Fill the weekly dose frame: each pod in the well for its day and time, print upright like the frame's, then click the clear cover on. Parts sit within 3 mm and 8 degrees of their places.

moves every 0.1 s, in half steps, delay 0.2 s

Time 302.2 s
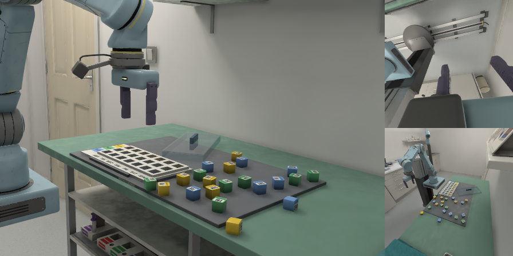C512 R469536438500600500566500425072e402467481

hold
B500497500
B500489500
B500477500
B500465501
B500456501
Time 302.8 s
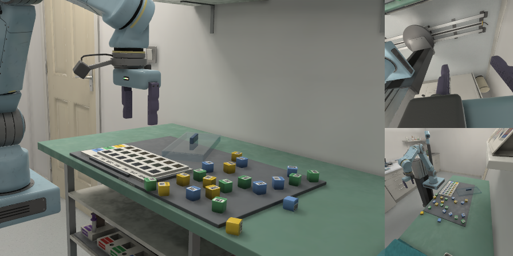C512 R471536436500600500567500425072e403467479

B500449501
B500442501
B500438501
B500438501
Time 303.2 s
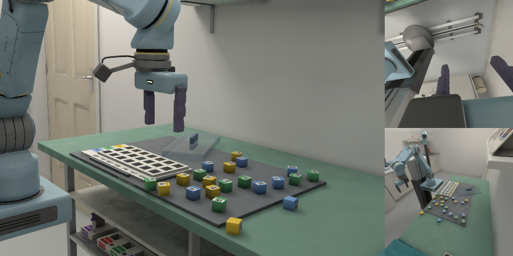C512 R485536422500600500567500426072e415467466

B500438501
B499441501
B499444501
B500452501
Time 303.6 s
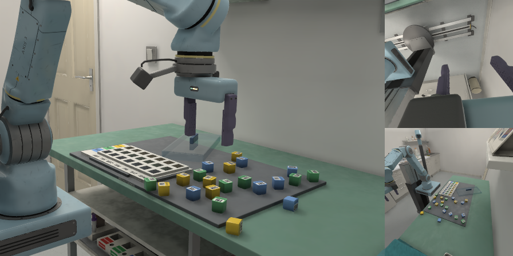C512 R503536401500600500567500426072e434467446

B500461501
B500470501
B500480501
hold
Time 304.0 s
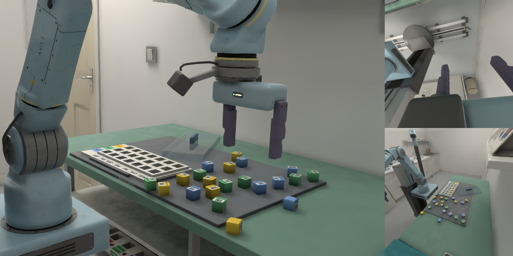C512 R516536388500600500567500426072e448467430

hold
hold
hold
hold
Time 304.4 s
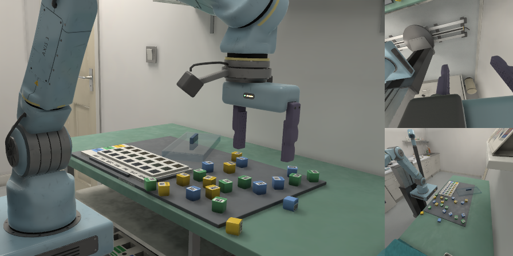C512 R519536385500600500567500426072e452467426

hold
R499500510500504500464
R500500524500510500500
R499504545500518500500
R502510564500528500500
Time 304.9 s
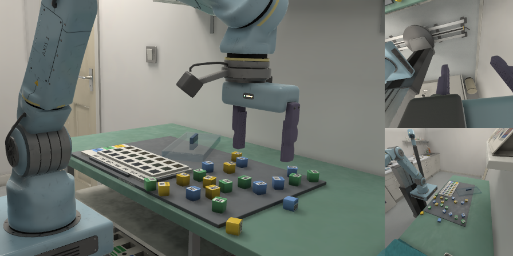C512 R519536385500600500566500425071e451467427

R503524586500538500500
R502540602500544500500
R501554606500546500500
R501564609500546500500
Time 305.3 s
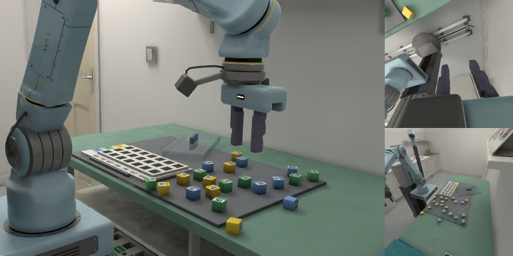C512 R520539399500600500550500413036e450464434

R501570609500548500500
R503570607500548500500
R503570607501548501500
R503570607501548501500
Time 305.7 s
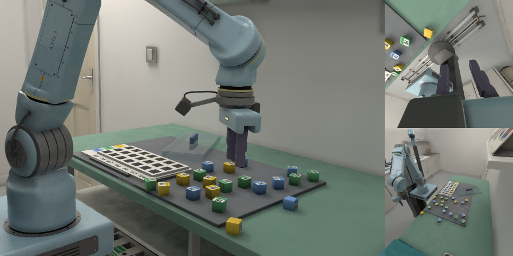C512 R520553423500600500517500401036e451463442

R502566605500548500500
R501558600500546500500
R500550589500540500500
R501544574500534500500
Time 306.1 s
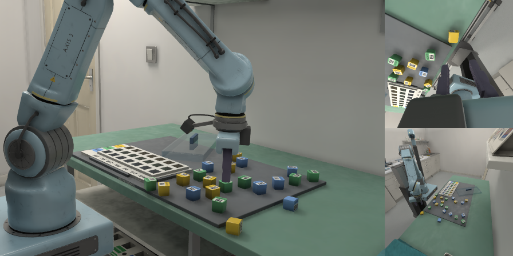C512 R521568446500600500481500402036e458465449

R501536550500524500500
R502526531501514499500
R501518514501508499500
R499512504
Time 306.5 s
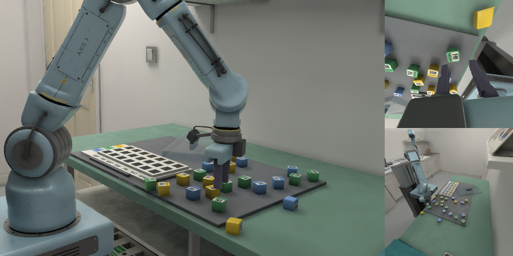C512 R521578462500600500457500410036e465467457

R500506500
hold
hold
hold
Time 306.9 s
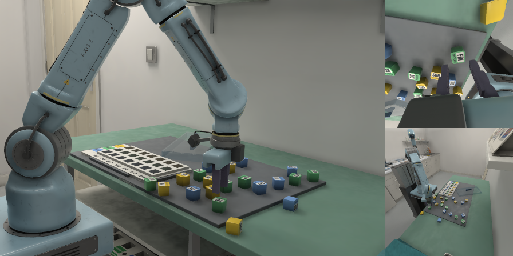C512 R521581464500600500454500411036e467469458

hold
R500506497
R498514496499500501500e511506491
R498524496e518510492
R498530496
R499528499
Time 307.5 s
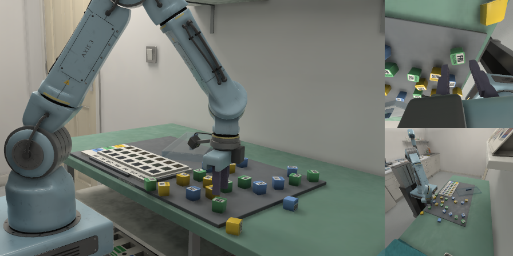C512 R521582464500600500454500411036e468469457

R500522500
R500514500
R499510501500500500488
R499504499
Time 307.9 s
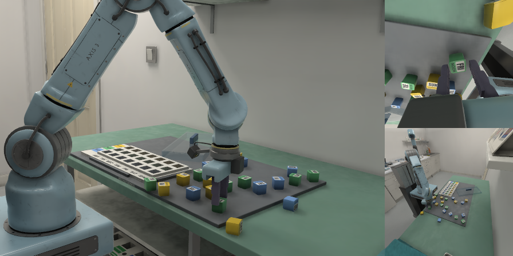C512 R521588463500600500454500411036e473472457

R498502496
R498500496
hold
R500500500500500500496
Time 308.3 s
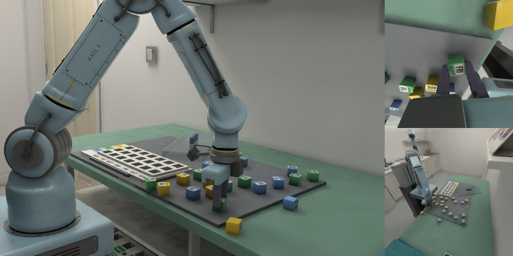C512 R521589463500600500454500411027e473472457

hold
R500498500
R500486500
R499472501500498500500
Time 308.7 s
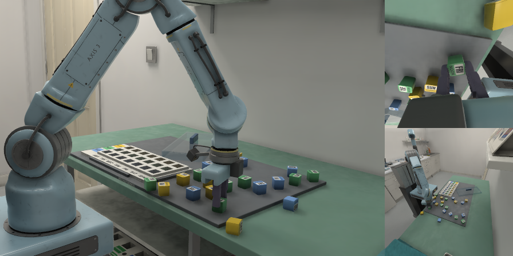C512 R521589463500600500454500411027e473472456

R492454512500488500500
R484444523500476500500
R470444543500460500500
R456452560500442500500
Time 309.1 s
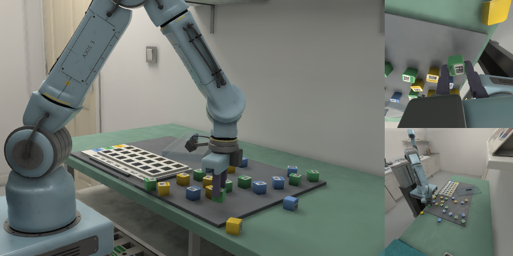C512 R519582465500600500460500409027e469469457

R444470574500428500500
R439486582501418501500
R439496582501416501500
R438500581500416500500
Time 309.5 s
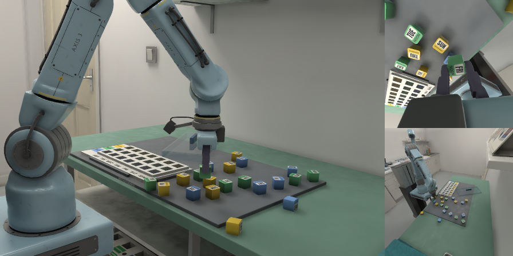C512 R509573479500600499506499400027e457463459

R438500581500416500500
R440500578501418501500
R442500577501416501500
R441500574501416499500
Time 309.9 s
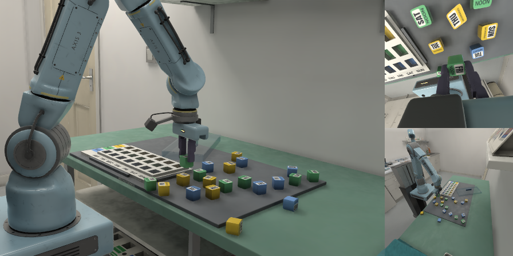C512 R496573497500600499565500424027e452462464

R442500577501414499500e504504514
R444498576500416500500
R449500575501418501500
R449500575501418501500
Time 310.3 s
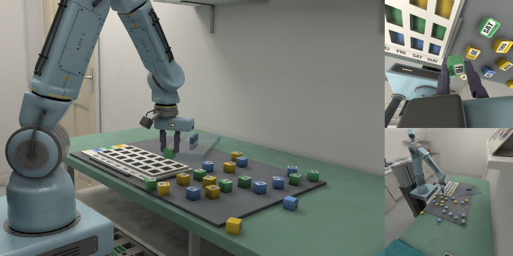C512 R483573513501600500598499479027e451462468

R451500572500418500500
R455500567500422500500
R462506557501436501500
R475512542501456501500
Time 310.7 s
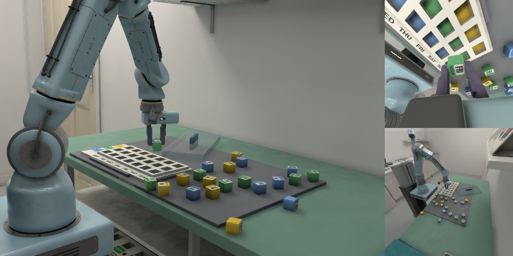C512 R473573528500600500594500534027e455464473

R486518525500474500500
R493524510500488500500
R499522501
R500518500
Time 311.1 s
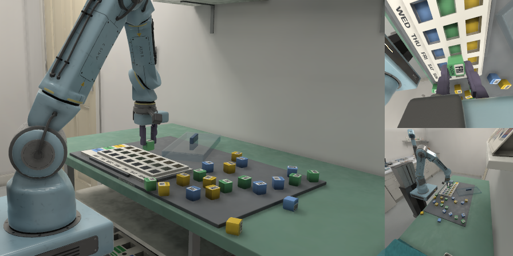C512 R467576538500600500575500566027e460467479

R500510500500500500500
hold
R501502499
hold
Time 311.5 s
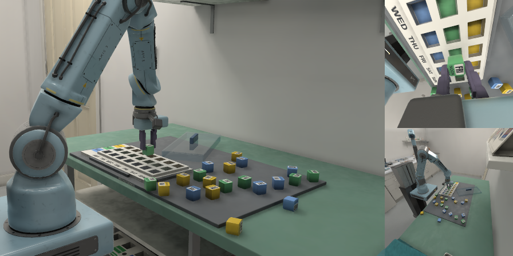C512 R467579538500600500574500567027e462469481

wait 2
R501502501
R501508501
R503516500499500501500
R503520500
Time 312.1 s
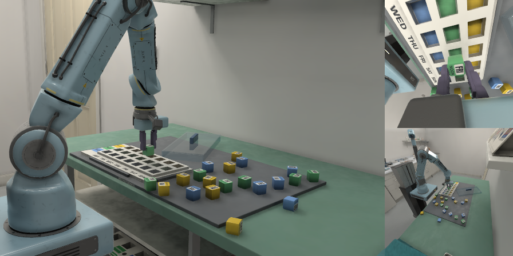C512 R467579538500600500574500567027e462469482

R501522501497500500500
R500520500
R500520500500500500500
R501518499
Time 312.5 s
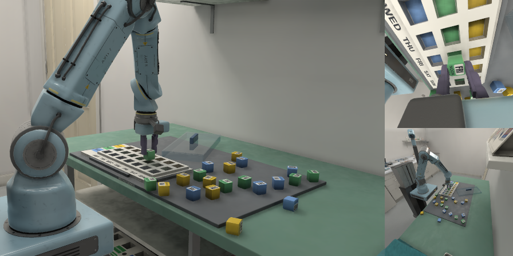C512 R468583538499600499574502567027e465471484

R500514500
R500512500
R500508500
R500504500500500500510
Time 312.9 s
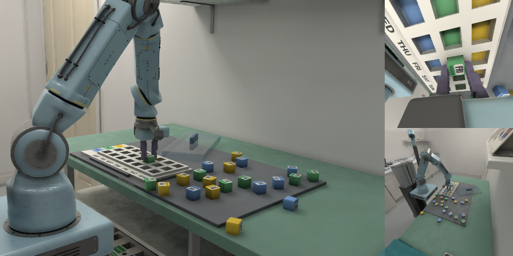C512 R468587538499600499574502567027e467473487

R500500500500500500505
R499500499
hold
hold
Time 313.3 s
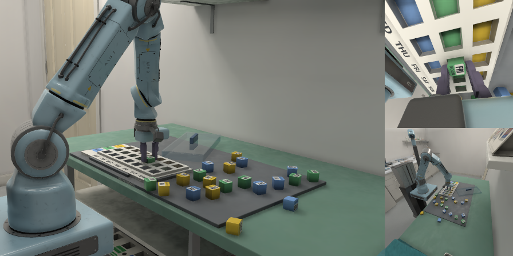C512 R468588538499600499574502567035e467474487

hold
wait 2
R500488500
R501472499500502500500
R503458494501512501500
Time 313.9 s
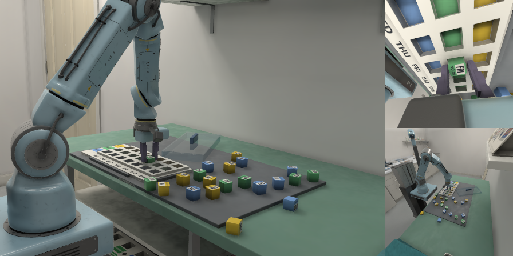C512 R467588538499600499574502567032e467473487

R505452488501524501500
R512460478503542503500
R517472469507560504504
R524488462509572502500e477482463
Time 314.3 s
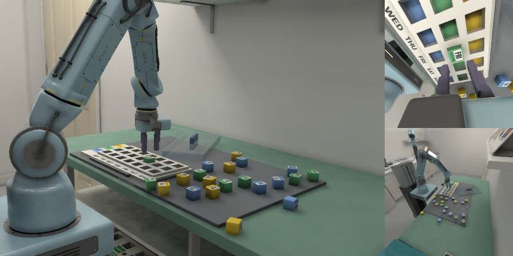C512 R468580536498600499580502560032e462469481

R525498461509580502500
R528500460510584501500
R529500459508584500500
R532500459510582498500
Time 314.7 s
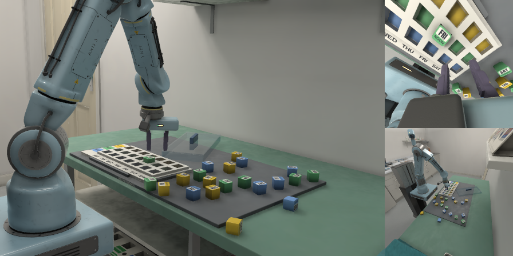C512 R473576528498600507599501510036e456465473

R533500460510582495500
R533500457508584494500
R536500457507584493500
R539500454505584491500
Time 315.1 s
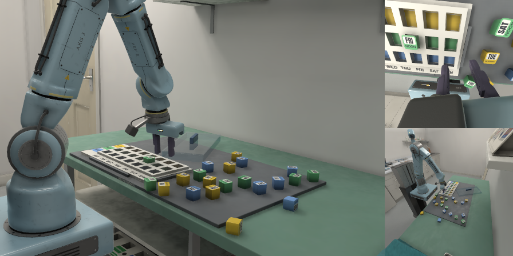C512 R480576518508599514582501442036e449461471

R536500454504580493500
R536500457502578491500
R535500456501576490500
R535500456500576492500
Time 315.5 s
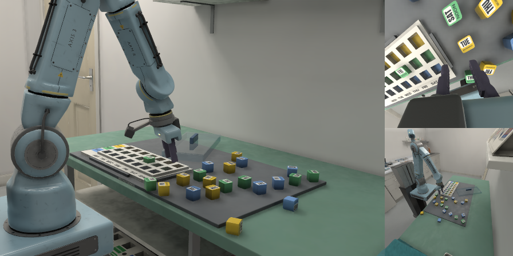C512 R488576508521597509532501405036e443460472

R537500450498580490500
R540500447498582490500
R538500446495584490500
R538500443494586492500
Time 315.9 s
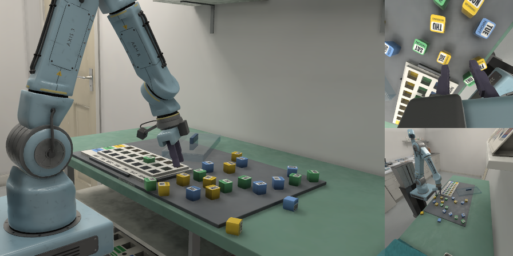C512 R496576498529596493474501403036e441460477

R537500442494586492500e531514525
R535500440491586492500e537518522
R535500437490586493500e542522525
R531502439490584496500
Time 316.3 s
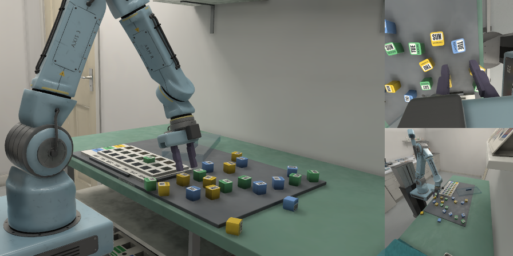C512 R504576485523593472421501439036e446463483

R529500438490582499500
R529500438490584499500
R528500439490586502500
R525502439492584503500
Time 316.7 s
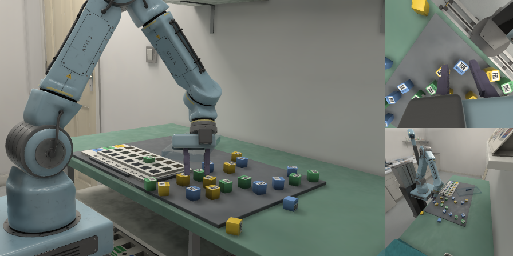C512 R511576471501590456400500499036e456468488

R525502439490582505500
R521500438492584506500
R521500441492584506500
R520500442493582507500e572544462
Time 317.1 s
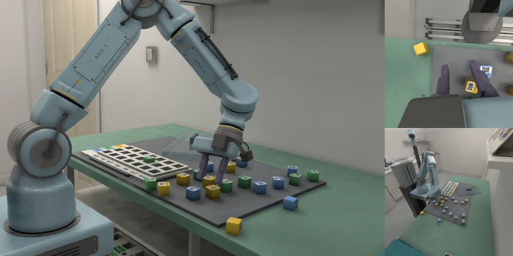C512 R517576458469586459420500560036e471476489

R520502445495584509500
R518500444496584510500
R519500447499586510500
R516502452502580510500
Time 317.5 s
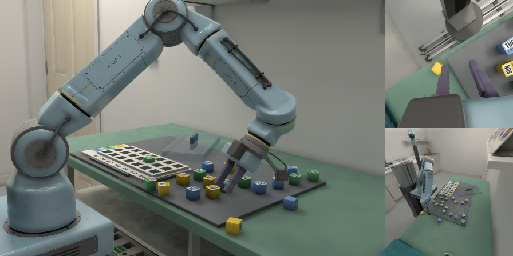C512 R521576445445582484472500596036e486486482

R515504457502572510500
R513510468502556507500
R509514478502540504500
R504514487501524501500
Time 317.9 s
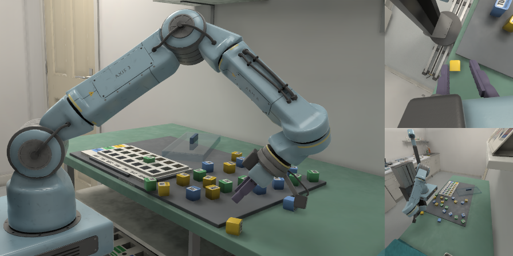C512 R525577435440577519529500596036e498496469

R501512496
R500508500
R500506500
hold
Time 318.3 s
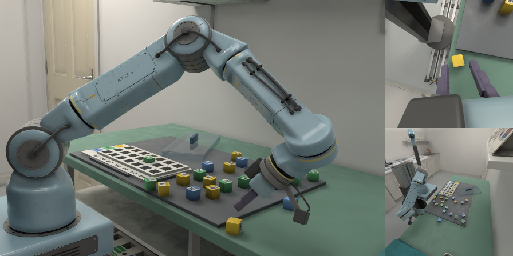C512 R526580433442577528544500590036e501499464

hold
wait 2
R500504503e498498496
R500510503499498501500
R500518500499496501500
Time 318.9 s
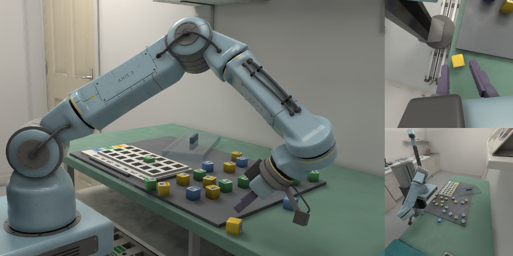C512 R526580433442577528543500590036e501500464

R500526503500496500500
R500532503
R499534501500498500500
R500532500
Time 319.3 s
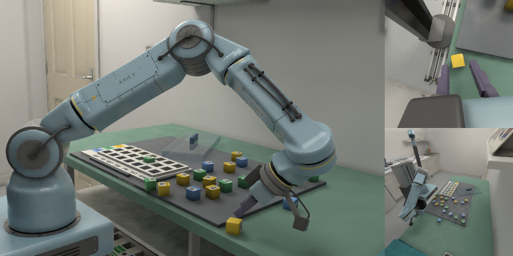C512 R526584433441576527542500591036e503502464

R500524500
R500514500
R500508500500500500488
R501502501
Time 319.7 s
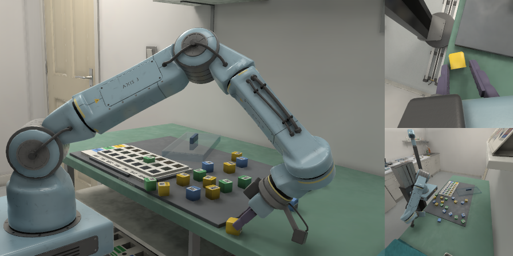C512 R526591433441576526541500591036e505506464

R502500504
R502500504
hold
hold
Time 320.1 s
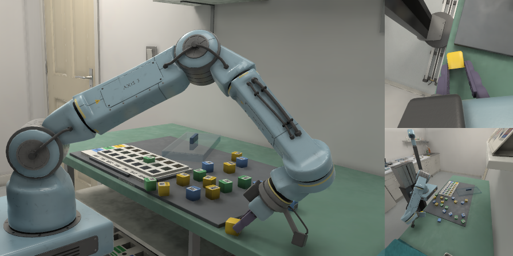C512 R526592434441576526541500591028e505506465

R500500500500500500496
hold
hold
R500486500
R500472500500498500500
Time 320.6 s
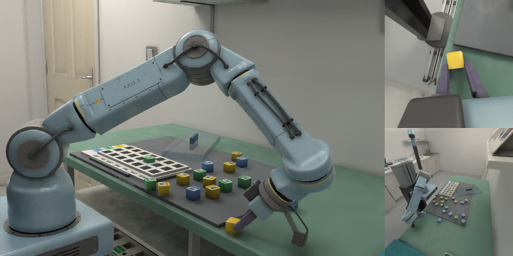C512 R526592434441576526541500591027e505506465

R499454504500490497500
R498444511498480493500
R493440523497462489500
R490446532496446486500
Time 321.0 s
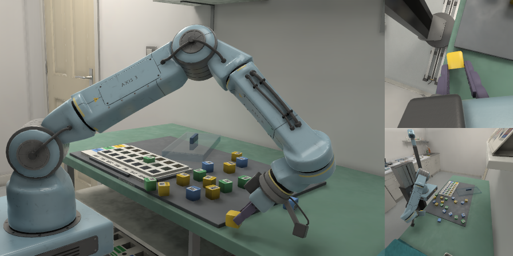C512 R526586434441577524538500593027e503502466

R491466540498434485500e442442550
R489484544500426482500
R491494549503422479500
R490498550507422480500
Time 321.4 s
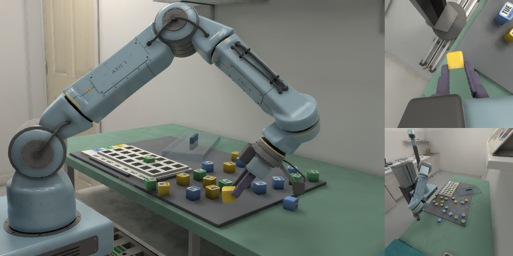C512 R524576440443582504508500600027e492490475

R490500553509422481500
R489500554510422482500
R489498554515422484500
R486498555518422486500
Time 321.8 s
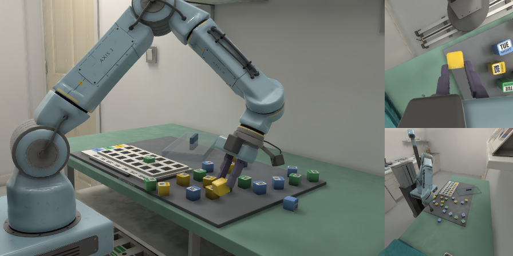C512 R522574452466591477444500583027e477479483

R486500555519424491500
R484500556519424493500
R483500557521422498500
R480498558523422499500
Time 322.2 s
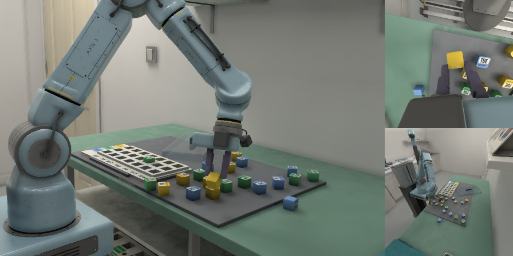C512 R519574464490596475407500537027e464470482

R480500558521422503500
R477500558520422505500
R476500556520422507500
R474498555519422512500e504498471
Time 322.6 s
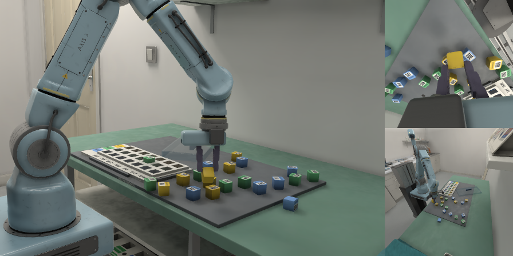C512 R515574477502599489402500478027e457465476

R473500557516422515500
R473500557515420516500
R471500552512422519500
R470500551509420519500
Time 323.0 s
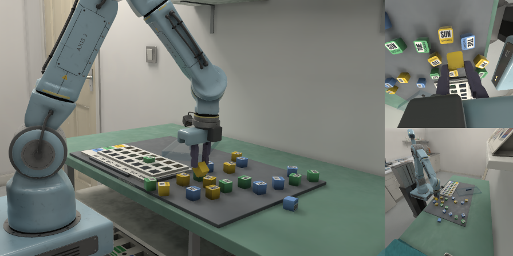C512 R509574489496600503432500427027e457465471

R470500551507420519500
R470500548502422521500
R471500547500424521500
R470502545497422521500
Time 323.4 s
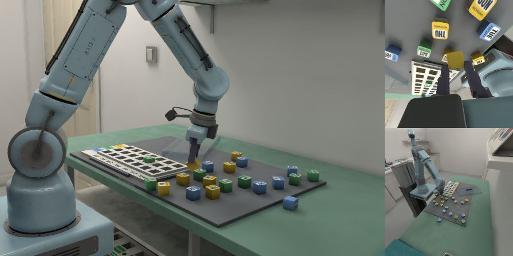C512 R503574501479598503486500401027e463467472

R470502543493422520500
R471500544491422519500
R472500542488422516500
R472500540484420515500
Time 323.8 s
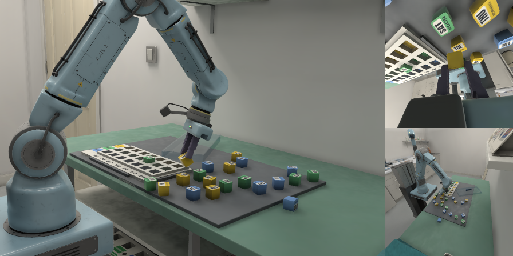C512 R497574511467593484543500410027e469472479

R474500538484422512500e506524554
R476500538482424511500
R478500537481424507500
R479500538479422502500
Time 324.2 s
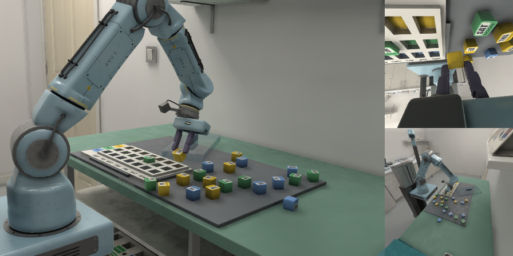C512 R491574520475586456587500451027e471477490

R479500538479422500500
R482500538479422497500
R485500538481424494500
R486500536483430492500
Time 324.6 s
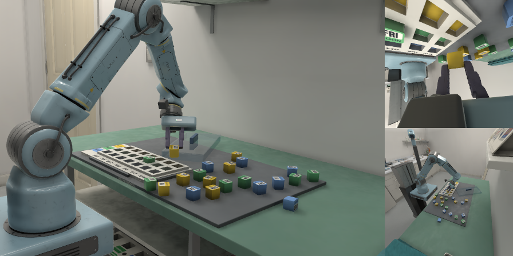C512 R486574528505577436600500508027e466480503

R489506530485442492500
R491512522490456493500
R496518513496474496500e498508514
R497522506499490499500
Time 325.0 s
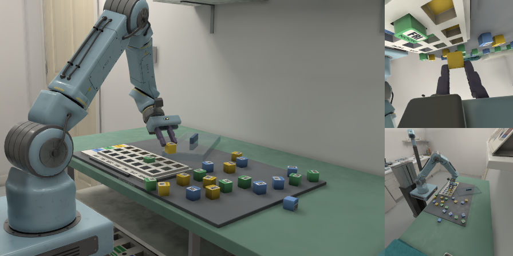C512 R483575536542566438582500557027e457481512

R500524500500498500500
R500518500
R503510500
hold
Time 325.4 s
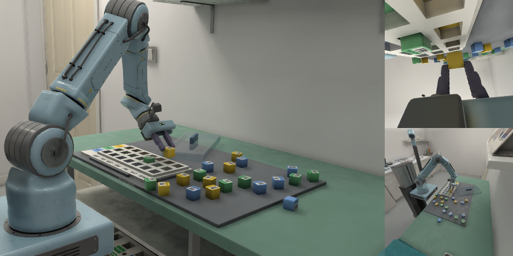C512 R482579538551564443575500567027e457483515

R500502500
hold
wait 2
R500504500499500501500
R500506500
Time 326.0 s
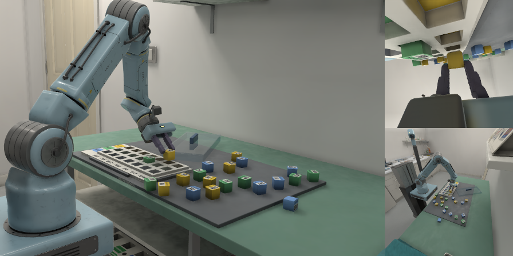C512 R483581538551564443575500566027e458484516

R500508500499500501500
R499510499
R500516500
R500518500
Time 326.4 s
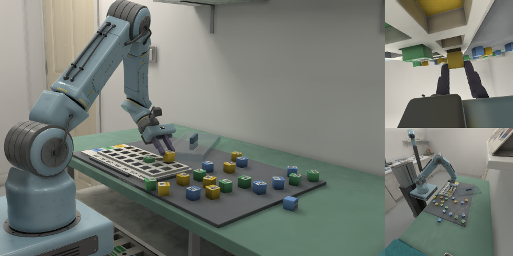C512 R483582538550564442575501566027e458485517

R500516500
R500514500
R500510500
R499504501500500500510
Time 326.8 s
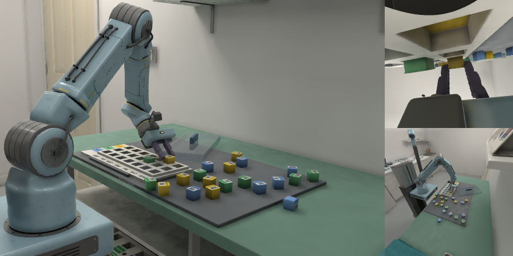C512 R482586538550564442575501566027e459487519

R497502500500500500505
R499502499
hold
hold
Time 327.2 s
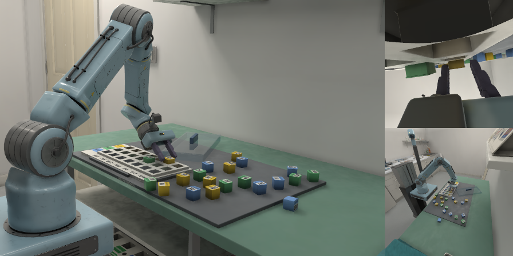C512 R482587538550564442575501566035e460488519

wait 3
R500486500
R500472500500502500500
R503460497501510501500
R510458492504520504500
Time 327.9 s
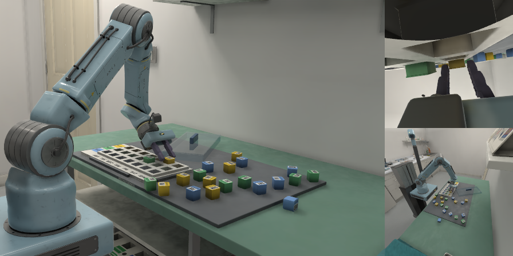C512 R482586537550564442575502566032e459487519

R516466485509538505500
R520478483512556508504
R527490482515568508500e549506466
R531498477519576506500
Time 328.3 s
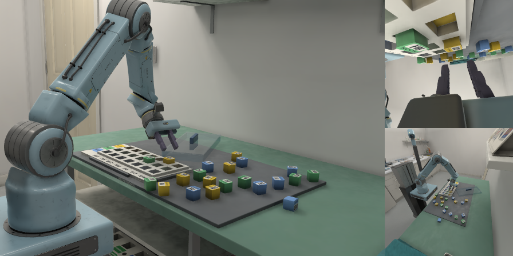C512 R484577536539568437585501553032e459483513

R536502476521580503500
R536500478520580499500
R537500477520580496500
R539500478519578493500
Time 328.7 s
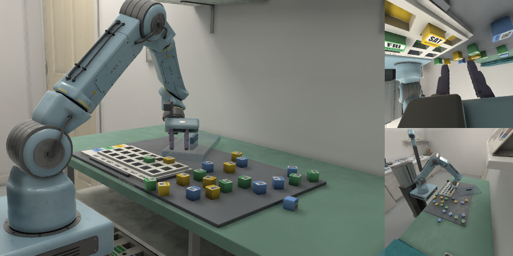C512 R491576531500578437600501501035e470484505

R540500477518578492500
R541500478518578489500
R543500477515580487500
R543500474512580484500
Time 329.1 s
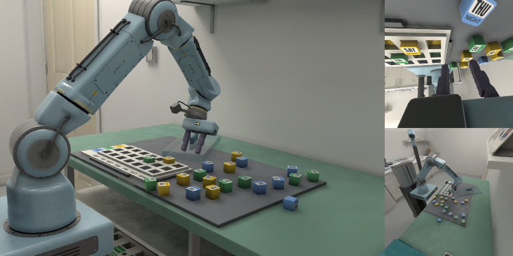C512 R499576526471586458583501444036e477483494

R545500474509578481500
R547500472507578480500e494482456
R545500471505580480500
R548500468502580480500
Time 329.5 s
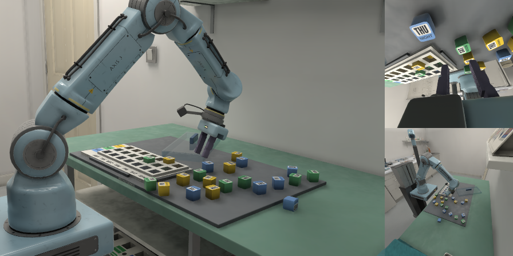C512 R509576521466593488535501407036e478479484

R545500468496578480500
R546500467493578481500
R545500465492578482500
R545500462489580482500
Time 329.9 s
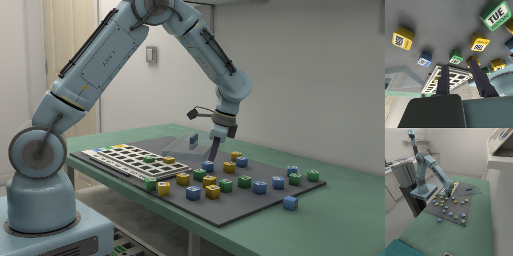C512 R519576514479598506475501403036e475476478

R545500462485578484500
R543500461482578487500
R542502460482580490500
R539500460483578492500
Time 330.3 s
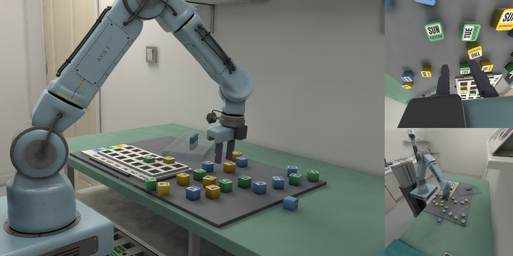C512 R529576506496600505425501434036e471474481

R538500458480580495500
R538500458477580498500
R536502460477580501500e530536535
R535502459480580504500
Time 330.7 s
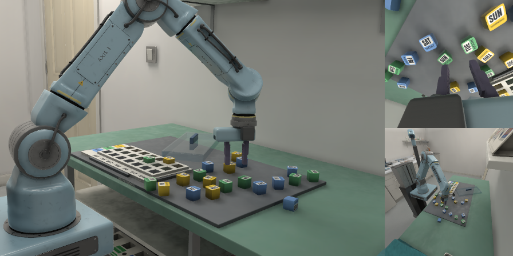C512 R538576496501600491401500489036e472477489

R533500457482578508500
R532500459482578511500
R531502460482580514500
R528502460485578513500
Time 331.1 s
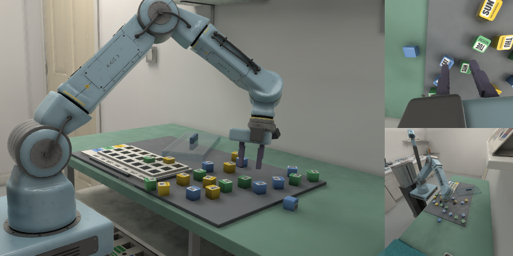C512 R545576487488597479412500547036e480486495

R526500462488578516500
R525500463491580519500
R525502466495578520500
R525502469498578520500
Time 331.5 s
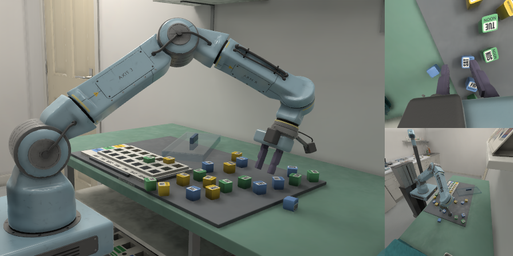C512 R551576479465592482455500589036e493500495

R527500468501578520500
R525500472504578520500
R524502473507572519500
R522506479508562515500
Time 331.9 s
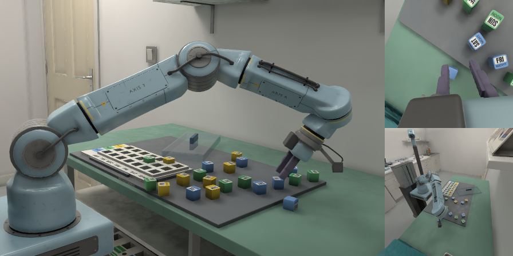C512 R557576472448585507513500599036e506513483

R515510487506546511500
R510514492505528507500
R506514497503514503500
R501512499
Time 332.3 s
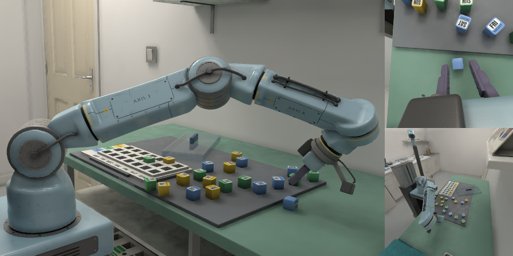C512 R562578467448578536557501582036e512521471

hold
R500504500
hold
hold
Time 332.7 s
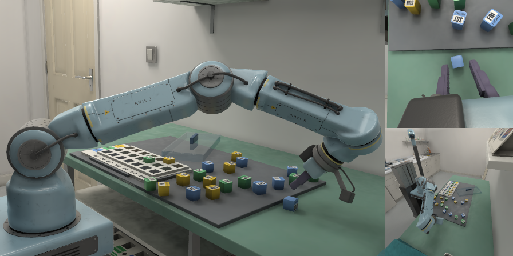C512 R563580466449576540562500578036e513523470

hold
R500504500500498500500
R500510500
R500520500500498500500
R500526500500496500500
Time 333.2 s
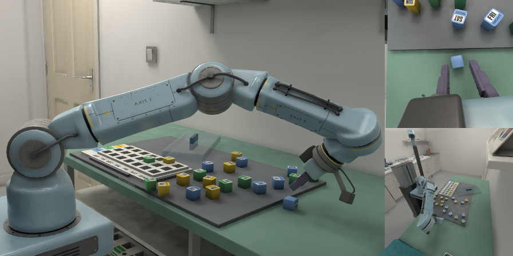C512 R563581466449576539561500579036e513523470

R501532499
R500534500
R500530500
R500522500
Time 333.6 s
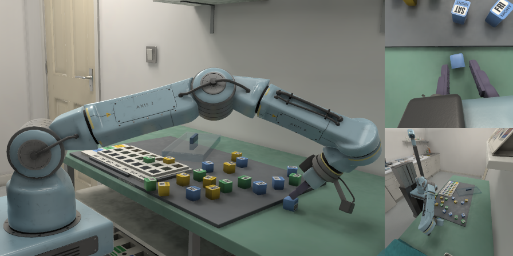C512 R563587466448576539560500580036e514527471

R500514500
R501508501500500500488
R503504503
R503502503
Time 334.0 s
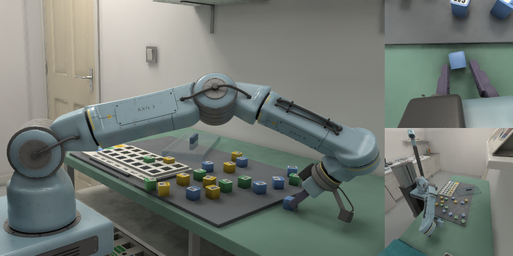C512 R563591466448576538560500580036e515530472

R502500504
hold
R500500500500500500496
hold
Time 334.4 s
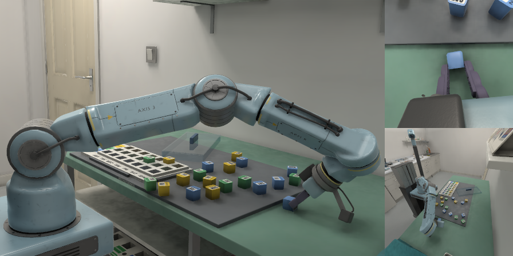C512 R563592467448576539560500580027e515531472

hold
hold
R500486500
R499472501500498497500
R497454506497494494500
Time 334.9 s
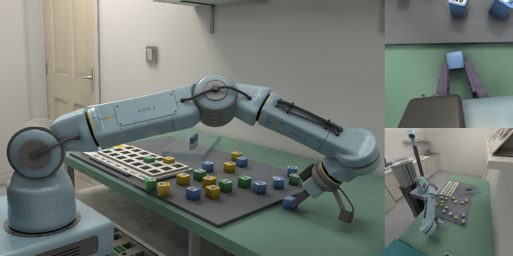C512 R563592467448576539560500580027e515531471

R496446513492488490500
R494444527489478482500e471440541
R491452537484468472500
R488470546483462465500
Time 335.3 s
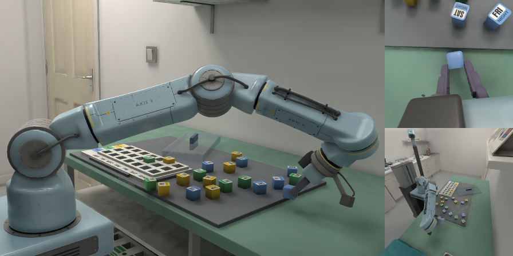C512 R563584468449578536557500582027e512524474

R487486553482458460500
R489496557486454455500
R489498557491454454500
R489500557495454452500
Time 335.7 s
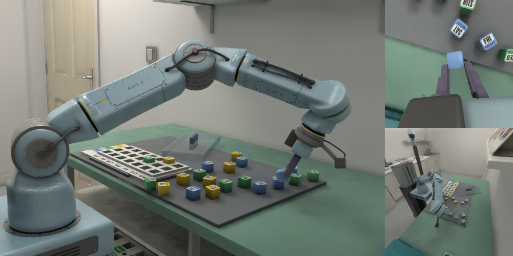C512 R560576478465593512531500595027e501510492

R489500557498454452500
R490500556502454453500
R489498557506454454500
R489498560512454454500
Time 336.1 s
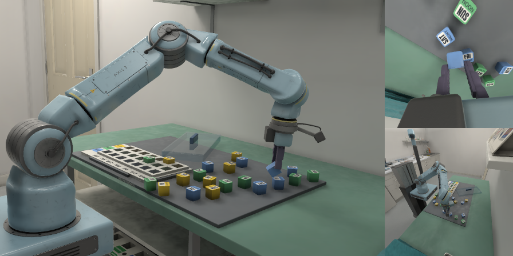C512 R558576491498600501496499600027e484498508

R490500559515454457500
R491500551516460461500
R491498546517466467500
R492498544517468472500
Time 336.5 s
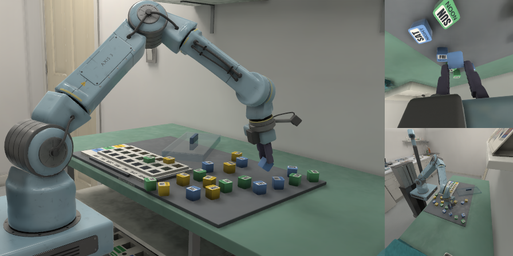C512 R555576504530595514461499592027e471486508

R493498537516472477500e513476429
R495498533516474479500e519482431
R494496530516476482500e519492450
R493500534516476482500e517502475
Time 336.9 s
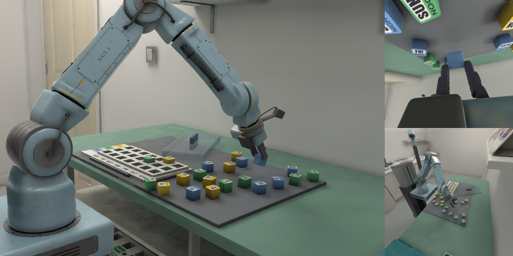C512 R553576513544584533440500580027e471478494

R492504539520472481500e517510496
R493508534520474481500
R497512524515482487500
R498514514508488491500
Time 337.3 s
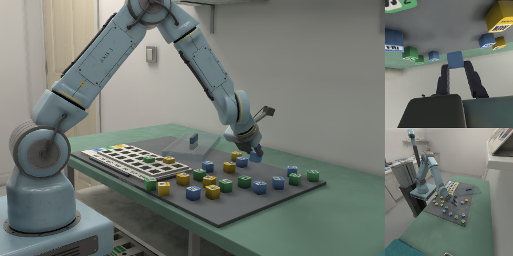C512 R552576521546572552426499567027e474478488

R499514504
R500512500
R500506500
hold
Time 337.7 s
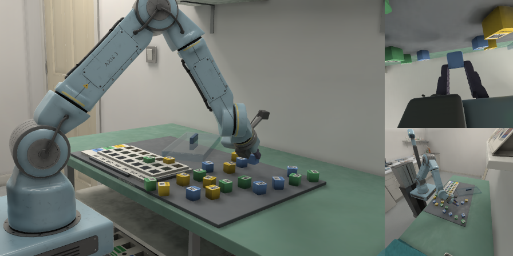C512 R551579524546564561420500560027e478481489

hold
R500502500
hold
R500500500
hold
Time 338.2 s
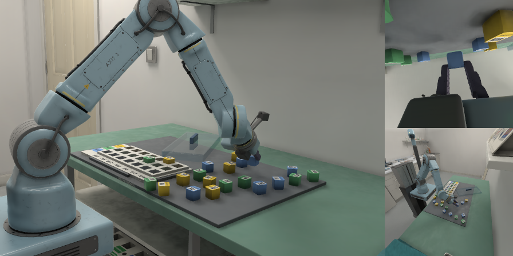C512 R551580524546564561420500560027e478482489

hold
R500502500
R500506500
R501512499
R501516499499500499500
R500516500
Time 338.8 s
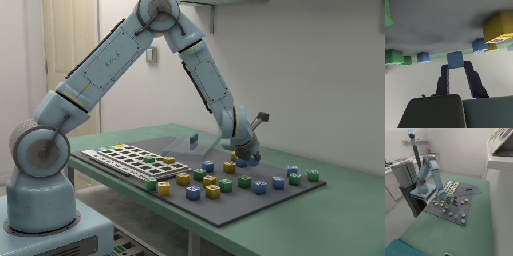C512 R551580525546564561420500560027e479482489

R499516501
R500516500
R500516500
R500514500
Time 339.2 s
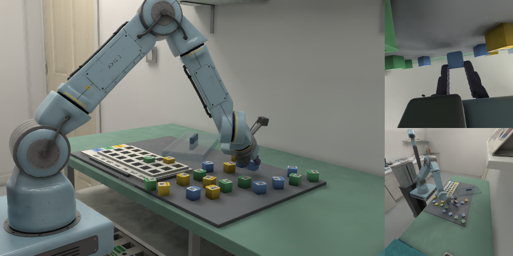C512 R551584524546565561420501560027e480484491

R500512500
R500508500
R500504500500500500510
R500502500500500500505
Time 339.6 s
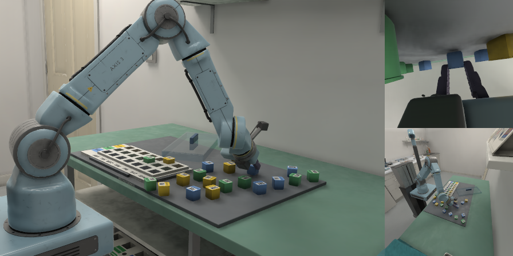C512 R551587524546564561420501560027e482486492

hold
R501500499
hold
hold
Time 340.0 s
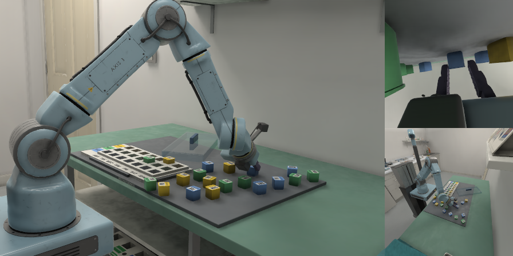C512 R551588524546565561420501560032e483487492

hold
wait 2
R500486500
R500472503499498501500
R500460503494492503500
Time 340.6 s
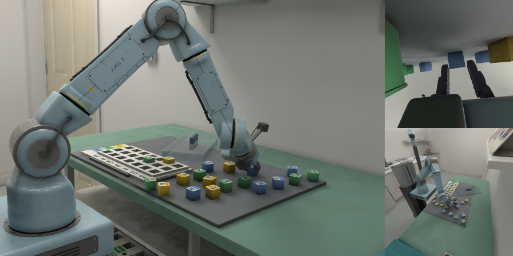C512 R551587524546565561420501560032e483487492

R501456501493484505500
R501466501489474506500
R503482506485468508500e500502503
R505492507481464509504e502514531
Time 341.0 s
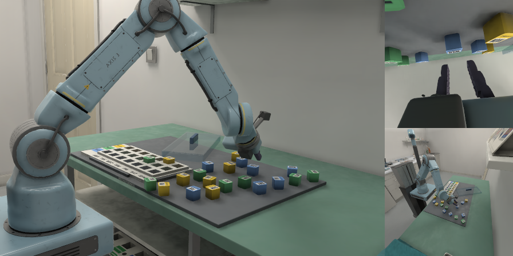C512 R552579525539568562415501552032e479482488

R500496508476456508500e504526552
R499500507472450507500e510532549
R500504508468442506500
R500502508465436503500
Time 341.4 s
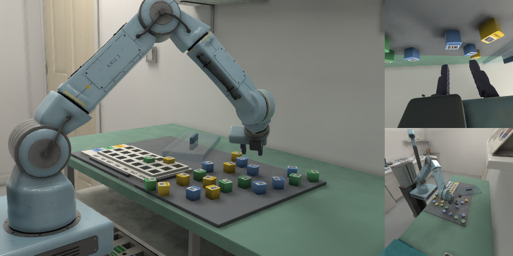C512 R552577526516579559403502524036e480484493

R500502508463436499500
R499502510463434493500
R498502509464434486500
R498502509467434483500
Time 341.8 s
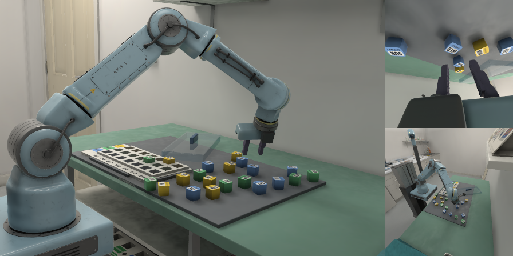C512 R552577528492593537403501476036e484492499

R498502509471438482500
R497506506474446482500
R496510504481456483500
R499514504489470488500
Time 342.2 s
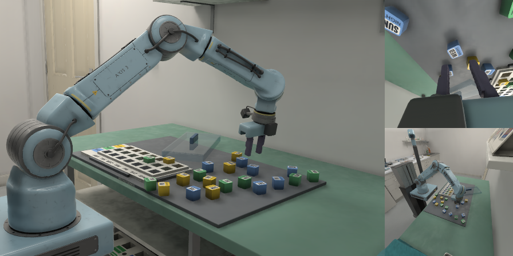C512 R552577530493599509425501434036e483496506

R500514500493484493500
R500512500497494497500
R499510501
hold
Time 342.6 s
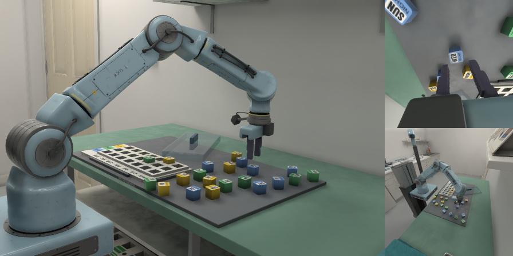C512 R552580531500600500440500420036e480496510

hold
hold
R500500500
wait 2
R500508500
R500514500
R500522500
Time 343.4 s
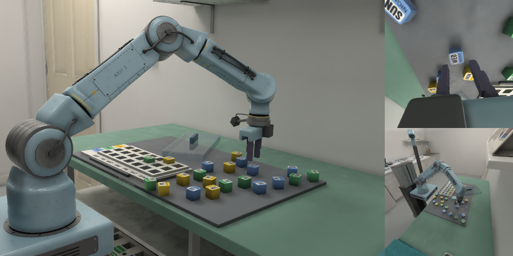C512 R552581531500600500440500420036e480496510

R500526500
R501526501
R501522501
R500516500
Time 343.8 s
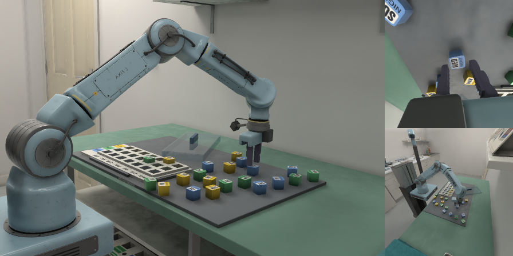C512 R552585531500600500440500420036e481498511

R499508499500498500488
R499502499
R498500496
hold
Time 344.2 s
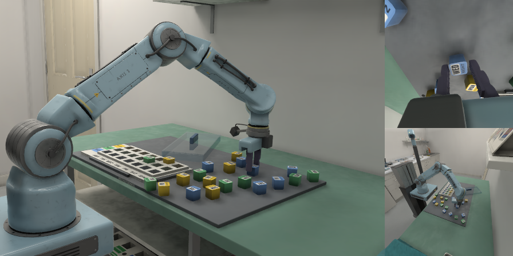C512 R552589531500600500441500420036e482500511

hold
R500500500500500500496
hold
hold
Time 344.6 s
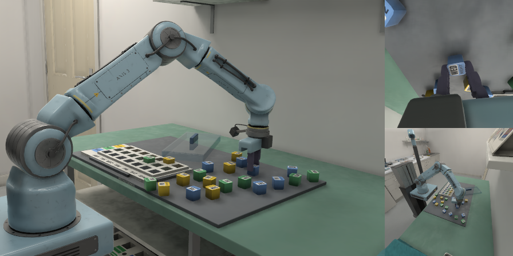C512 R551589530500600500441500419027e482499511

hold
R500486500
R497472500
R485456502500502500500
R466448507
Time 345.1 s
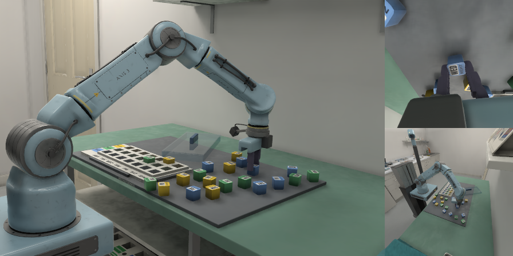C512 R551588530500600500441500419027e482499511

R438452514500504500500
R414464517500506500500
R395480521499506499500
R382494523499506501500
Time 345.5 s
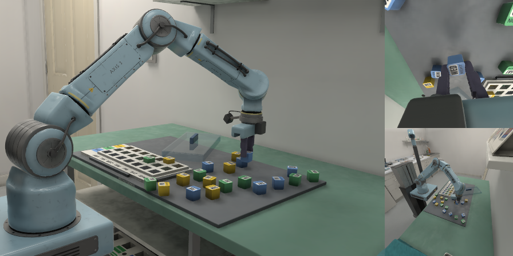C512 R544578532500600501439500421027e474490510

R378500525499506501500
R381500524499506501500
R378500525500506500500e418466501
R381500524500508500500
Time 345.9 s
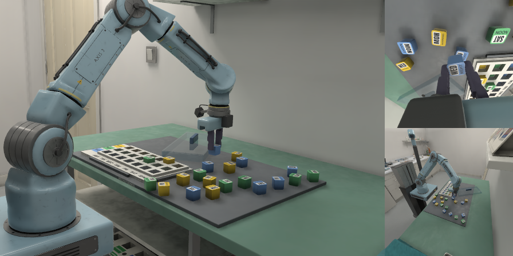C512 R519576537500600500436500423027e456479511

R381500524499508501500
R381500524499506501500
R378500525500506500500
R379498523500506500500
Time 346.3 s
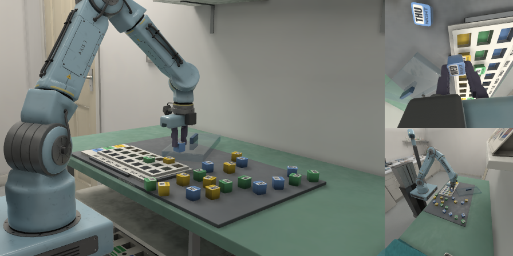C512 R493576542500600500431500427027e439472510

R384500524500506500500
R389502524500506500500
R407504519500506503500
R431510513
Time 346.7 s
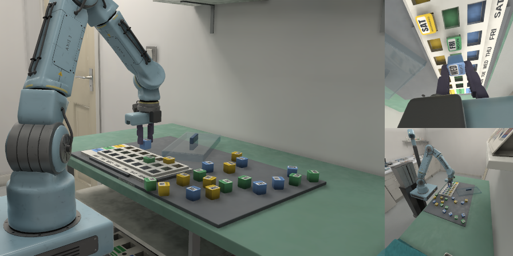C512 R466576548501600500428501431027e424468507

R459518509500502500500
R480522504
R494522500
R500520500
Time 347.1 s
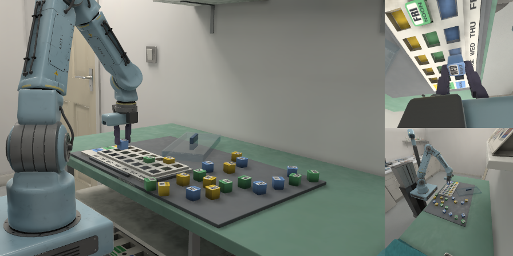C512 R450578551500600500426500433027e416468506

R501512501
R500504500
hold
hold
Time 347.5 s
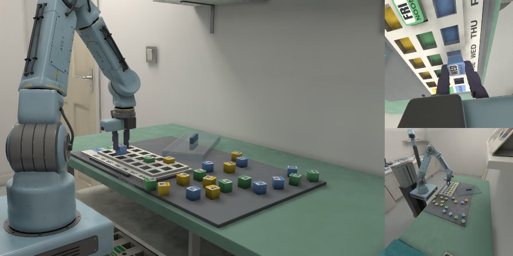C512 R450582551500600500426500433027e416469509

hold
R501504501
R501508501
R500510500
R500512500
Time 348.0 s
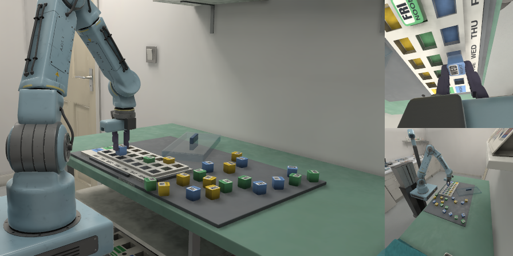C512 R450583552500600500426500433027e416469510

R500516500
R500518500
R500516500
R500514500
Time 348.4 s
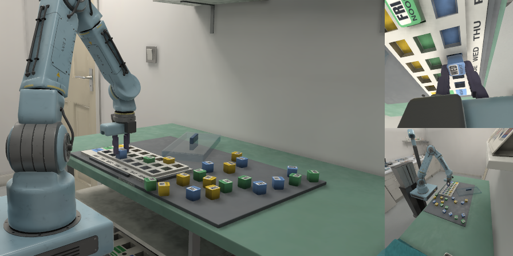C512 R450586552500600500426500433027e417471512

R500510500501502501500
R501504499501502501510
R501502499500500500505
hold
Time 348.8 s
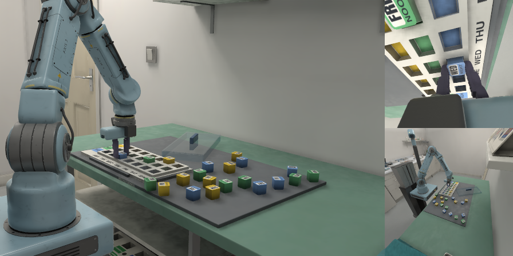C512 R450588552500600501425500434027e418472514

R500500503
hold
R500500500
hold
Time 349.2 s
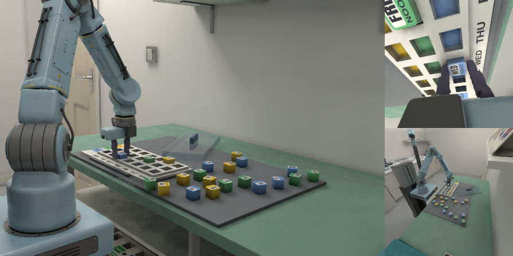C512 R450588552500600500425500433032e418472514

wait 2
R500486500
R501472499500498500500
R509462490500490500500
R522456482500480500500
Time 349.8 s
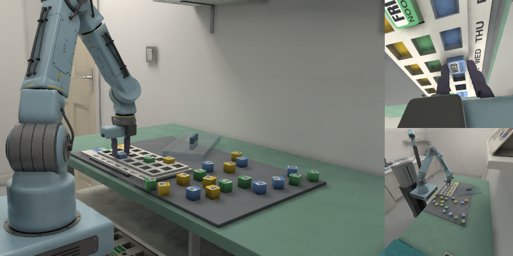C512 R450586552500600500426500433032e418472513

R541462464500460500500
R555474448500444500504
R566488436500432500500
R573496428500424500500
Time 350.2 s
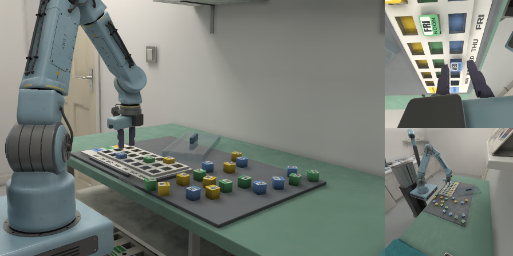C512 R456578546500600501443500418032e421467504

R574500424500422500500
R574500424500422500500
R571500424499424499500
R569500427500426497500
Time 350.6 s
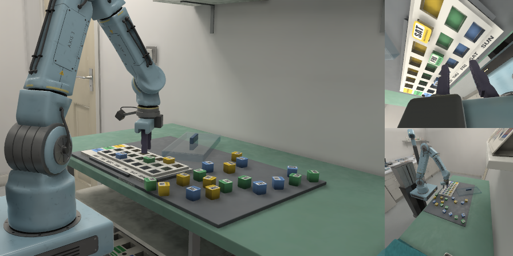C512 R472577530499600501496501400036e432464495

R567502429500428500500
R563506430500434500500
R554510441499444499500
R538512458499460499500
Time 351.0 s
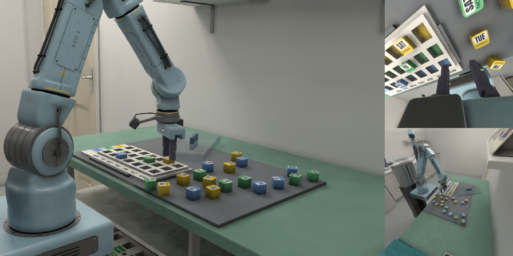C512 R487577514499600500548501413036e442463487

R522514479500478500500
R508514491
R501508499
R499504501
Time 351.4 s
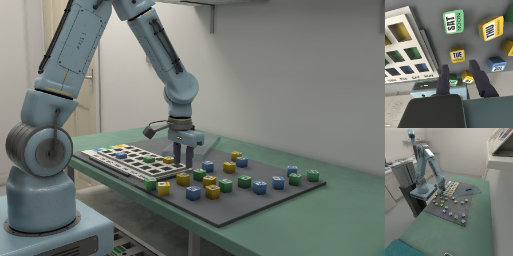C512 R494580505499600500569500428036e449464484

R500502500
hold
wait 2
R500508500
R501514499
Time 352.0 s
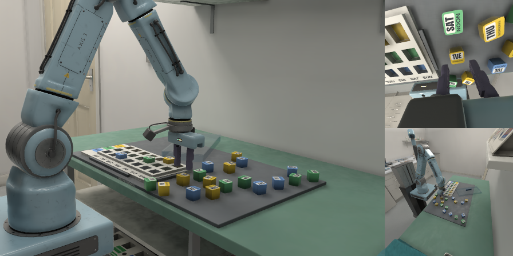C512 R494581505500600500569500428036e450465485

R501522499
R500526500
R500526500
R501522499
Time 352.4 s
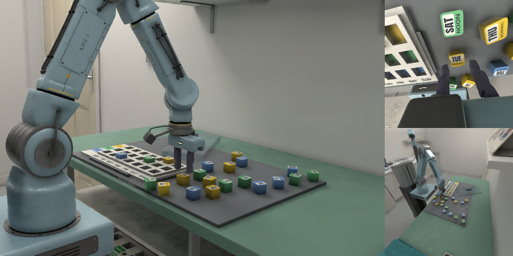C512 R494584505500600500569500428036e452466486

R500514500
R501510501501500499488
R503504500
R503500497500500500500
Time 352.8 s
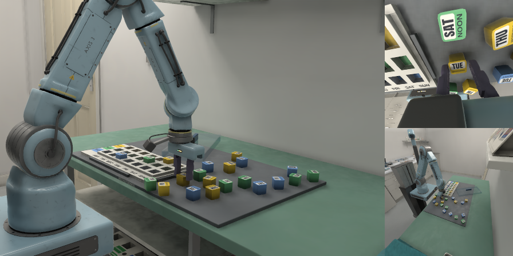C512 R494589505500600500569500428036e456468488

hold
R501500499
R501500499500500500496
hold
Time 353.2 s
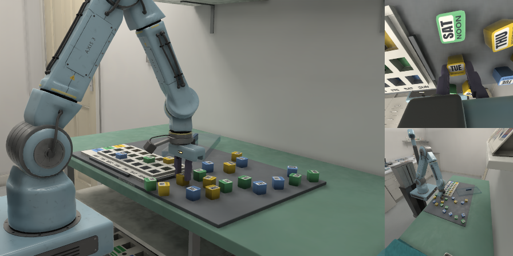C512 R495589505500600500569500428027e456468488

hold
hold
R500488500
R499472501
R495458506
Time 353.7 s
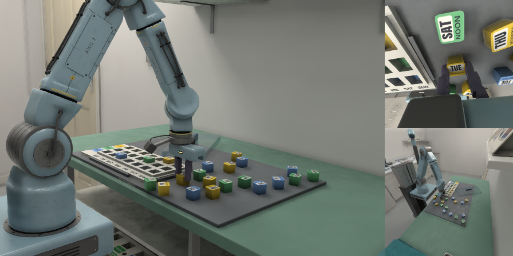C512 R495589505500600500569500428027e456468488

R491450516
R479450535
R465460557
R453478579500502500500
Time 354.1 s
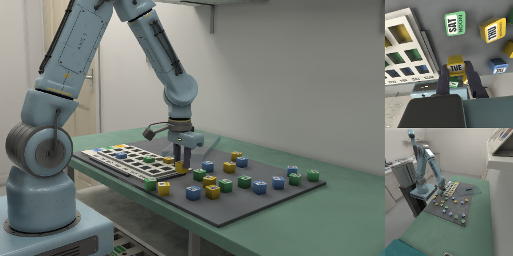C512 R494581506500600500569500428027e450464485

R444492595
R441500601
R439502601
R440500602500502500500
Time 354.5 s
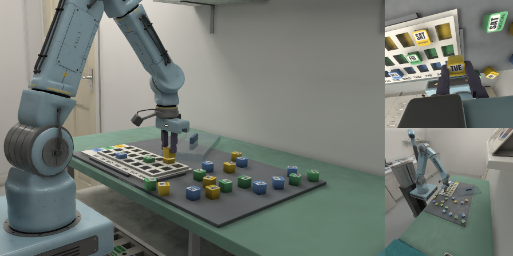C512 R483575526500600500568500427027e442463488

R439500604e472518555
R439500604
R440500599501502501500
R443500596
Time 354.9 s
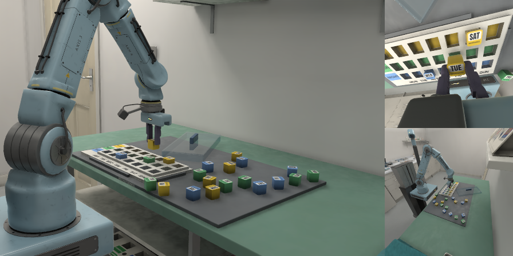C512 R469575548501600500568499427027e436466499

R446502589
R457506572500500500500
R469512553
R484520529
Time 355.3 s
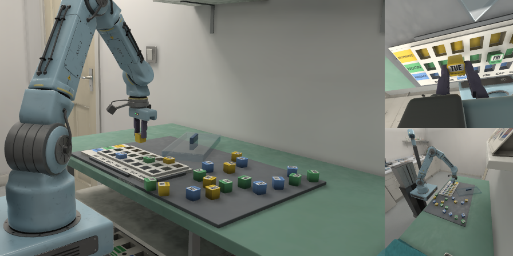C512 R457575569500600500567500426027e431471511

R494524513
R497522503
R500516500
R501510499
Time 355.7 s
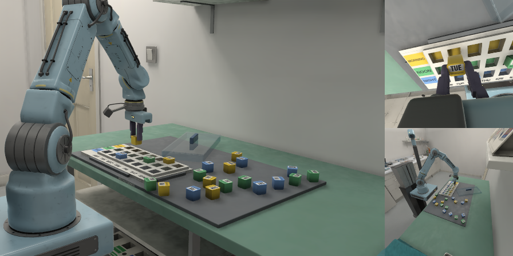C512 R454580575500600500567500426027e430475517

hold
hold
R500500500
hold
hold
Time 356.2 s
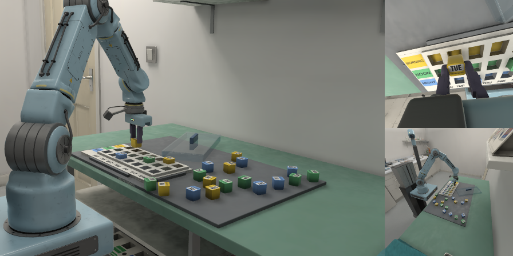C512 R454582574500600500567500426027e430476518

R500504500501502501500
R500508500
R500512500
R500514500
R500516500
R500518500
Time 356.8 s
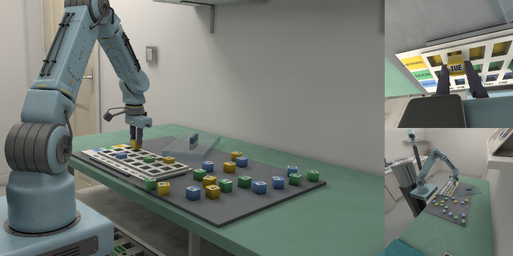C512 R454583574499600501566501425027e431477519

R500518500
R500516500
R500510500
R500504500500500500510
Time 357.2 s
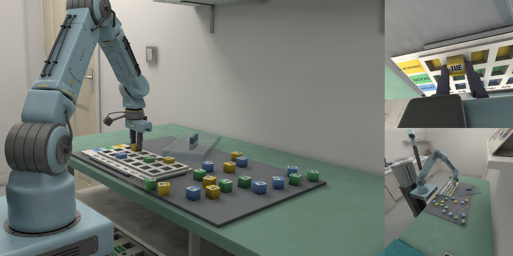C512 R454587575500600501566501425027e432478521

R499500501500500500505
hold
hold
hold
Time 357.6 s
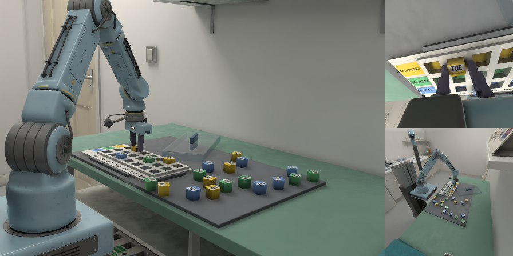C512 R454588575499600501566501425033e432479522

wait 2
R500488500
R501472499
R512458492500502500500
R529454483500504500500
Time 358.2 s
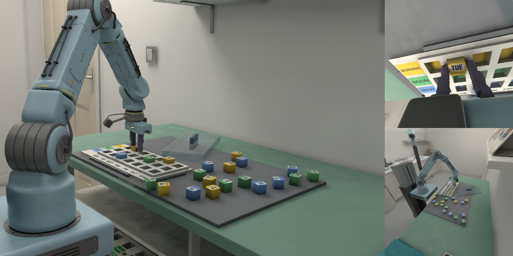C512 R454587575499600501566501425032e432479521

R554462468500506500500
R575476452500508500504
R592490443500510500500
R602496438500512500500
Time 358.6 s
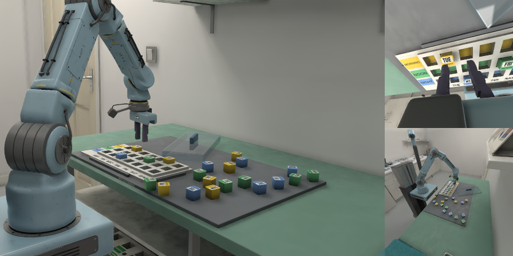C512 R460578571500600501564501423032e433474515

R607498435500514500500
R606500434499514499500
R606502434499512499500
R603502437500512500500
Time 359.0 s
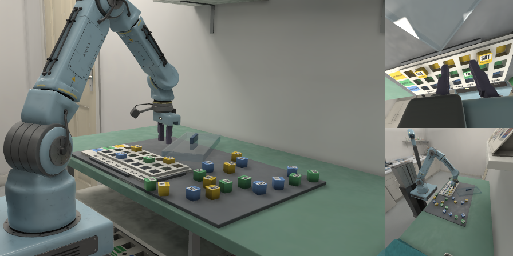C512 R482577557500600501557501418036e443473509

R596504441500512500500
R582506448500510500500
R562510461499506499500
R540514474499504499500
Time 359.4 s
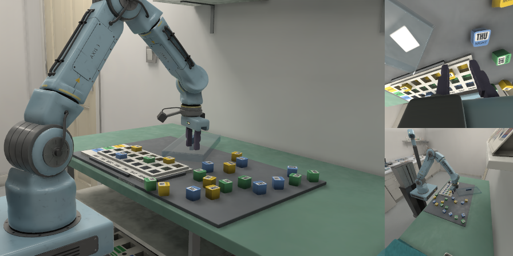C512 R504577543500600501549501413036e454474504

R517514491
R504512498500502500500
R500506500
hold
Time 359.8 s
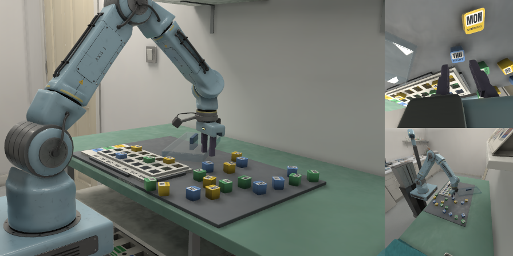C512 R514580537500600500546500411036e460477504

R500502500
hold
hold
hold
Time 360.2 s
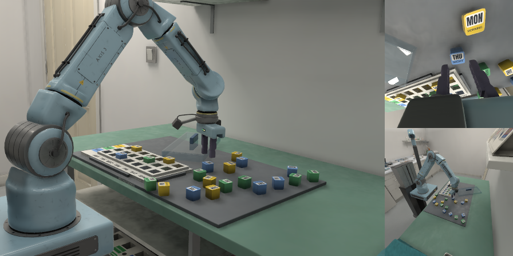C512 R514581537500600500546500411036e461477504

R499506499
R500514497
R500522497
R501526499
R501526499
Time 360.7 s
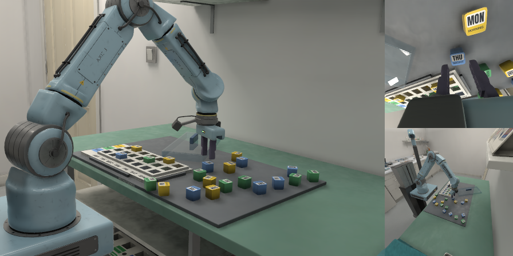C512 R513583537500600500546500411036e461478504

R500522500
R500514500
R500508500500500500488
R500504497
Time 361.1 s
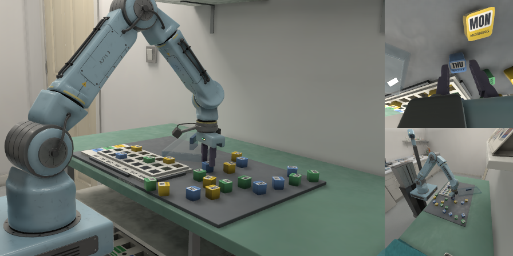C512 R514588536500600500546500411036e463480506

R501502496
hold
hold
R500500500500500500496
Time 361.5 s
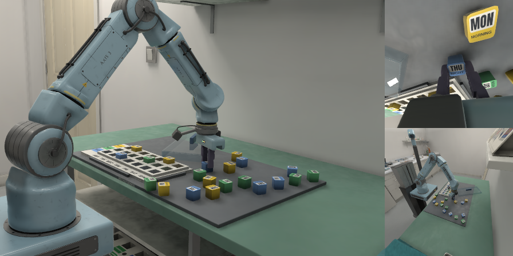C512 R514589536500600500546500411027e464481506

hold
hold
hold
R500486500
R497470500
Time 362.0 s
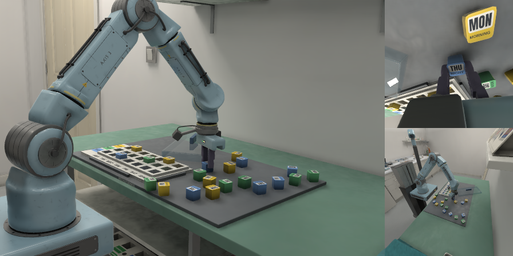C512 R514589536500600500546500411027e464481506

R490454502
R478448504500498500500
R452452505500494500500
R424462507500490500500
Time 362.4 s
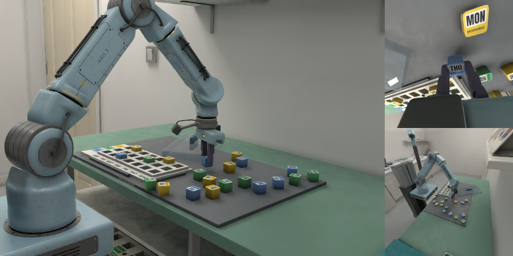C512 R513583536500600500546500411027e461478504

R397480512500488500500
R382494514499486501500
R378500516499484501500
R376500515500484500500
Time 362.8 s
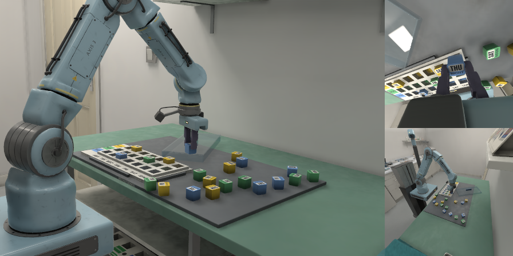C512 R500575537500600500550500413027e449470500

R377500513500486500500
R383500513500486500500
R403504512500488500500
R427510509499490501500
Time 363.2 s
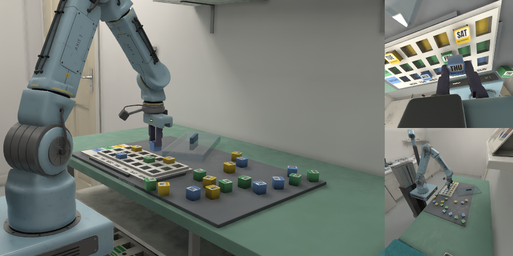C512 R470575541500600500561500421027e436465496

R456518506
R480524504501498501500
R494522500
R500518500500500500500
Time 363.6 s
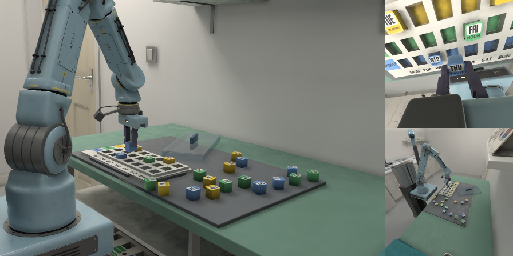C512 R453577543500600499566500425027e430464497

R500512500
hold
R500502500
hold
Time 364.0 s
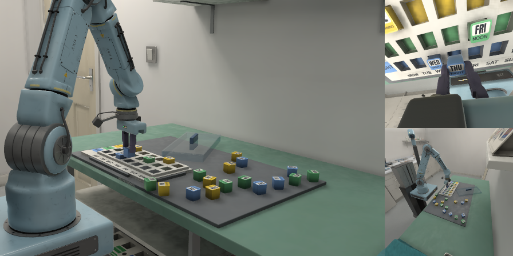C512 R453581544500600500567500425027e431465499

hold
hold
R500504500e493502505
R500508500
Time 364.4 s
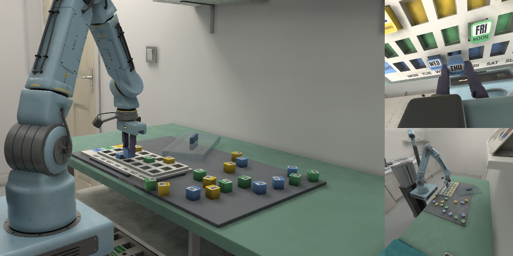C512 R452582544500600500567500425027e431465500

R499512499
R501514499
R500518500501500501500
R500518500
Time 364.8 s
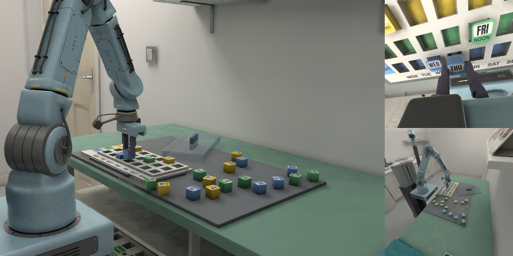C512 R452583544500600500567500425027e430466501

R500516500
R500514500
R500510500
R500504500500500500510
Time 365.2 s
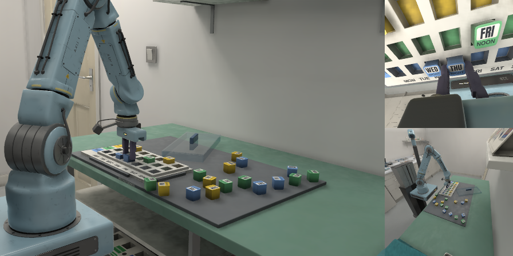C512 R452587543499600501567501426027e432468504

R499502501500500500505
hold
hold
hold
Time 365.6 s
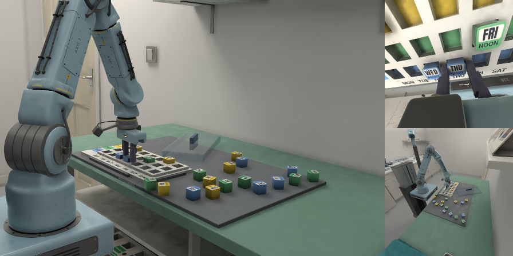C512 R452588544499600500567501425035e432468505

hold
hold
R500488500
R501474499500498500500
R511462494500492500500
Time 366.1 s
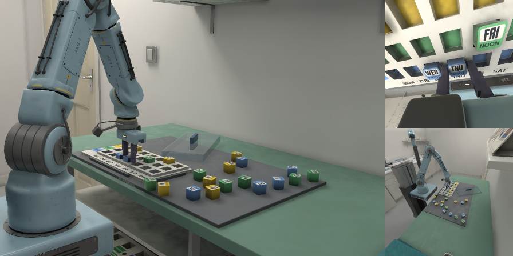C512 R452588544499600500567501425032e432468505

R523456486500480500500
R543460474500464500500
R560470460500448500504
R575486452500436500500
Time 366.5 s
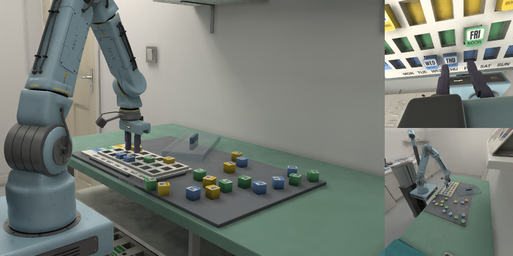C512 R456580541499600501574501433032e432465498

R581496446500430500500
R584500446500430500500
R585500448501430499500
R586502446501428499500
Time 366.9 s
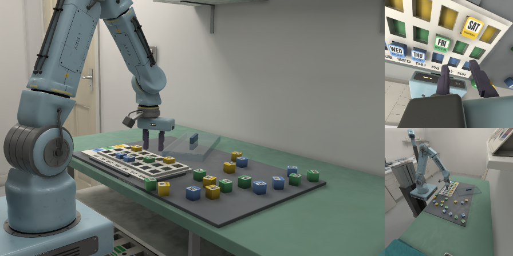C512 R472577531499600500597501476036e439463490

R586500446499428499500
R585500448499430499500
R581504452501436499500
R570510458501444499500
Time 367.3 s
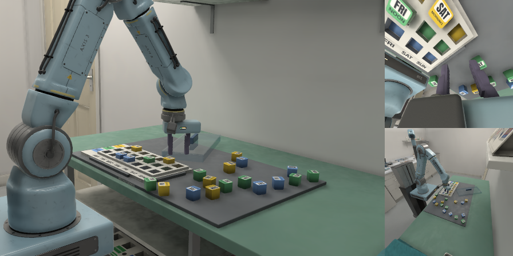C512 R491577519500600500596500529036e450464484

R551512471500460500500
R532514483500476500500
R512512492500488500500
R503510497
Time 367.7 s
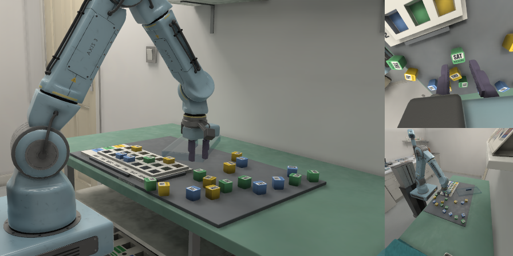C512 R505579511499600500579500561036e460467479

hold
hold
R500500500
hold
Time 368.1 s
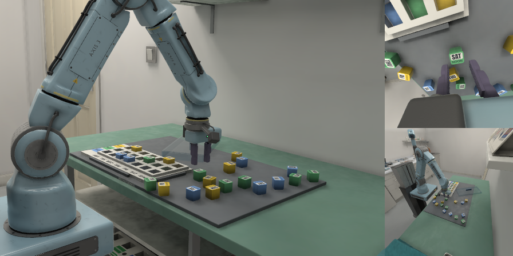C512 R506581510500600500577500564036e462468479

hold
R499502501
R499508501
R500514500
R500522500
R500528500
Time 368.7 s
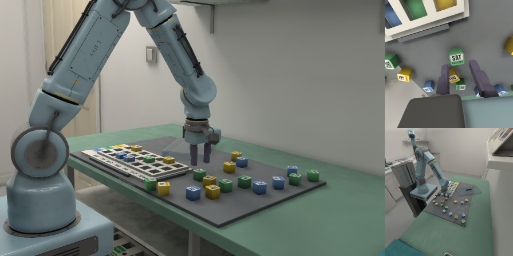C512 R506582510500600500577500564036e462469480

R501526501
R500520500501500499500
R500516500
R500510500500500500488
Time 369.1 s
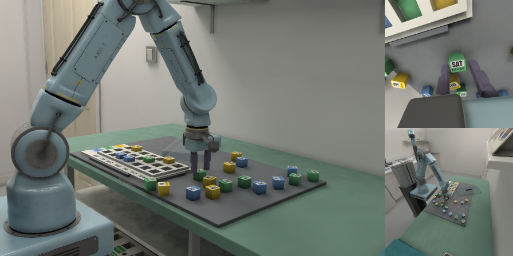C512 R506587510500600500577500564036e466471481

R501504501
R503500503
R503500503
hold
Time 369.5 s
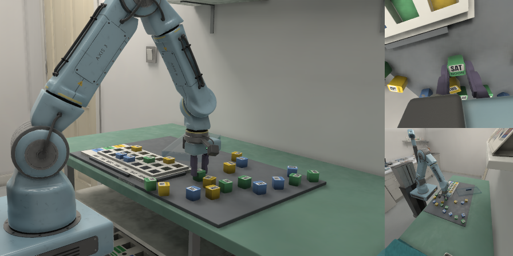C512 R506589510500600500577500564028e467472482

R500500500500500500496
hold
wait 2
R500486500
R499470501
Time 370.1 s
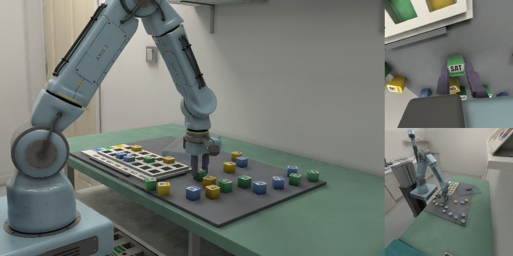C512 R506589511500600500577500564027e467472482

R494452503500508500500
R486446509500518500500
R471452520500536500500
R458466529500554500500
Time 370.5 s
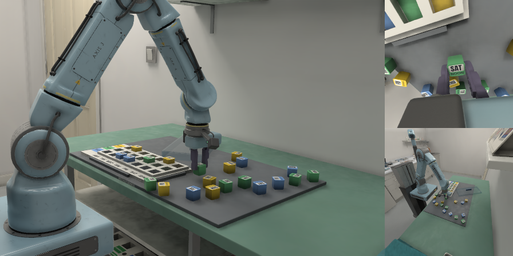C512 R506583511500600500578500562027e463469480

R447484538499570501500
R441496544499580501500
R441500547500582500500
R440500545500582500500
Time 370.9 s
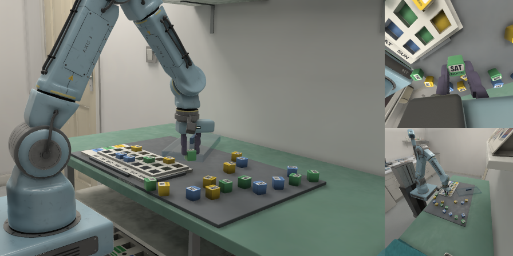C512 R497576517500600500596500527027e453465482

R440500545500584500500
R443500545499586501500
R452504538499574501500
R463508532500560500500e473502530
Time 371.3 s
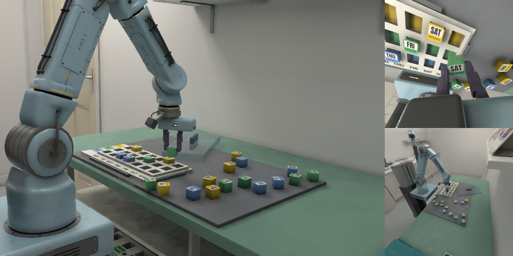C512 R484576527500600500594500465027e445464489

R477516520500538500500
R488524511500520500500
R497524503500508500500
R499518501
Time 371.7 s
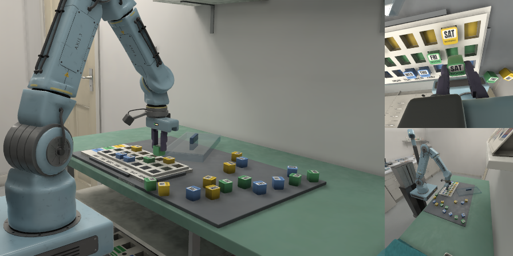C512 R476577534500600500569500428027e439465495

R500512500
R500508500
hold
hold
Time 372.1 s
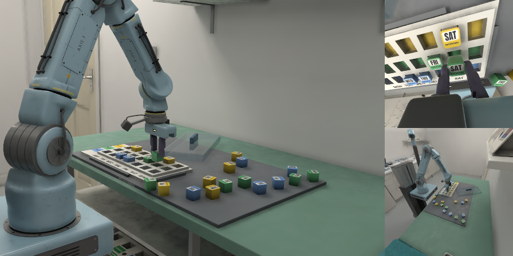C512 R475582534500600500567500425027e441466498

hold
R500504500501500501500
R500508500
R500510500503500500500
R500512500
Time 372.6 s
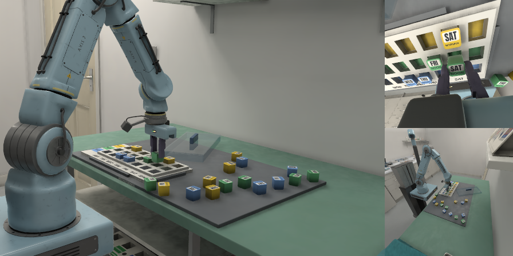C512 R475582534500600500567500426027e441467498

R500516500
R500520500
R500518500
R500514500
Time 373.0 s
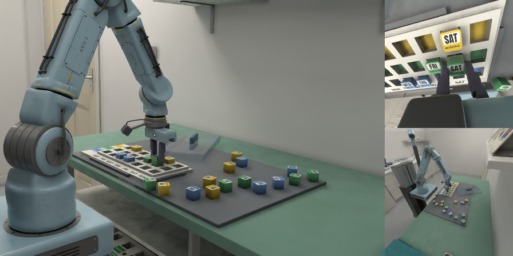C512 R475585535500600502567501426027e443468499

R500508500
R500504500500500500510
R499502501500500500505
hold
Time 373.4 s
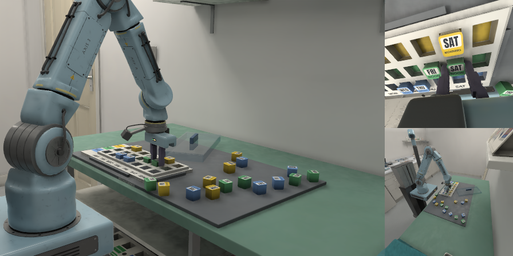C512 R475588534500600502567501426027e444469501

hold
hold
hold
hold
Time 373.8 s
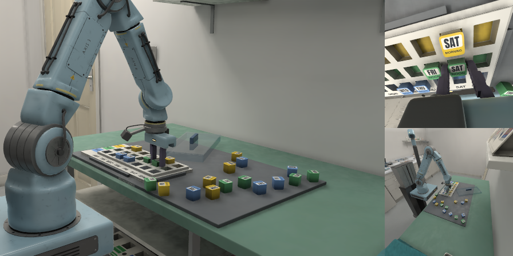C512 R475589535500600502567501426032e444469502

R500486500
R503472500500498500500
R514458499500488500500
R531454498500476500500
R556460494500458500500
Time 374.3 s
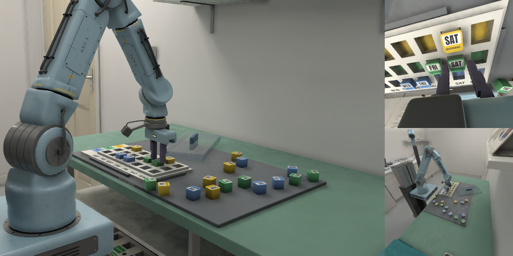C512 R476584535500600502568501427032e443468500

R579474493500440500504
R596490492499428499500
R604498492499422499500
R611500490500418500500
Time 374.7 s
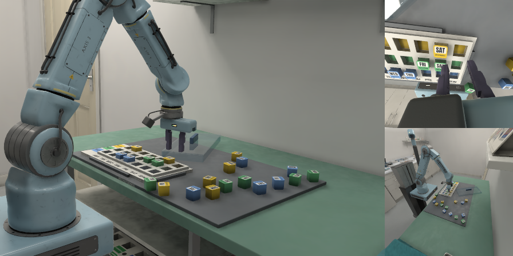C512 R490577534499600501590501456036e447467494

R616502489500414500500
R607504489501420499500
R596506492501430499500
R576510493501448499500
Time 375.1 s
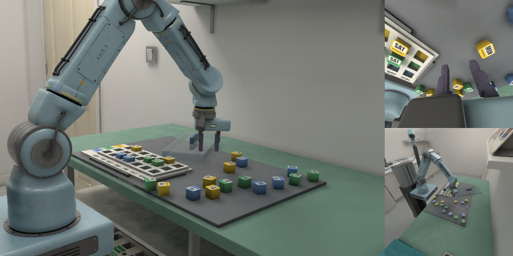C512 R511577531499600500599501510036e464473492

R548516495501466499500
R523514499499482499500
R507512501
R499508501500500500500
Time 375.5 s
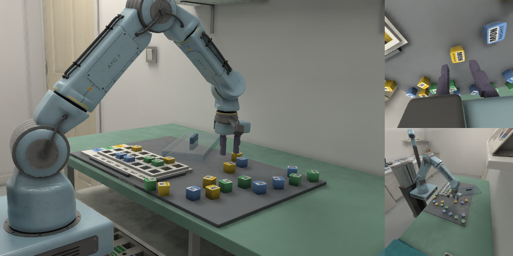C512 R528580530500600500586500550036e476480489

hold
hold
hold
R500500500
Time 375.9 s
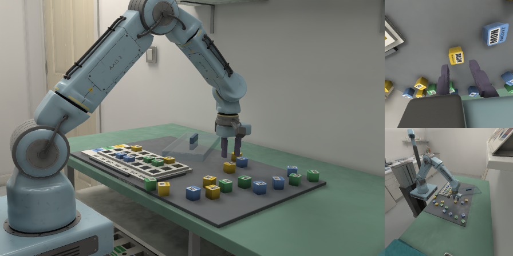C512 R528581530500600500586500551036e477481490

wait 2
R500506500
R500514500
R500522500
R499528499
R500528500
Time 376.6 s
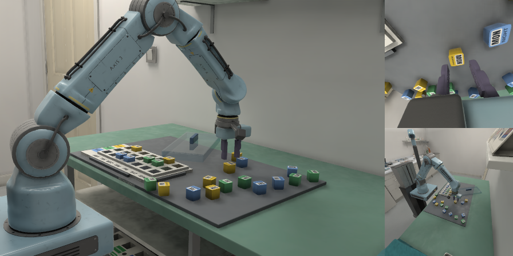C512 R529583530500600500586500551036e478482490

R500522500
R500514500
R500508500501500499488
R503504500
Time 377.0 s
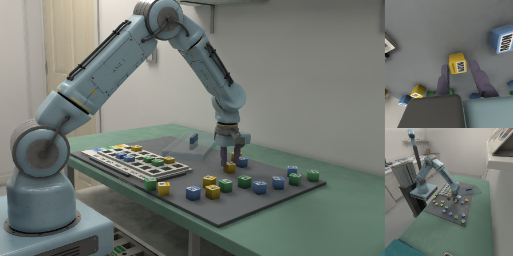C512 R528588530500600500586500551036e480484492

R504502501
hold
hold
R501500501500500500496
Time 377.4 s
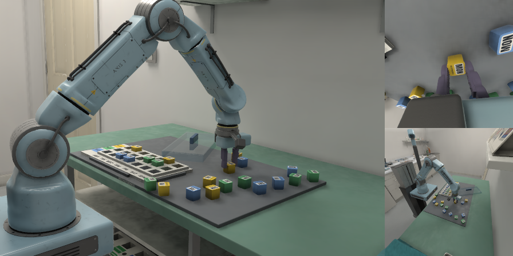C512 R529589530500600500586500551027e480485492

hold
hold
hold
R500488500
R497474500
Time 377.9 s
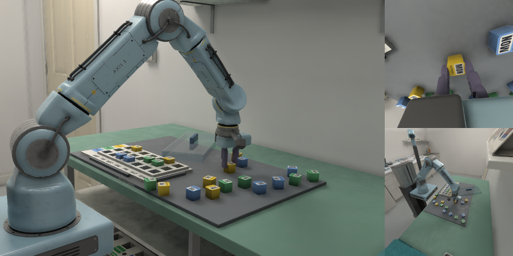C512 R529589530500600500586500551027e480485492

R488458505
R475450515500498500500
R453452528499496501500
R431460540499494501500
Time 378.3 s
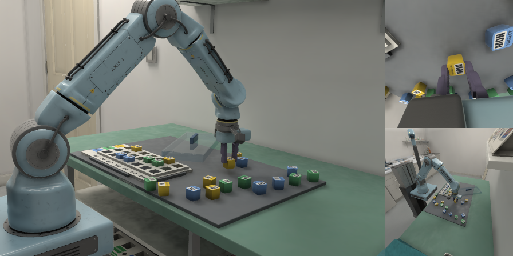C512 R528584530500600500586500551027e478482491

R413478548500494500500
R402492554500494500500
R398500559500494500500
R398500559500494500500
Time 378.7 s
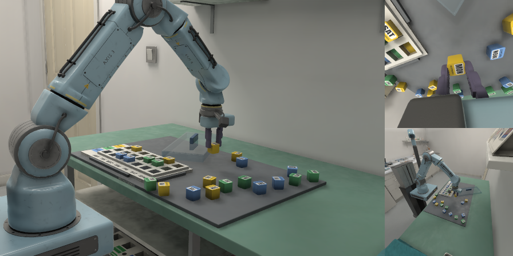C512 R514576539500600500584500554027e468476492

R397500558500492500500
R397500558500492500500
R398500559500492500500
R401500556500494500500e455500535
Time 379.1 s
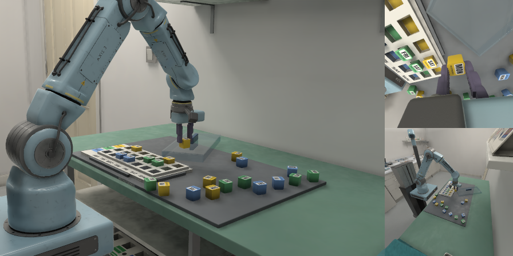C512 R495575550500600500582500558027e458473498

R400500557500494503500e455502535
R397500558501494501500e458504535
R405500554500494500500
R411500551500494500500
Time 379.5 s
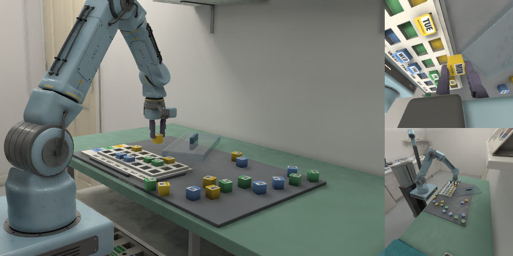C512 R472575563500600500579500562027e448472505

R427506542500494500500
R448514528
R472520516
R488522508
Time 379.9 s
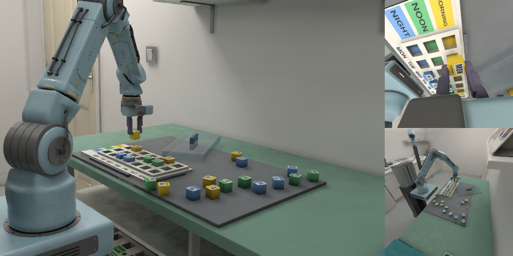C512 R450576576500600500575500566027e441474512

R497520503
R500516500500498500500
R501510499
hold
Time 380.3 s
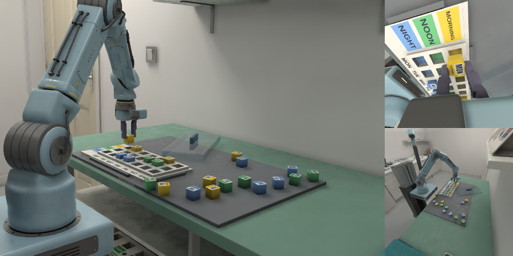C512 R446580578500600500575500566027e440477516

R500502500
hold
hold
hold
R501504501
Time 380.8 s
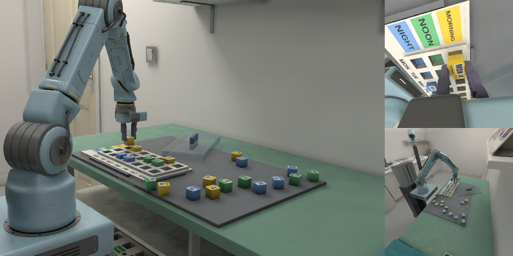C512 R446582578500600500574500567027e440477517

R503508503
R502510504499502501500
R500512503
R500516500
R500518500
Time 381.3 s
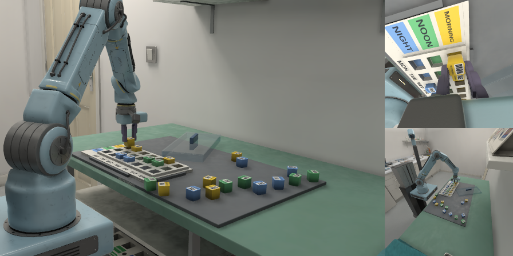C512 R447583578500600500575501566027e440478518

R500516500
R500514500
R500510500
R500506500500500500510
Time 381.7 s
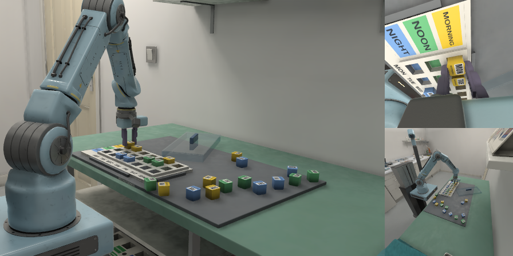C512 R447587578499600499575501566027e441480520

R499502499500498500505
hold
R499500499
hold
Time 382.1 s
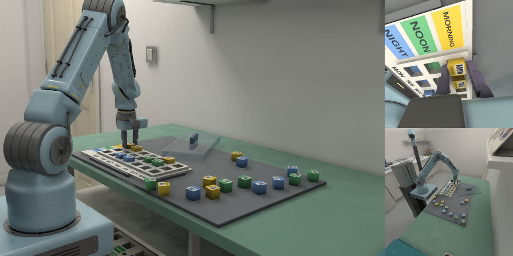C512 R446588578499600500575501567035e441480520

hold
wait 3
R500488500
R503474500500502500500
R514460496500506500500
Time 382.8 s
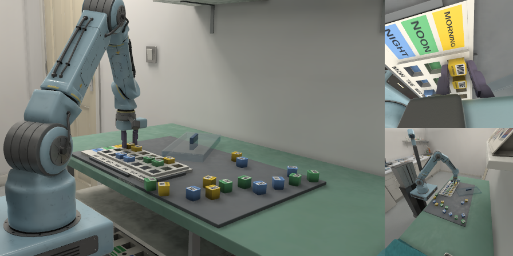C512 R446588578499600499574501567032e441480520

R530454497500512500500
R555462493501524501500
R577476489500532500504
R598488487500540500500
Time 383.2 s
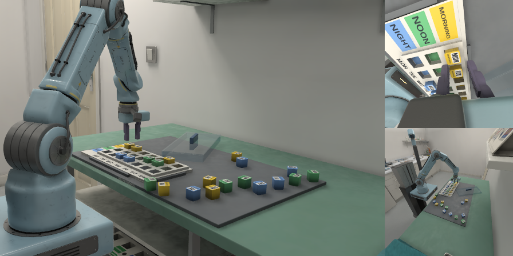C512 R450580578499600500578501563032e441477516

R611496485500546500500
R618500483500548500500
R614500484500548500500
R614502484500548500500
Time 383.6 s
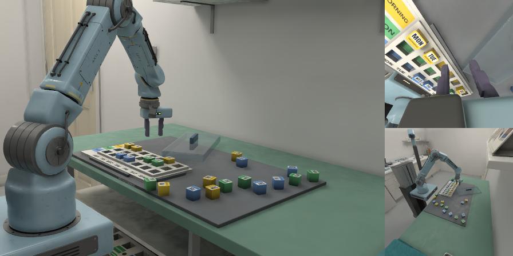C512 R470577574499600500593501538036e448477513

R620502484499548499500
R618502483499548499500
R618500486500548500500
R618500486500548500500
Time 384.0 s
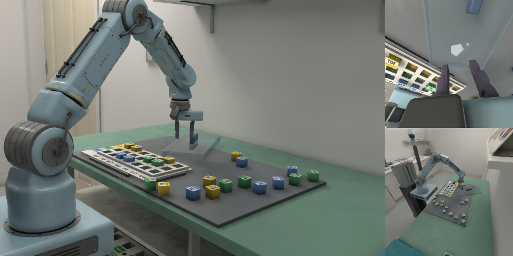C512 R496577571499600500600501502036e458482513

R617502484500548500500
R607504486501544499500
R593508487500536497500
R565512491499526499500
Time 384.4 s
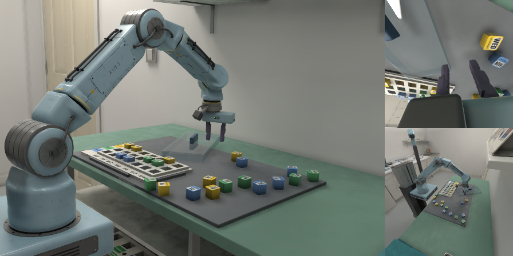C512 R522577567499600500594501465036e470491515

R539514495500516500500
R518512498500508500500
R507510498
R500506500
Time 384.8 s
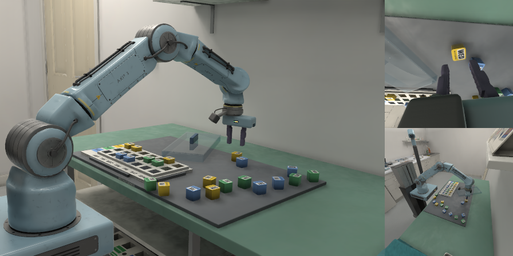C512 R537580565500600500584500446036e478500517

hold
R500502500
R500502500
hold
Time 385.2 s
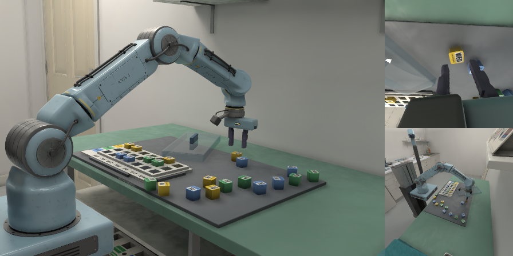C512 R537581565500600500584500445036e478501517

hold
R500506500
R501514501
R501522501
R500526500
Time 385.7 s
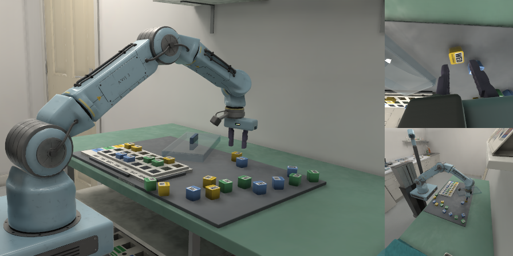C512 R537582565500600500584500445036e478501517

R500526500
R499522501
R500516500
R500508500500502500488
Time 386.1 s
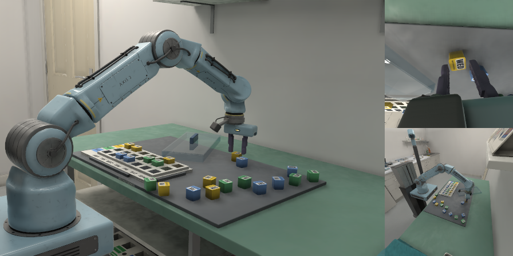C512 R538586565500600500584500445036e480503518

R503504500
R504502498
hold
hold
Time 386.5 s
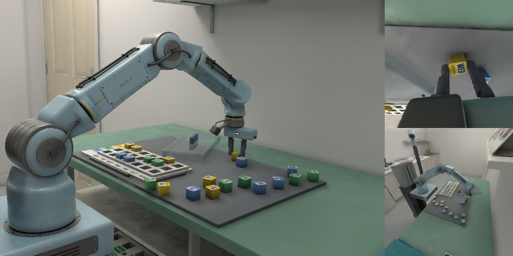C512 R538589565500600500583500445028e480504519

R500500500500498500496
hold
hold
hold
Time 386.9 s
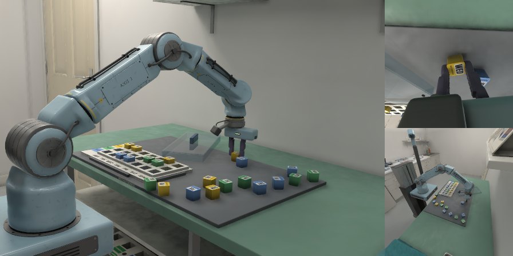C512 R538589565500600500584500445027e480504518

R500486500
R499470499
R490452499500496500500
R476446500500488500500
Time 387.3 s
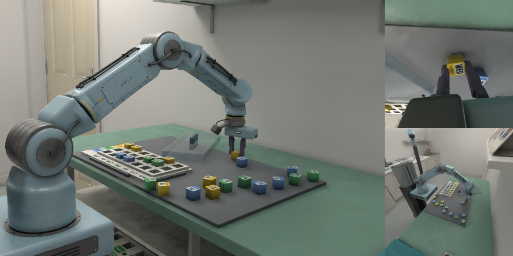C512 R538587565500600500584500445027e480504518

R448452498500476500500
R419466497500462500500
R394482495500450500500
R378494495500442500500
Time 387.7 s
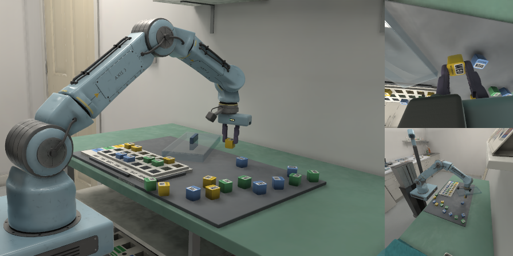C512 R530577564500600500590500457027e475496515

R371500494500438500500
R375500492500438500500
R375500492500438500500
R376498493500440500500
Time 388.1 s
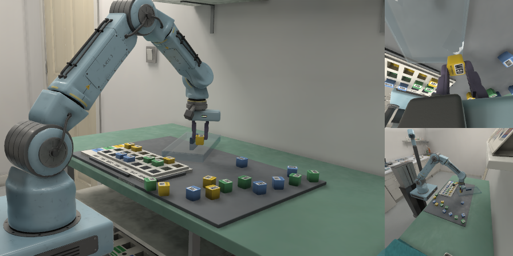C512 R503576563500600500600500501027e462482510

R378500495499440501500
R384500495499442501500
R401504496500450500500
R423508498500462500500
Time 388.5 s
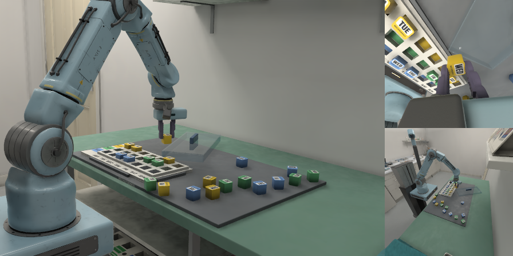C512 R476576562500600500589500545027e452473505

R455518499499478501500
R479524500500490500500
R493524499501496501500
R499518499
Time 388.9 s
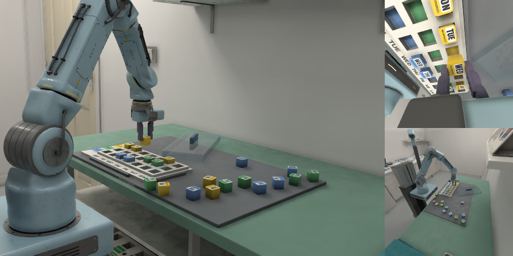C512 R462578562500600500575500566027e446471504

R501512501500500500500
R501506501
hold
hold
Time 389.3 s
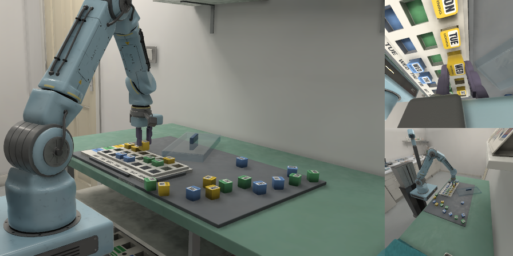C512 R461582562500600500574500567027e447473506

hold
R500504500
R501508499
R501510499499500501500
R501512499
R500516500
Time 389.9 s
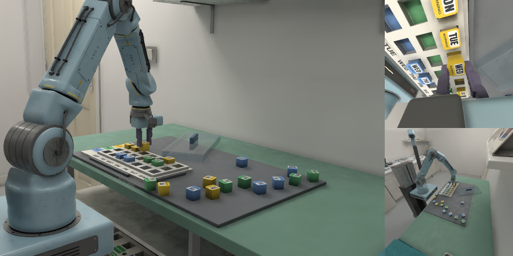C512 R461583562500600500574500567027e447473507

R500518500
R500518500
R500516500
hold
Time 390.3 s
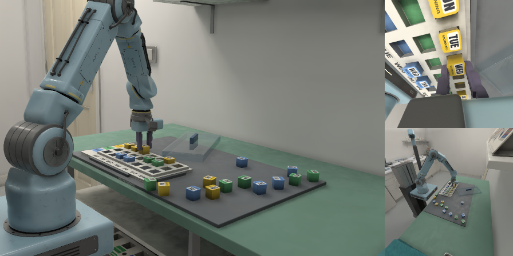C512 R461586562499600500575501567027e449475509

R500504500500500500510e493500505
R499502499500500500505
hold
hold
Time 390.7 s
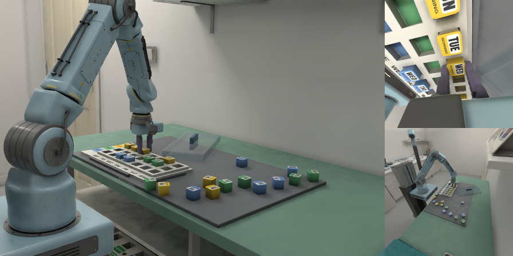C512 R462588562499600500575501567027e449475510

hold
hold
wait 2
R500488500
R501472499
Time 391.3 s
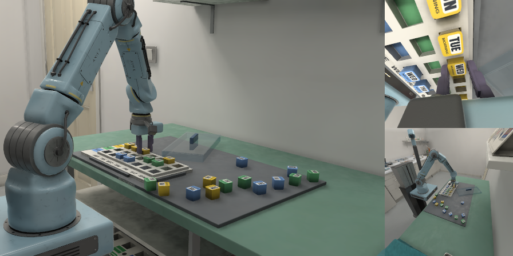C512 R461588561499600500575501567032e448475510

R509458487
R520452472500496500500
R537462450500494500500
R555476431500492500504
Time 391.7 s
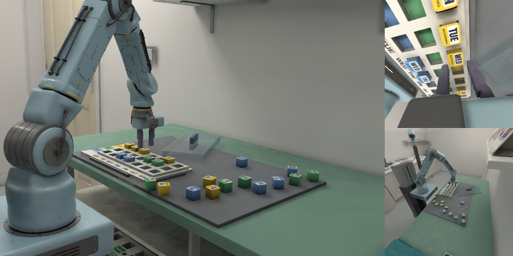C512 R463582559499600500574501567032e447473506

R569490414500490500500
R573498407500488500500
R577500400500488500500
R577500400500488500500
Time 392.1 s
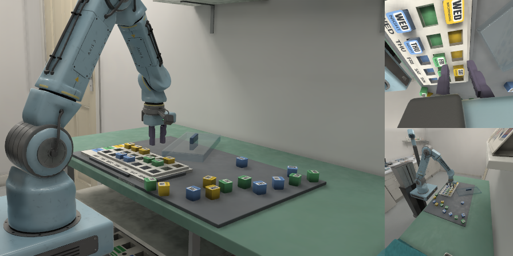C512 R475577543499600500570501572032e449468494

R576500404500488500500
R579500401500488500500
R579500401500488500500
R576502404499488499500
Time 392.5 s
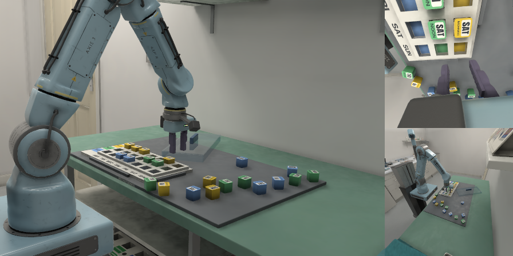C512 R492577522499600500563500578036e455466482

R568504413499488499500
R560506422500490500500
R545510441501494499500
R529514465501496499500
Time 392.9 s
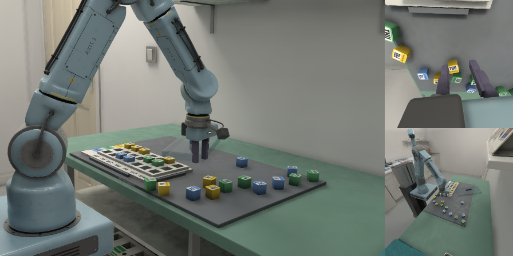C512 R508578501500600500555500583036e461466472

R513514485
R503512497
R499508501
hold
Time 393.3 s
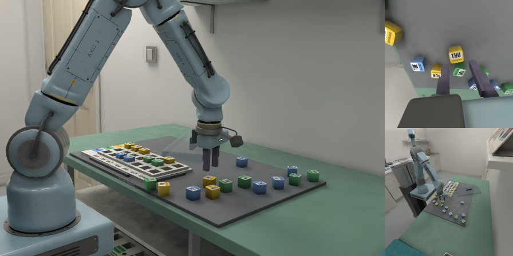C512 R513580494500600501553499585036e466468468

hold
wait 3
R500506500
R500514500
R500522500499500501500
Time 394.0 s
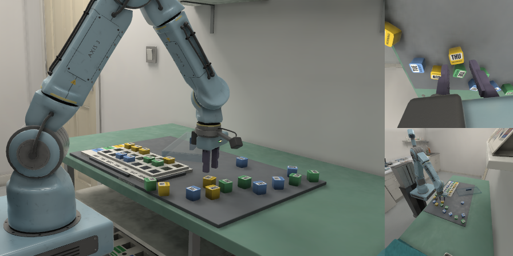C512 R513581494500600501553500585036e466468468

R500528500
R500526500
R499522499
R500514500
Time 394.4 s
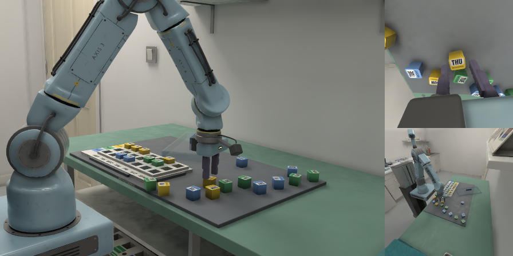C512 R513586494499600500553500585036e469470469

R501508501499500499488
R503504503
R502502504
hold
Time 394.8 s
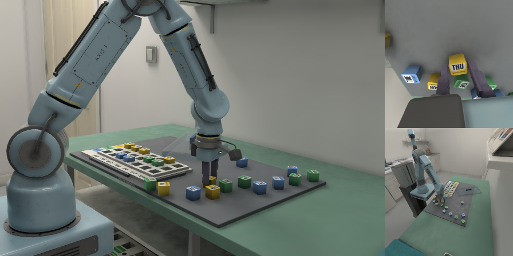C512 R513589494500600499553501585029e472472471

hold
R501500501501500501496
hold
hold
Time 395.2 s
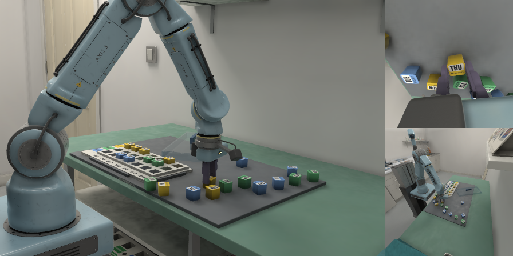C512 R513589495500600499553501585027e472472471

R500486500
R499470501
R492454506500506500500
R484448518500518500500
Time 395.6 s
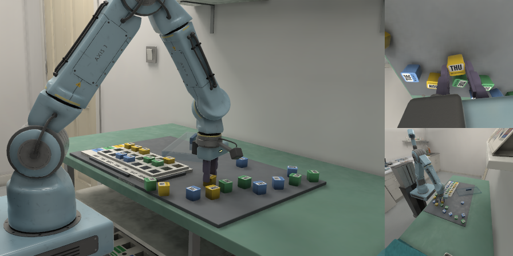C512 R513587495499600500553500585027e471472470

R467452543500536500500
R451466563500552500500
R440482578499564499500
R435494584499572501500
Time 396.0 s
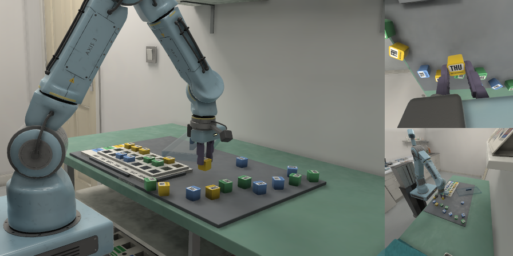C512 R508577502500600500569500573027e462467471

R435500587500574500500
R438502587500574500500
R435500590500574500500
R438500589500574500500
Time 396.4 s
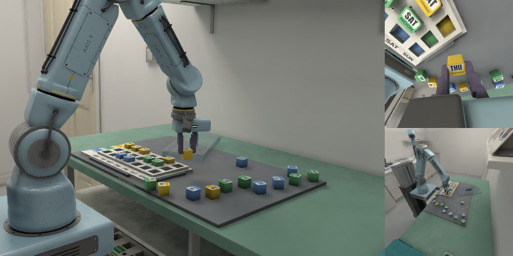C512 R494575520500600500596500527027e454465481

R437500591500576500500
R439500591500578500500e462512560
R438500595500582500500e458516564
R446504583500570500500
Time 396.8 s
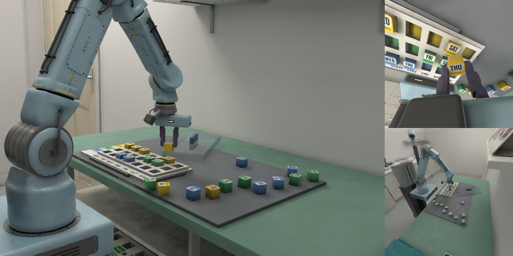C512 R481575540500600500596500471027e447466493

R457510566500556500500
R472516542501538501500
R486522522501520501500
R496522507
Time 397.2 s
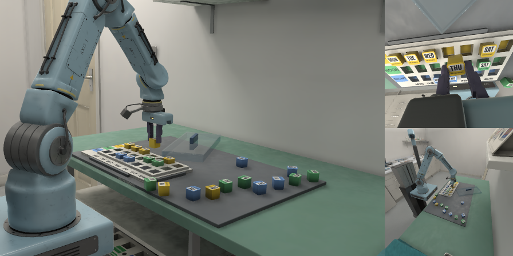C512 R470577557500600500571500429027e439470505

R500520503500502500500
R500514500
hold
R500502500
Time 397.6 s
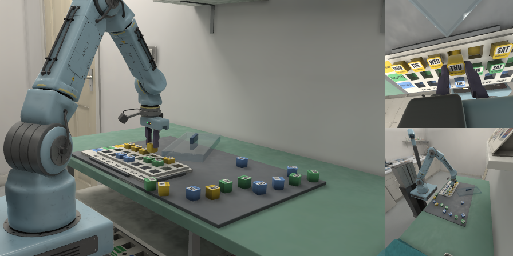C512 R469581558500600500567500425027e439472509

hold
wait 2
R500504500
R500508500501500501500
R500510500
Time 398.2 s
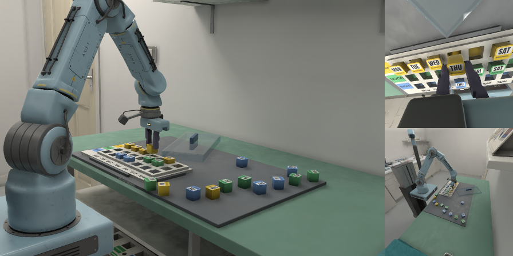C512 R469582558500600500567500426027e439472510

R499512499
R499516499
R500518500
R500516500
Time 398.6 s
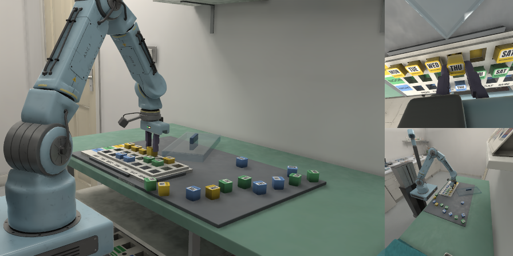C512 R469585558499600501567501425027e440473511

R500514500
R500510500
R500506500500502500510
R499502501500500500505
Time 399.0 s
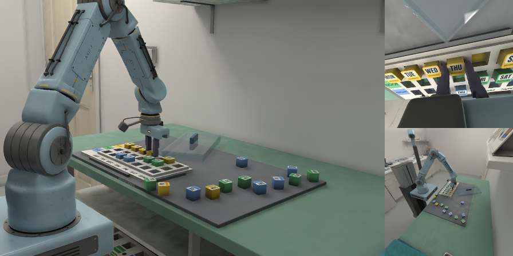C512 R469588558499600501567501426027e441475513

hold
hold
hold
hold
hold
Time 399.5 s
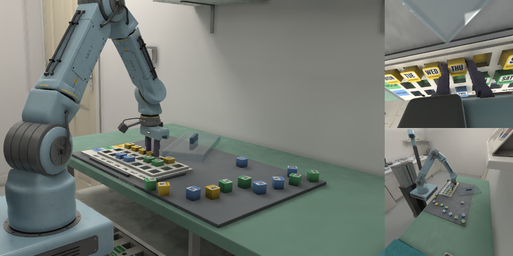C512 R469588558499600501567501426032e441475513

R500486500
R503470500500502500500
R517458499500512500500
R538454497500524500500
R571462496500542500500
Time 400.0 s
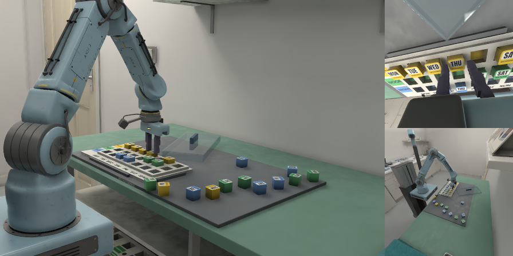C512 R469584558499600501565501424032e441474511

R599478495500560500504
R620494493500572500500
R633498491500580500500
R637500489499582501500
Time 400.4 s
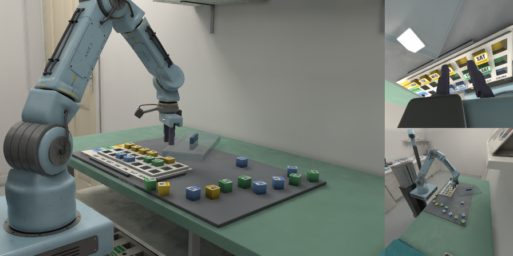C512 R487577557500600501534501406034e443473510

R638500487499582501500
R635500485499582499500
R631502484499580499500
R625504484500576500500
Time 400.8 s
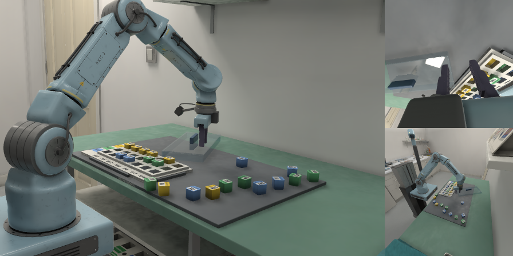C512 R516577554499600500472500404036e456483516

R611508485500566500500
R581510487501550499500
R552516493501532499500
R525514496500516500500
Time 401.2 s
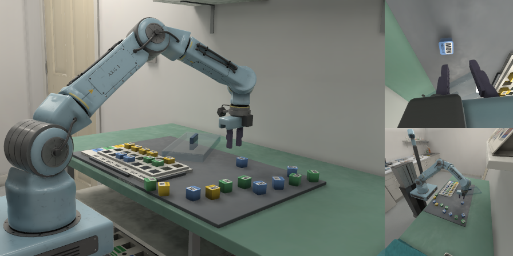C512 R542578551500600500427499432036e470497521

R507512498
R500506500
hold
R499502501
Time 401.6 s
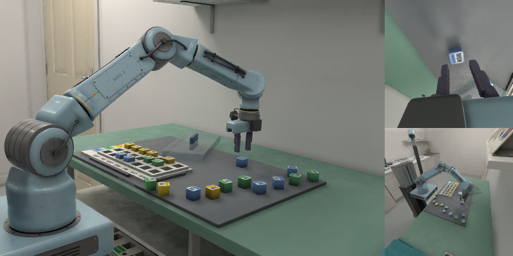C512 R547581550500600500419500441036e476503521

R500502500
hold
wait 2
R500506500
R500514500
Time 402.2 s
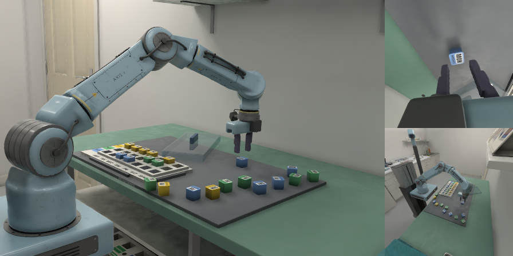C512 R547581550500600500420500440036e476503522

R499522501
R499526501
R500526500
R500522500
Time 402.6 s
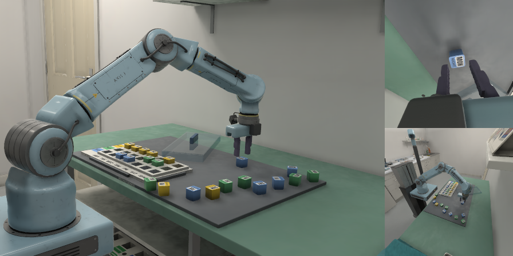C512 R547585550500600500420500440036e476504522

R499516499
R499510499501500499488
R499504499
R497500497
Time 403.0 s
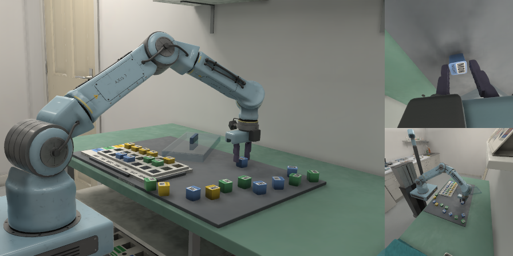C512 R547589550500600500420500440036e477506523

hold
hold
R500500500500500500496
hold
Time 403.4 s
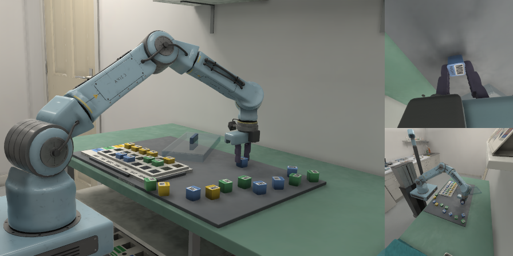C512 R546589550500600501420501440027e476505523

R500498500
R500486500
R497470500500498500500
R485456502500490500500
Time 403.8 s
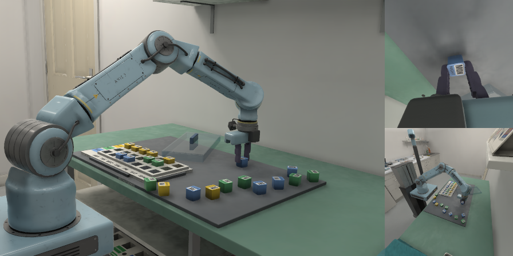C512 R546589550500600501420501440027e476505523

R469448507500476500500
R443452513500456500500
R420464517499438501500
R399480519499424499500
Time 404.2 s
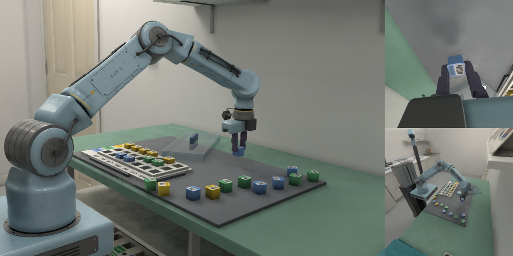C512 R542579551500600501428501430027e473499521

R391494520499416499500
R388500520499414501500
R386500518499414501500
R386500516500414500500
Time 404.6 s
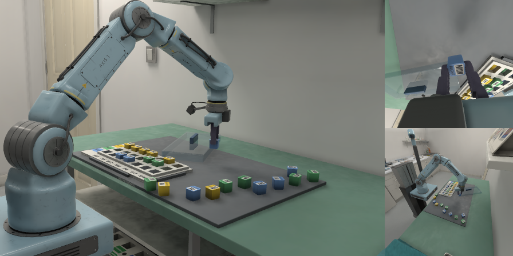C512 R519575555501600500480500402027e460486517

R389498513500414500500
R389500513500414500500
R387500511500414500500
R390500508500416500500
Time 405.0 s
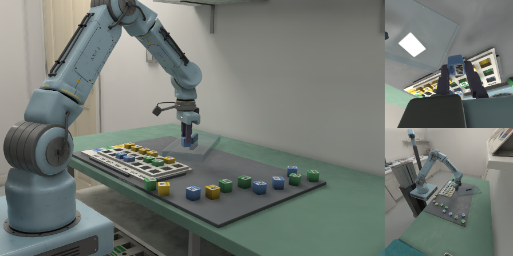C512 R494575559500600500545500411027e450477511

R388500507500414500500
R391500507500412500500
R394500507499412501500
R395500505499414501500
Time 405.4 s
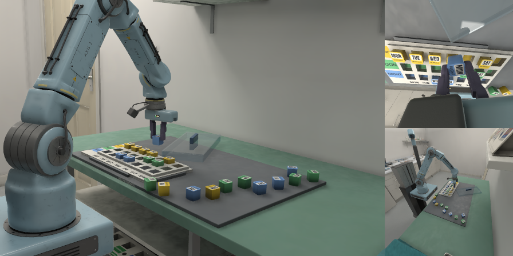C512 R470576561500600500590500457027e442471506

R395498505500414500500
R398498505500414500500
R407502508500420500500
R422506505501432501500
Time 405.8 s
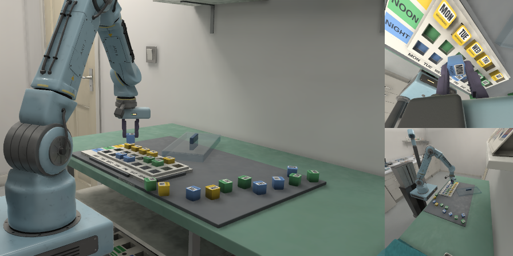C512 R447575562500600500598500522027e436468504

R442510504501450501500
R465516503500470500500
R483522501500486500500
R496524499499496501500
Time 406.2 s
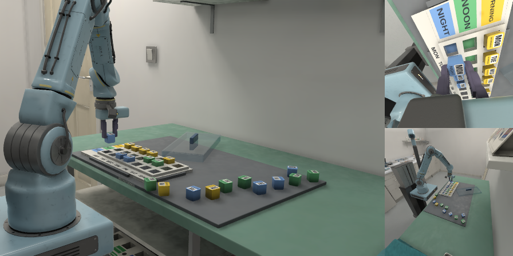C512 R431577563500600500577500564027e433468505

R500520500
R501512501500500500500
hold
R500502500
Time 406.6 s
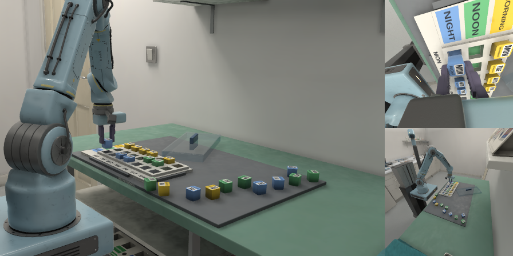C512 R430581563500600500575500567027e433470508

hold
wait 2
R500504500
R500508503
R500512503
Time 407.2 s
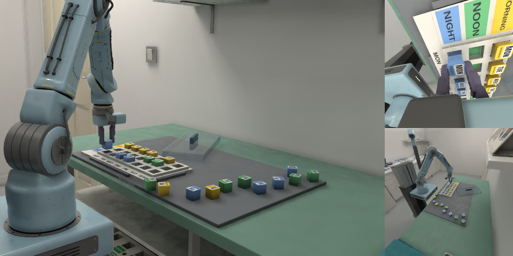C512 R430582563500600500575500567027e433470509

R499514501
R500516500
R500518500
R500518500
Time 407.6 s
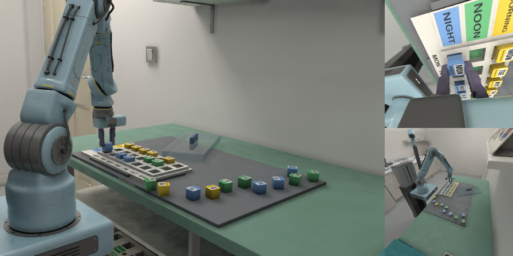C512 R430584564500600500575500567027e434472511

R500520500499500501500
R500510500
R499502499500500500510
R499502499500500500505
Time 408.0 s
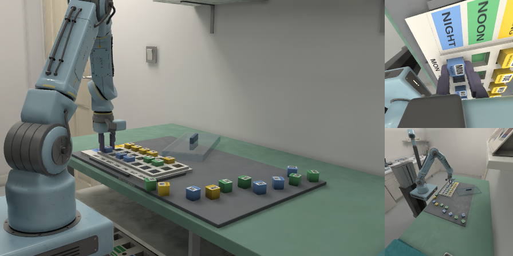C512 R430588564500600499575501567027e434473513

hold
hold
hold
hold
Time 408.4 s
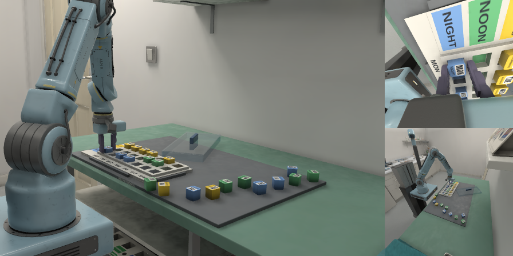C512 R430589564500600500575501567032e434473513

hold
R500488500
R501474499
R510460492500506500500
R522454482500514500500
R542460468500524500500
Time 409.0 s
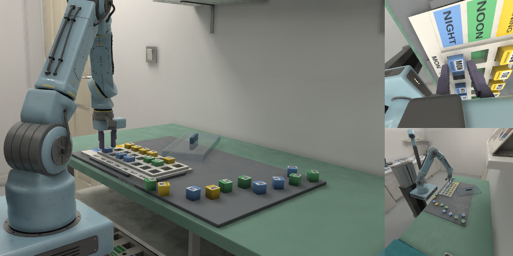C512 R430585563499600500575501566032e434472511

R560472455500534500504
R578486444500542500500
R585496436500546500500
R593500433500550500500
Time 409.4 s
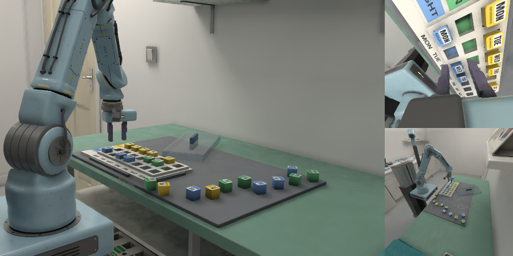C512 R441577555499600500587501549036e435467501

R594500432499552499500
R592500435499550499500
R593500433500550500500
R593500433500550500500e520498481
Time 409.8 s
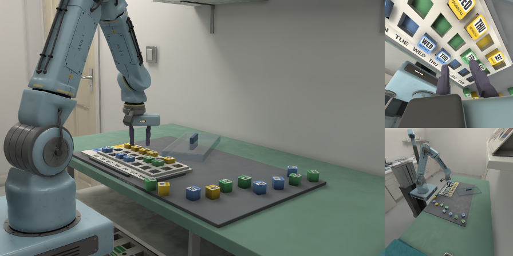C512 R461577540500600500599500512036e439464492

R594502432500550500500e522502485
R596502433499550499500e529504486
R596500433499550499500
R596500433500550500500
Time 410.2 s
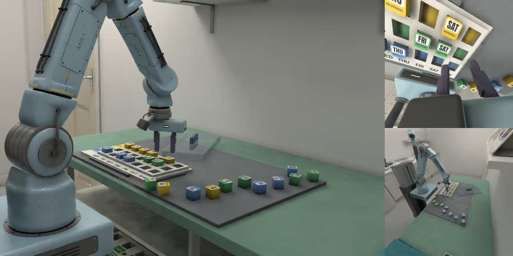C512 R481577525499600500597501474036e444464487

R596500433500550500500
R597500434499550499500
R594500434499548499500
R588504439500546500500
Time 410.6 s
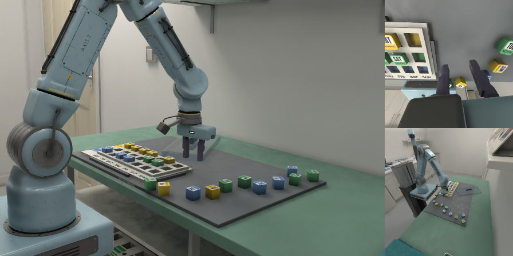C512 R503577510499600500580501439036e453465484

R573508450500538500500
R551512465499526499500
R531514477499516499500
R515514489500508500500
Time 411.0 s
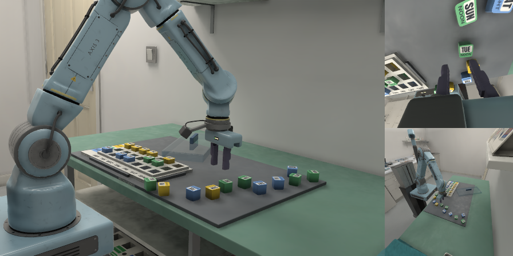C512 R519578499500600500559501419036e463470483

R506510497
R500506500
hold
hold
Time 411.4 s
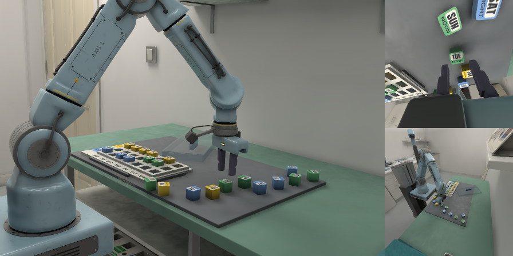C512 R523581495500600500552500415036e467472483

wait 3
R500508500
R500514500
R500522500
R500528500
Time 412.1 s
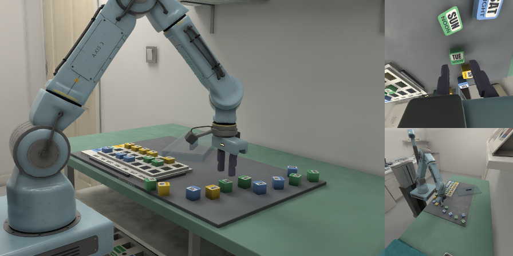C512 R523581495500600500552500415036e467472484

R500526500
R500522500
R500516500
R501510499501500499488
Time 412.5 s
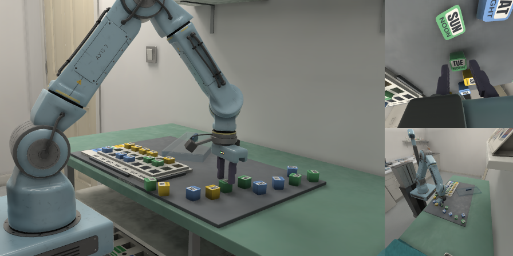C512 R523587495500600500552500415036e470474485

R503504497
R501500496
hold
R501500499
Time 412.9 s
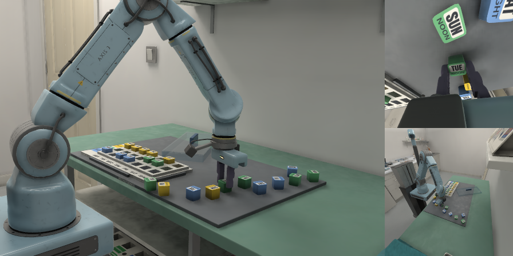C512 R523589495500600500552500415028e472475485

R501500499500500500496
hold
R500496500
R500486500
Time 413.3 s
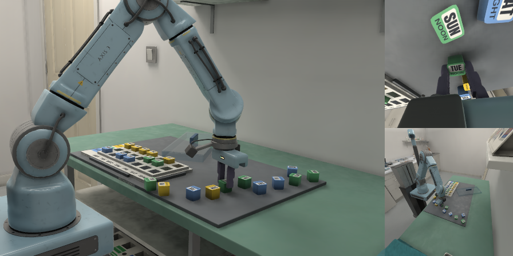C512 R523589495500600500552500415027e472475484

R499474501
R495460506
R488450513
R470452527499498501500
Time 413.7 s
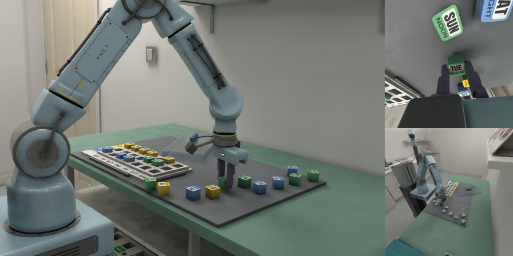C512 R523586495500600501552500415027e470474484

R451462545499496501500
R434480561500496500500
R420494573500496500500
R413500581500494500500
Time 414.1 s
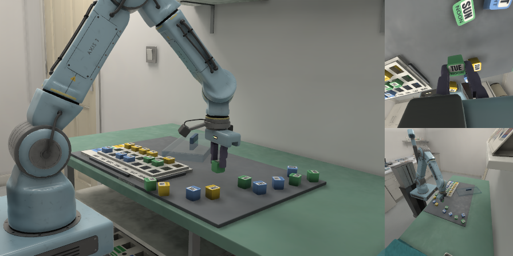C512 R517576501500600500554500416027e461469484

R413500581500494500500
R412500579500494500500
R415500579500494500500
R413500581500494503500
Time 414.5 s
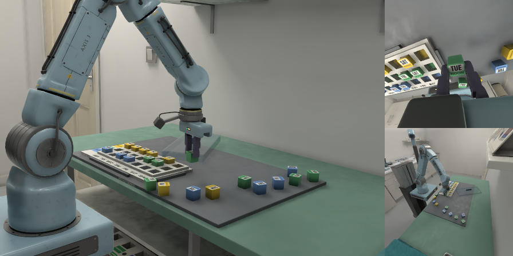C512 R499576518500600500557500418027e450466489

R413500581501494501500
R413500581500494500500
R415500579500494500500
R415500579500494500500
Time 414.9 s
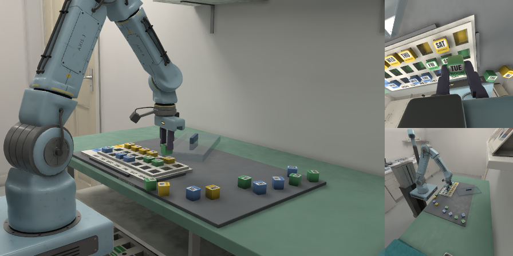C512 R480576536500600500560500420027e442465495

R415500579500494500500
R417500576501494501500
R423502570501496501500
R438506557500496500500
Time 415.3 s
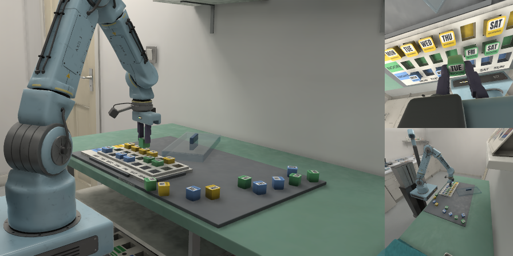C512 R461576553501600500564499423027e434467502

R454512542500496500500
R476520524
R491524510
R499522501
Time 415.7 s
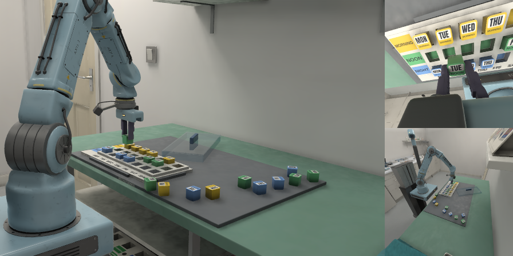C512 R447577566500600500566500425027e429470510

R500516500e496506510
Re495504506
R500504500
hold
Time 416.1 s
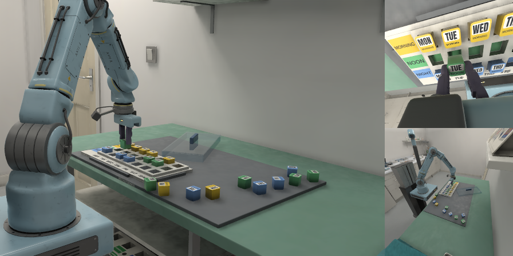C512 R446581568500600500566500425027e428472513

hold
hold
R500504500
R500508497500498500500
R500510497
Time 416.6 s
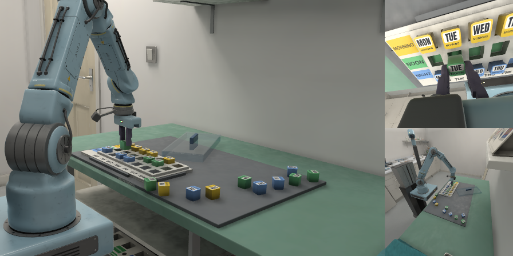C512 R446582568500600500566500425027e428473513

R500512500
R500516500
R500518500
R500516500
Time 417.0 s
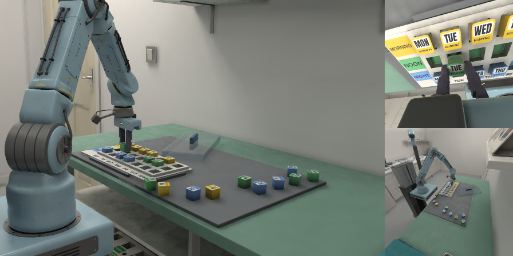C512 R446584567500600500567500426027e429473514

R500516500
R500510500
R500504500501500501510
R497500500501500501505
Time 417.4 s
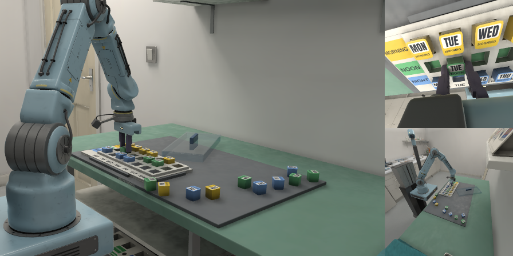C512 R446587567500600500567500426027e429475517

R499500501500500500500
hold
hold
hold
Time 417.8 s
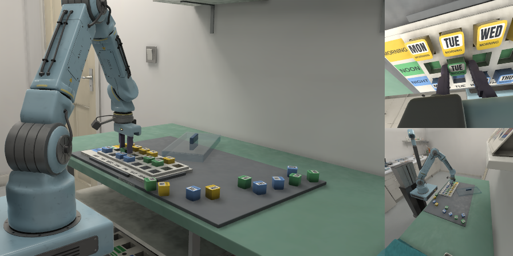C512 R446588567500600501567501426032e429475517

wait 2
R500488500
R501472499
R514458491500506500500
R530454481500514500500
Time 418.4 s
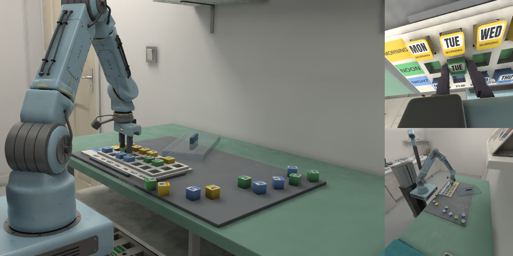C512 R446588567500600500567500426032e429475516

R555462466500526500500
R575476452500536500504
R593490442500542500500
R603496437500546500500
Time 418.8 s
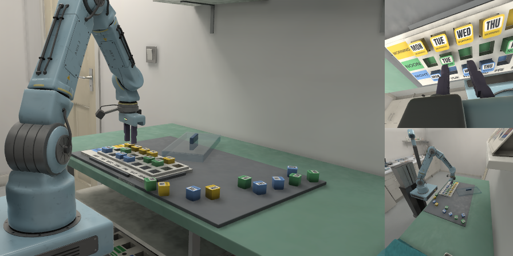C512 R452578563500600501559501419032e430470509

R610500432500550500500
R610500429500550500500
R608500431497550500500
R608500431497550500500
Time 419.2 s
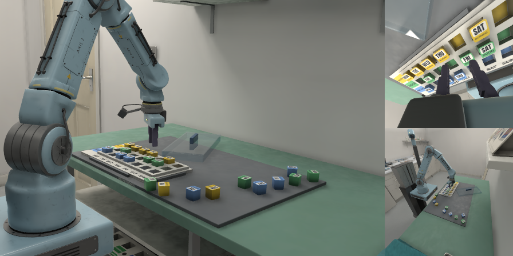C512 R474577549500600501527501404036e438469504

R608502431500548500500
R608500428500550500500
R606500431500550500500
R606500431500548500500
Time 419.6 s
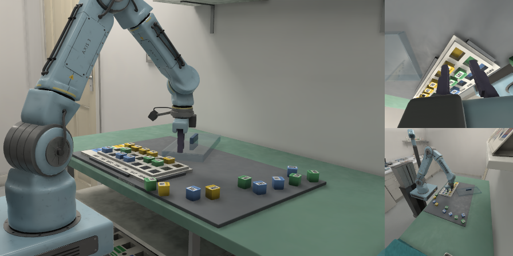C512 R498577534500600500489500401036e448470501

R608500425499548499500
R605500428499548499500
R597504434500546500500
R585508442500540500500
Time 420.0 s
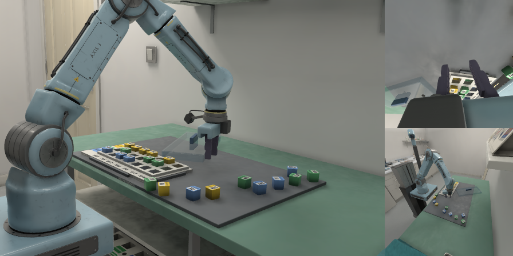C512 R522577518500600500454500411036e460475500

R563512457501528499500
R540514474501518499500
R518512486
R506510497
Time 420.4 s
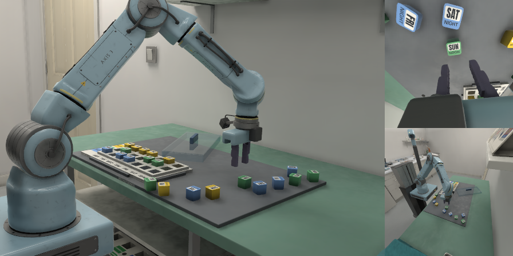C512 R540579505500600500430500429036e472482499

R500508500
hold
hold
hold
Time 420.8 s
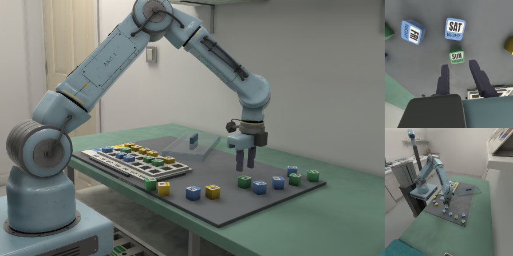C512 R542581503500600500427500431036e475484499

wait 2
R499506499500502500500
R499514499
R500522500
R500528500
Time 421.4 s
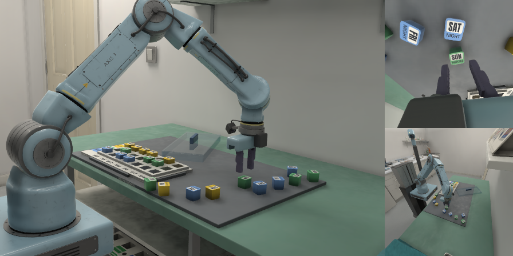C512 R542582503500600500427500432036e475484499

R501526499
R500522500
R500514500
R500510500499500501488
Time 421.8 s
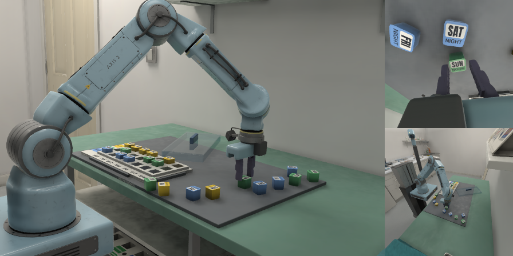C512 R542587503500600500427500432036e477486500

R497504497
R497500497
R497498497
hold
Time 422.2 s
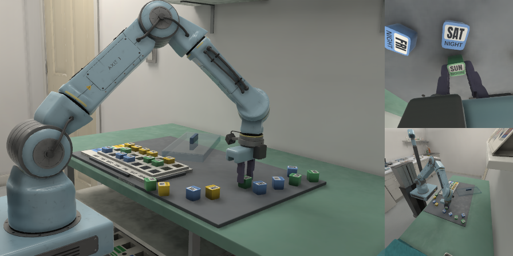C512 R542589503499600500427499432028e478488501

R500500500500500500496
hold
hold
hold
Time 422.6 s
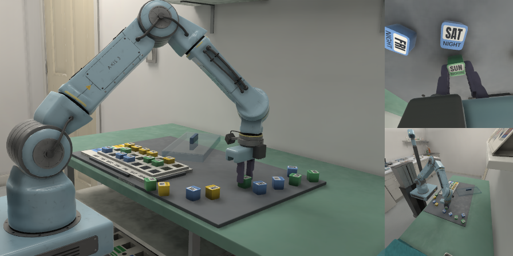C512 R542589503499600500427499432027e478487500

R500486500
R497470500
R490454505501492499500
R476448511500482500500
R450452522500464500500
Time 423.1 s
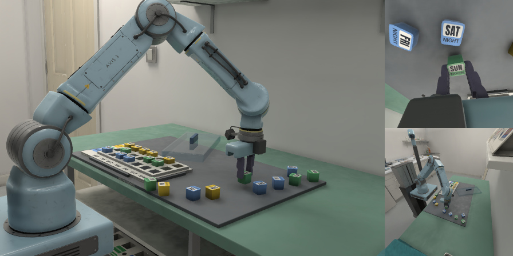C512 R541585503500600500427500432027e477486500

R427468533500446500500
R403482542500426500500
R390494547500416500500
R382500547500414500500
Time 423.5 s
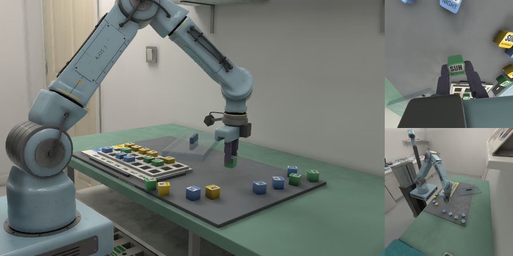C512 R529576508500600500454500411027e466477497

R383500546500414500500
R385500544500412500500
R389500540500416500500
R405504533500430500500
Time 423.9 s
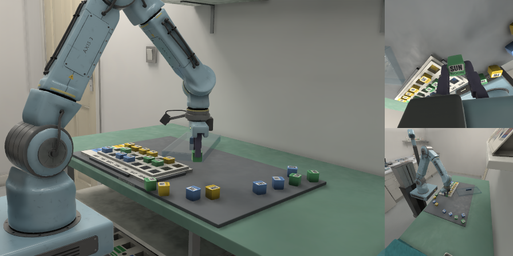C512 R503576519500600500519500402027e453468492

R426508525499446501500
R457516515499466501500
R478524507500482500500
R493524502
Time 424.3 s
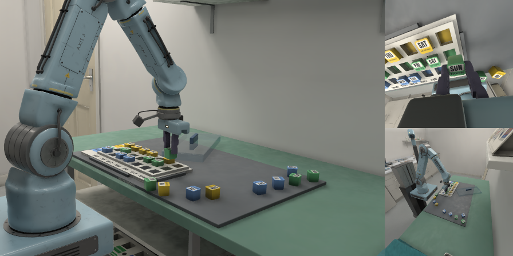C512 R484577526500600500563500422027e444464490

R499520501
R500512500
R500506500
hold
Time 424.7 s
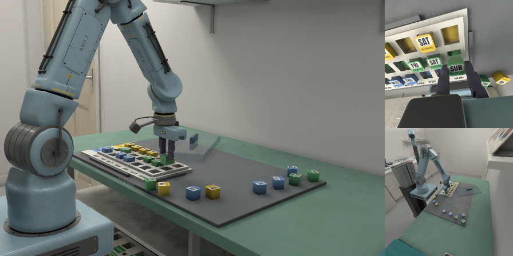C512 R483582526500600500567500425027e446466492

hold
hold
R500504500
R500508500501500501500
R500512500
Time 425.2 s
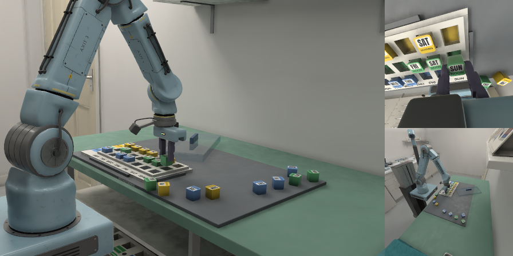C512 R482582526500600500566500425027e446466493

R501512499
R501516501
R500518500
R500518500
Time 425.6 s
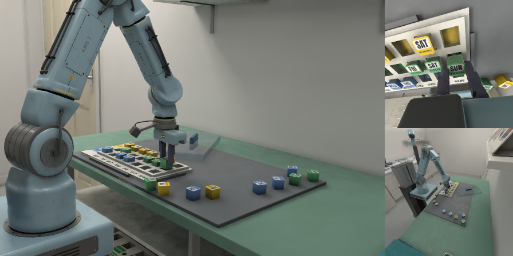C512 R483584526500600500566501425027e448467494

R500514500
R500508500
R500504500500500500510
R499502501500500500505
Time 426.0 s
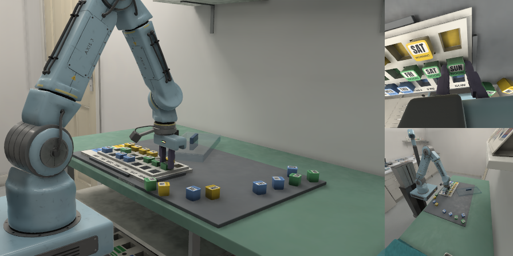C512 R483588526500600501566501425027e450469496

hold
hold
hold
hold
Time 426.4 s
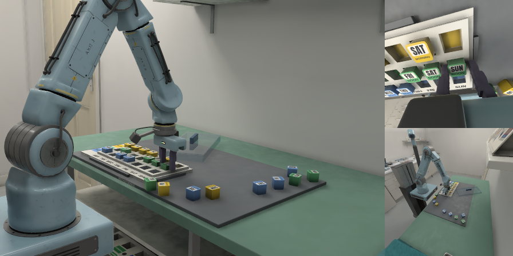C512 R483589526500600500566501425032e450469496

hold
R500488500
R500474497
R508460488
R519454476500502500500
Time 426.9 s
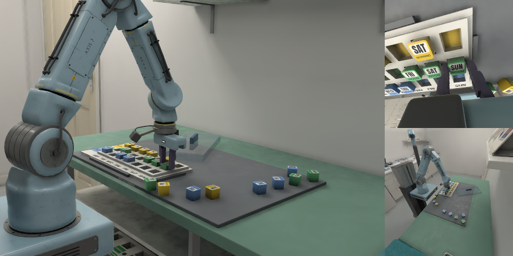C512 R482587526500600500566501425032e449468496

R533460454500504500500
R549472434500504500504
R562486416500506500500
R569496406500506500500
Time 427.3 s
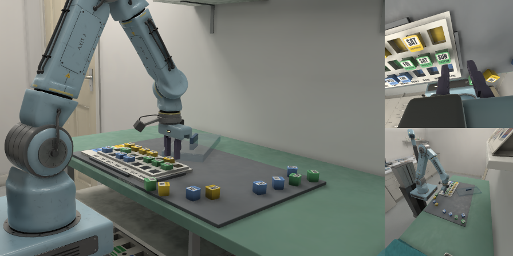C512 R488578519500600501565500424032e446464488

R570500402500506500500
R570502404499506499500
R564504415499506499500
R554508428500506500500
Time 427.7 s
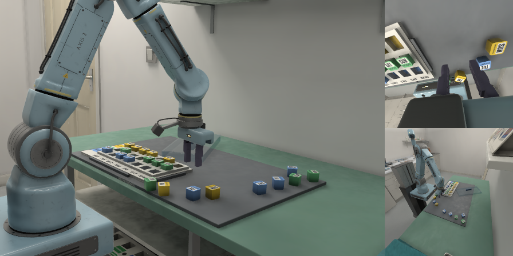C512 R503577498500600501562501421036e452464480

R538512449
R524514468499502499500
R509512487
R503510497
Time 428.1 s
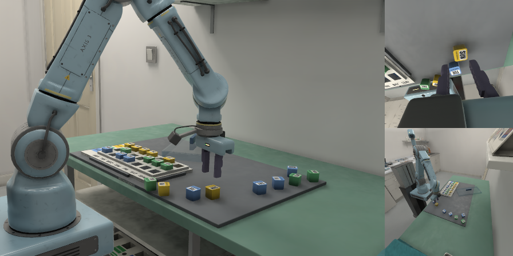C512 R513579484500600501559501419036e459466475

R500506500
R500504500
hold
hold
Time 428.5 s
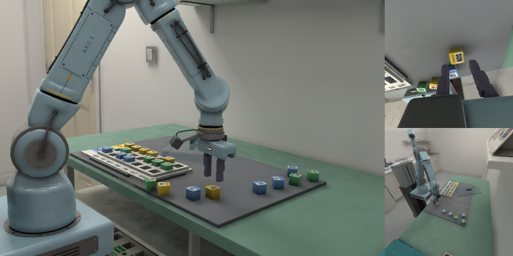C512 R514581483500600500559500419036e462467475

hold
R500506500
R499514499e509506511
R499522499
R499526501
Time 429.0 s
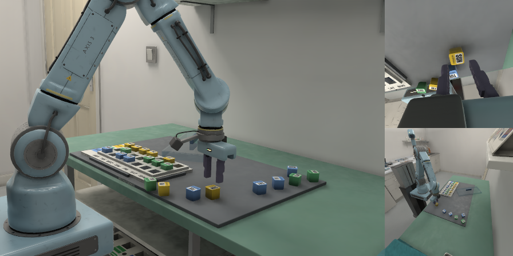C512 R514581483500600500559500419036e462467475

R500526500501500501500
R500522500
R500516500
R500510500500500500488
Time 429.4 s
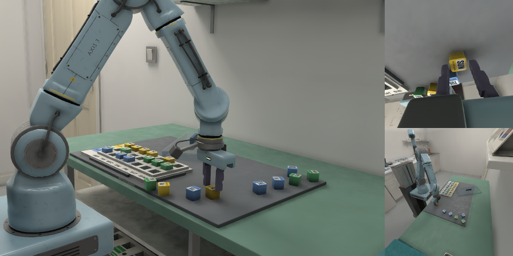C512 R513587483500600500559501419036e466470477

R501504499
R503500497
R503500497
R501500499
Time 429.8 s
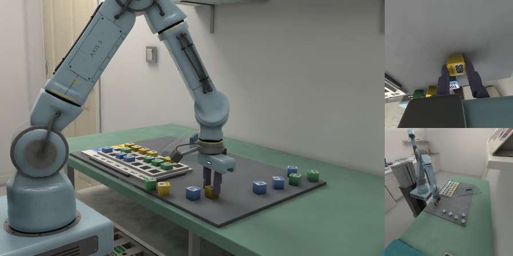C512 R514589483500600500559501419028e468471477

R500500500500500500496
hold
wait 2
R500486500
R500472500
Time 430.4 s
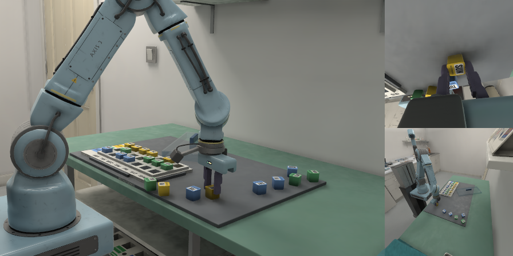C512 R514589482500600500559501419027e468471477

R496458504500496500500
R492448515500486500500
R483450531500470500500
R474464547500454500500
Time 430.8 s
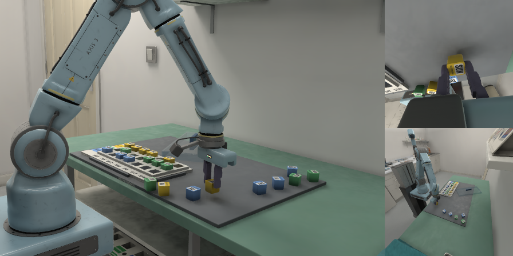C512 R514584483500600501560501420027e464468476

R465480563500436500500
R458492573500424500500
R456500579500418500500
R457502577500418500500
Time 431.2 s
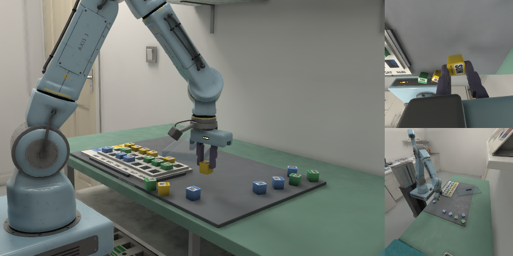C512 R508575493500600500583500444027e456464476

R459500579500416500500
R461500578500418500500
R464500575500420500500
R467500572501424501500
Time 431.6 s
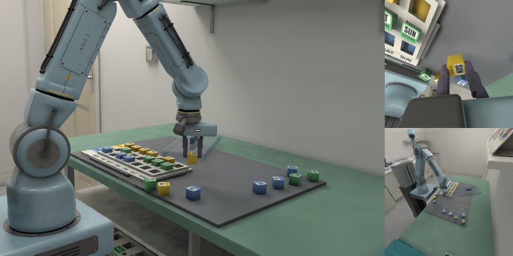C512 R499575510500600499600500505027e453464479

R473506557501440501500
R482512543503456500500
R490520526501474499500
R495522509500490500500
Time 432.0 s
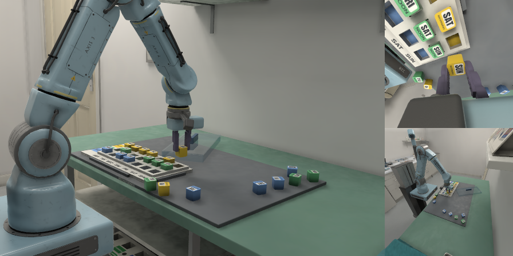C512 R492576525500600499583501556027e454466483

R499522501
R500518500
R500510500
R500504500
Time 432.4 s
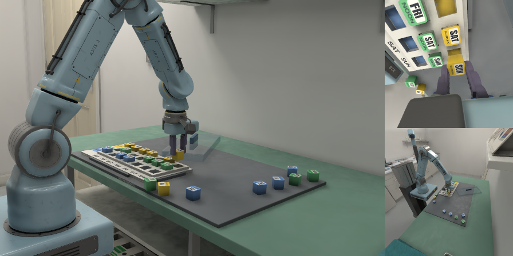C512 R490580529500600500575500566027e457468486

hold
hold
hold
R500504500
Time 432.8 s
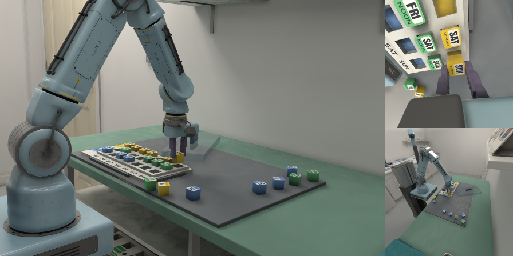C512 R490582529500600500575500566027e458468487

R503508500499498501500
R503512500
R500514500
R499516499
R500516500
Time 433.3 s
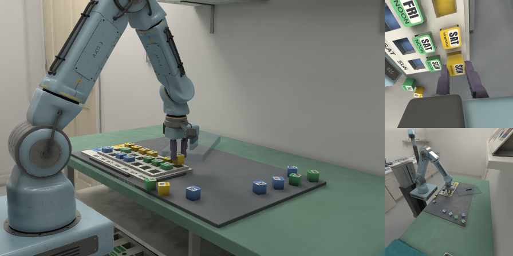C512 R491584529499600499574501567027e459469488

R501516501
R500514500
R500510500
R500504500500500500510
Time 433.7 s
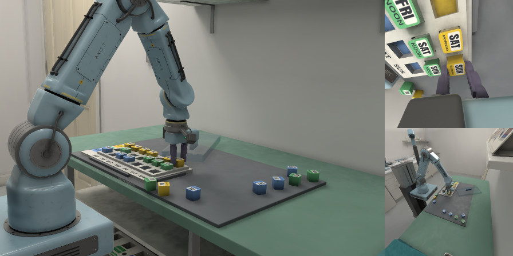C512 R491587529499600499574501567027e461471490

R500502500500500500505
R499502499
hold
hold
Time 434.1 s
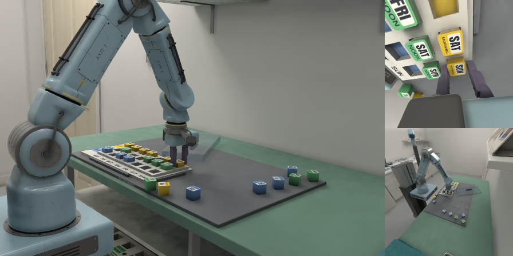C512 R491588529499600499574501567036e462472490

hold
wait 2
R500486500
R500472497
R502458486
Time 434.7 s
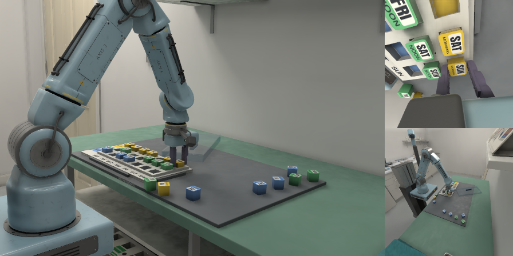C512 R490588528499600499574501567032e462472490

R507454469
R511462440500498500500
R517474416500498500504
R522486396
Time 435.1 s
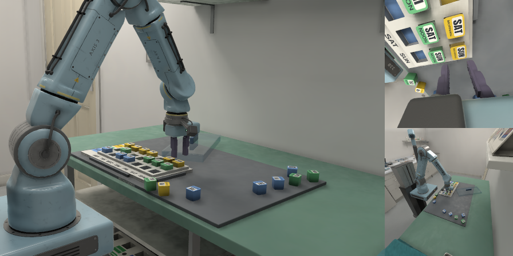C512 R491579523500600500574501567032e457467484

R522496383500498500500
R522502380
R522502380500498500500
R521504390
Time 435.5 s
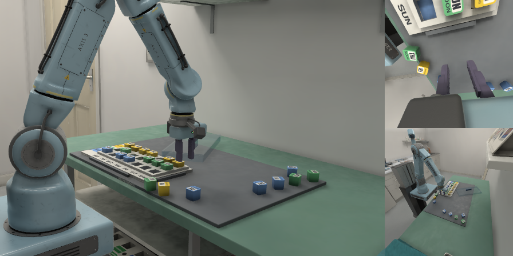C512 R496577500500600500573500568032e454463472

R519506404500498500500
R514512434
R509514457
R505514480
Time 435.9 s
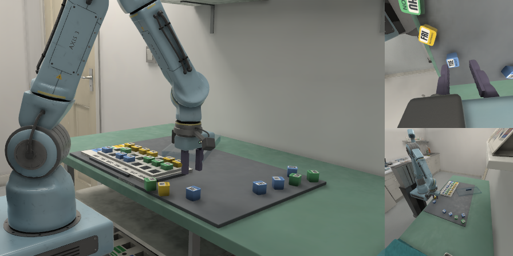C512 R500578478500600500572500569036e453462462

R501510493
R500506500
hold
R500502500
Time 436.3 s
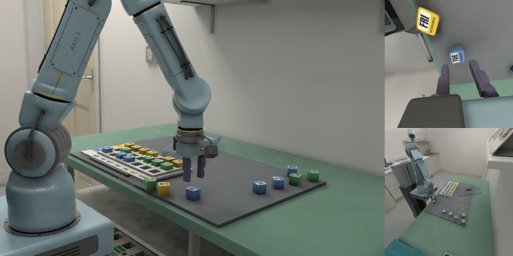C512 R501580474500600500572500569036e456463460

hold
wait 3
R501506501
R500514503
R500522503
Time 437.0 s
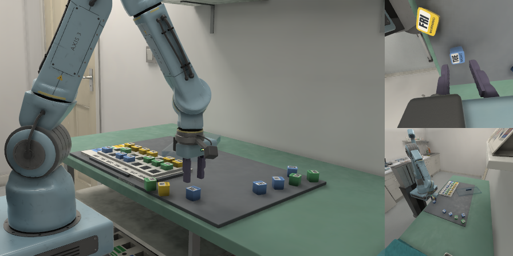C512 R501581474500600500572500569036e456463460

R500526500
R500526500
R500524500
R500516500
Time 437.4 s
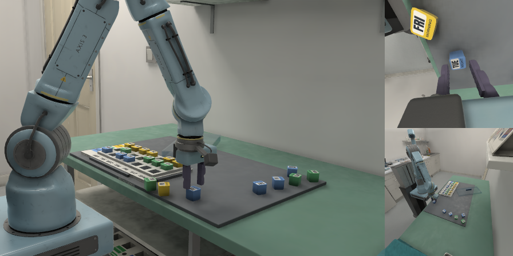C512 R501586474499600500572501569036e460465461

R501508501501500499488
R503502503
R503500503
hold
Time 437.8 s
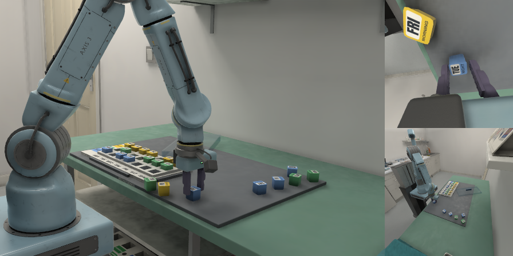C512 R501589474500600500572500569034e464466462

hold
hold
R501500501500500500496
hold
R500500500
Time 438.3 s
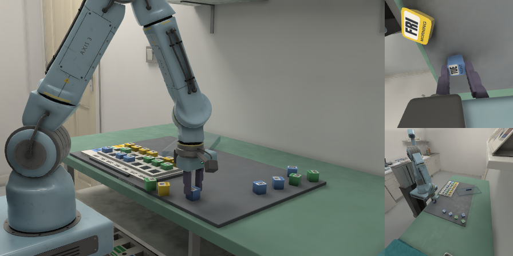C512 R501589474500600500572500569027e464467462

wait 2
R500488500
R499472501
R491456510500510500500
R481448524500524500500
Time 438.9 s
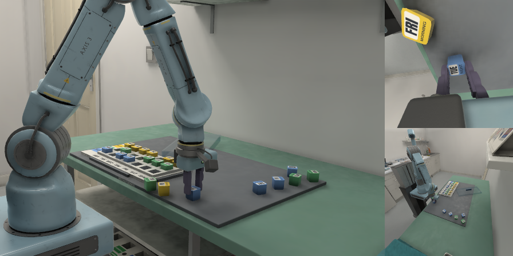C512 R501588475500600500572500569027e463466462

R467452543499542501500
R453464560499560501500
R448482566500566500500
R448494566500568500500
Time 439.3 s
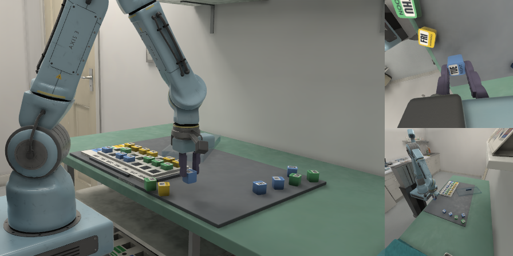C512 R497578480500600500584500555027e451461463

R450500568500570500500
R453502570500570500500
R451500569500570500500
R454500569500570500500
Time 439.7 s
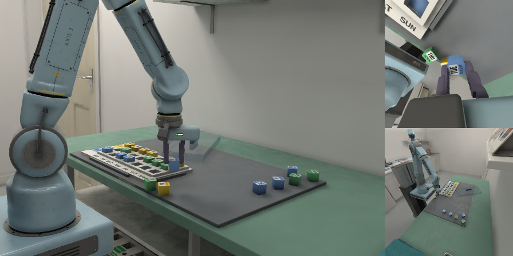C512 R486575495500600500600500506027e443459470

R455500567501570501500
R454500569501570501500
R455500567499570501500
R457500569499572501500
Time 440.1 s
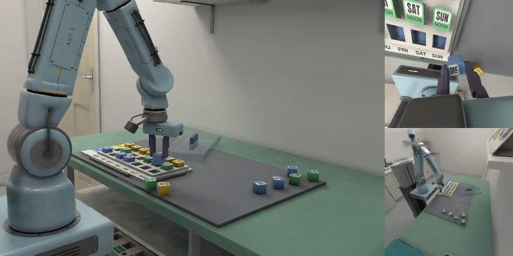C512 R476576510500600500589500455027e440460476

R457502569500574500500
R457500569501576499500
R455500570500576500500
R455500570501578501500
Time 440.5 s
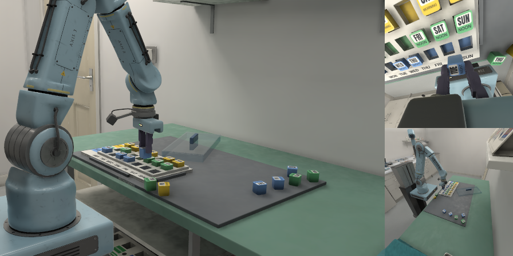C512 R466576525500600499553499415027e437461484

R454500572501582501500
R451500572500584500500
R450500573500584500500
R450502570500584500500
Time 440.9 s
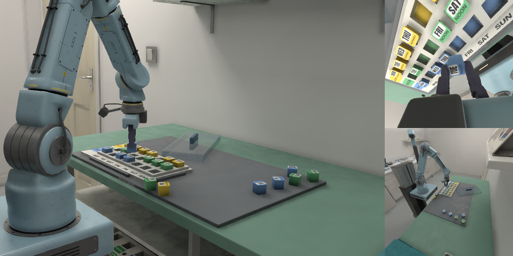C512 R458576539500600500504500400027e432463493

R458504559500574500500
R465508544500558500500
R476514530501540501500
R489522515501520501500
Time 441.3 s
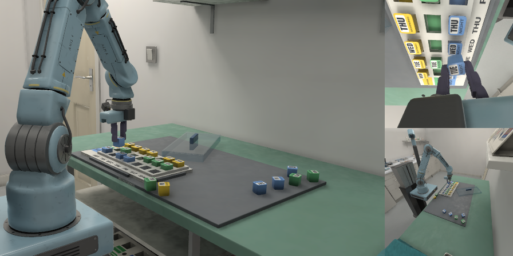C512 R446576556500600499440499420027e425466503

R497522506
R499520501500502500500
R500514500
R500506500
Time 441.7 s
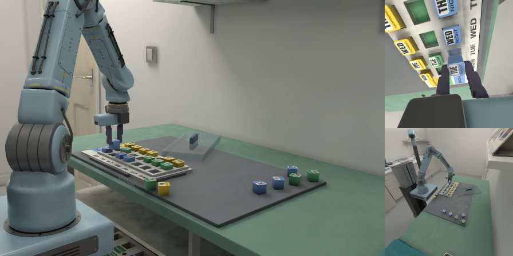C512 R443580560499600500426500433027e423469508

hold
R500502500
hold
hold
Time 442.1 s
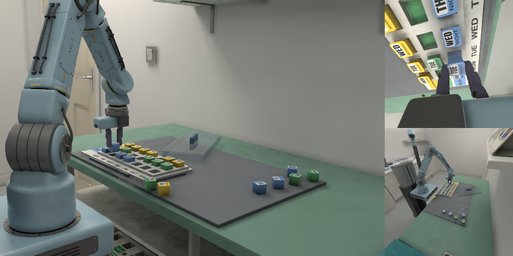C512 R443582560500600500425500434027e423470510

hold
R499502499501500499500
R499506499
R500510497
R501514499499500499500
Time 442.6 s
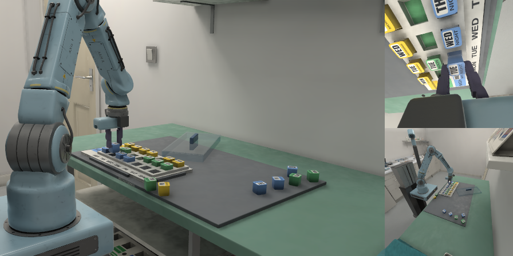C512 R443582560500600500425500434027e423470510

R500516500
R499518501
R500518500
R500514500
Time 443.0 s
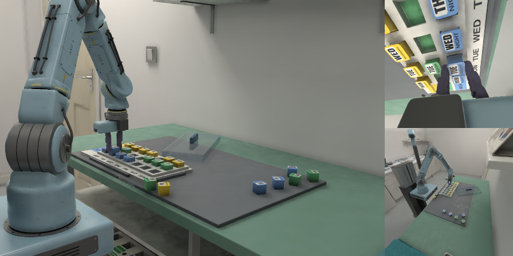C512 R443586560501600500425500434027e423471512

R500508500
R500504500500500500510
R501504501500500500505
R501502501
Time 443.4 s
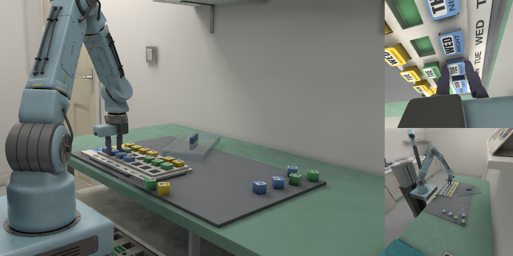C512 R443588560501600500425501434027e423472514

hold
hold
hold
hold
hold
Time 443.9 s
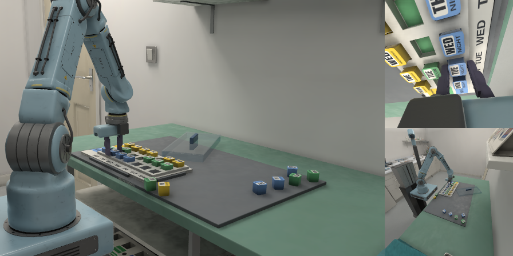C512 R443588560501600500425500434032e423472514

R500486500
R504472498
R515458492
R530454481500502500500
R556462465500506500500
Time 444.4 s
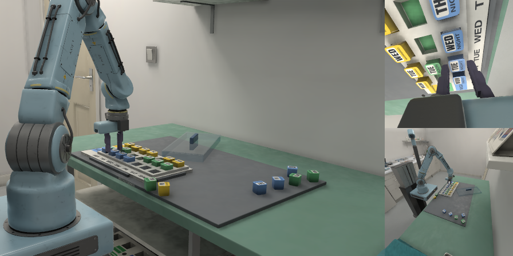C512 R443584560501600500425500434032e423471512

R577476451500508500504
R595490443500508500500
R603498437500508500500
R609500434500510500500
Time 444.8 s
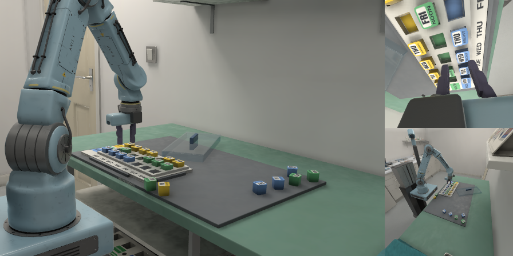C512 R455577553501600500423501436034e427467504

R609500434500510500500
R609500434500510500500
R609500434500508500500
R607500432500508500500
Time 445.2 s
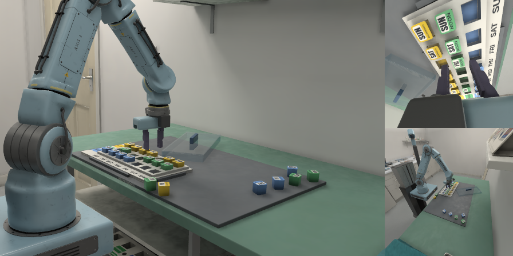C512 R480577536500600500418500442036e438466499

R606500434500510500500
R606500434499510499500
R609500434499510499500
R609502434500510500500
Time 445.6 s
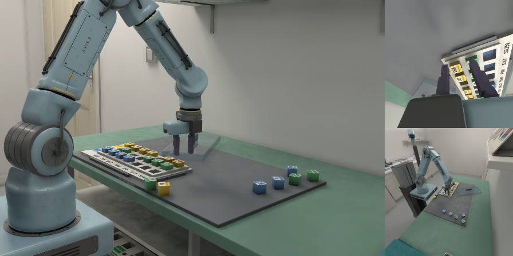C512 R504577522500600500414500448036e450468496

R606502434500510500500
R606500434500510500500
R606500434500508500500
R599504438500508500500
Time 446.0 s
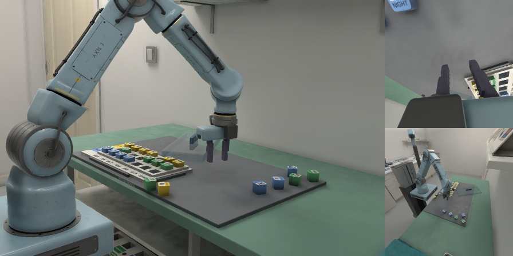C512 R524577509500600500411500454036e464474493

R586506446500508500500
R565510461501506499500
R541514475500504497500
R519514488
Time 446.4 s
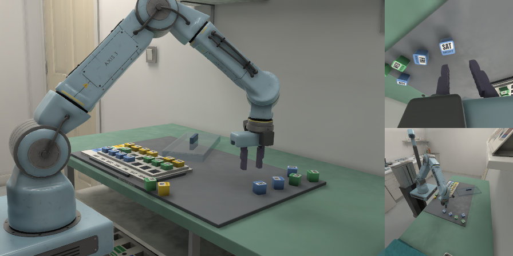C512 R548578494499600500408499460036e478482489

R506512497
R499506501500500500500
R499504501
hold
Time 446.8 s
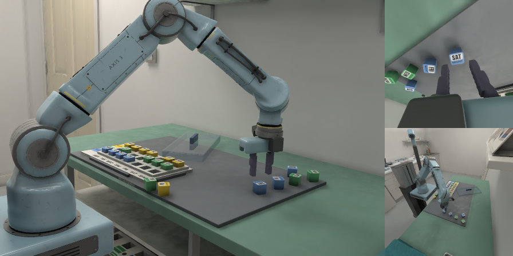C512 R552581491500600500408500461036e483485488

hold
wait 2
R500506500
R499514501
R499522501
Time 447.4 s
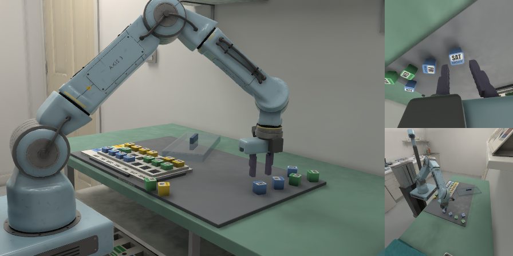C512 R552581491500600500408500461036e483486489

R499526501
R500526500
R500522500
R500514500
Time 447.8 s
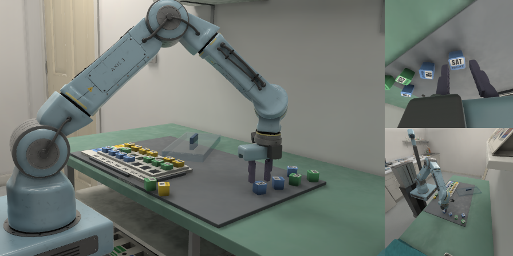C512 R551586492500600500408500461036e485487489

R500508500500500500488
R499504499
R496502499
R496500499
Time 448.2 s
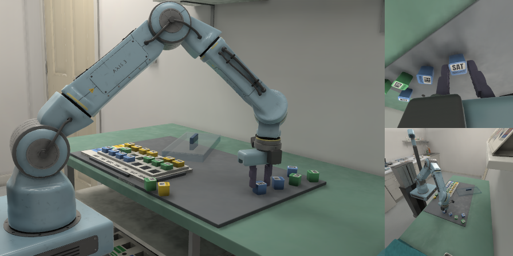C512 R551589492500600500408500461028e486489490

hold
R500500500500500500496
hold
R500498500
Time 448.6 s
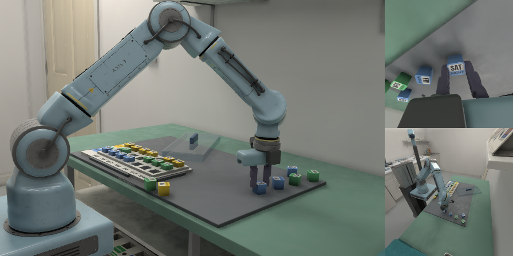C512 R551589491500600500408500461027e486488490

R500488500
R497474500
R488458505500492500500
R471448514500480500500
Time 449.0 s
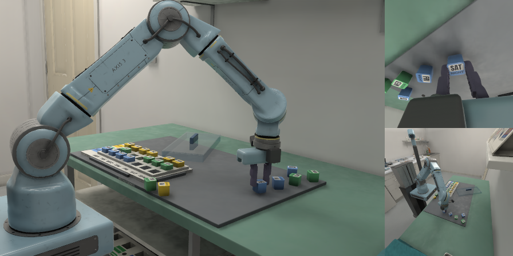C512 R551587491500600500408500461027e485488489

R446454527500464500500
R423466538500450500500
R402480546500436500500
R389494551499426501500
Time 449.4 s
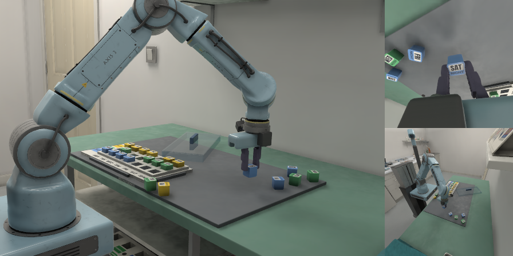C512 R542577496500600500418500443027e477480488

R384500554499424501500
R382500553500424500500
R382500550500424500500
R379500550500424500500
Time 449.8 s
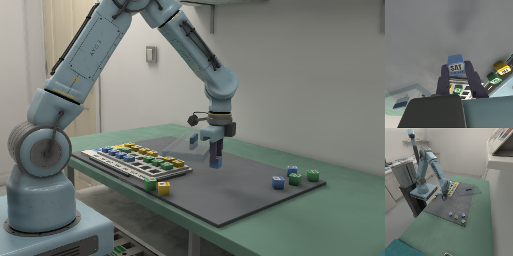C512 R518576507500600500460500408027e463471486

R382500547500426503500
R383498546499424501500
R385500544500424500500
R394500539500432500500
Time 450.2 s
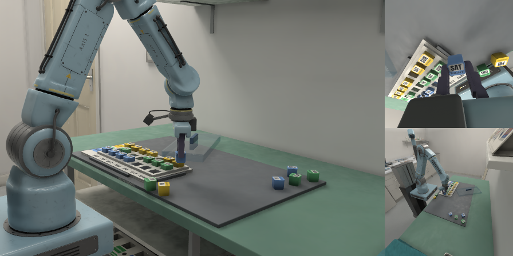C512 R491576518500600500518500402027e450464485

R415506531501446501500
R437512522501460501500
R465520512499476501500
R485522505500490500500
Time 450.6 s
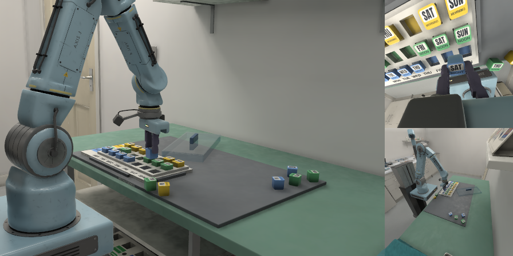C512 R470577526500600500561500420027e441462484

R497520503
R500516500
R500512500
R500506500
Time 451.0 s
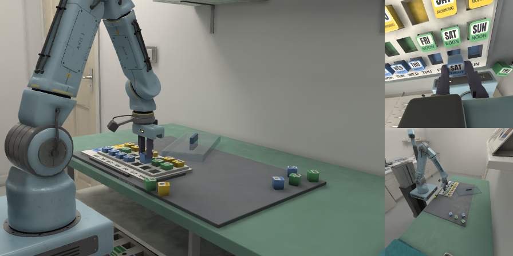C512 R467581527500600500567500426027e442463487

hold
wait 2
R500504500
R500506500501500501500
R500508500
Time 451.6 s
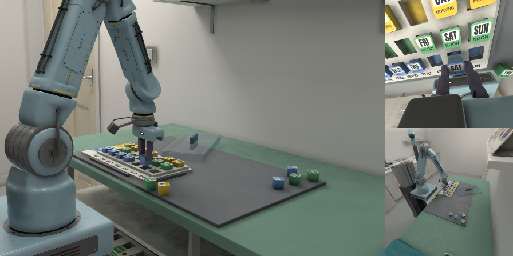C512 R467582527500600500567500425027e443463488

R500510500
R500514500
R500518500
R500518500
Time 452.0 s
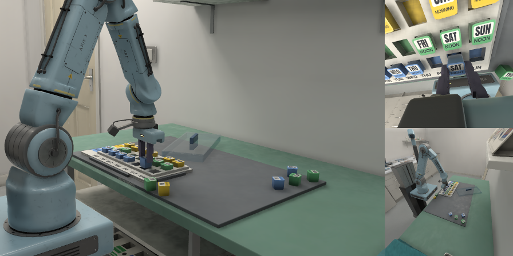C512 R467584527500600501567501425027e444464489

R500514500
R500508500
R500504500500500500510
R500502500500500500505
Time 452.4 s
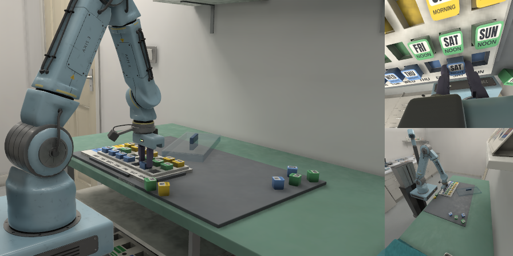C512 R467588527500600501567501425027e446466492

R499502501
hold
hold
hold
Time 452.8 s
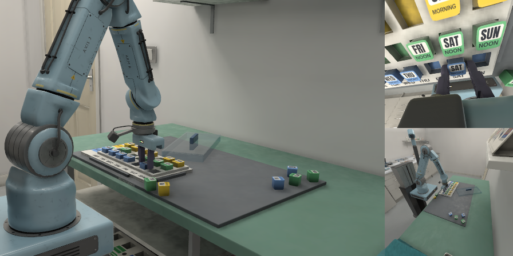C512 R467588527500600501567501425032e447466493

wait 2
R500486500
R501470496
R503458481497506503500
R508452464496512504500
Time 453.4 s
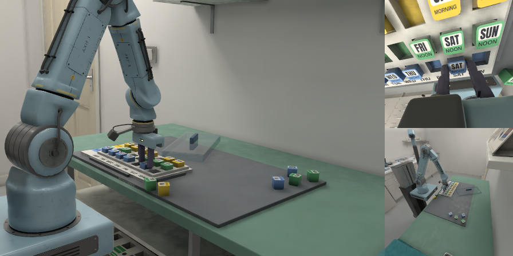C512 R467586527500600501567501425032e446465492

R517462437493520507500
R521476411489528512504
R523492400489532515500
R523502400491530513500
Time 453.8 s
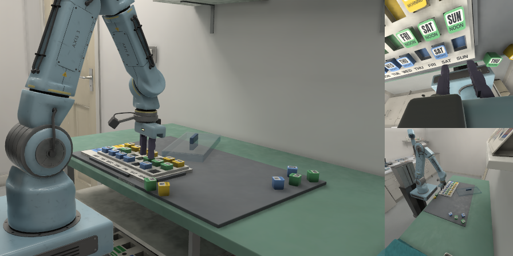C512 R469577517495600497557501418032e441461482

R519510423493524510500
R512516448496516507500
R506516476497508503500
R502512491
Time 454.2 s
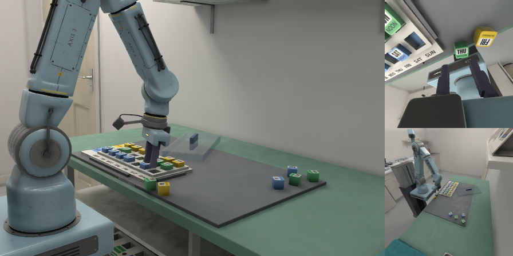C512 R474578498485599494539500408036e443460475

R500508500
hold
hold
hold
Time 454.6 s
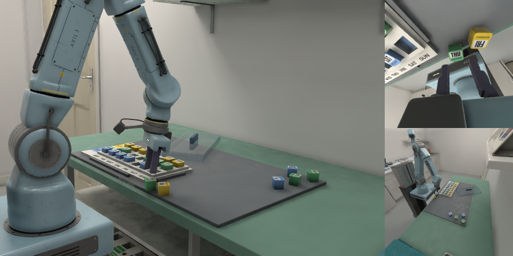C512 R474581496484599494537500407036e446461476

hold
R500508500
R500516500
R501522501
R500526500
R500526500501498501500
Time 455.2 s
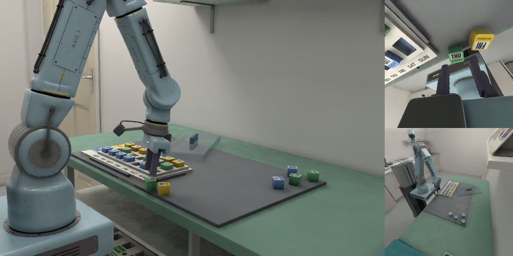C512 R474582496484599493537500407036e447462477

R500522500
R500516500500500500500
R500508500500502500488
R501504499500500500500
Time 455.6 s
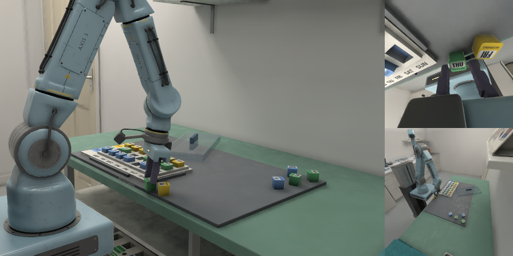C512 R474588496484598494538501408036e452464480

R503502494
hold
hold
R500500500500500500496
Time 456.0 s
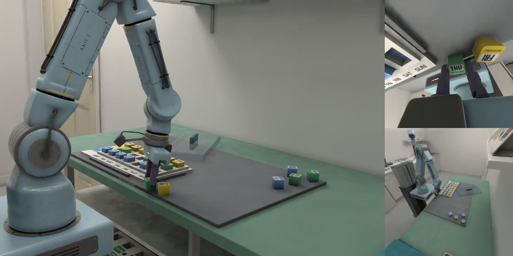C512 R474589495484598494538501408027e454465480

hold
R500498500
R500488500
R500474500
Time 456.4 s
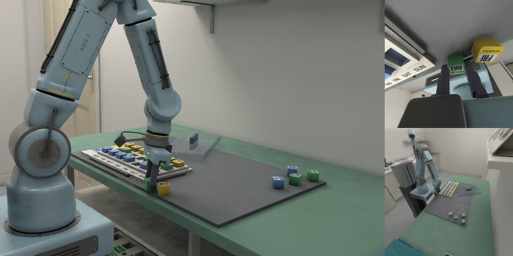C512 R474589495484598494538501408027e454465480

R498458509
R495448520499496501500
R489450544499492501500
R482464567500488500500
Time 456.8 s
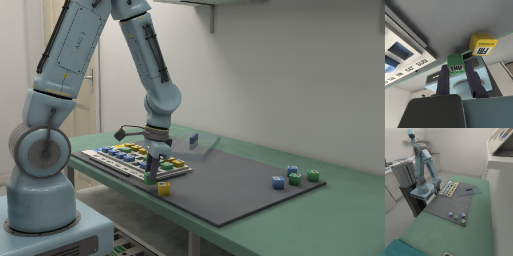C512 R474585495484598494538501407027e448462477

R475480593500484500500
R471494609500482500500
R470500616500480500500
R469502615500480500500
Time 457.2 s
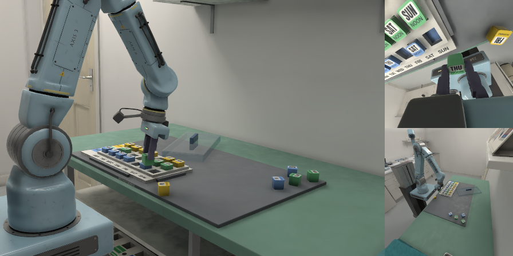C512 R471575510484598492546500411027e442461479

R470500611503480500500
R473502605501482501500
R477506588500484500500
R483512566500488500500e515524540
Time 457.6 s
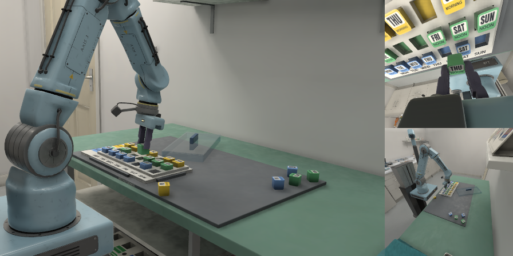C512 R465575532486598489558499418027e445465492

R492518536
R497524516503498500500
R497522506
R500516500500500500500
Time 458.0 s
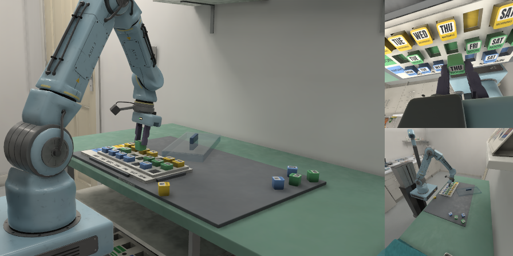C512 R461578550487598488566500425027e447470501

R503510500
R500506500
hold
hold
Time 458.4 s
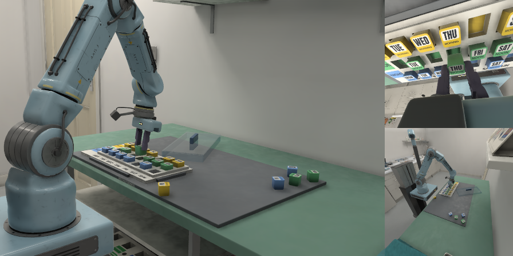C512 R461581551487598488566500425027e449472504

hold
R500504500
R500506500
R500510500500498500500
R500514500
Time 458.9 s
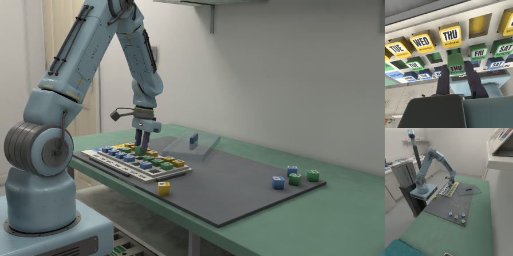C512 R460582551487598489566500425027e449472504

R500516500
R500516500
R500516500
R500516500
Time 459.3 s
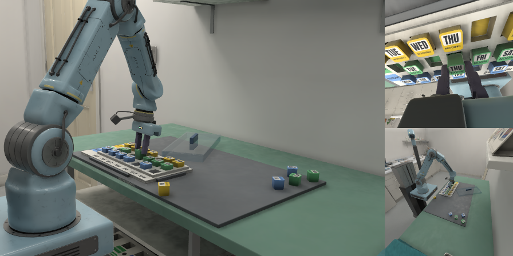C512 R460585551487598488567500426027e450473506

R500510500
R500504500501500499510
R500502500501500499505
R499502501
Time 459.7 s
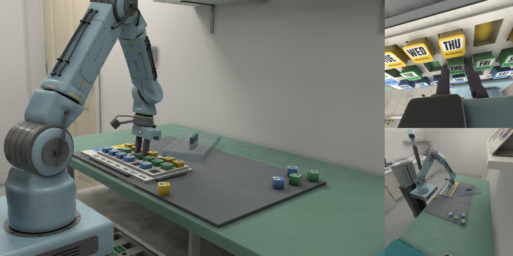C512 R460588551487598488567500426027e451475507

hold
hold
hold
hold
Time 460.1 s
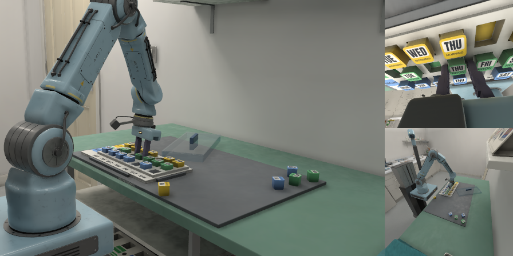C512 R460588551488599489567500426032e451475508

hold
R500486500
R503472500
R514460496501498501500
R528458493500496500500
R553464489501492499500
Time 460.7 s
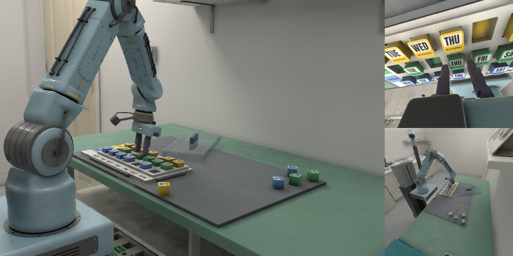C512 R461584551487599489567500426032e450473506

R576474485503488497504
R597488480503484497500
R608498479503482497500
R615502477503482497500
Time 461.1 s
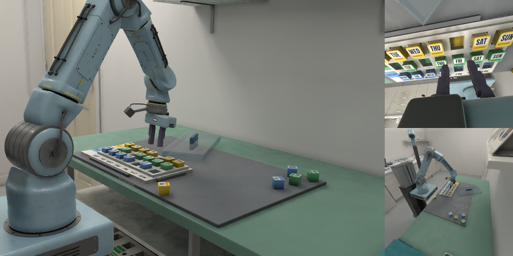C512 R474577548490599490572500431036e452471500

R618502477506482497500
R613500476506484497500
R616500476504482496500
R616500476504482496500
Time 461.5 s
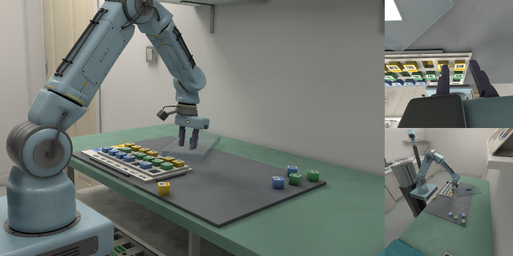C512 R499577543493599491581501442036e462475497

R613500476506482497500
R613502476504482498500
R615502477504482498500
R618500477506482497500
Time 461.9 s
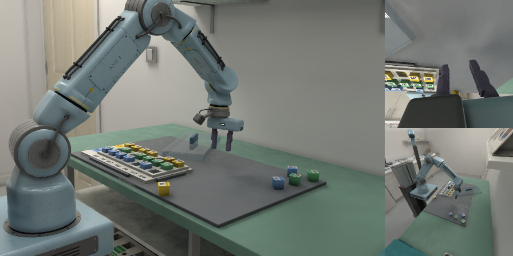C512 R524577537496600494589501454036e475481494

R616500476506482497500
R613500476504484496500
R612502477506484497500
R600504479504484498500
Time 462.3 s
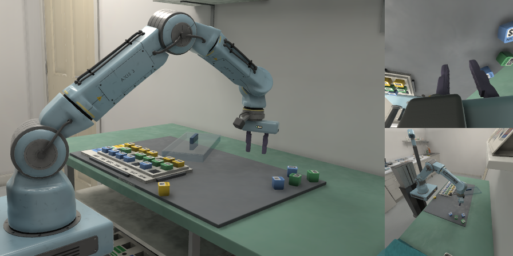C512 R550577532498600497594501466036e488492491

R586510483504488498500
R559512489504492498500
R536514493501494499500
R517512496
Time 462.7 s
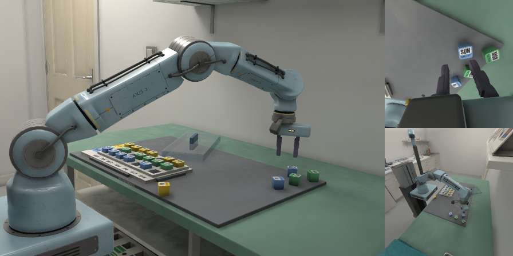C512 R571578528499600500597501476036e500507490

R504512501
R500506500
hold
hold
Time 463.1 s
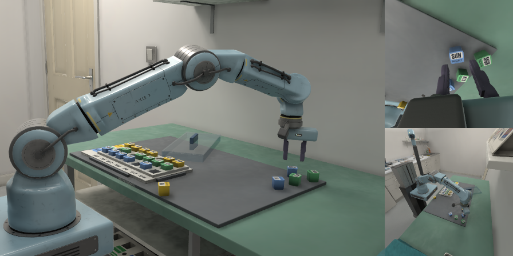C512 R574581527500600500598500478036e503513490

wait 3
R500508500
R500514500
R500522500
R499526501
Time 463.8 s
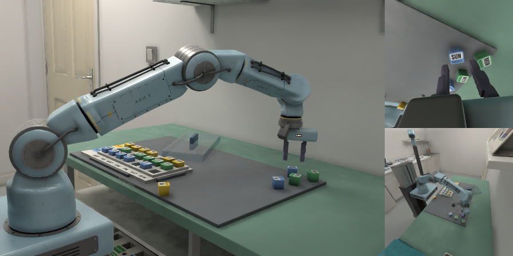C512 R574582527500600500598500478036e504513490

R500526500
R500522500
R500516500
R500510500500500500488
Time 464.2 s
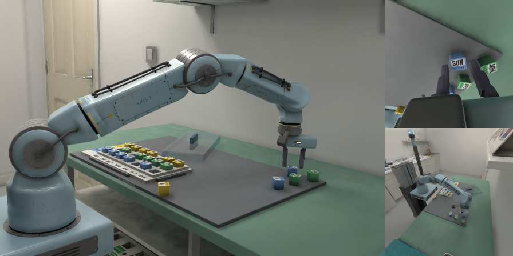C512 R574587527500600500598500478036e504515490

R503504500
R506500500
hold
hold
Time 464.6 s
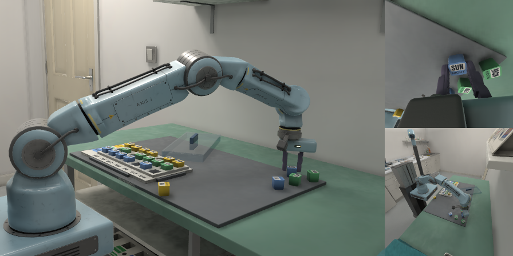C512 R574589527500600500598500478028e505516490

R500500500500500500496
hold
R500498500
R500486500
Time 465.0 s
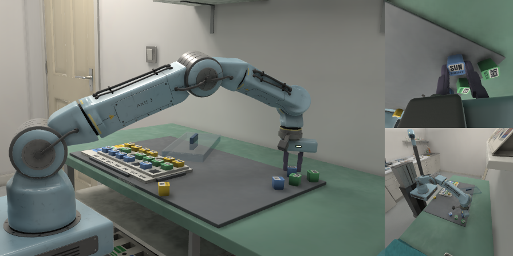C512 R575589527500600500598500478027e505517490

R499472499
R490456499501502499500
R477448498500504500500
R452452497500508500500
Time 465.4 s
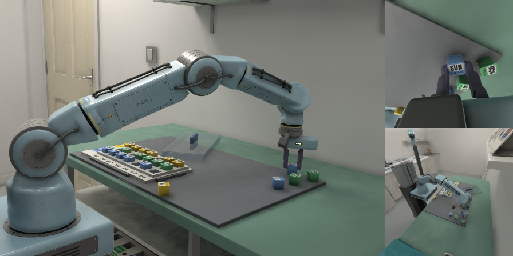C512 R575586527500600500598500478027e505515490

R426464495500514500500
R408480492500516500500
R399494492499518501500
R389500491499520501500e438426482
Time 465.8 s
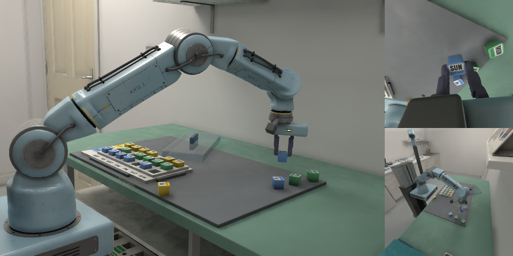C512 R564576526501600500596500472027e497500487

R382498490500520500500
R379500488501520501500
R378500489499520501500
R376500491499522501500
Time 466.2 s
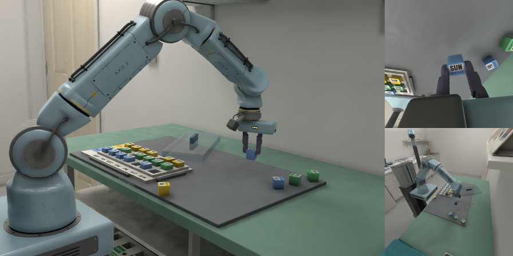C512 R540575524501600500591499458027e482483484

R378500492499522501500
R379500490499522501500
R378500489499522501500
R378500489500520500500
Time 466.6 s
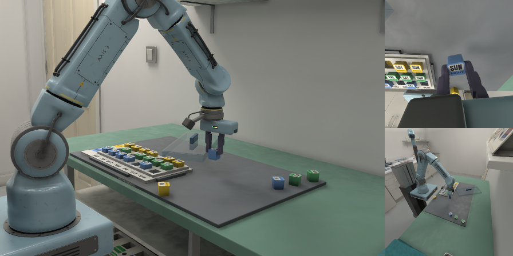C512 R513575522501600500582500443027e466471482

R382500490500520500500
R402504492500518503500
R423508493500514503500
R449516497499508501500
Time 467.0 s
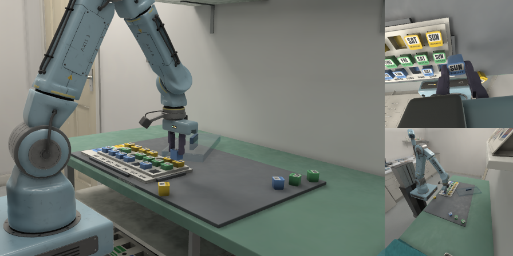C512 R490575520501600500573500432027e449463480

R474522498
R493524502500502500500
R497520500
R500512500
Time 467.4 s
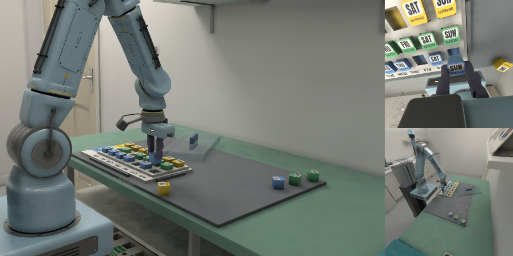C512 R474579519500600500567500426027e445462481

R503506500
hold
R500502500
hold
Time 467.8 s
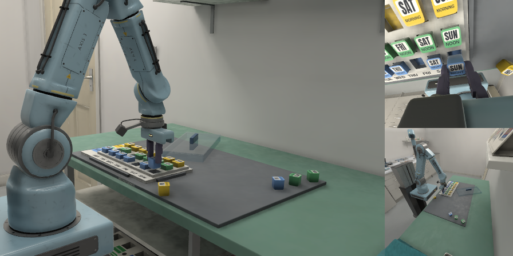C512 R474582519500600500566500425027e446463483

hold
R500502500500498500500
R500506500
R500510500
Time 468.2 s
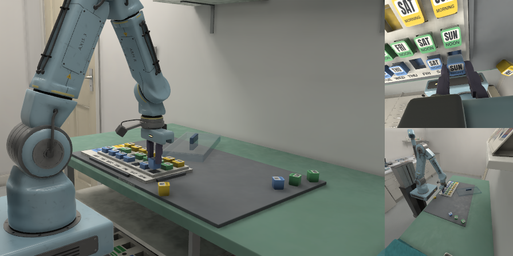C512 R474582519500600500566500425027e447463483

R500514500501500501500
R499516499
R499518499
R500516500
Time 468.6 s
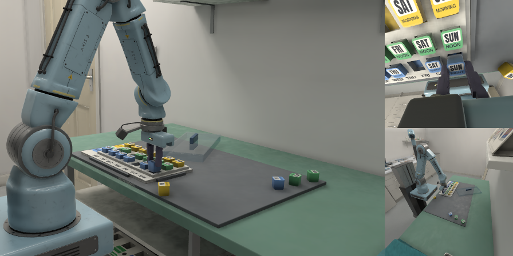C512 R474585519499600500567501426027e448464484

R501514501
R500510500
R500504500500500500510
R500502500500500500505
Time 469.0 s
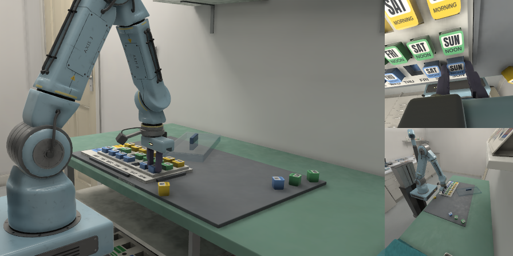C512 R474588519499600501567501426027e451465486

R499502501
hold
hold
hold
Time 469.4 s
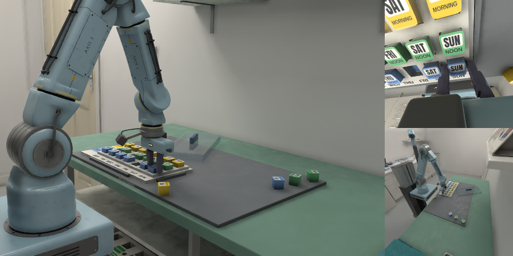C512 R474588519499600500567501426032e451466487

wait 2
R500486500
R503472500500498500500
R514458496500494500500
R534454493500490500500
R563462487500482500500
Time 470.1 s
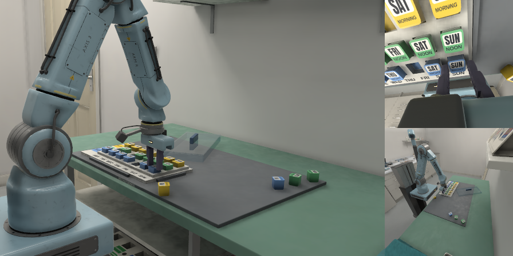C512 R474585519500600501567501426032e449464485

R588478480500474500504
R608490476500468500500
R616498473500464500500
R622500473500462500500
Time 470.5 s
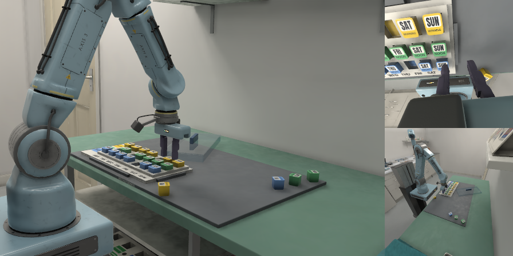C512 R487577516500600501577501436035e451463479

R623500474500462500500
R622500473500462497500
R622502473500464497500
R622502473500464500500
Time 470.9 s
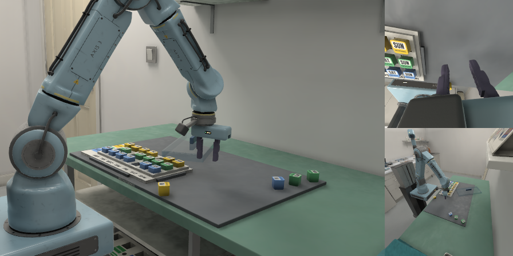C512 R513577510499600500591501459036e466469476

R620500474500464500500
R612502475501466499500
R599506477501470499500
R574512484501478499500
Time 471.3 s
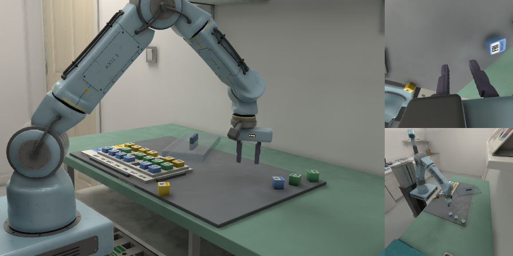C512 R540577504499600500599501486036e482480471

R549516490499486499500
R522514496499492499500
R506512500
R500506500
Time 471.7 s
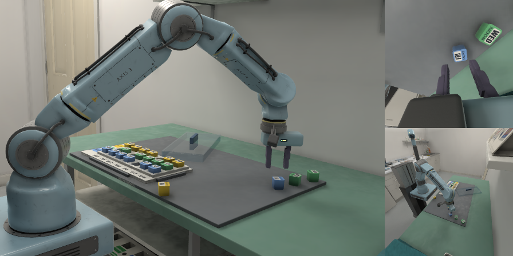C512 R557579500499600500600501503036e492489469

hold
hold
hold
hold
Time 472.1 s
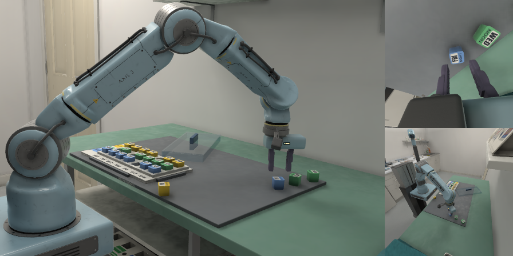C512 R558581500500600500600500505036e493490469

hold
R500508500
R500514500
R501522501
R501528501501498499500
R500528500
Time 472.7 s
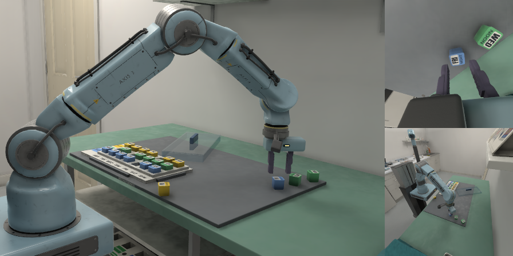C512 R558583500500600500600500505036e494491469

R500522500500500500500
R500514500
R500508500500500500488
R503504500
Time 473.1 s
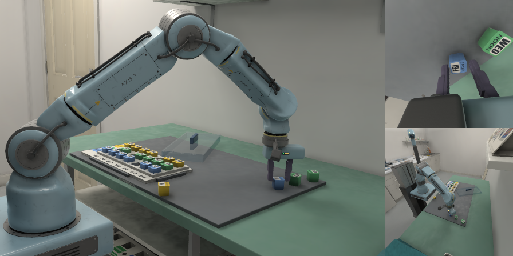C512 R558589500500600500600500505036e496493470

hold
R503500500
hold
hold
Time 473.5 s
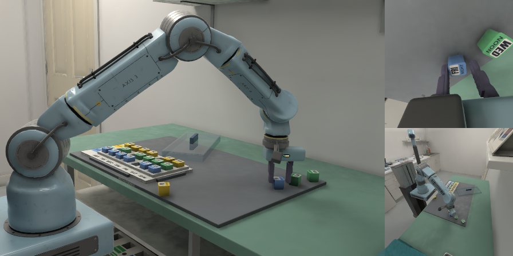C512 R558589500500600500600500505035e497494470

hold
hold
R501500501500500500496
hold
R500500500
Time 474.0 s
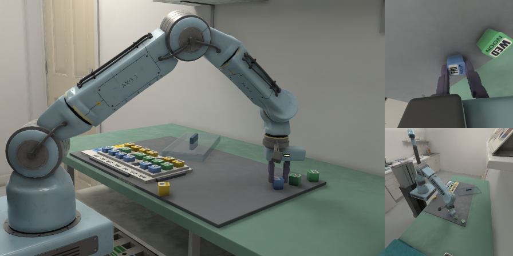C512 R558589500500600500600500505027e497494470

hold
R500492500
R500480500
R493462502500504500500
R483448507500510500500
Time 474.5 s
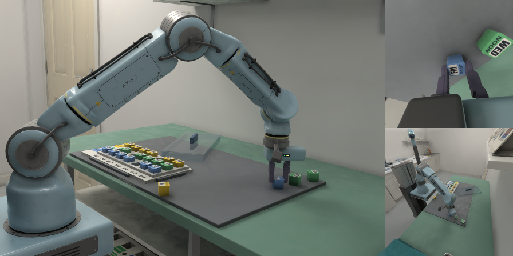C512 R558589500500600500600500505027e496494470

R464448516500524500500
R439460526499544501500
R415476534499560501500
R397490542500574500500e427448545
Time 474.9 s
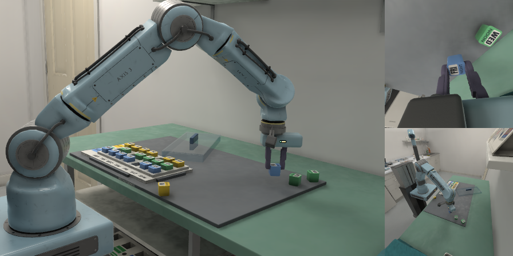C512 R554579502500600500600500496027e490487471

R389498545500580500500
R390500547499582501500
R395500542499580501500
R395500542500582500500
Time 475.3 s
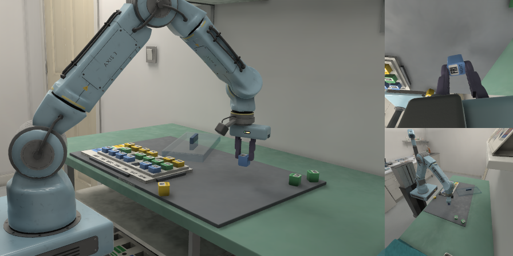C512 R533576511501600500584500446027e475476479

R393498541500582500500
R397500539501580501500
R399500538500578503500
R401500535499576501500
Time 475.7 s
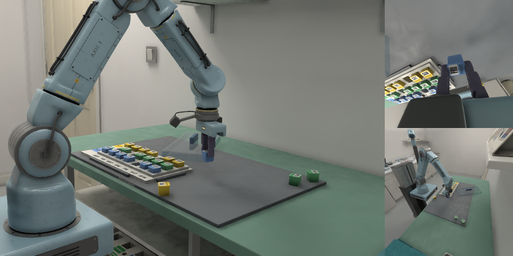C512 R510576520501600500537500407027e460469487

R403500533499576501500
R404500532500576500500
R408500530500572500500
R411502527500568500500
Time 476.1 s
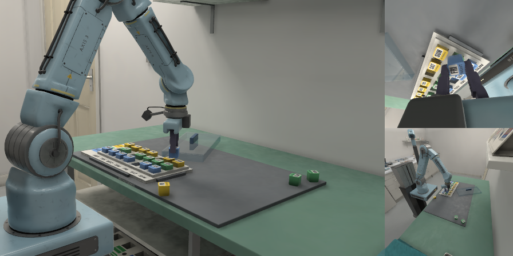C512 R488576528500600500479500402027e445465491

R422506521500560500500
R443512516500544503500
R469520510500526503500
R489524503500512500500
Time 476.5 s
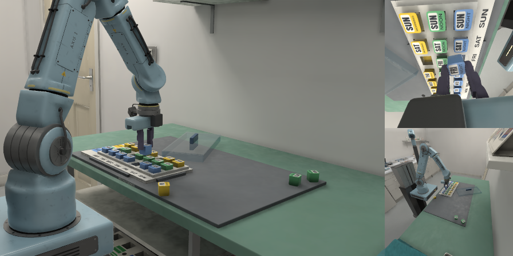C512 R469576534501600500434500425027e434463493

R496522502
R499516501
R500508500
R501504499
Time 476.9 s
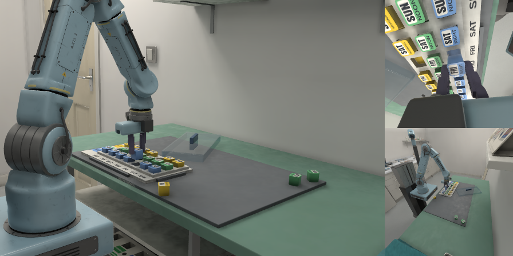C512 R464581535500600500425500434027e433465497

hold
hold
hold
R499502501
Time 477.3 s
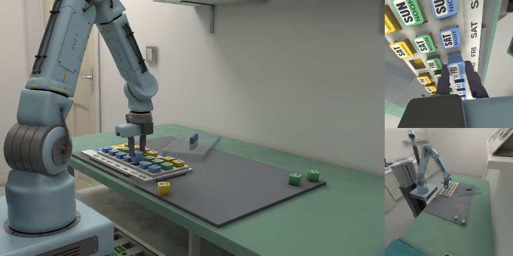C512 R464582535500600500425500433027e434465498

R499506501
R500510500
R501514499
R500516500
R500518500
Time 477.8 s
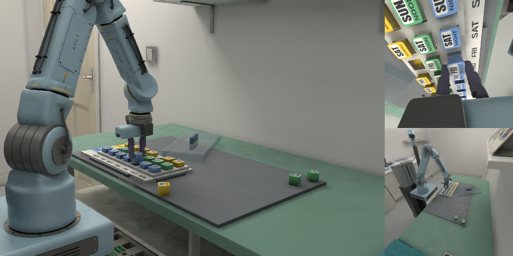C512 R464583535500600500425500433027e434466499

R500518500
R501514501
R500508500
R500504500500500500510
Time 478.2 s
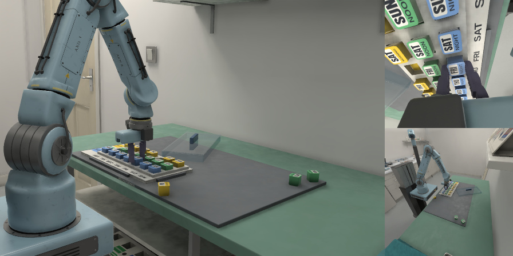C512 R464587535500600500425500433027e436467502

R501502501500500500505
hold
hold
hold
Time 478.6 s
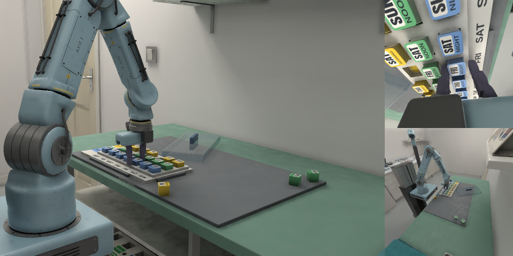C512 R465588535500600500425500433037e436468503

hold
hold
R500488500
R501474499
R506460487500504500500
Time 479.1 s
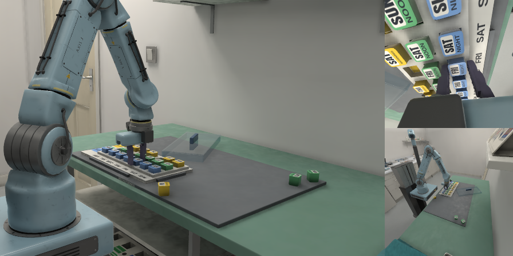C512 R465588535500600500425500433032e436468503

R516454471500510500500
R528462445500518500500
R539476422500526500504
R548488403499532501500
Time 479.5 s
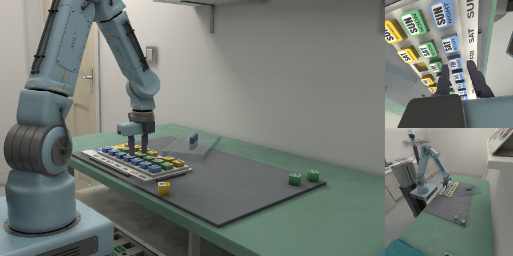C512 R467579531500600500422500437032e434464495

R554496392500536500500
R557500387500538500500
R555502388500538500500
R550504400499534499500
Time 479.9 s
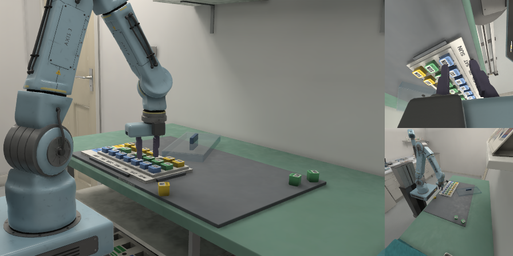C512 R478577509500600501409500459036e435461484

R542508411499530499500
R529512438500522500500
R519514461499512501500
R509514481497506500500
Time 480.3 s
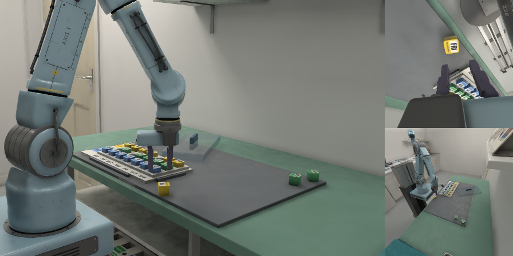C512 R487578488500600501402500482036e440460478

R504512496
hold
R500502500
hold
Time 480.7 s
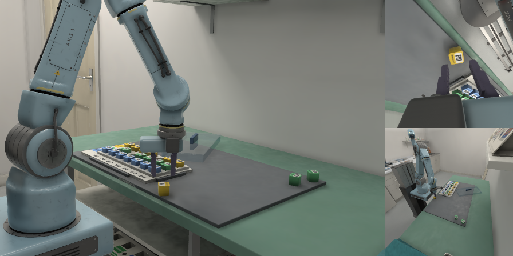C512 R489581484500600500401500486036e445462479

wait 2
R500508500
R500514500
R500522500
R500526500
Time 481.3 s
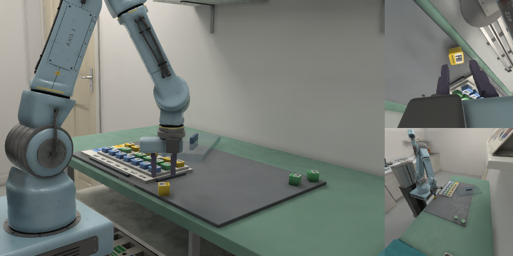C512 R489582484500600500401500486036e445462480

R500526500
R500522500
R500514500
R500508500503500500488
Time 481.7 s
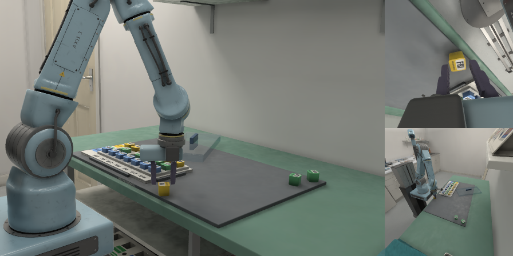C512 R489586484500600499401500486036e450464482

R497504500
R496500499500500500500
hold
R497500500
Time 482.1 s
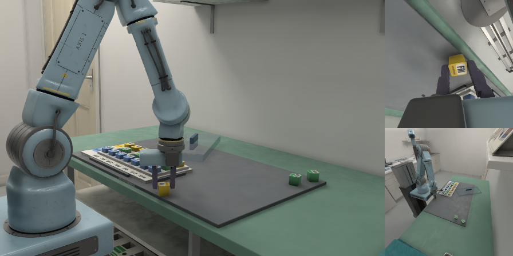C512 R489589484500600501401500486028e453465482

R499500499500500500496
R500500500
hold
hold
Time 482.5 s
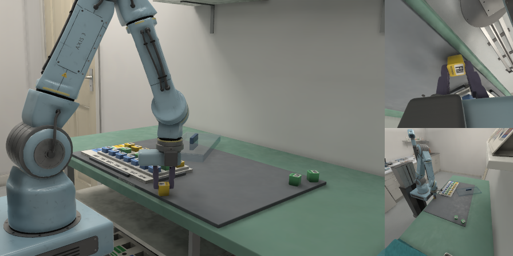C512 R488589484500600500401500486027e452465483

R500486500
R500472500500498500500
R499458507500490500500
R498450517500478500500
R496454529500458500500
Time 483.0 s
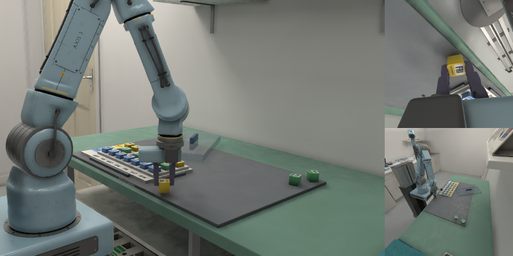C512 R489586484500600500401500486027e449464481

R494464540500442500500
R491482551500430500500
R489494557500418500500
R487500556500416500500
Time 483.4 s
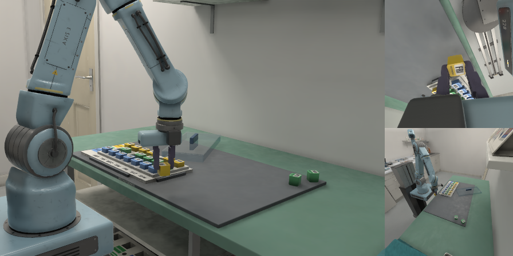C512 R488577490500600500409500458027e441460477

R487500556500416500500
R484500556500416500500
R486500555501416499500
R484500550501416499500
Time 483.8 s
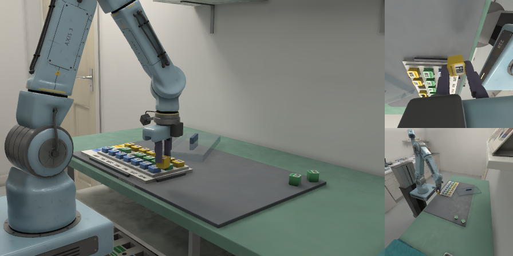C512 R485576502500600500452500412027e440461479

R484500550500416500500
R485500549500418500500
R485500546500416500500
R484500545501416501500
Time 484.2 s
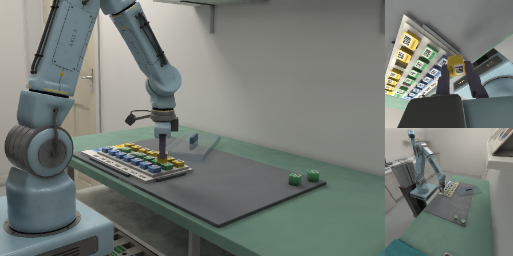C512 R482576514500600500515500401027e441461482

R485500543501416501500
R489500542500416500500
R489500542500416500500
R491500540501418499500
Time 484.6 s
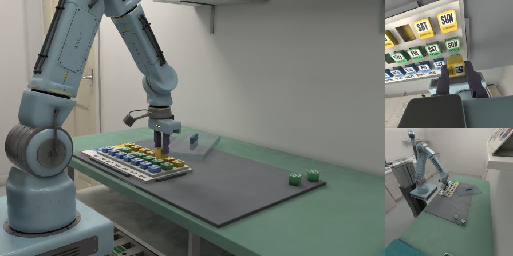C512 R479576523500600500565500424027e443463485

R492500539501418499500
R494500540500416500500
R495500538500416500500
R496500540501418501500
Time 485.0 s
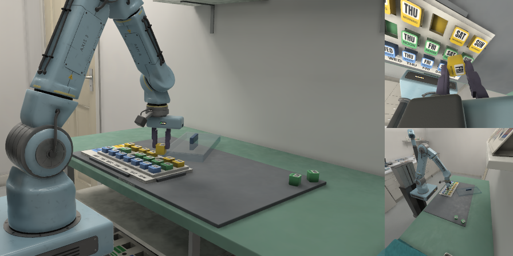C512 R477576532500600500598500479027e446464487

R499500537501424501500
R499506531500436500500
R500512521500454500500
R499518513500472500500
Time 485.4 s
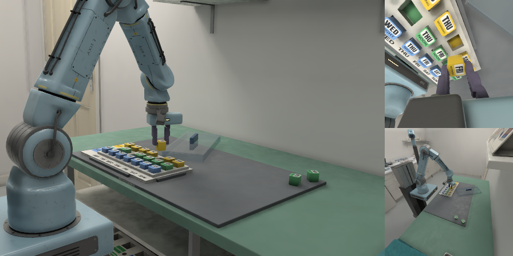C512 R476576542500600500588500547027e451467490

R500522506501488499500
R499522501
R501518501
R500510500
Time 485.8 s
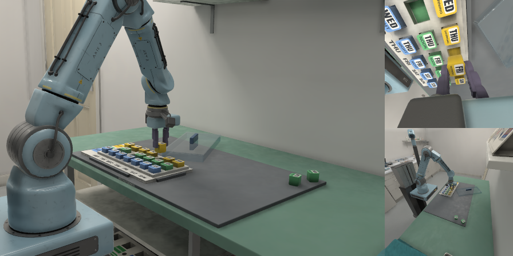C512 R476579545500600500575500566027e455469493

R500504500
R500502500
hold
hold
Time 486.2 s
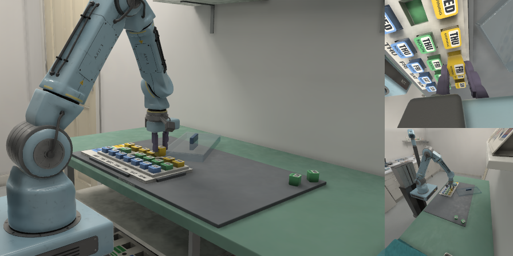C512 R476582545500600500575500567027e456470494

hold
R501504499
R501508499499500501500
R500512500
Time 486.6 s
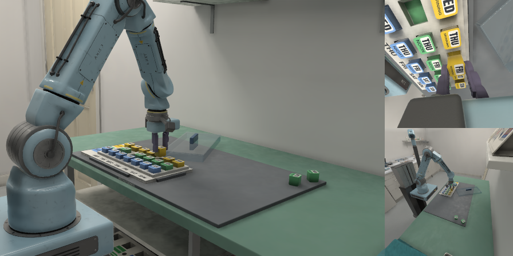C512 R476582545500600500575500566027e456470494

R500512500
R500516500
R500518500
R500518500
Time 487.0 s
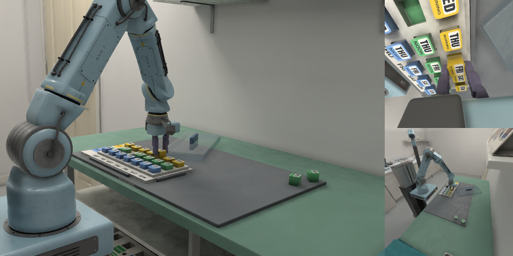C512 R476585545500600500575501566027e457472496

R500514500
R500508500
R500504500500498500510
R500502500500498500505
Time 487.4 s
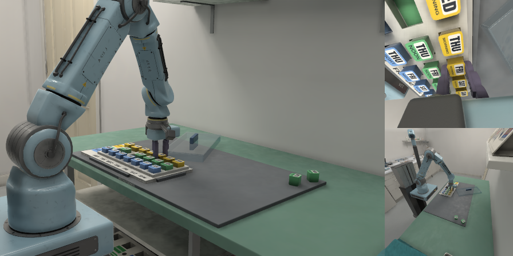C512 R476588545500600500575501566027e459473498

R499502499500500500500
hold
hold
hold
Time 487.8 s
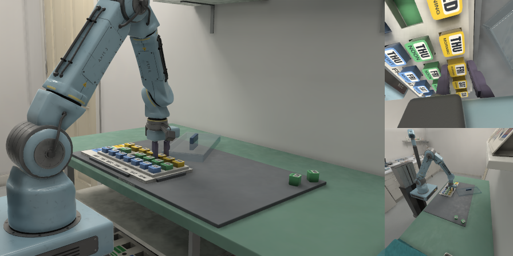C512 R476589545500600500574500567032e459473498

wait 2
R500488500
R503474500
R511460497500506500500
R526454492500512500500
R550460480500520500500
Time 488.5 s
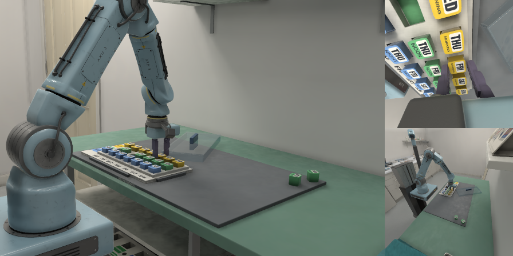C512 R476586545500600500574500567032e458472496

R572472474500528500504
R592486467500536500500
R603496464500540500500
R607502462500542500500
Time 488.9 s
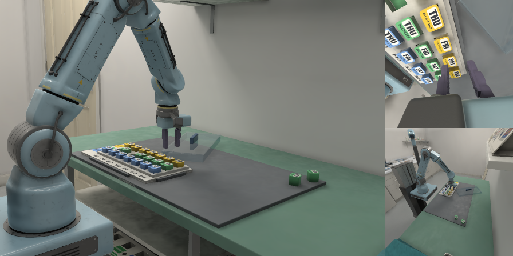C512 R486578541500600500583500555034e458470490

R610502462500544500500
R610500462500544500500
R607500462500542500500
R610502462500542500500
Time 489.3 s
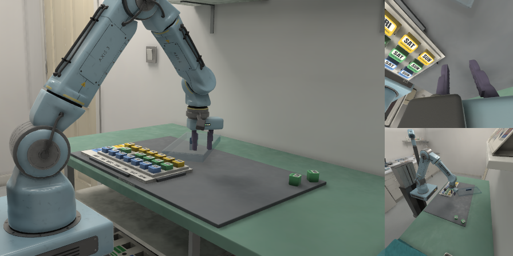C512 R510577533500600500597500526036e467473487

R613502462500544500500
R611500460499544499500
R610500462499544499500
R609500463500542500500
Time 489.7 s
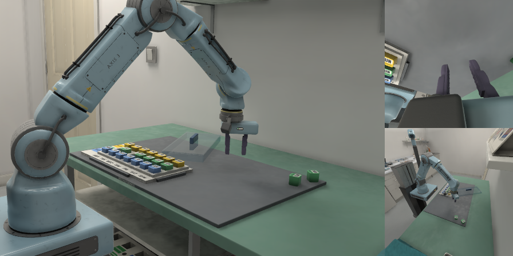C512 R534577524499600500600501493036e478481486

R611502463500542500500
R599504465501538499500
R581508473501530499500
R557512482500522500500
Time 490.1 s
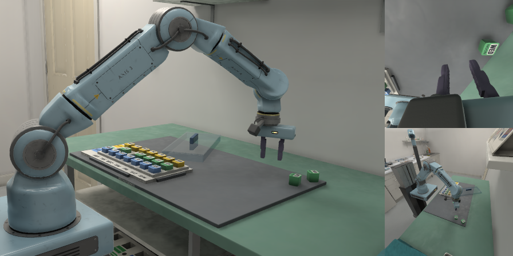C512 R558577515499600500592501461036e491492486

R535516488499514499500
R517514493
R504510498
R501506501500500500500
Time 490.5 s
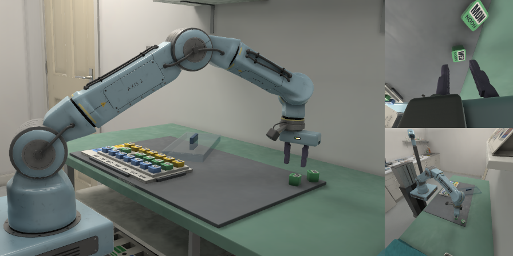C512 R572580511500600500583500445036e499502486

hold
hold
hold
hold
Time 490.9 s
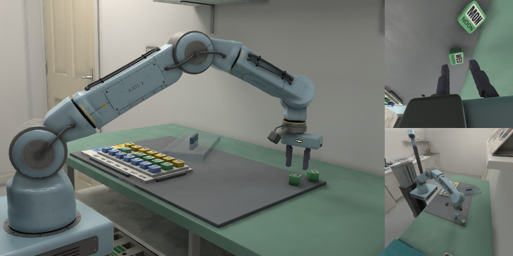C512 R572581511500600500583500444036e499504486

R500506500
R499514499
R499524499
R500528500
R500526500
R500522500
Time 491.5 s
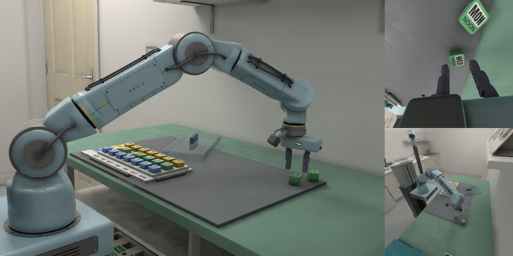C512 R572584510500600500583500445036e500504486

R500514500
R500508500501500499488
R501504499
R503500497
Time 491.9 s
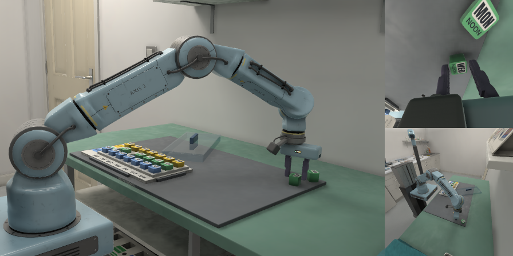C512 R572589511500600500583500444036e501506486

R504500498
hold
R501500499500500500496
hold
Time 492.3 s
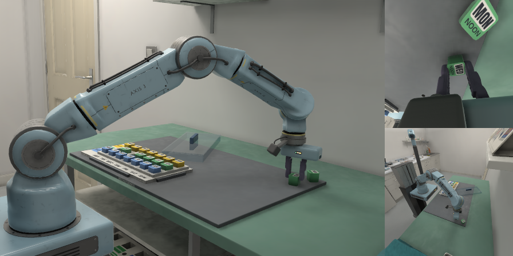C512 R573589510500600500583500444027e501506486

R500498500
R499488501
R496472502
R485456505500496500500
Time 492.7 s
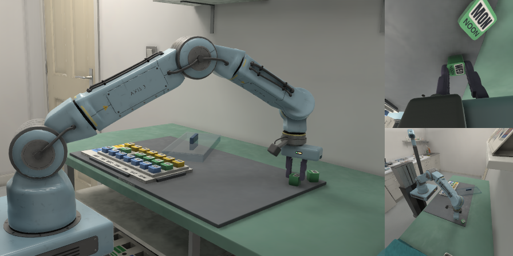C512 R573589510500600500583500444027e501507486

R469448510499490501500
R443454521499482501500
R419464530500474500500
R400480536500470500500
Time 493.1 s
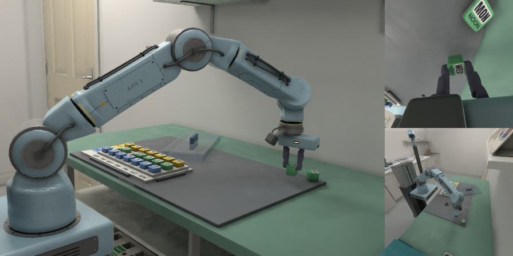C512 R569581511500600500585500447027e497501486

R390494538500466500500
R387500541500464500500
R385500541500464500500
R383500543499464501500
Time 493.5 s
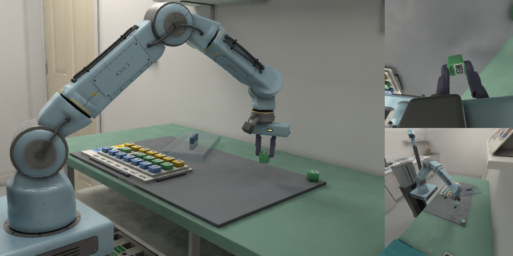C512 R549576519500600500595500467027e485486486

R385500541499464501500
R386498540500464500500
R386500540501464501500
R386500543501464501500
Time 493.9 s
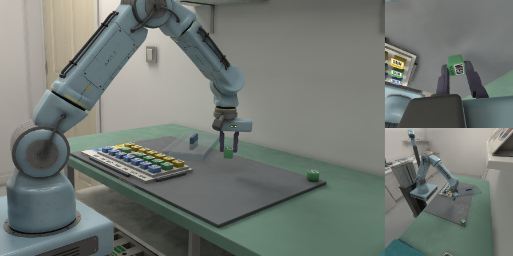C512 R523576528500600500600500495027e472476488

R386500543499464501500
R389498540499466501500
R387500541500464500500
R387500541500464500500
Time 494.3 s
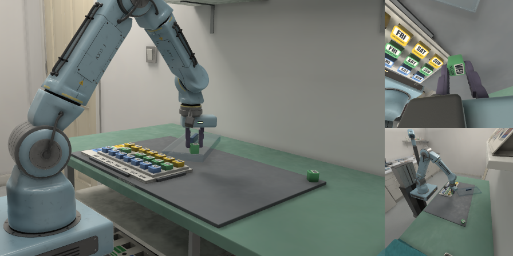C512 R498576537500600500598500522027e460471489

R387500541500464500500
R394500539500466500500
R397500539500468500500
R414504533501472501500
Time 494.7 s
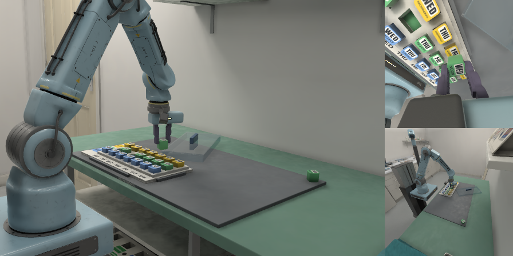C512 R477576545500600500590500545027e451468493

R436512523500480503500
R464518513499490501500
R485524508500494500500
R496522502
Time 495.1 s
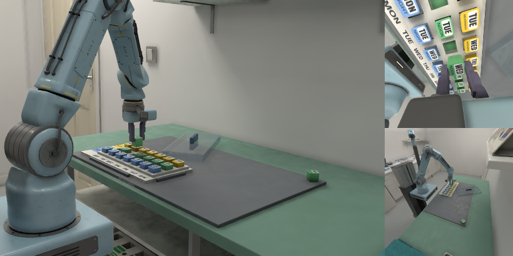C512 R455577553500600500576500565027e446468497

R500518500
R500510500
R501504499
hold
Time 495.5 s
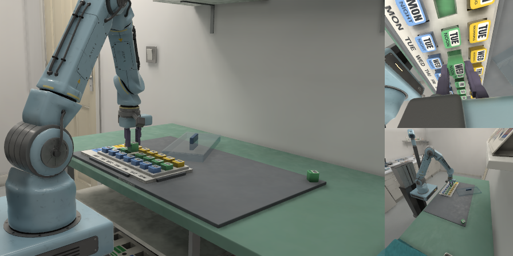C512 R453581554500600500574500567027e446470500

R501502501
hold
R500500500
hold
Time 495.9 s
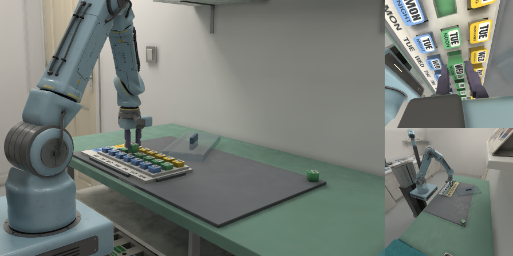C512 R453582554500600500574500567027e447470501

hold
R500502500
R500506500499500501500
R500510500
R500512500
R499514499
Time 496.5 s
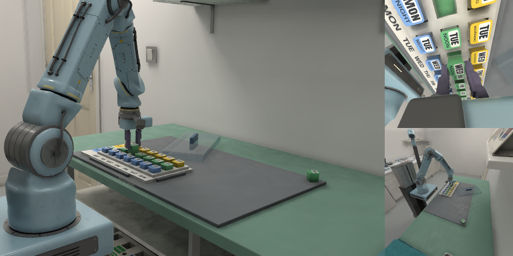C512 R453583554499600500574501567027e447470501

R500516500
R500516500
R500514500
R500510500
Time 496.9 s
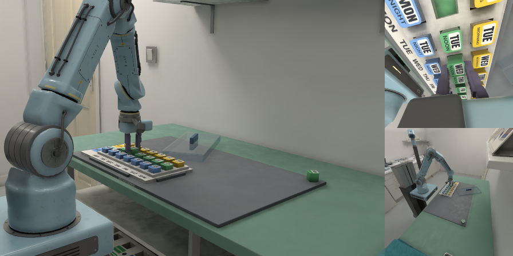C512 R453586554499600499574501567027e448472503

R500506500500502500510
R499502499500502500505
hold
hold
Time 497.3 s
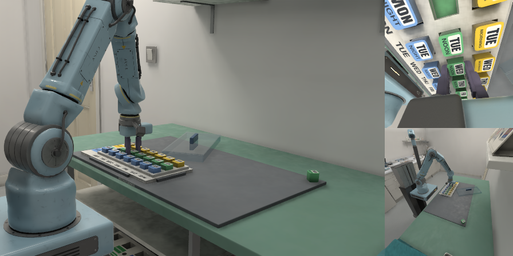C512 R453588554499600499575501566028e449473505

hold
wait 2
R500486500
R503470500
R515458495500506500500
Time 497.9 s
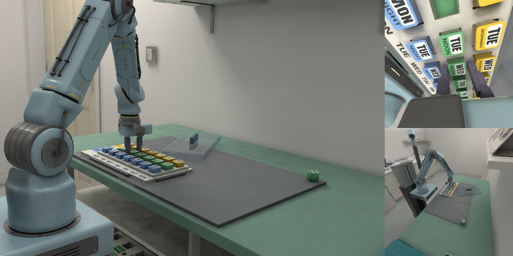C512 R453588554499600499575501566032e448472505

R532454491501516501500
R559462486503530503500
R584476482503540503504
R605490476501548501500
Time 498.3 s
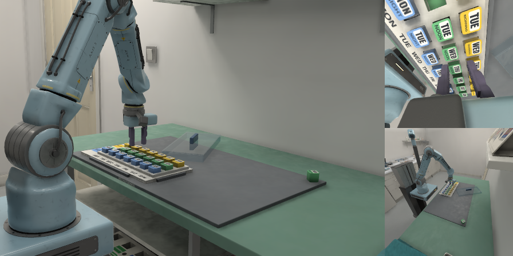C512 R458579553499600501580501560032e447469498

R612498475504554501500
R616500473504558501500
R619500473503556500500
R620500474503556500500
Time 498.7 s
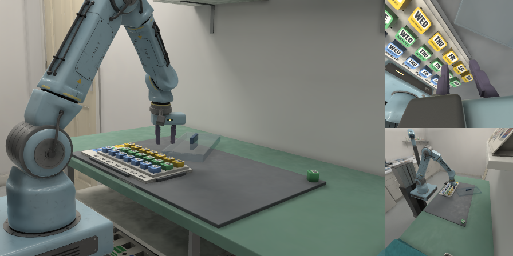C512 R481577547498600504597501525036e454469493

R623502474506558500500
R620502474504556498500
R622500473504556498500
R623500474504556498500
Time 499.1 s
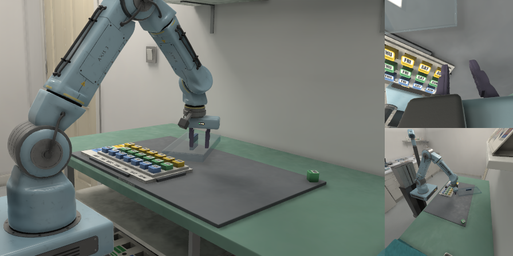C512 R508577541500600507598501481036e463473492

R625500472503556497500
R625500472503556497500
R625500472504556496500
R626500471503558494500
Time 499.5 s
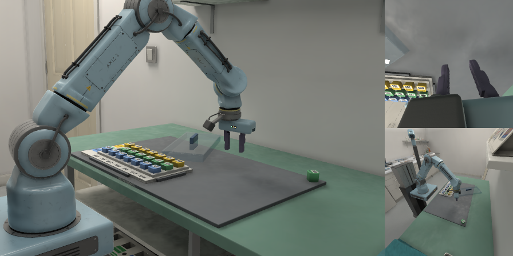C512 R535577535505600509582501442036e474480493

R625502472501556496500
R622502473503554497500
R619502470501554496500
R606502472501548496500
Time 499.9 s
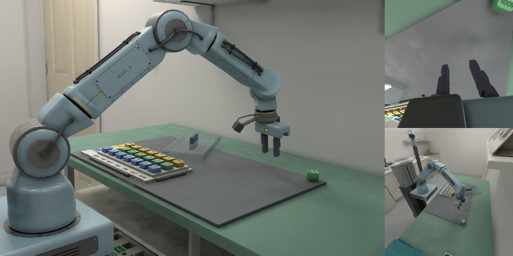C512 R559577530511599507554500416036e486492495

R592504478501542496500
R577508481501534496500
R557512487500524497500
R536514493500514497500
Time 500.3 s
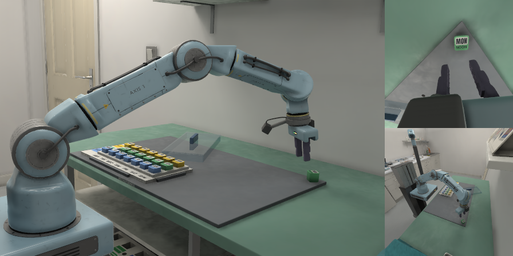C512 R585577523516599503517500401036e499510497

R515514498
R503508497501502499500
R500504500
hold
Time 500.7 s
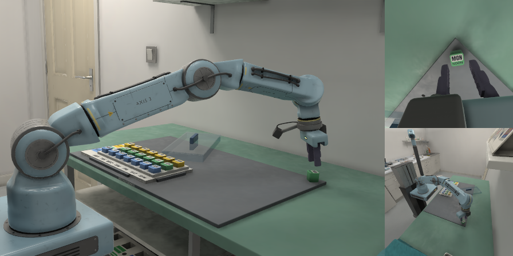C512 R591580521517599501508500400036e505521496

hold
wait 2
R500508500
R500514500
R499522501
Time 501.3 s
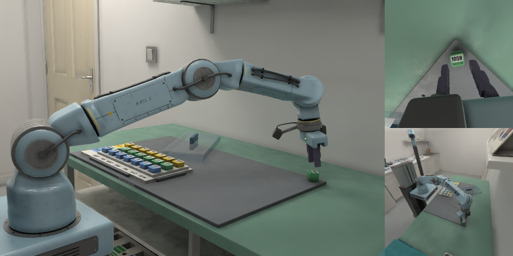C512 R591581521517598502507500400036e505521496

R497526500
R500526500
R500522500
R500516500
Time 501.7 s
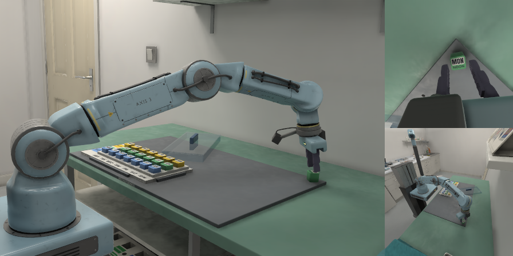C512 R591585521517598502507500400036e505522497

R500508500500502500488
R500504497
R501500496
R501500496
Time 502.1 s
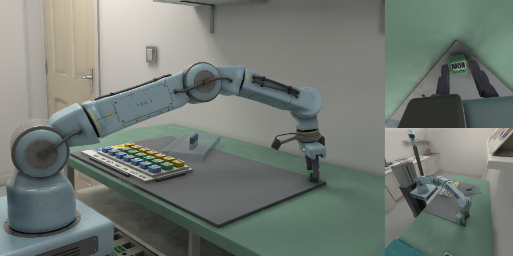C512 R591589521517598501507500400034e505523497

hold
R500500500500500500496
hold
hold
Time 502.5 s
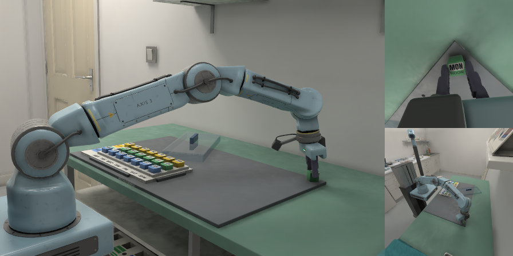C512 R591589521517598501506500400027e505523497

hold
R500486500
R497470500
R485454505500498500500
R467448513499494501500
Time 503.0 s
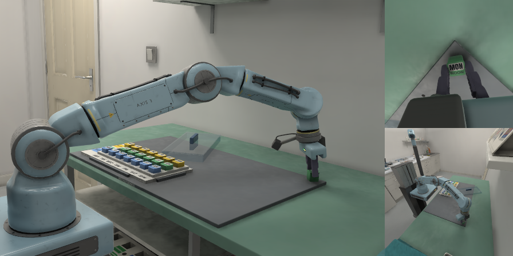C512 R591588521517598501506500400027e505523497

R440452521499492501500
R419464530500490500500
R400478536500488500500
R387492541500486500500
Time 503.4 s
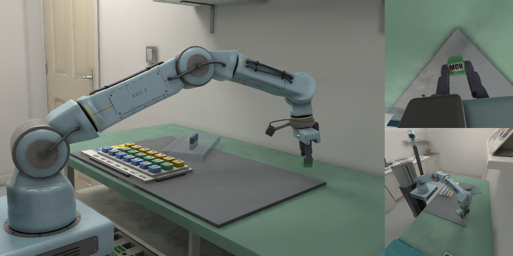C512 R584578523517599502510500400027e499511498

R383500543499484501500
R380500543499486501500
R379502541499486501500
R382500541500484500500
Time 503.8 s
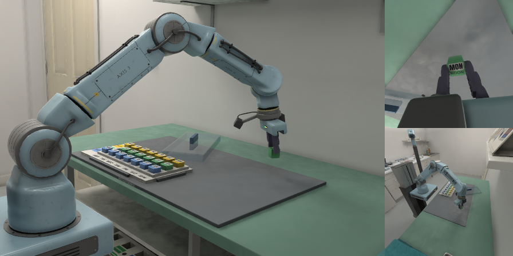C512 R560575532517598504520500402027e483492501

R385500541500484500500
R382500541499486501500
R382500541499486501500
R383500543500486500500
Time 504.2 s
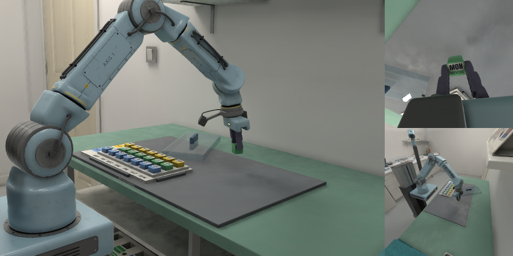C512 R537575540517598505530500405027e467480503

R383498543500486500500
R382500541500484500500
R383500540500484500500
R383500543499486501500
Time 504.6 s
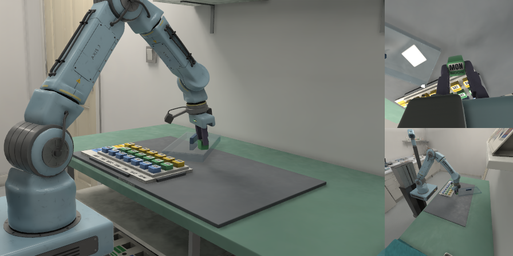C512 R508575551516598507541500409027e452474505

R380500543499486501500
R382500541500484500500
R383500540501484501500
R380500543501486501500
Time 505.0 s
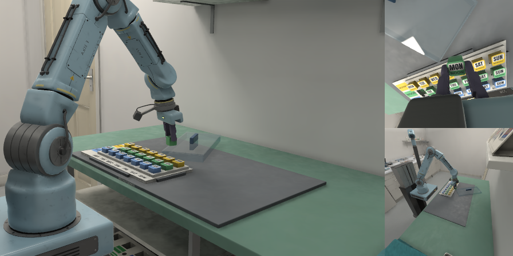C512 R482575560515599508551499414027e439470506

R385498541500486500500
R390500538500486500500
R407504534500488500500
R428510526499492501500
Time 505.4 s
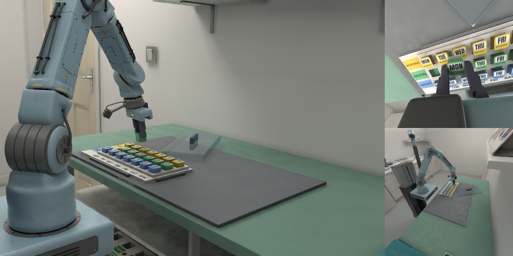C512 R456575570514598511561500421027e427469508

R456518516499494501500
R481524507
R493524502
R500518500
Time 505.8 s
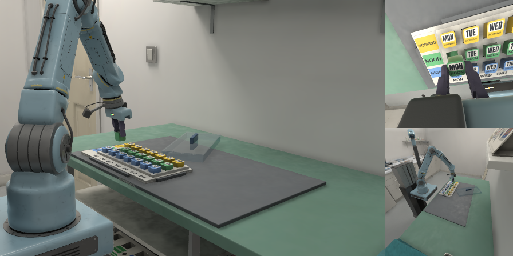C512 R440577575513599511566500425027e420471512

R500510500
R500506500
hold
hold
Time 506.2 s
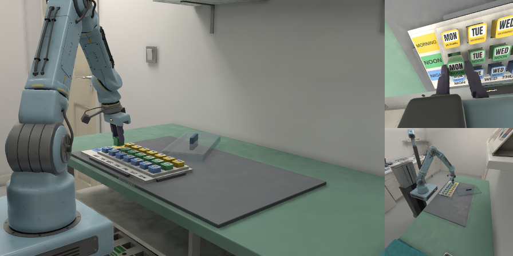C512 R439581576513599511566500425027e420473514

hold
R500504500501500501500
R499508499503500503500
R499514499
R499516499
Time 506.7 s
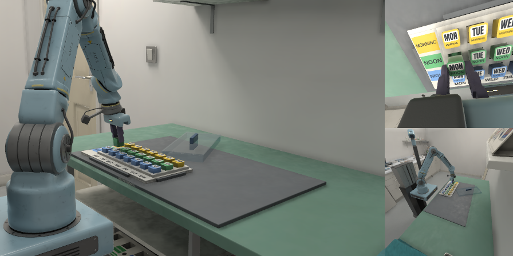C512 R439581576512599511566500425027e420473514

R500518500
R500518500
R500516500
R500514500
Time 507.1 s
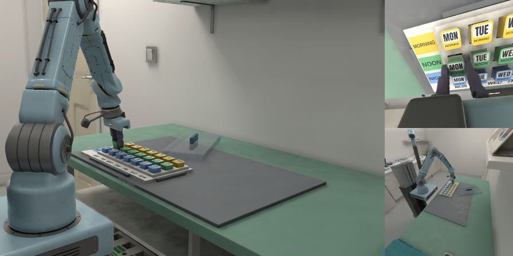C512 R439585576512599512566502425027e421474516

R500510500
R500504500500500500510
R499500501501500501505
hold
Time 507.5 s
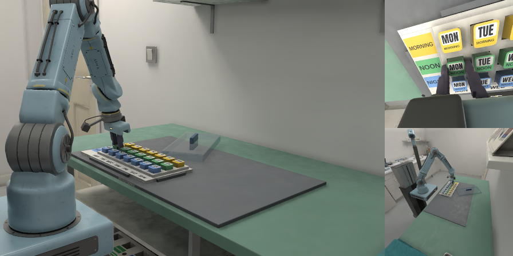C512 R439588576512599512566501425027e421475518

R500500500
hold
hold
hold
hold
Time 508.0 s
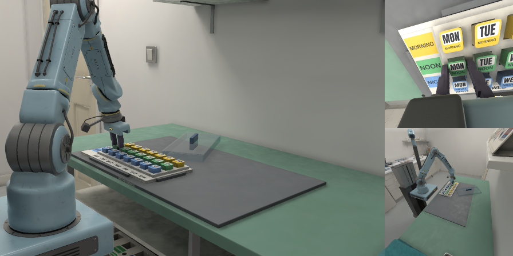C512 R438588576511599513566502425032e421475518

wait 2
R500488500
R503472500
R514454505497496500500
R530446511497492500500
R555446523497486503500
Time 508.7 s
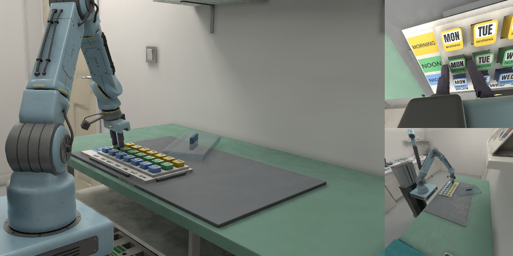C512 R439585576511599513566502425032e421474516

R578456530496478504493
R598476538493474505500
R608492541493472505500
R613500542493470505500
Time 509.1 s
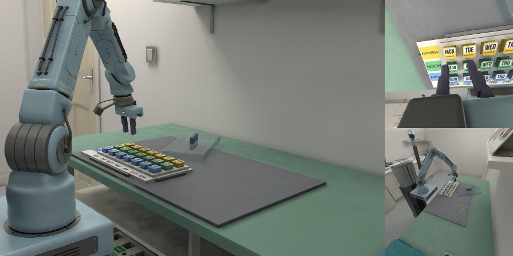C512 R450574580508599511574502433031e429472513

R615500542493470505500
R613500542492470503500
R613502542493470502500
R602506539494474503500
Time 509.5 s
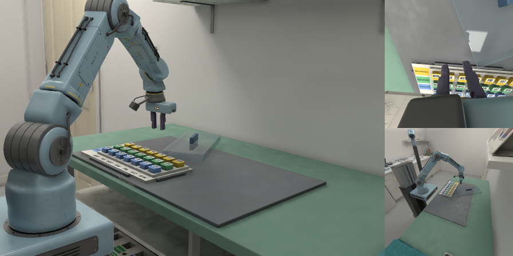C512 R471573588503600507586501448025e446482520

R591506534496476502500
R565512524496482499500
R540514515497488500500
R519512509
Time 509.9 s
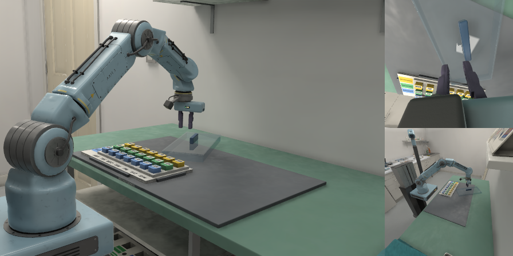C512 R497574597500600501595501470025e461498528

R506512503
hold
R499502501
hold
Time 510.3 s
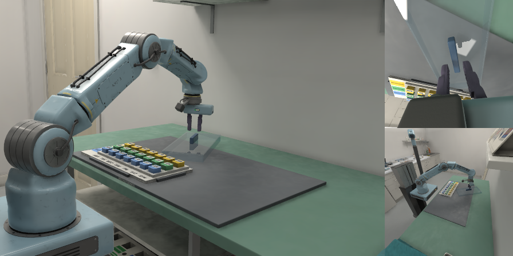C512 R503576599499600500597501475025e464504531

hold
hold
R501508499
R503514500
R504524501
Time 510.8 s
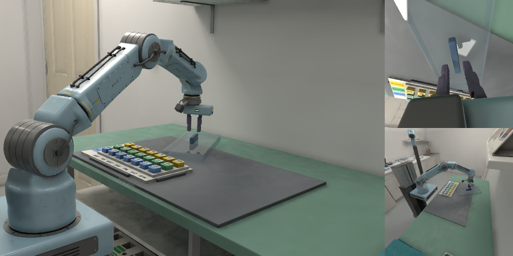C512 R502577600500600500597500475025e464504531

R503530503
R501532501
R500528500
R500520500
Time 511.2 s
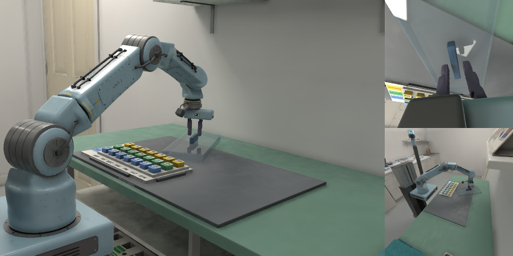C512 R503582600499600500597501475025e465506532

R500512500501500499482
R504506498
R507500498
R504500498
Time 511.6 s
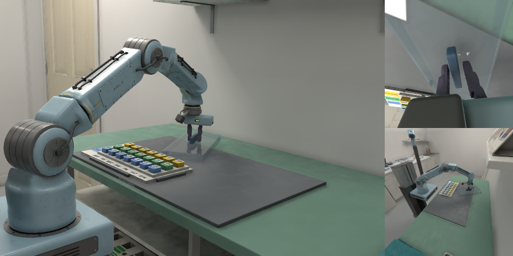C512 R503586600500600500597500475024e466508533

hold
R501500499
hold
hold
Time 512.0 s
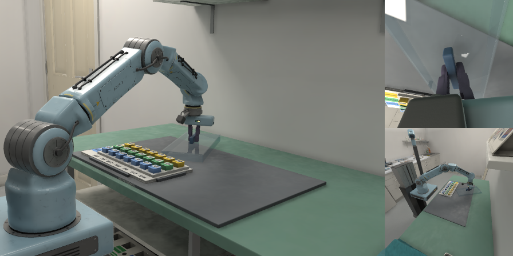C512 R504586600500600501597500475014e466508532

hold
R500486500
R500470500
R499452499
R496444496499498499500
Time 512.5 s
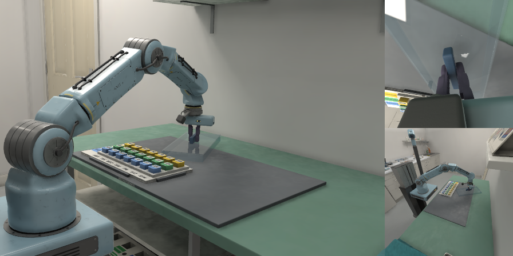C512 R504586599500600500597500475013e466507532

R484454482499490499500
R471470466500482500500
R458482445500472500500
R444492431500462500500
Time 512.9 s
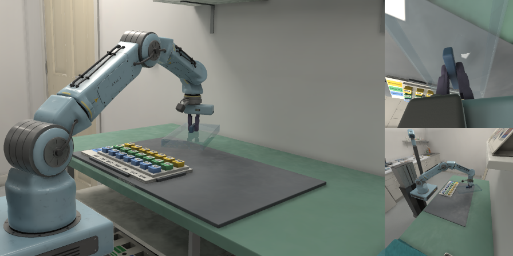C512 R502576598501600500598499478013e464501529

R435498423500458500500
R434498421499458501500
R434498418499458501500
R436498418500458500500
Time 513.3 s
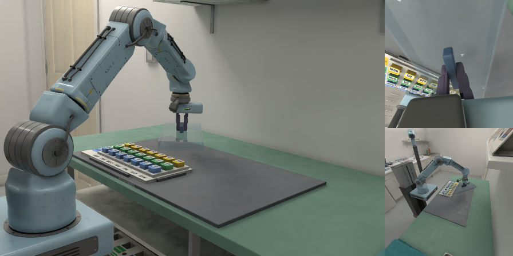C512 R491574584501600501600499504013e459486518

R436498418500458500500
R435498420499456501500
R437498421499458501500
R444500428500462500500
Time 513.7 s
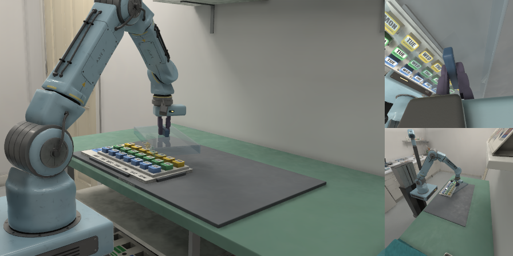C512 R476573566500600501593500536013e453474504

R455504440500468500500
R468508458500478500500
R482516478499488501500
R491522492
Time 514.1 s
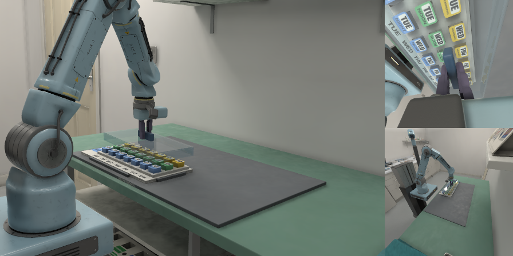C512 R464574550500600501578500562013e447467493

R499524499
R500518500
R500510500
R500506500
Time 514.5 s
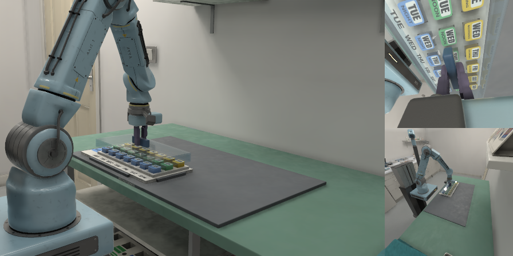C512 R461578547499600500575501566013e447467494

hold
hold
hold
R501500501500498497500
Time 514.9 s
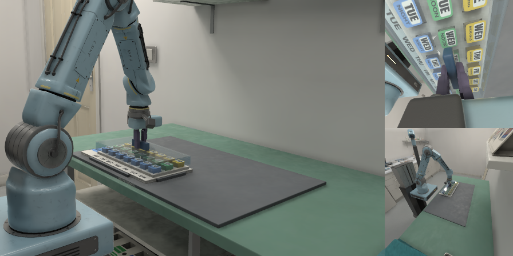C512 R461580547499600500575501566013e448468495

R501504501
R501506501501500499500
R501504501
R500506500
R500508500
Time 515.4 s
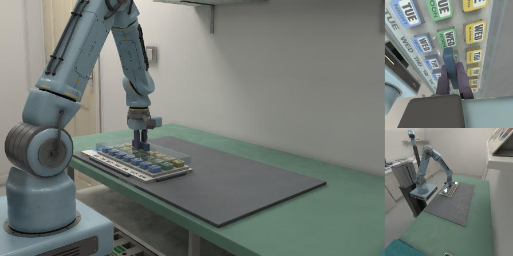C512 R462581547501600500575499567013e448468496

R500508500
R500508500
R500506500
hold
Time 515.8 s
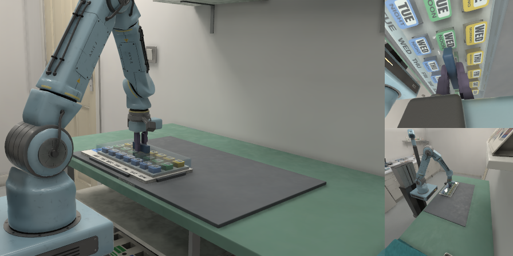C512 R462583547500600501575499566013e449469497

R500502500
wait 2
R500506500
R500510500
R501514499
R501516499
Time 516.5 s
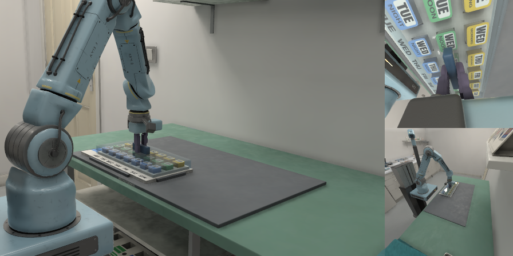C512 R462584547500600500575500566013e449469498

R500518500
R500520500
hold
hold
R501514499
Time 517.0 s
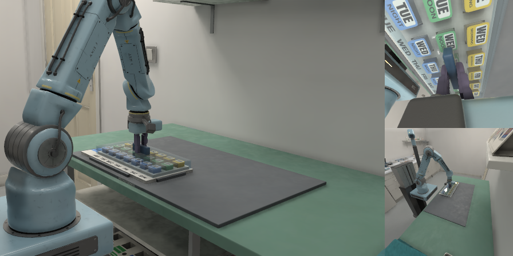C512 R462584547500600501575499566013e449469498

R500510500
R500504500
R500498500
R500494500
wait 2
R500494500
hold
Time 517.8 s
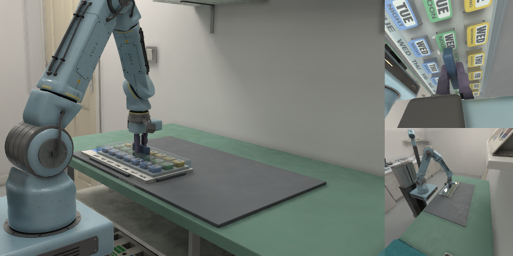C512 R462584547500600500575500567013e449469497

hold
R500498500
R500502500500500500540
R500500497500500500540
R500496497500500500540
R497490497500500500540
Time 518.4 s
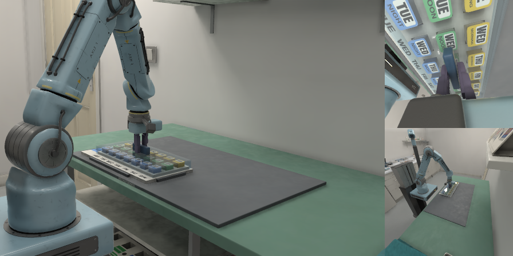C512 R462584547500600500575500566020e449469498

R497482497499500499533
R497462497
R497442494
R494430486
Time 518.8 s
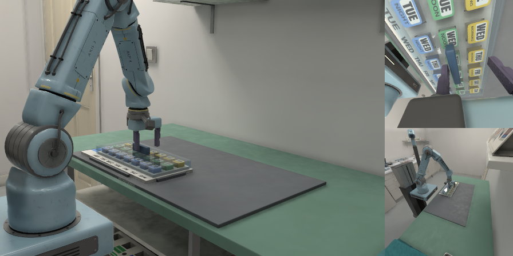C512 R461581547500600500575500566067e448468496

R490424478
R484428467
R480436460
R480452460
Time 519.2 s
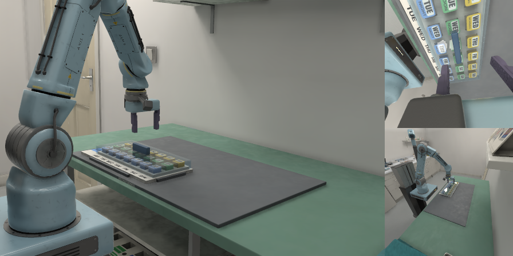C512 R459565543501600500575499566072e440462485

R483466463
R489478474
R492488485
R497496494
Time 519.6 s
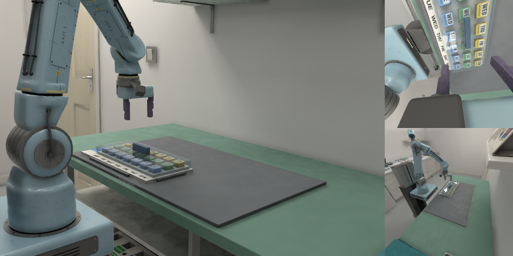C512 R455555535501600500575499566072e429458474

hold
R500500500
hold
hold
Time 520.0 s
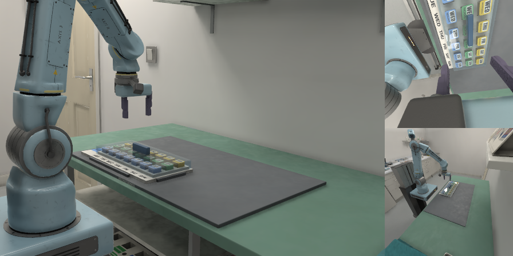C512 R454554533501600500575499566072e427457471

hold
hold
hold
hold
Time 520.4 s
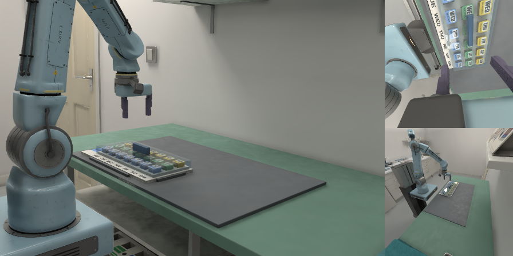C512 R454554533501600500575500566072e427457471

hold
hold
hold
hold
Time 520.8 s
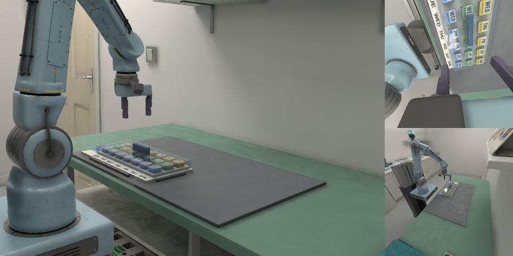C512 R454554533501600500575500566072e427457471

done
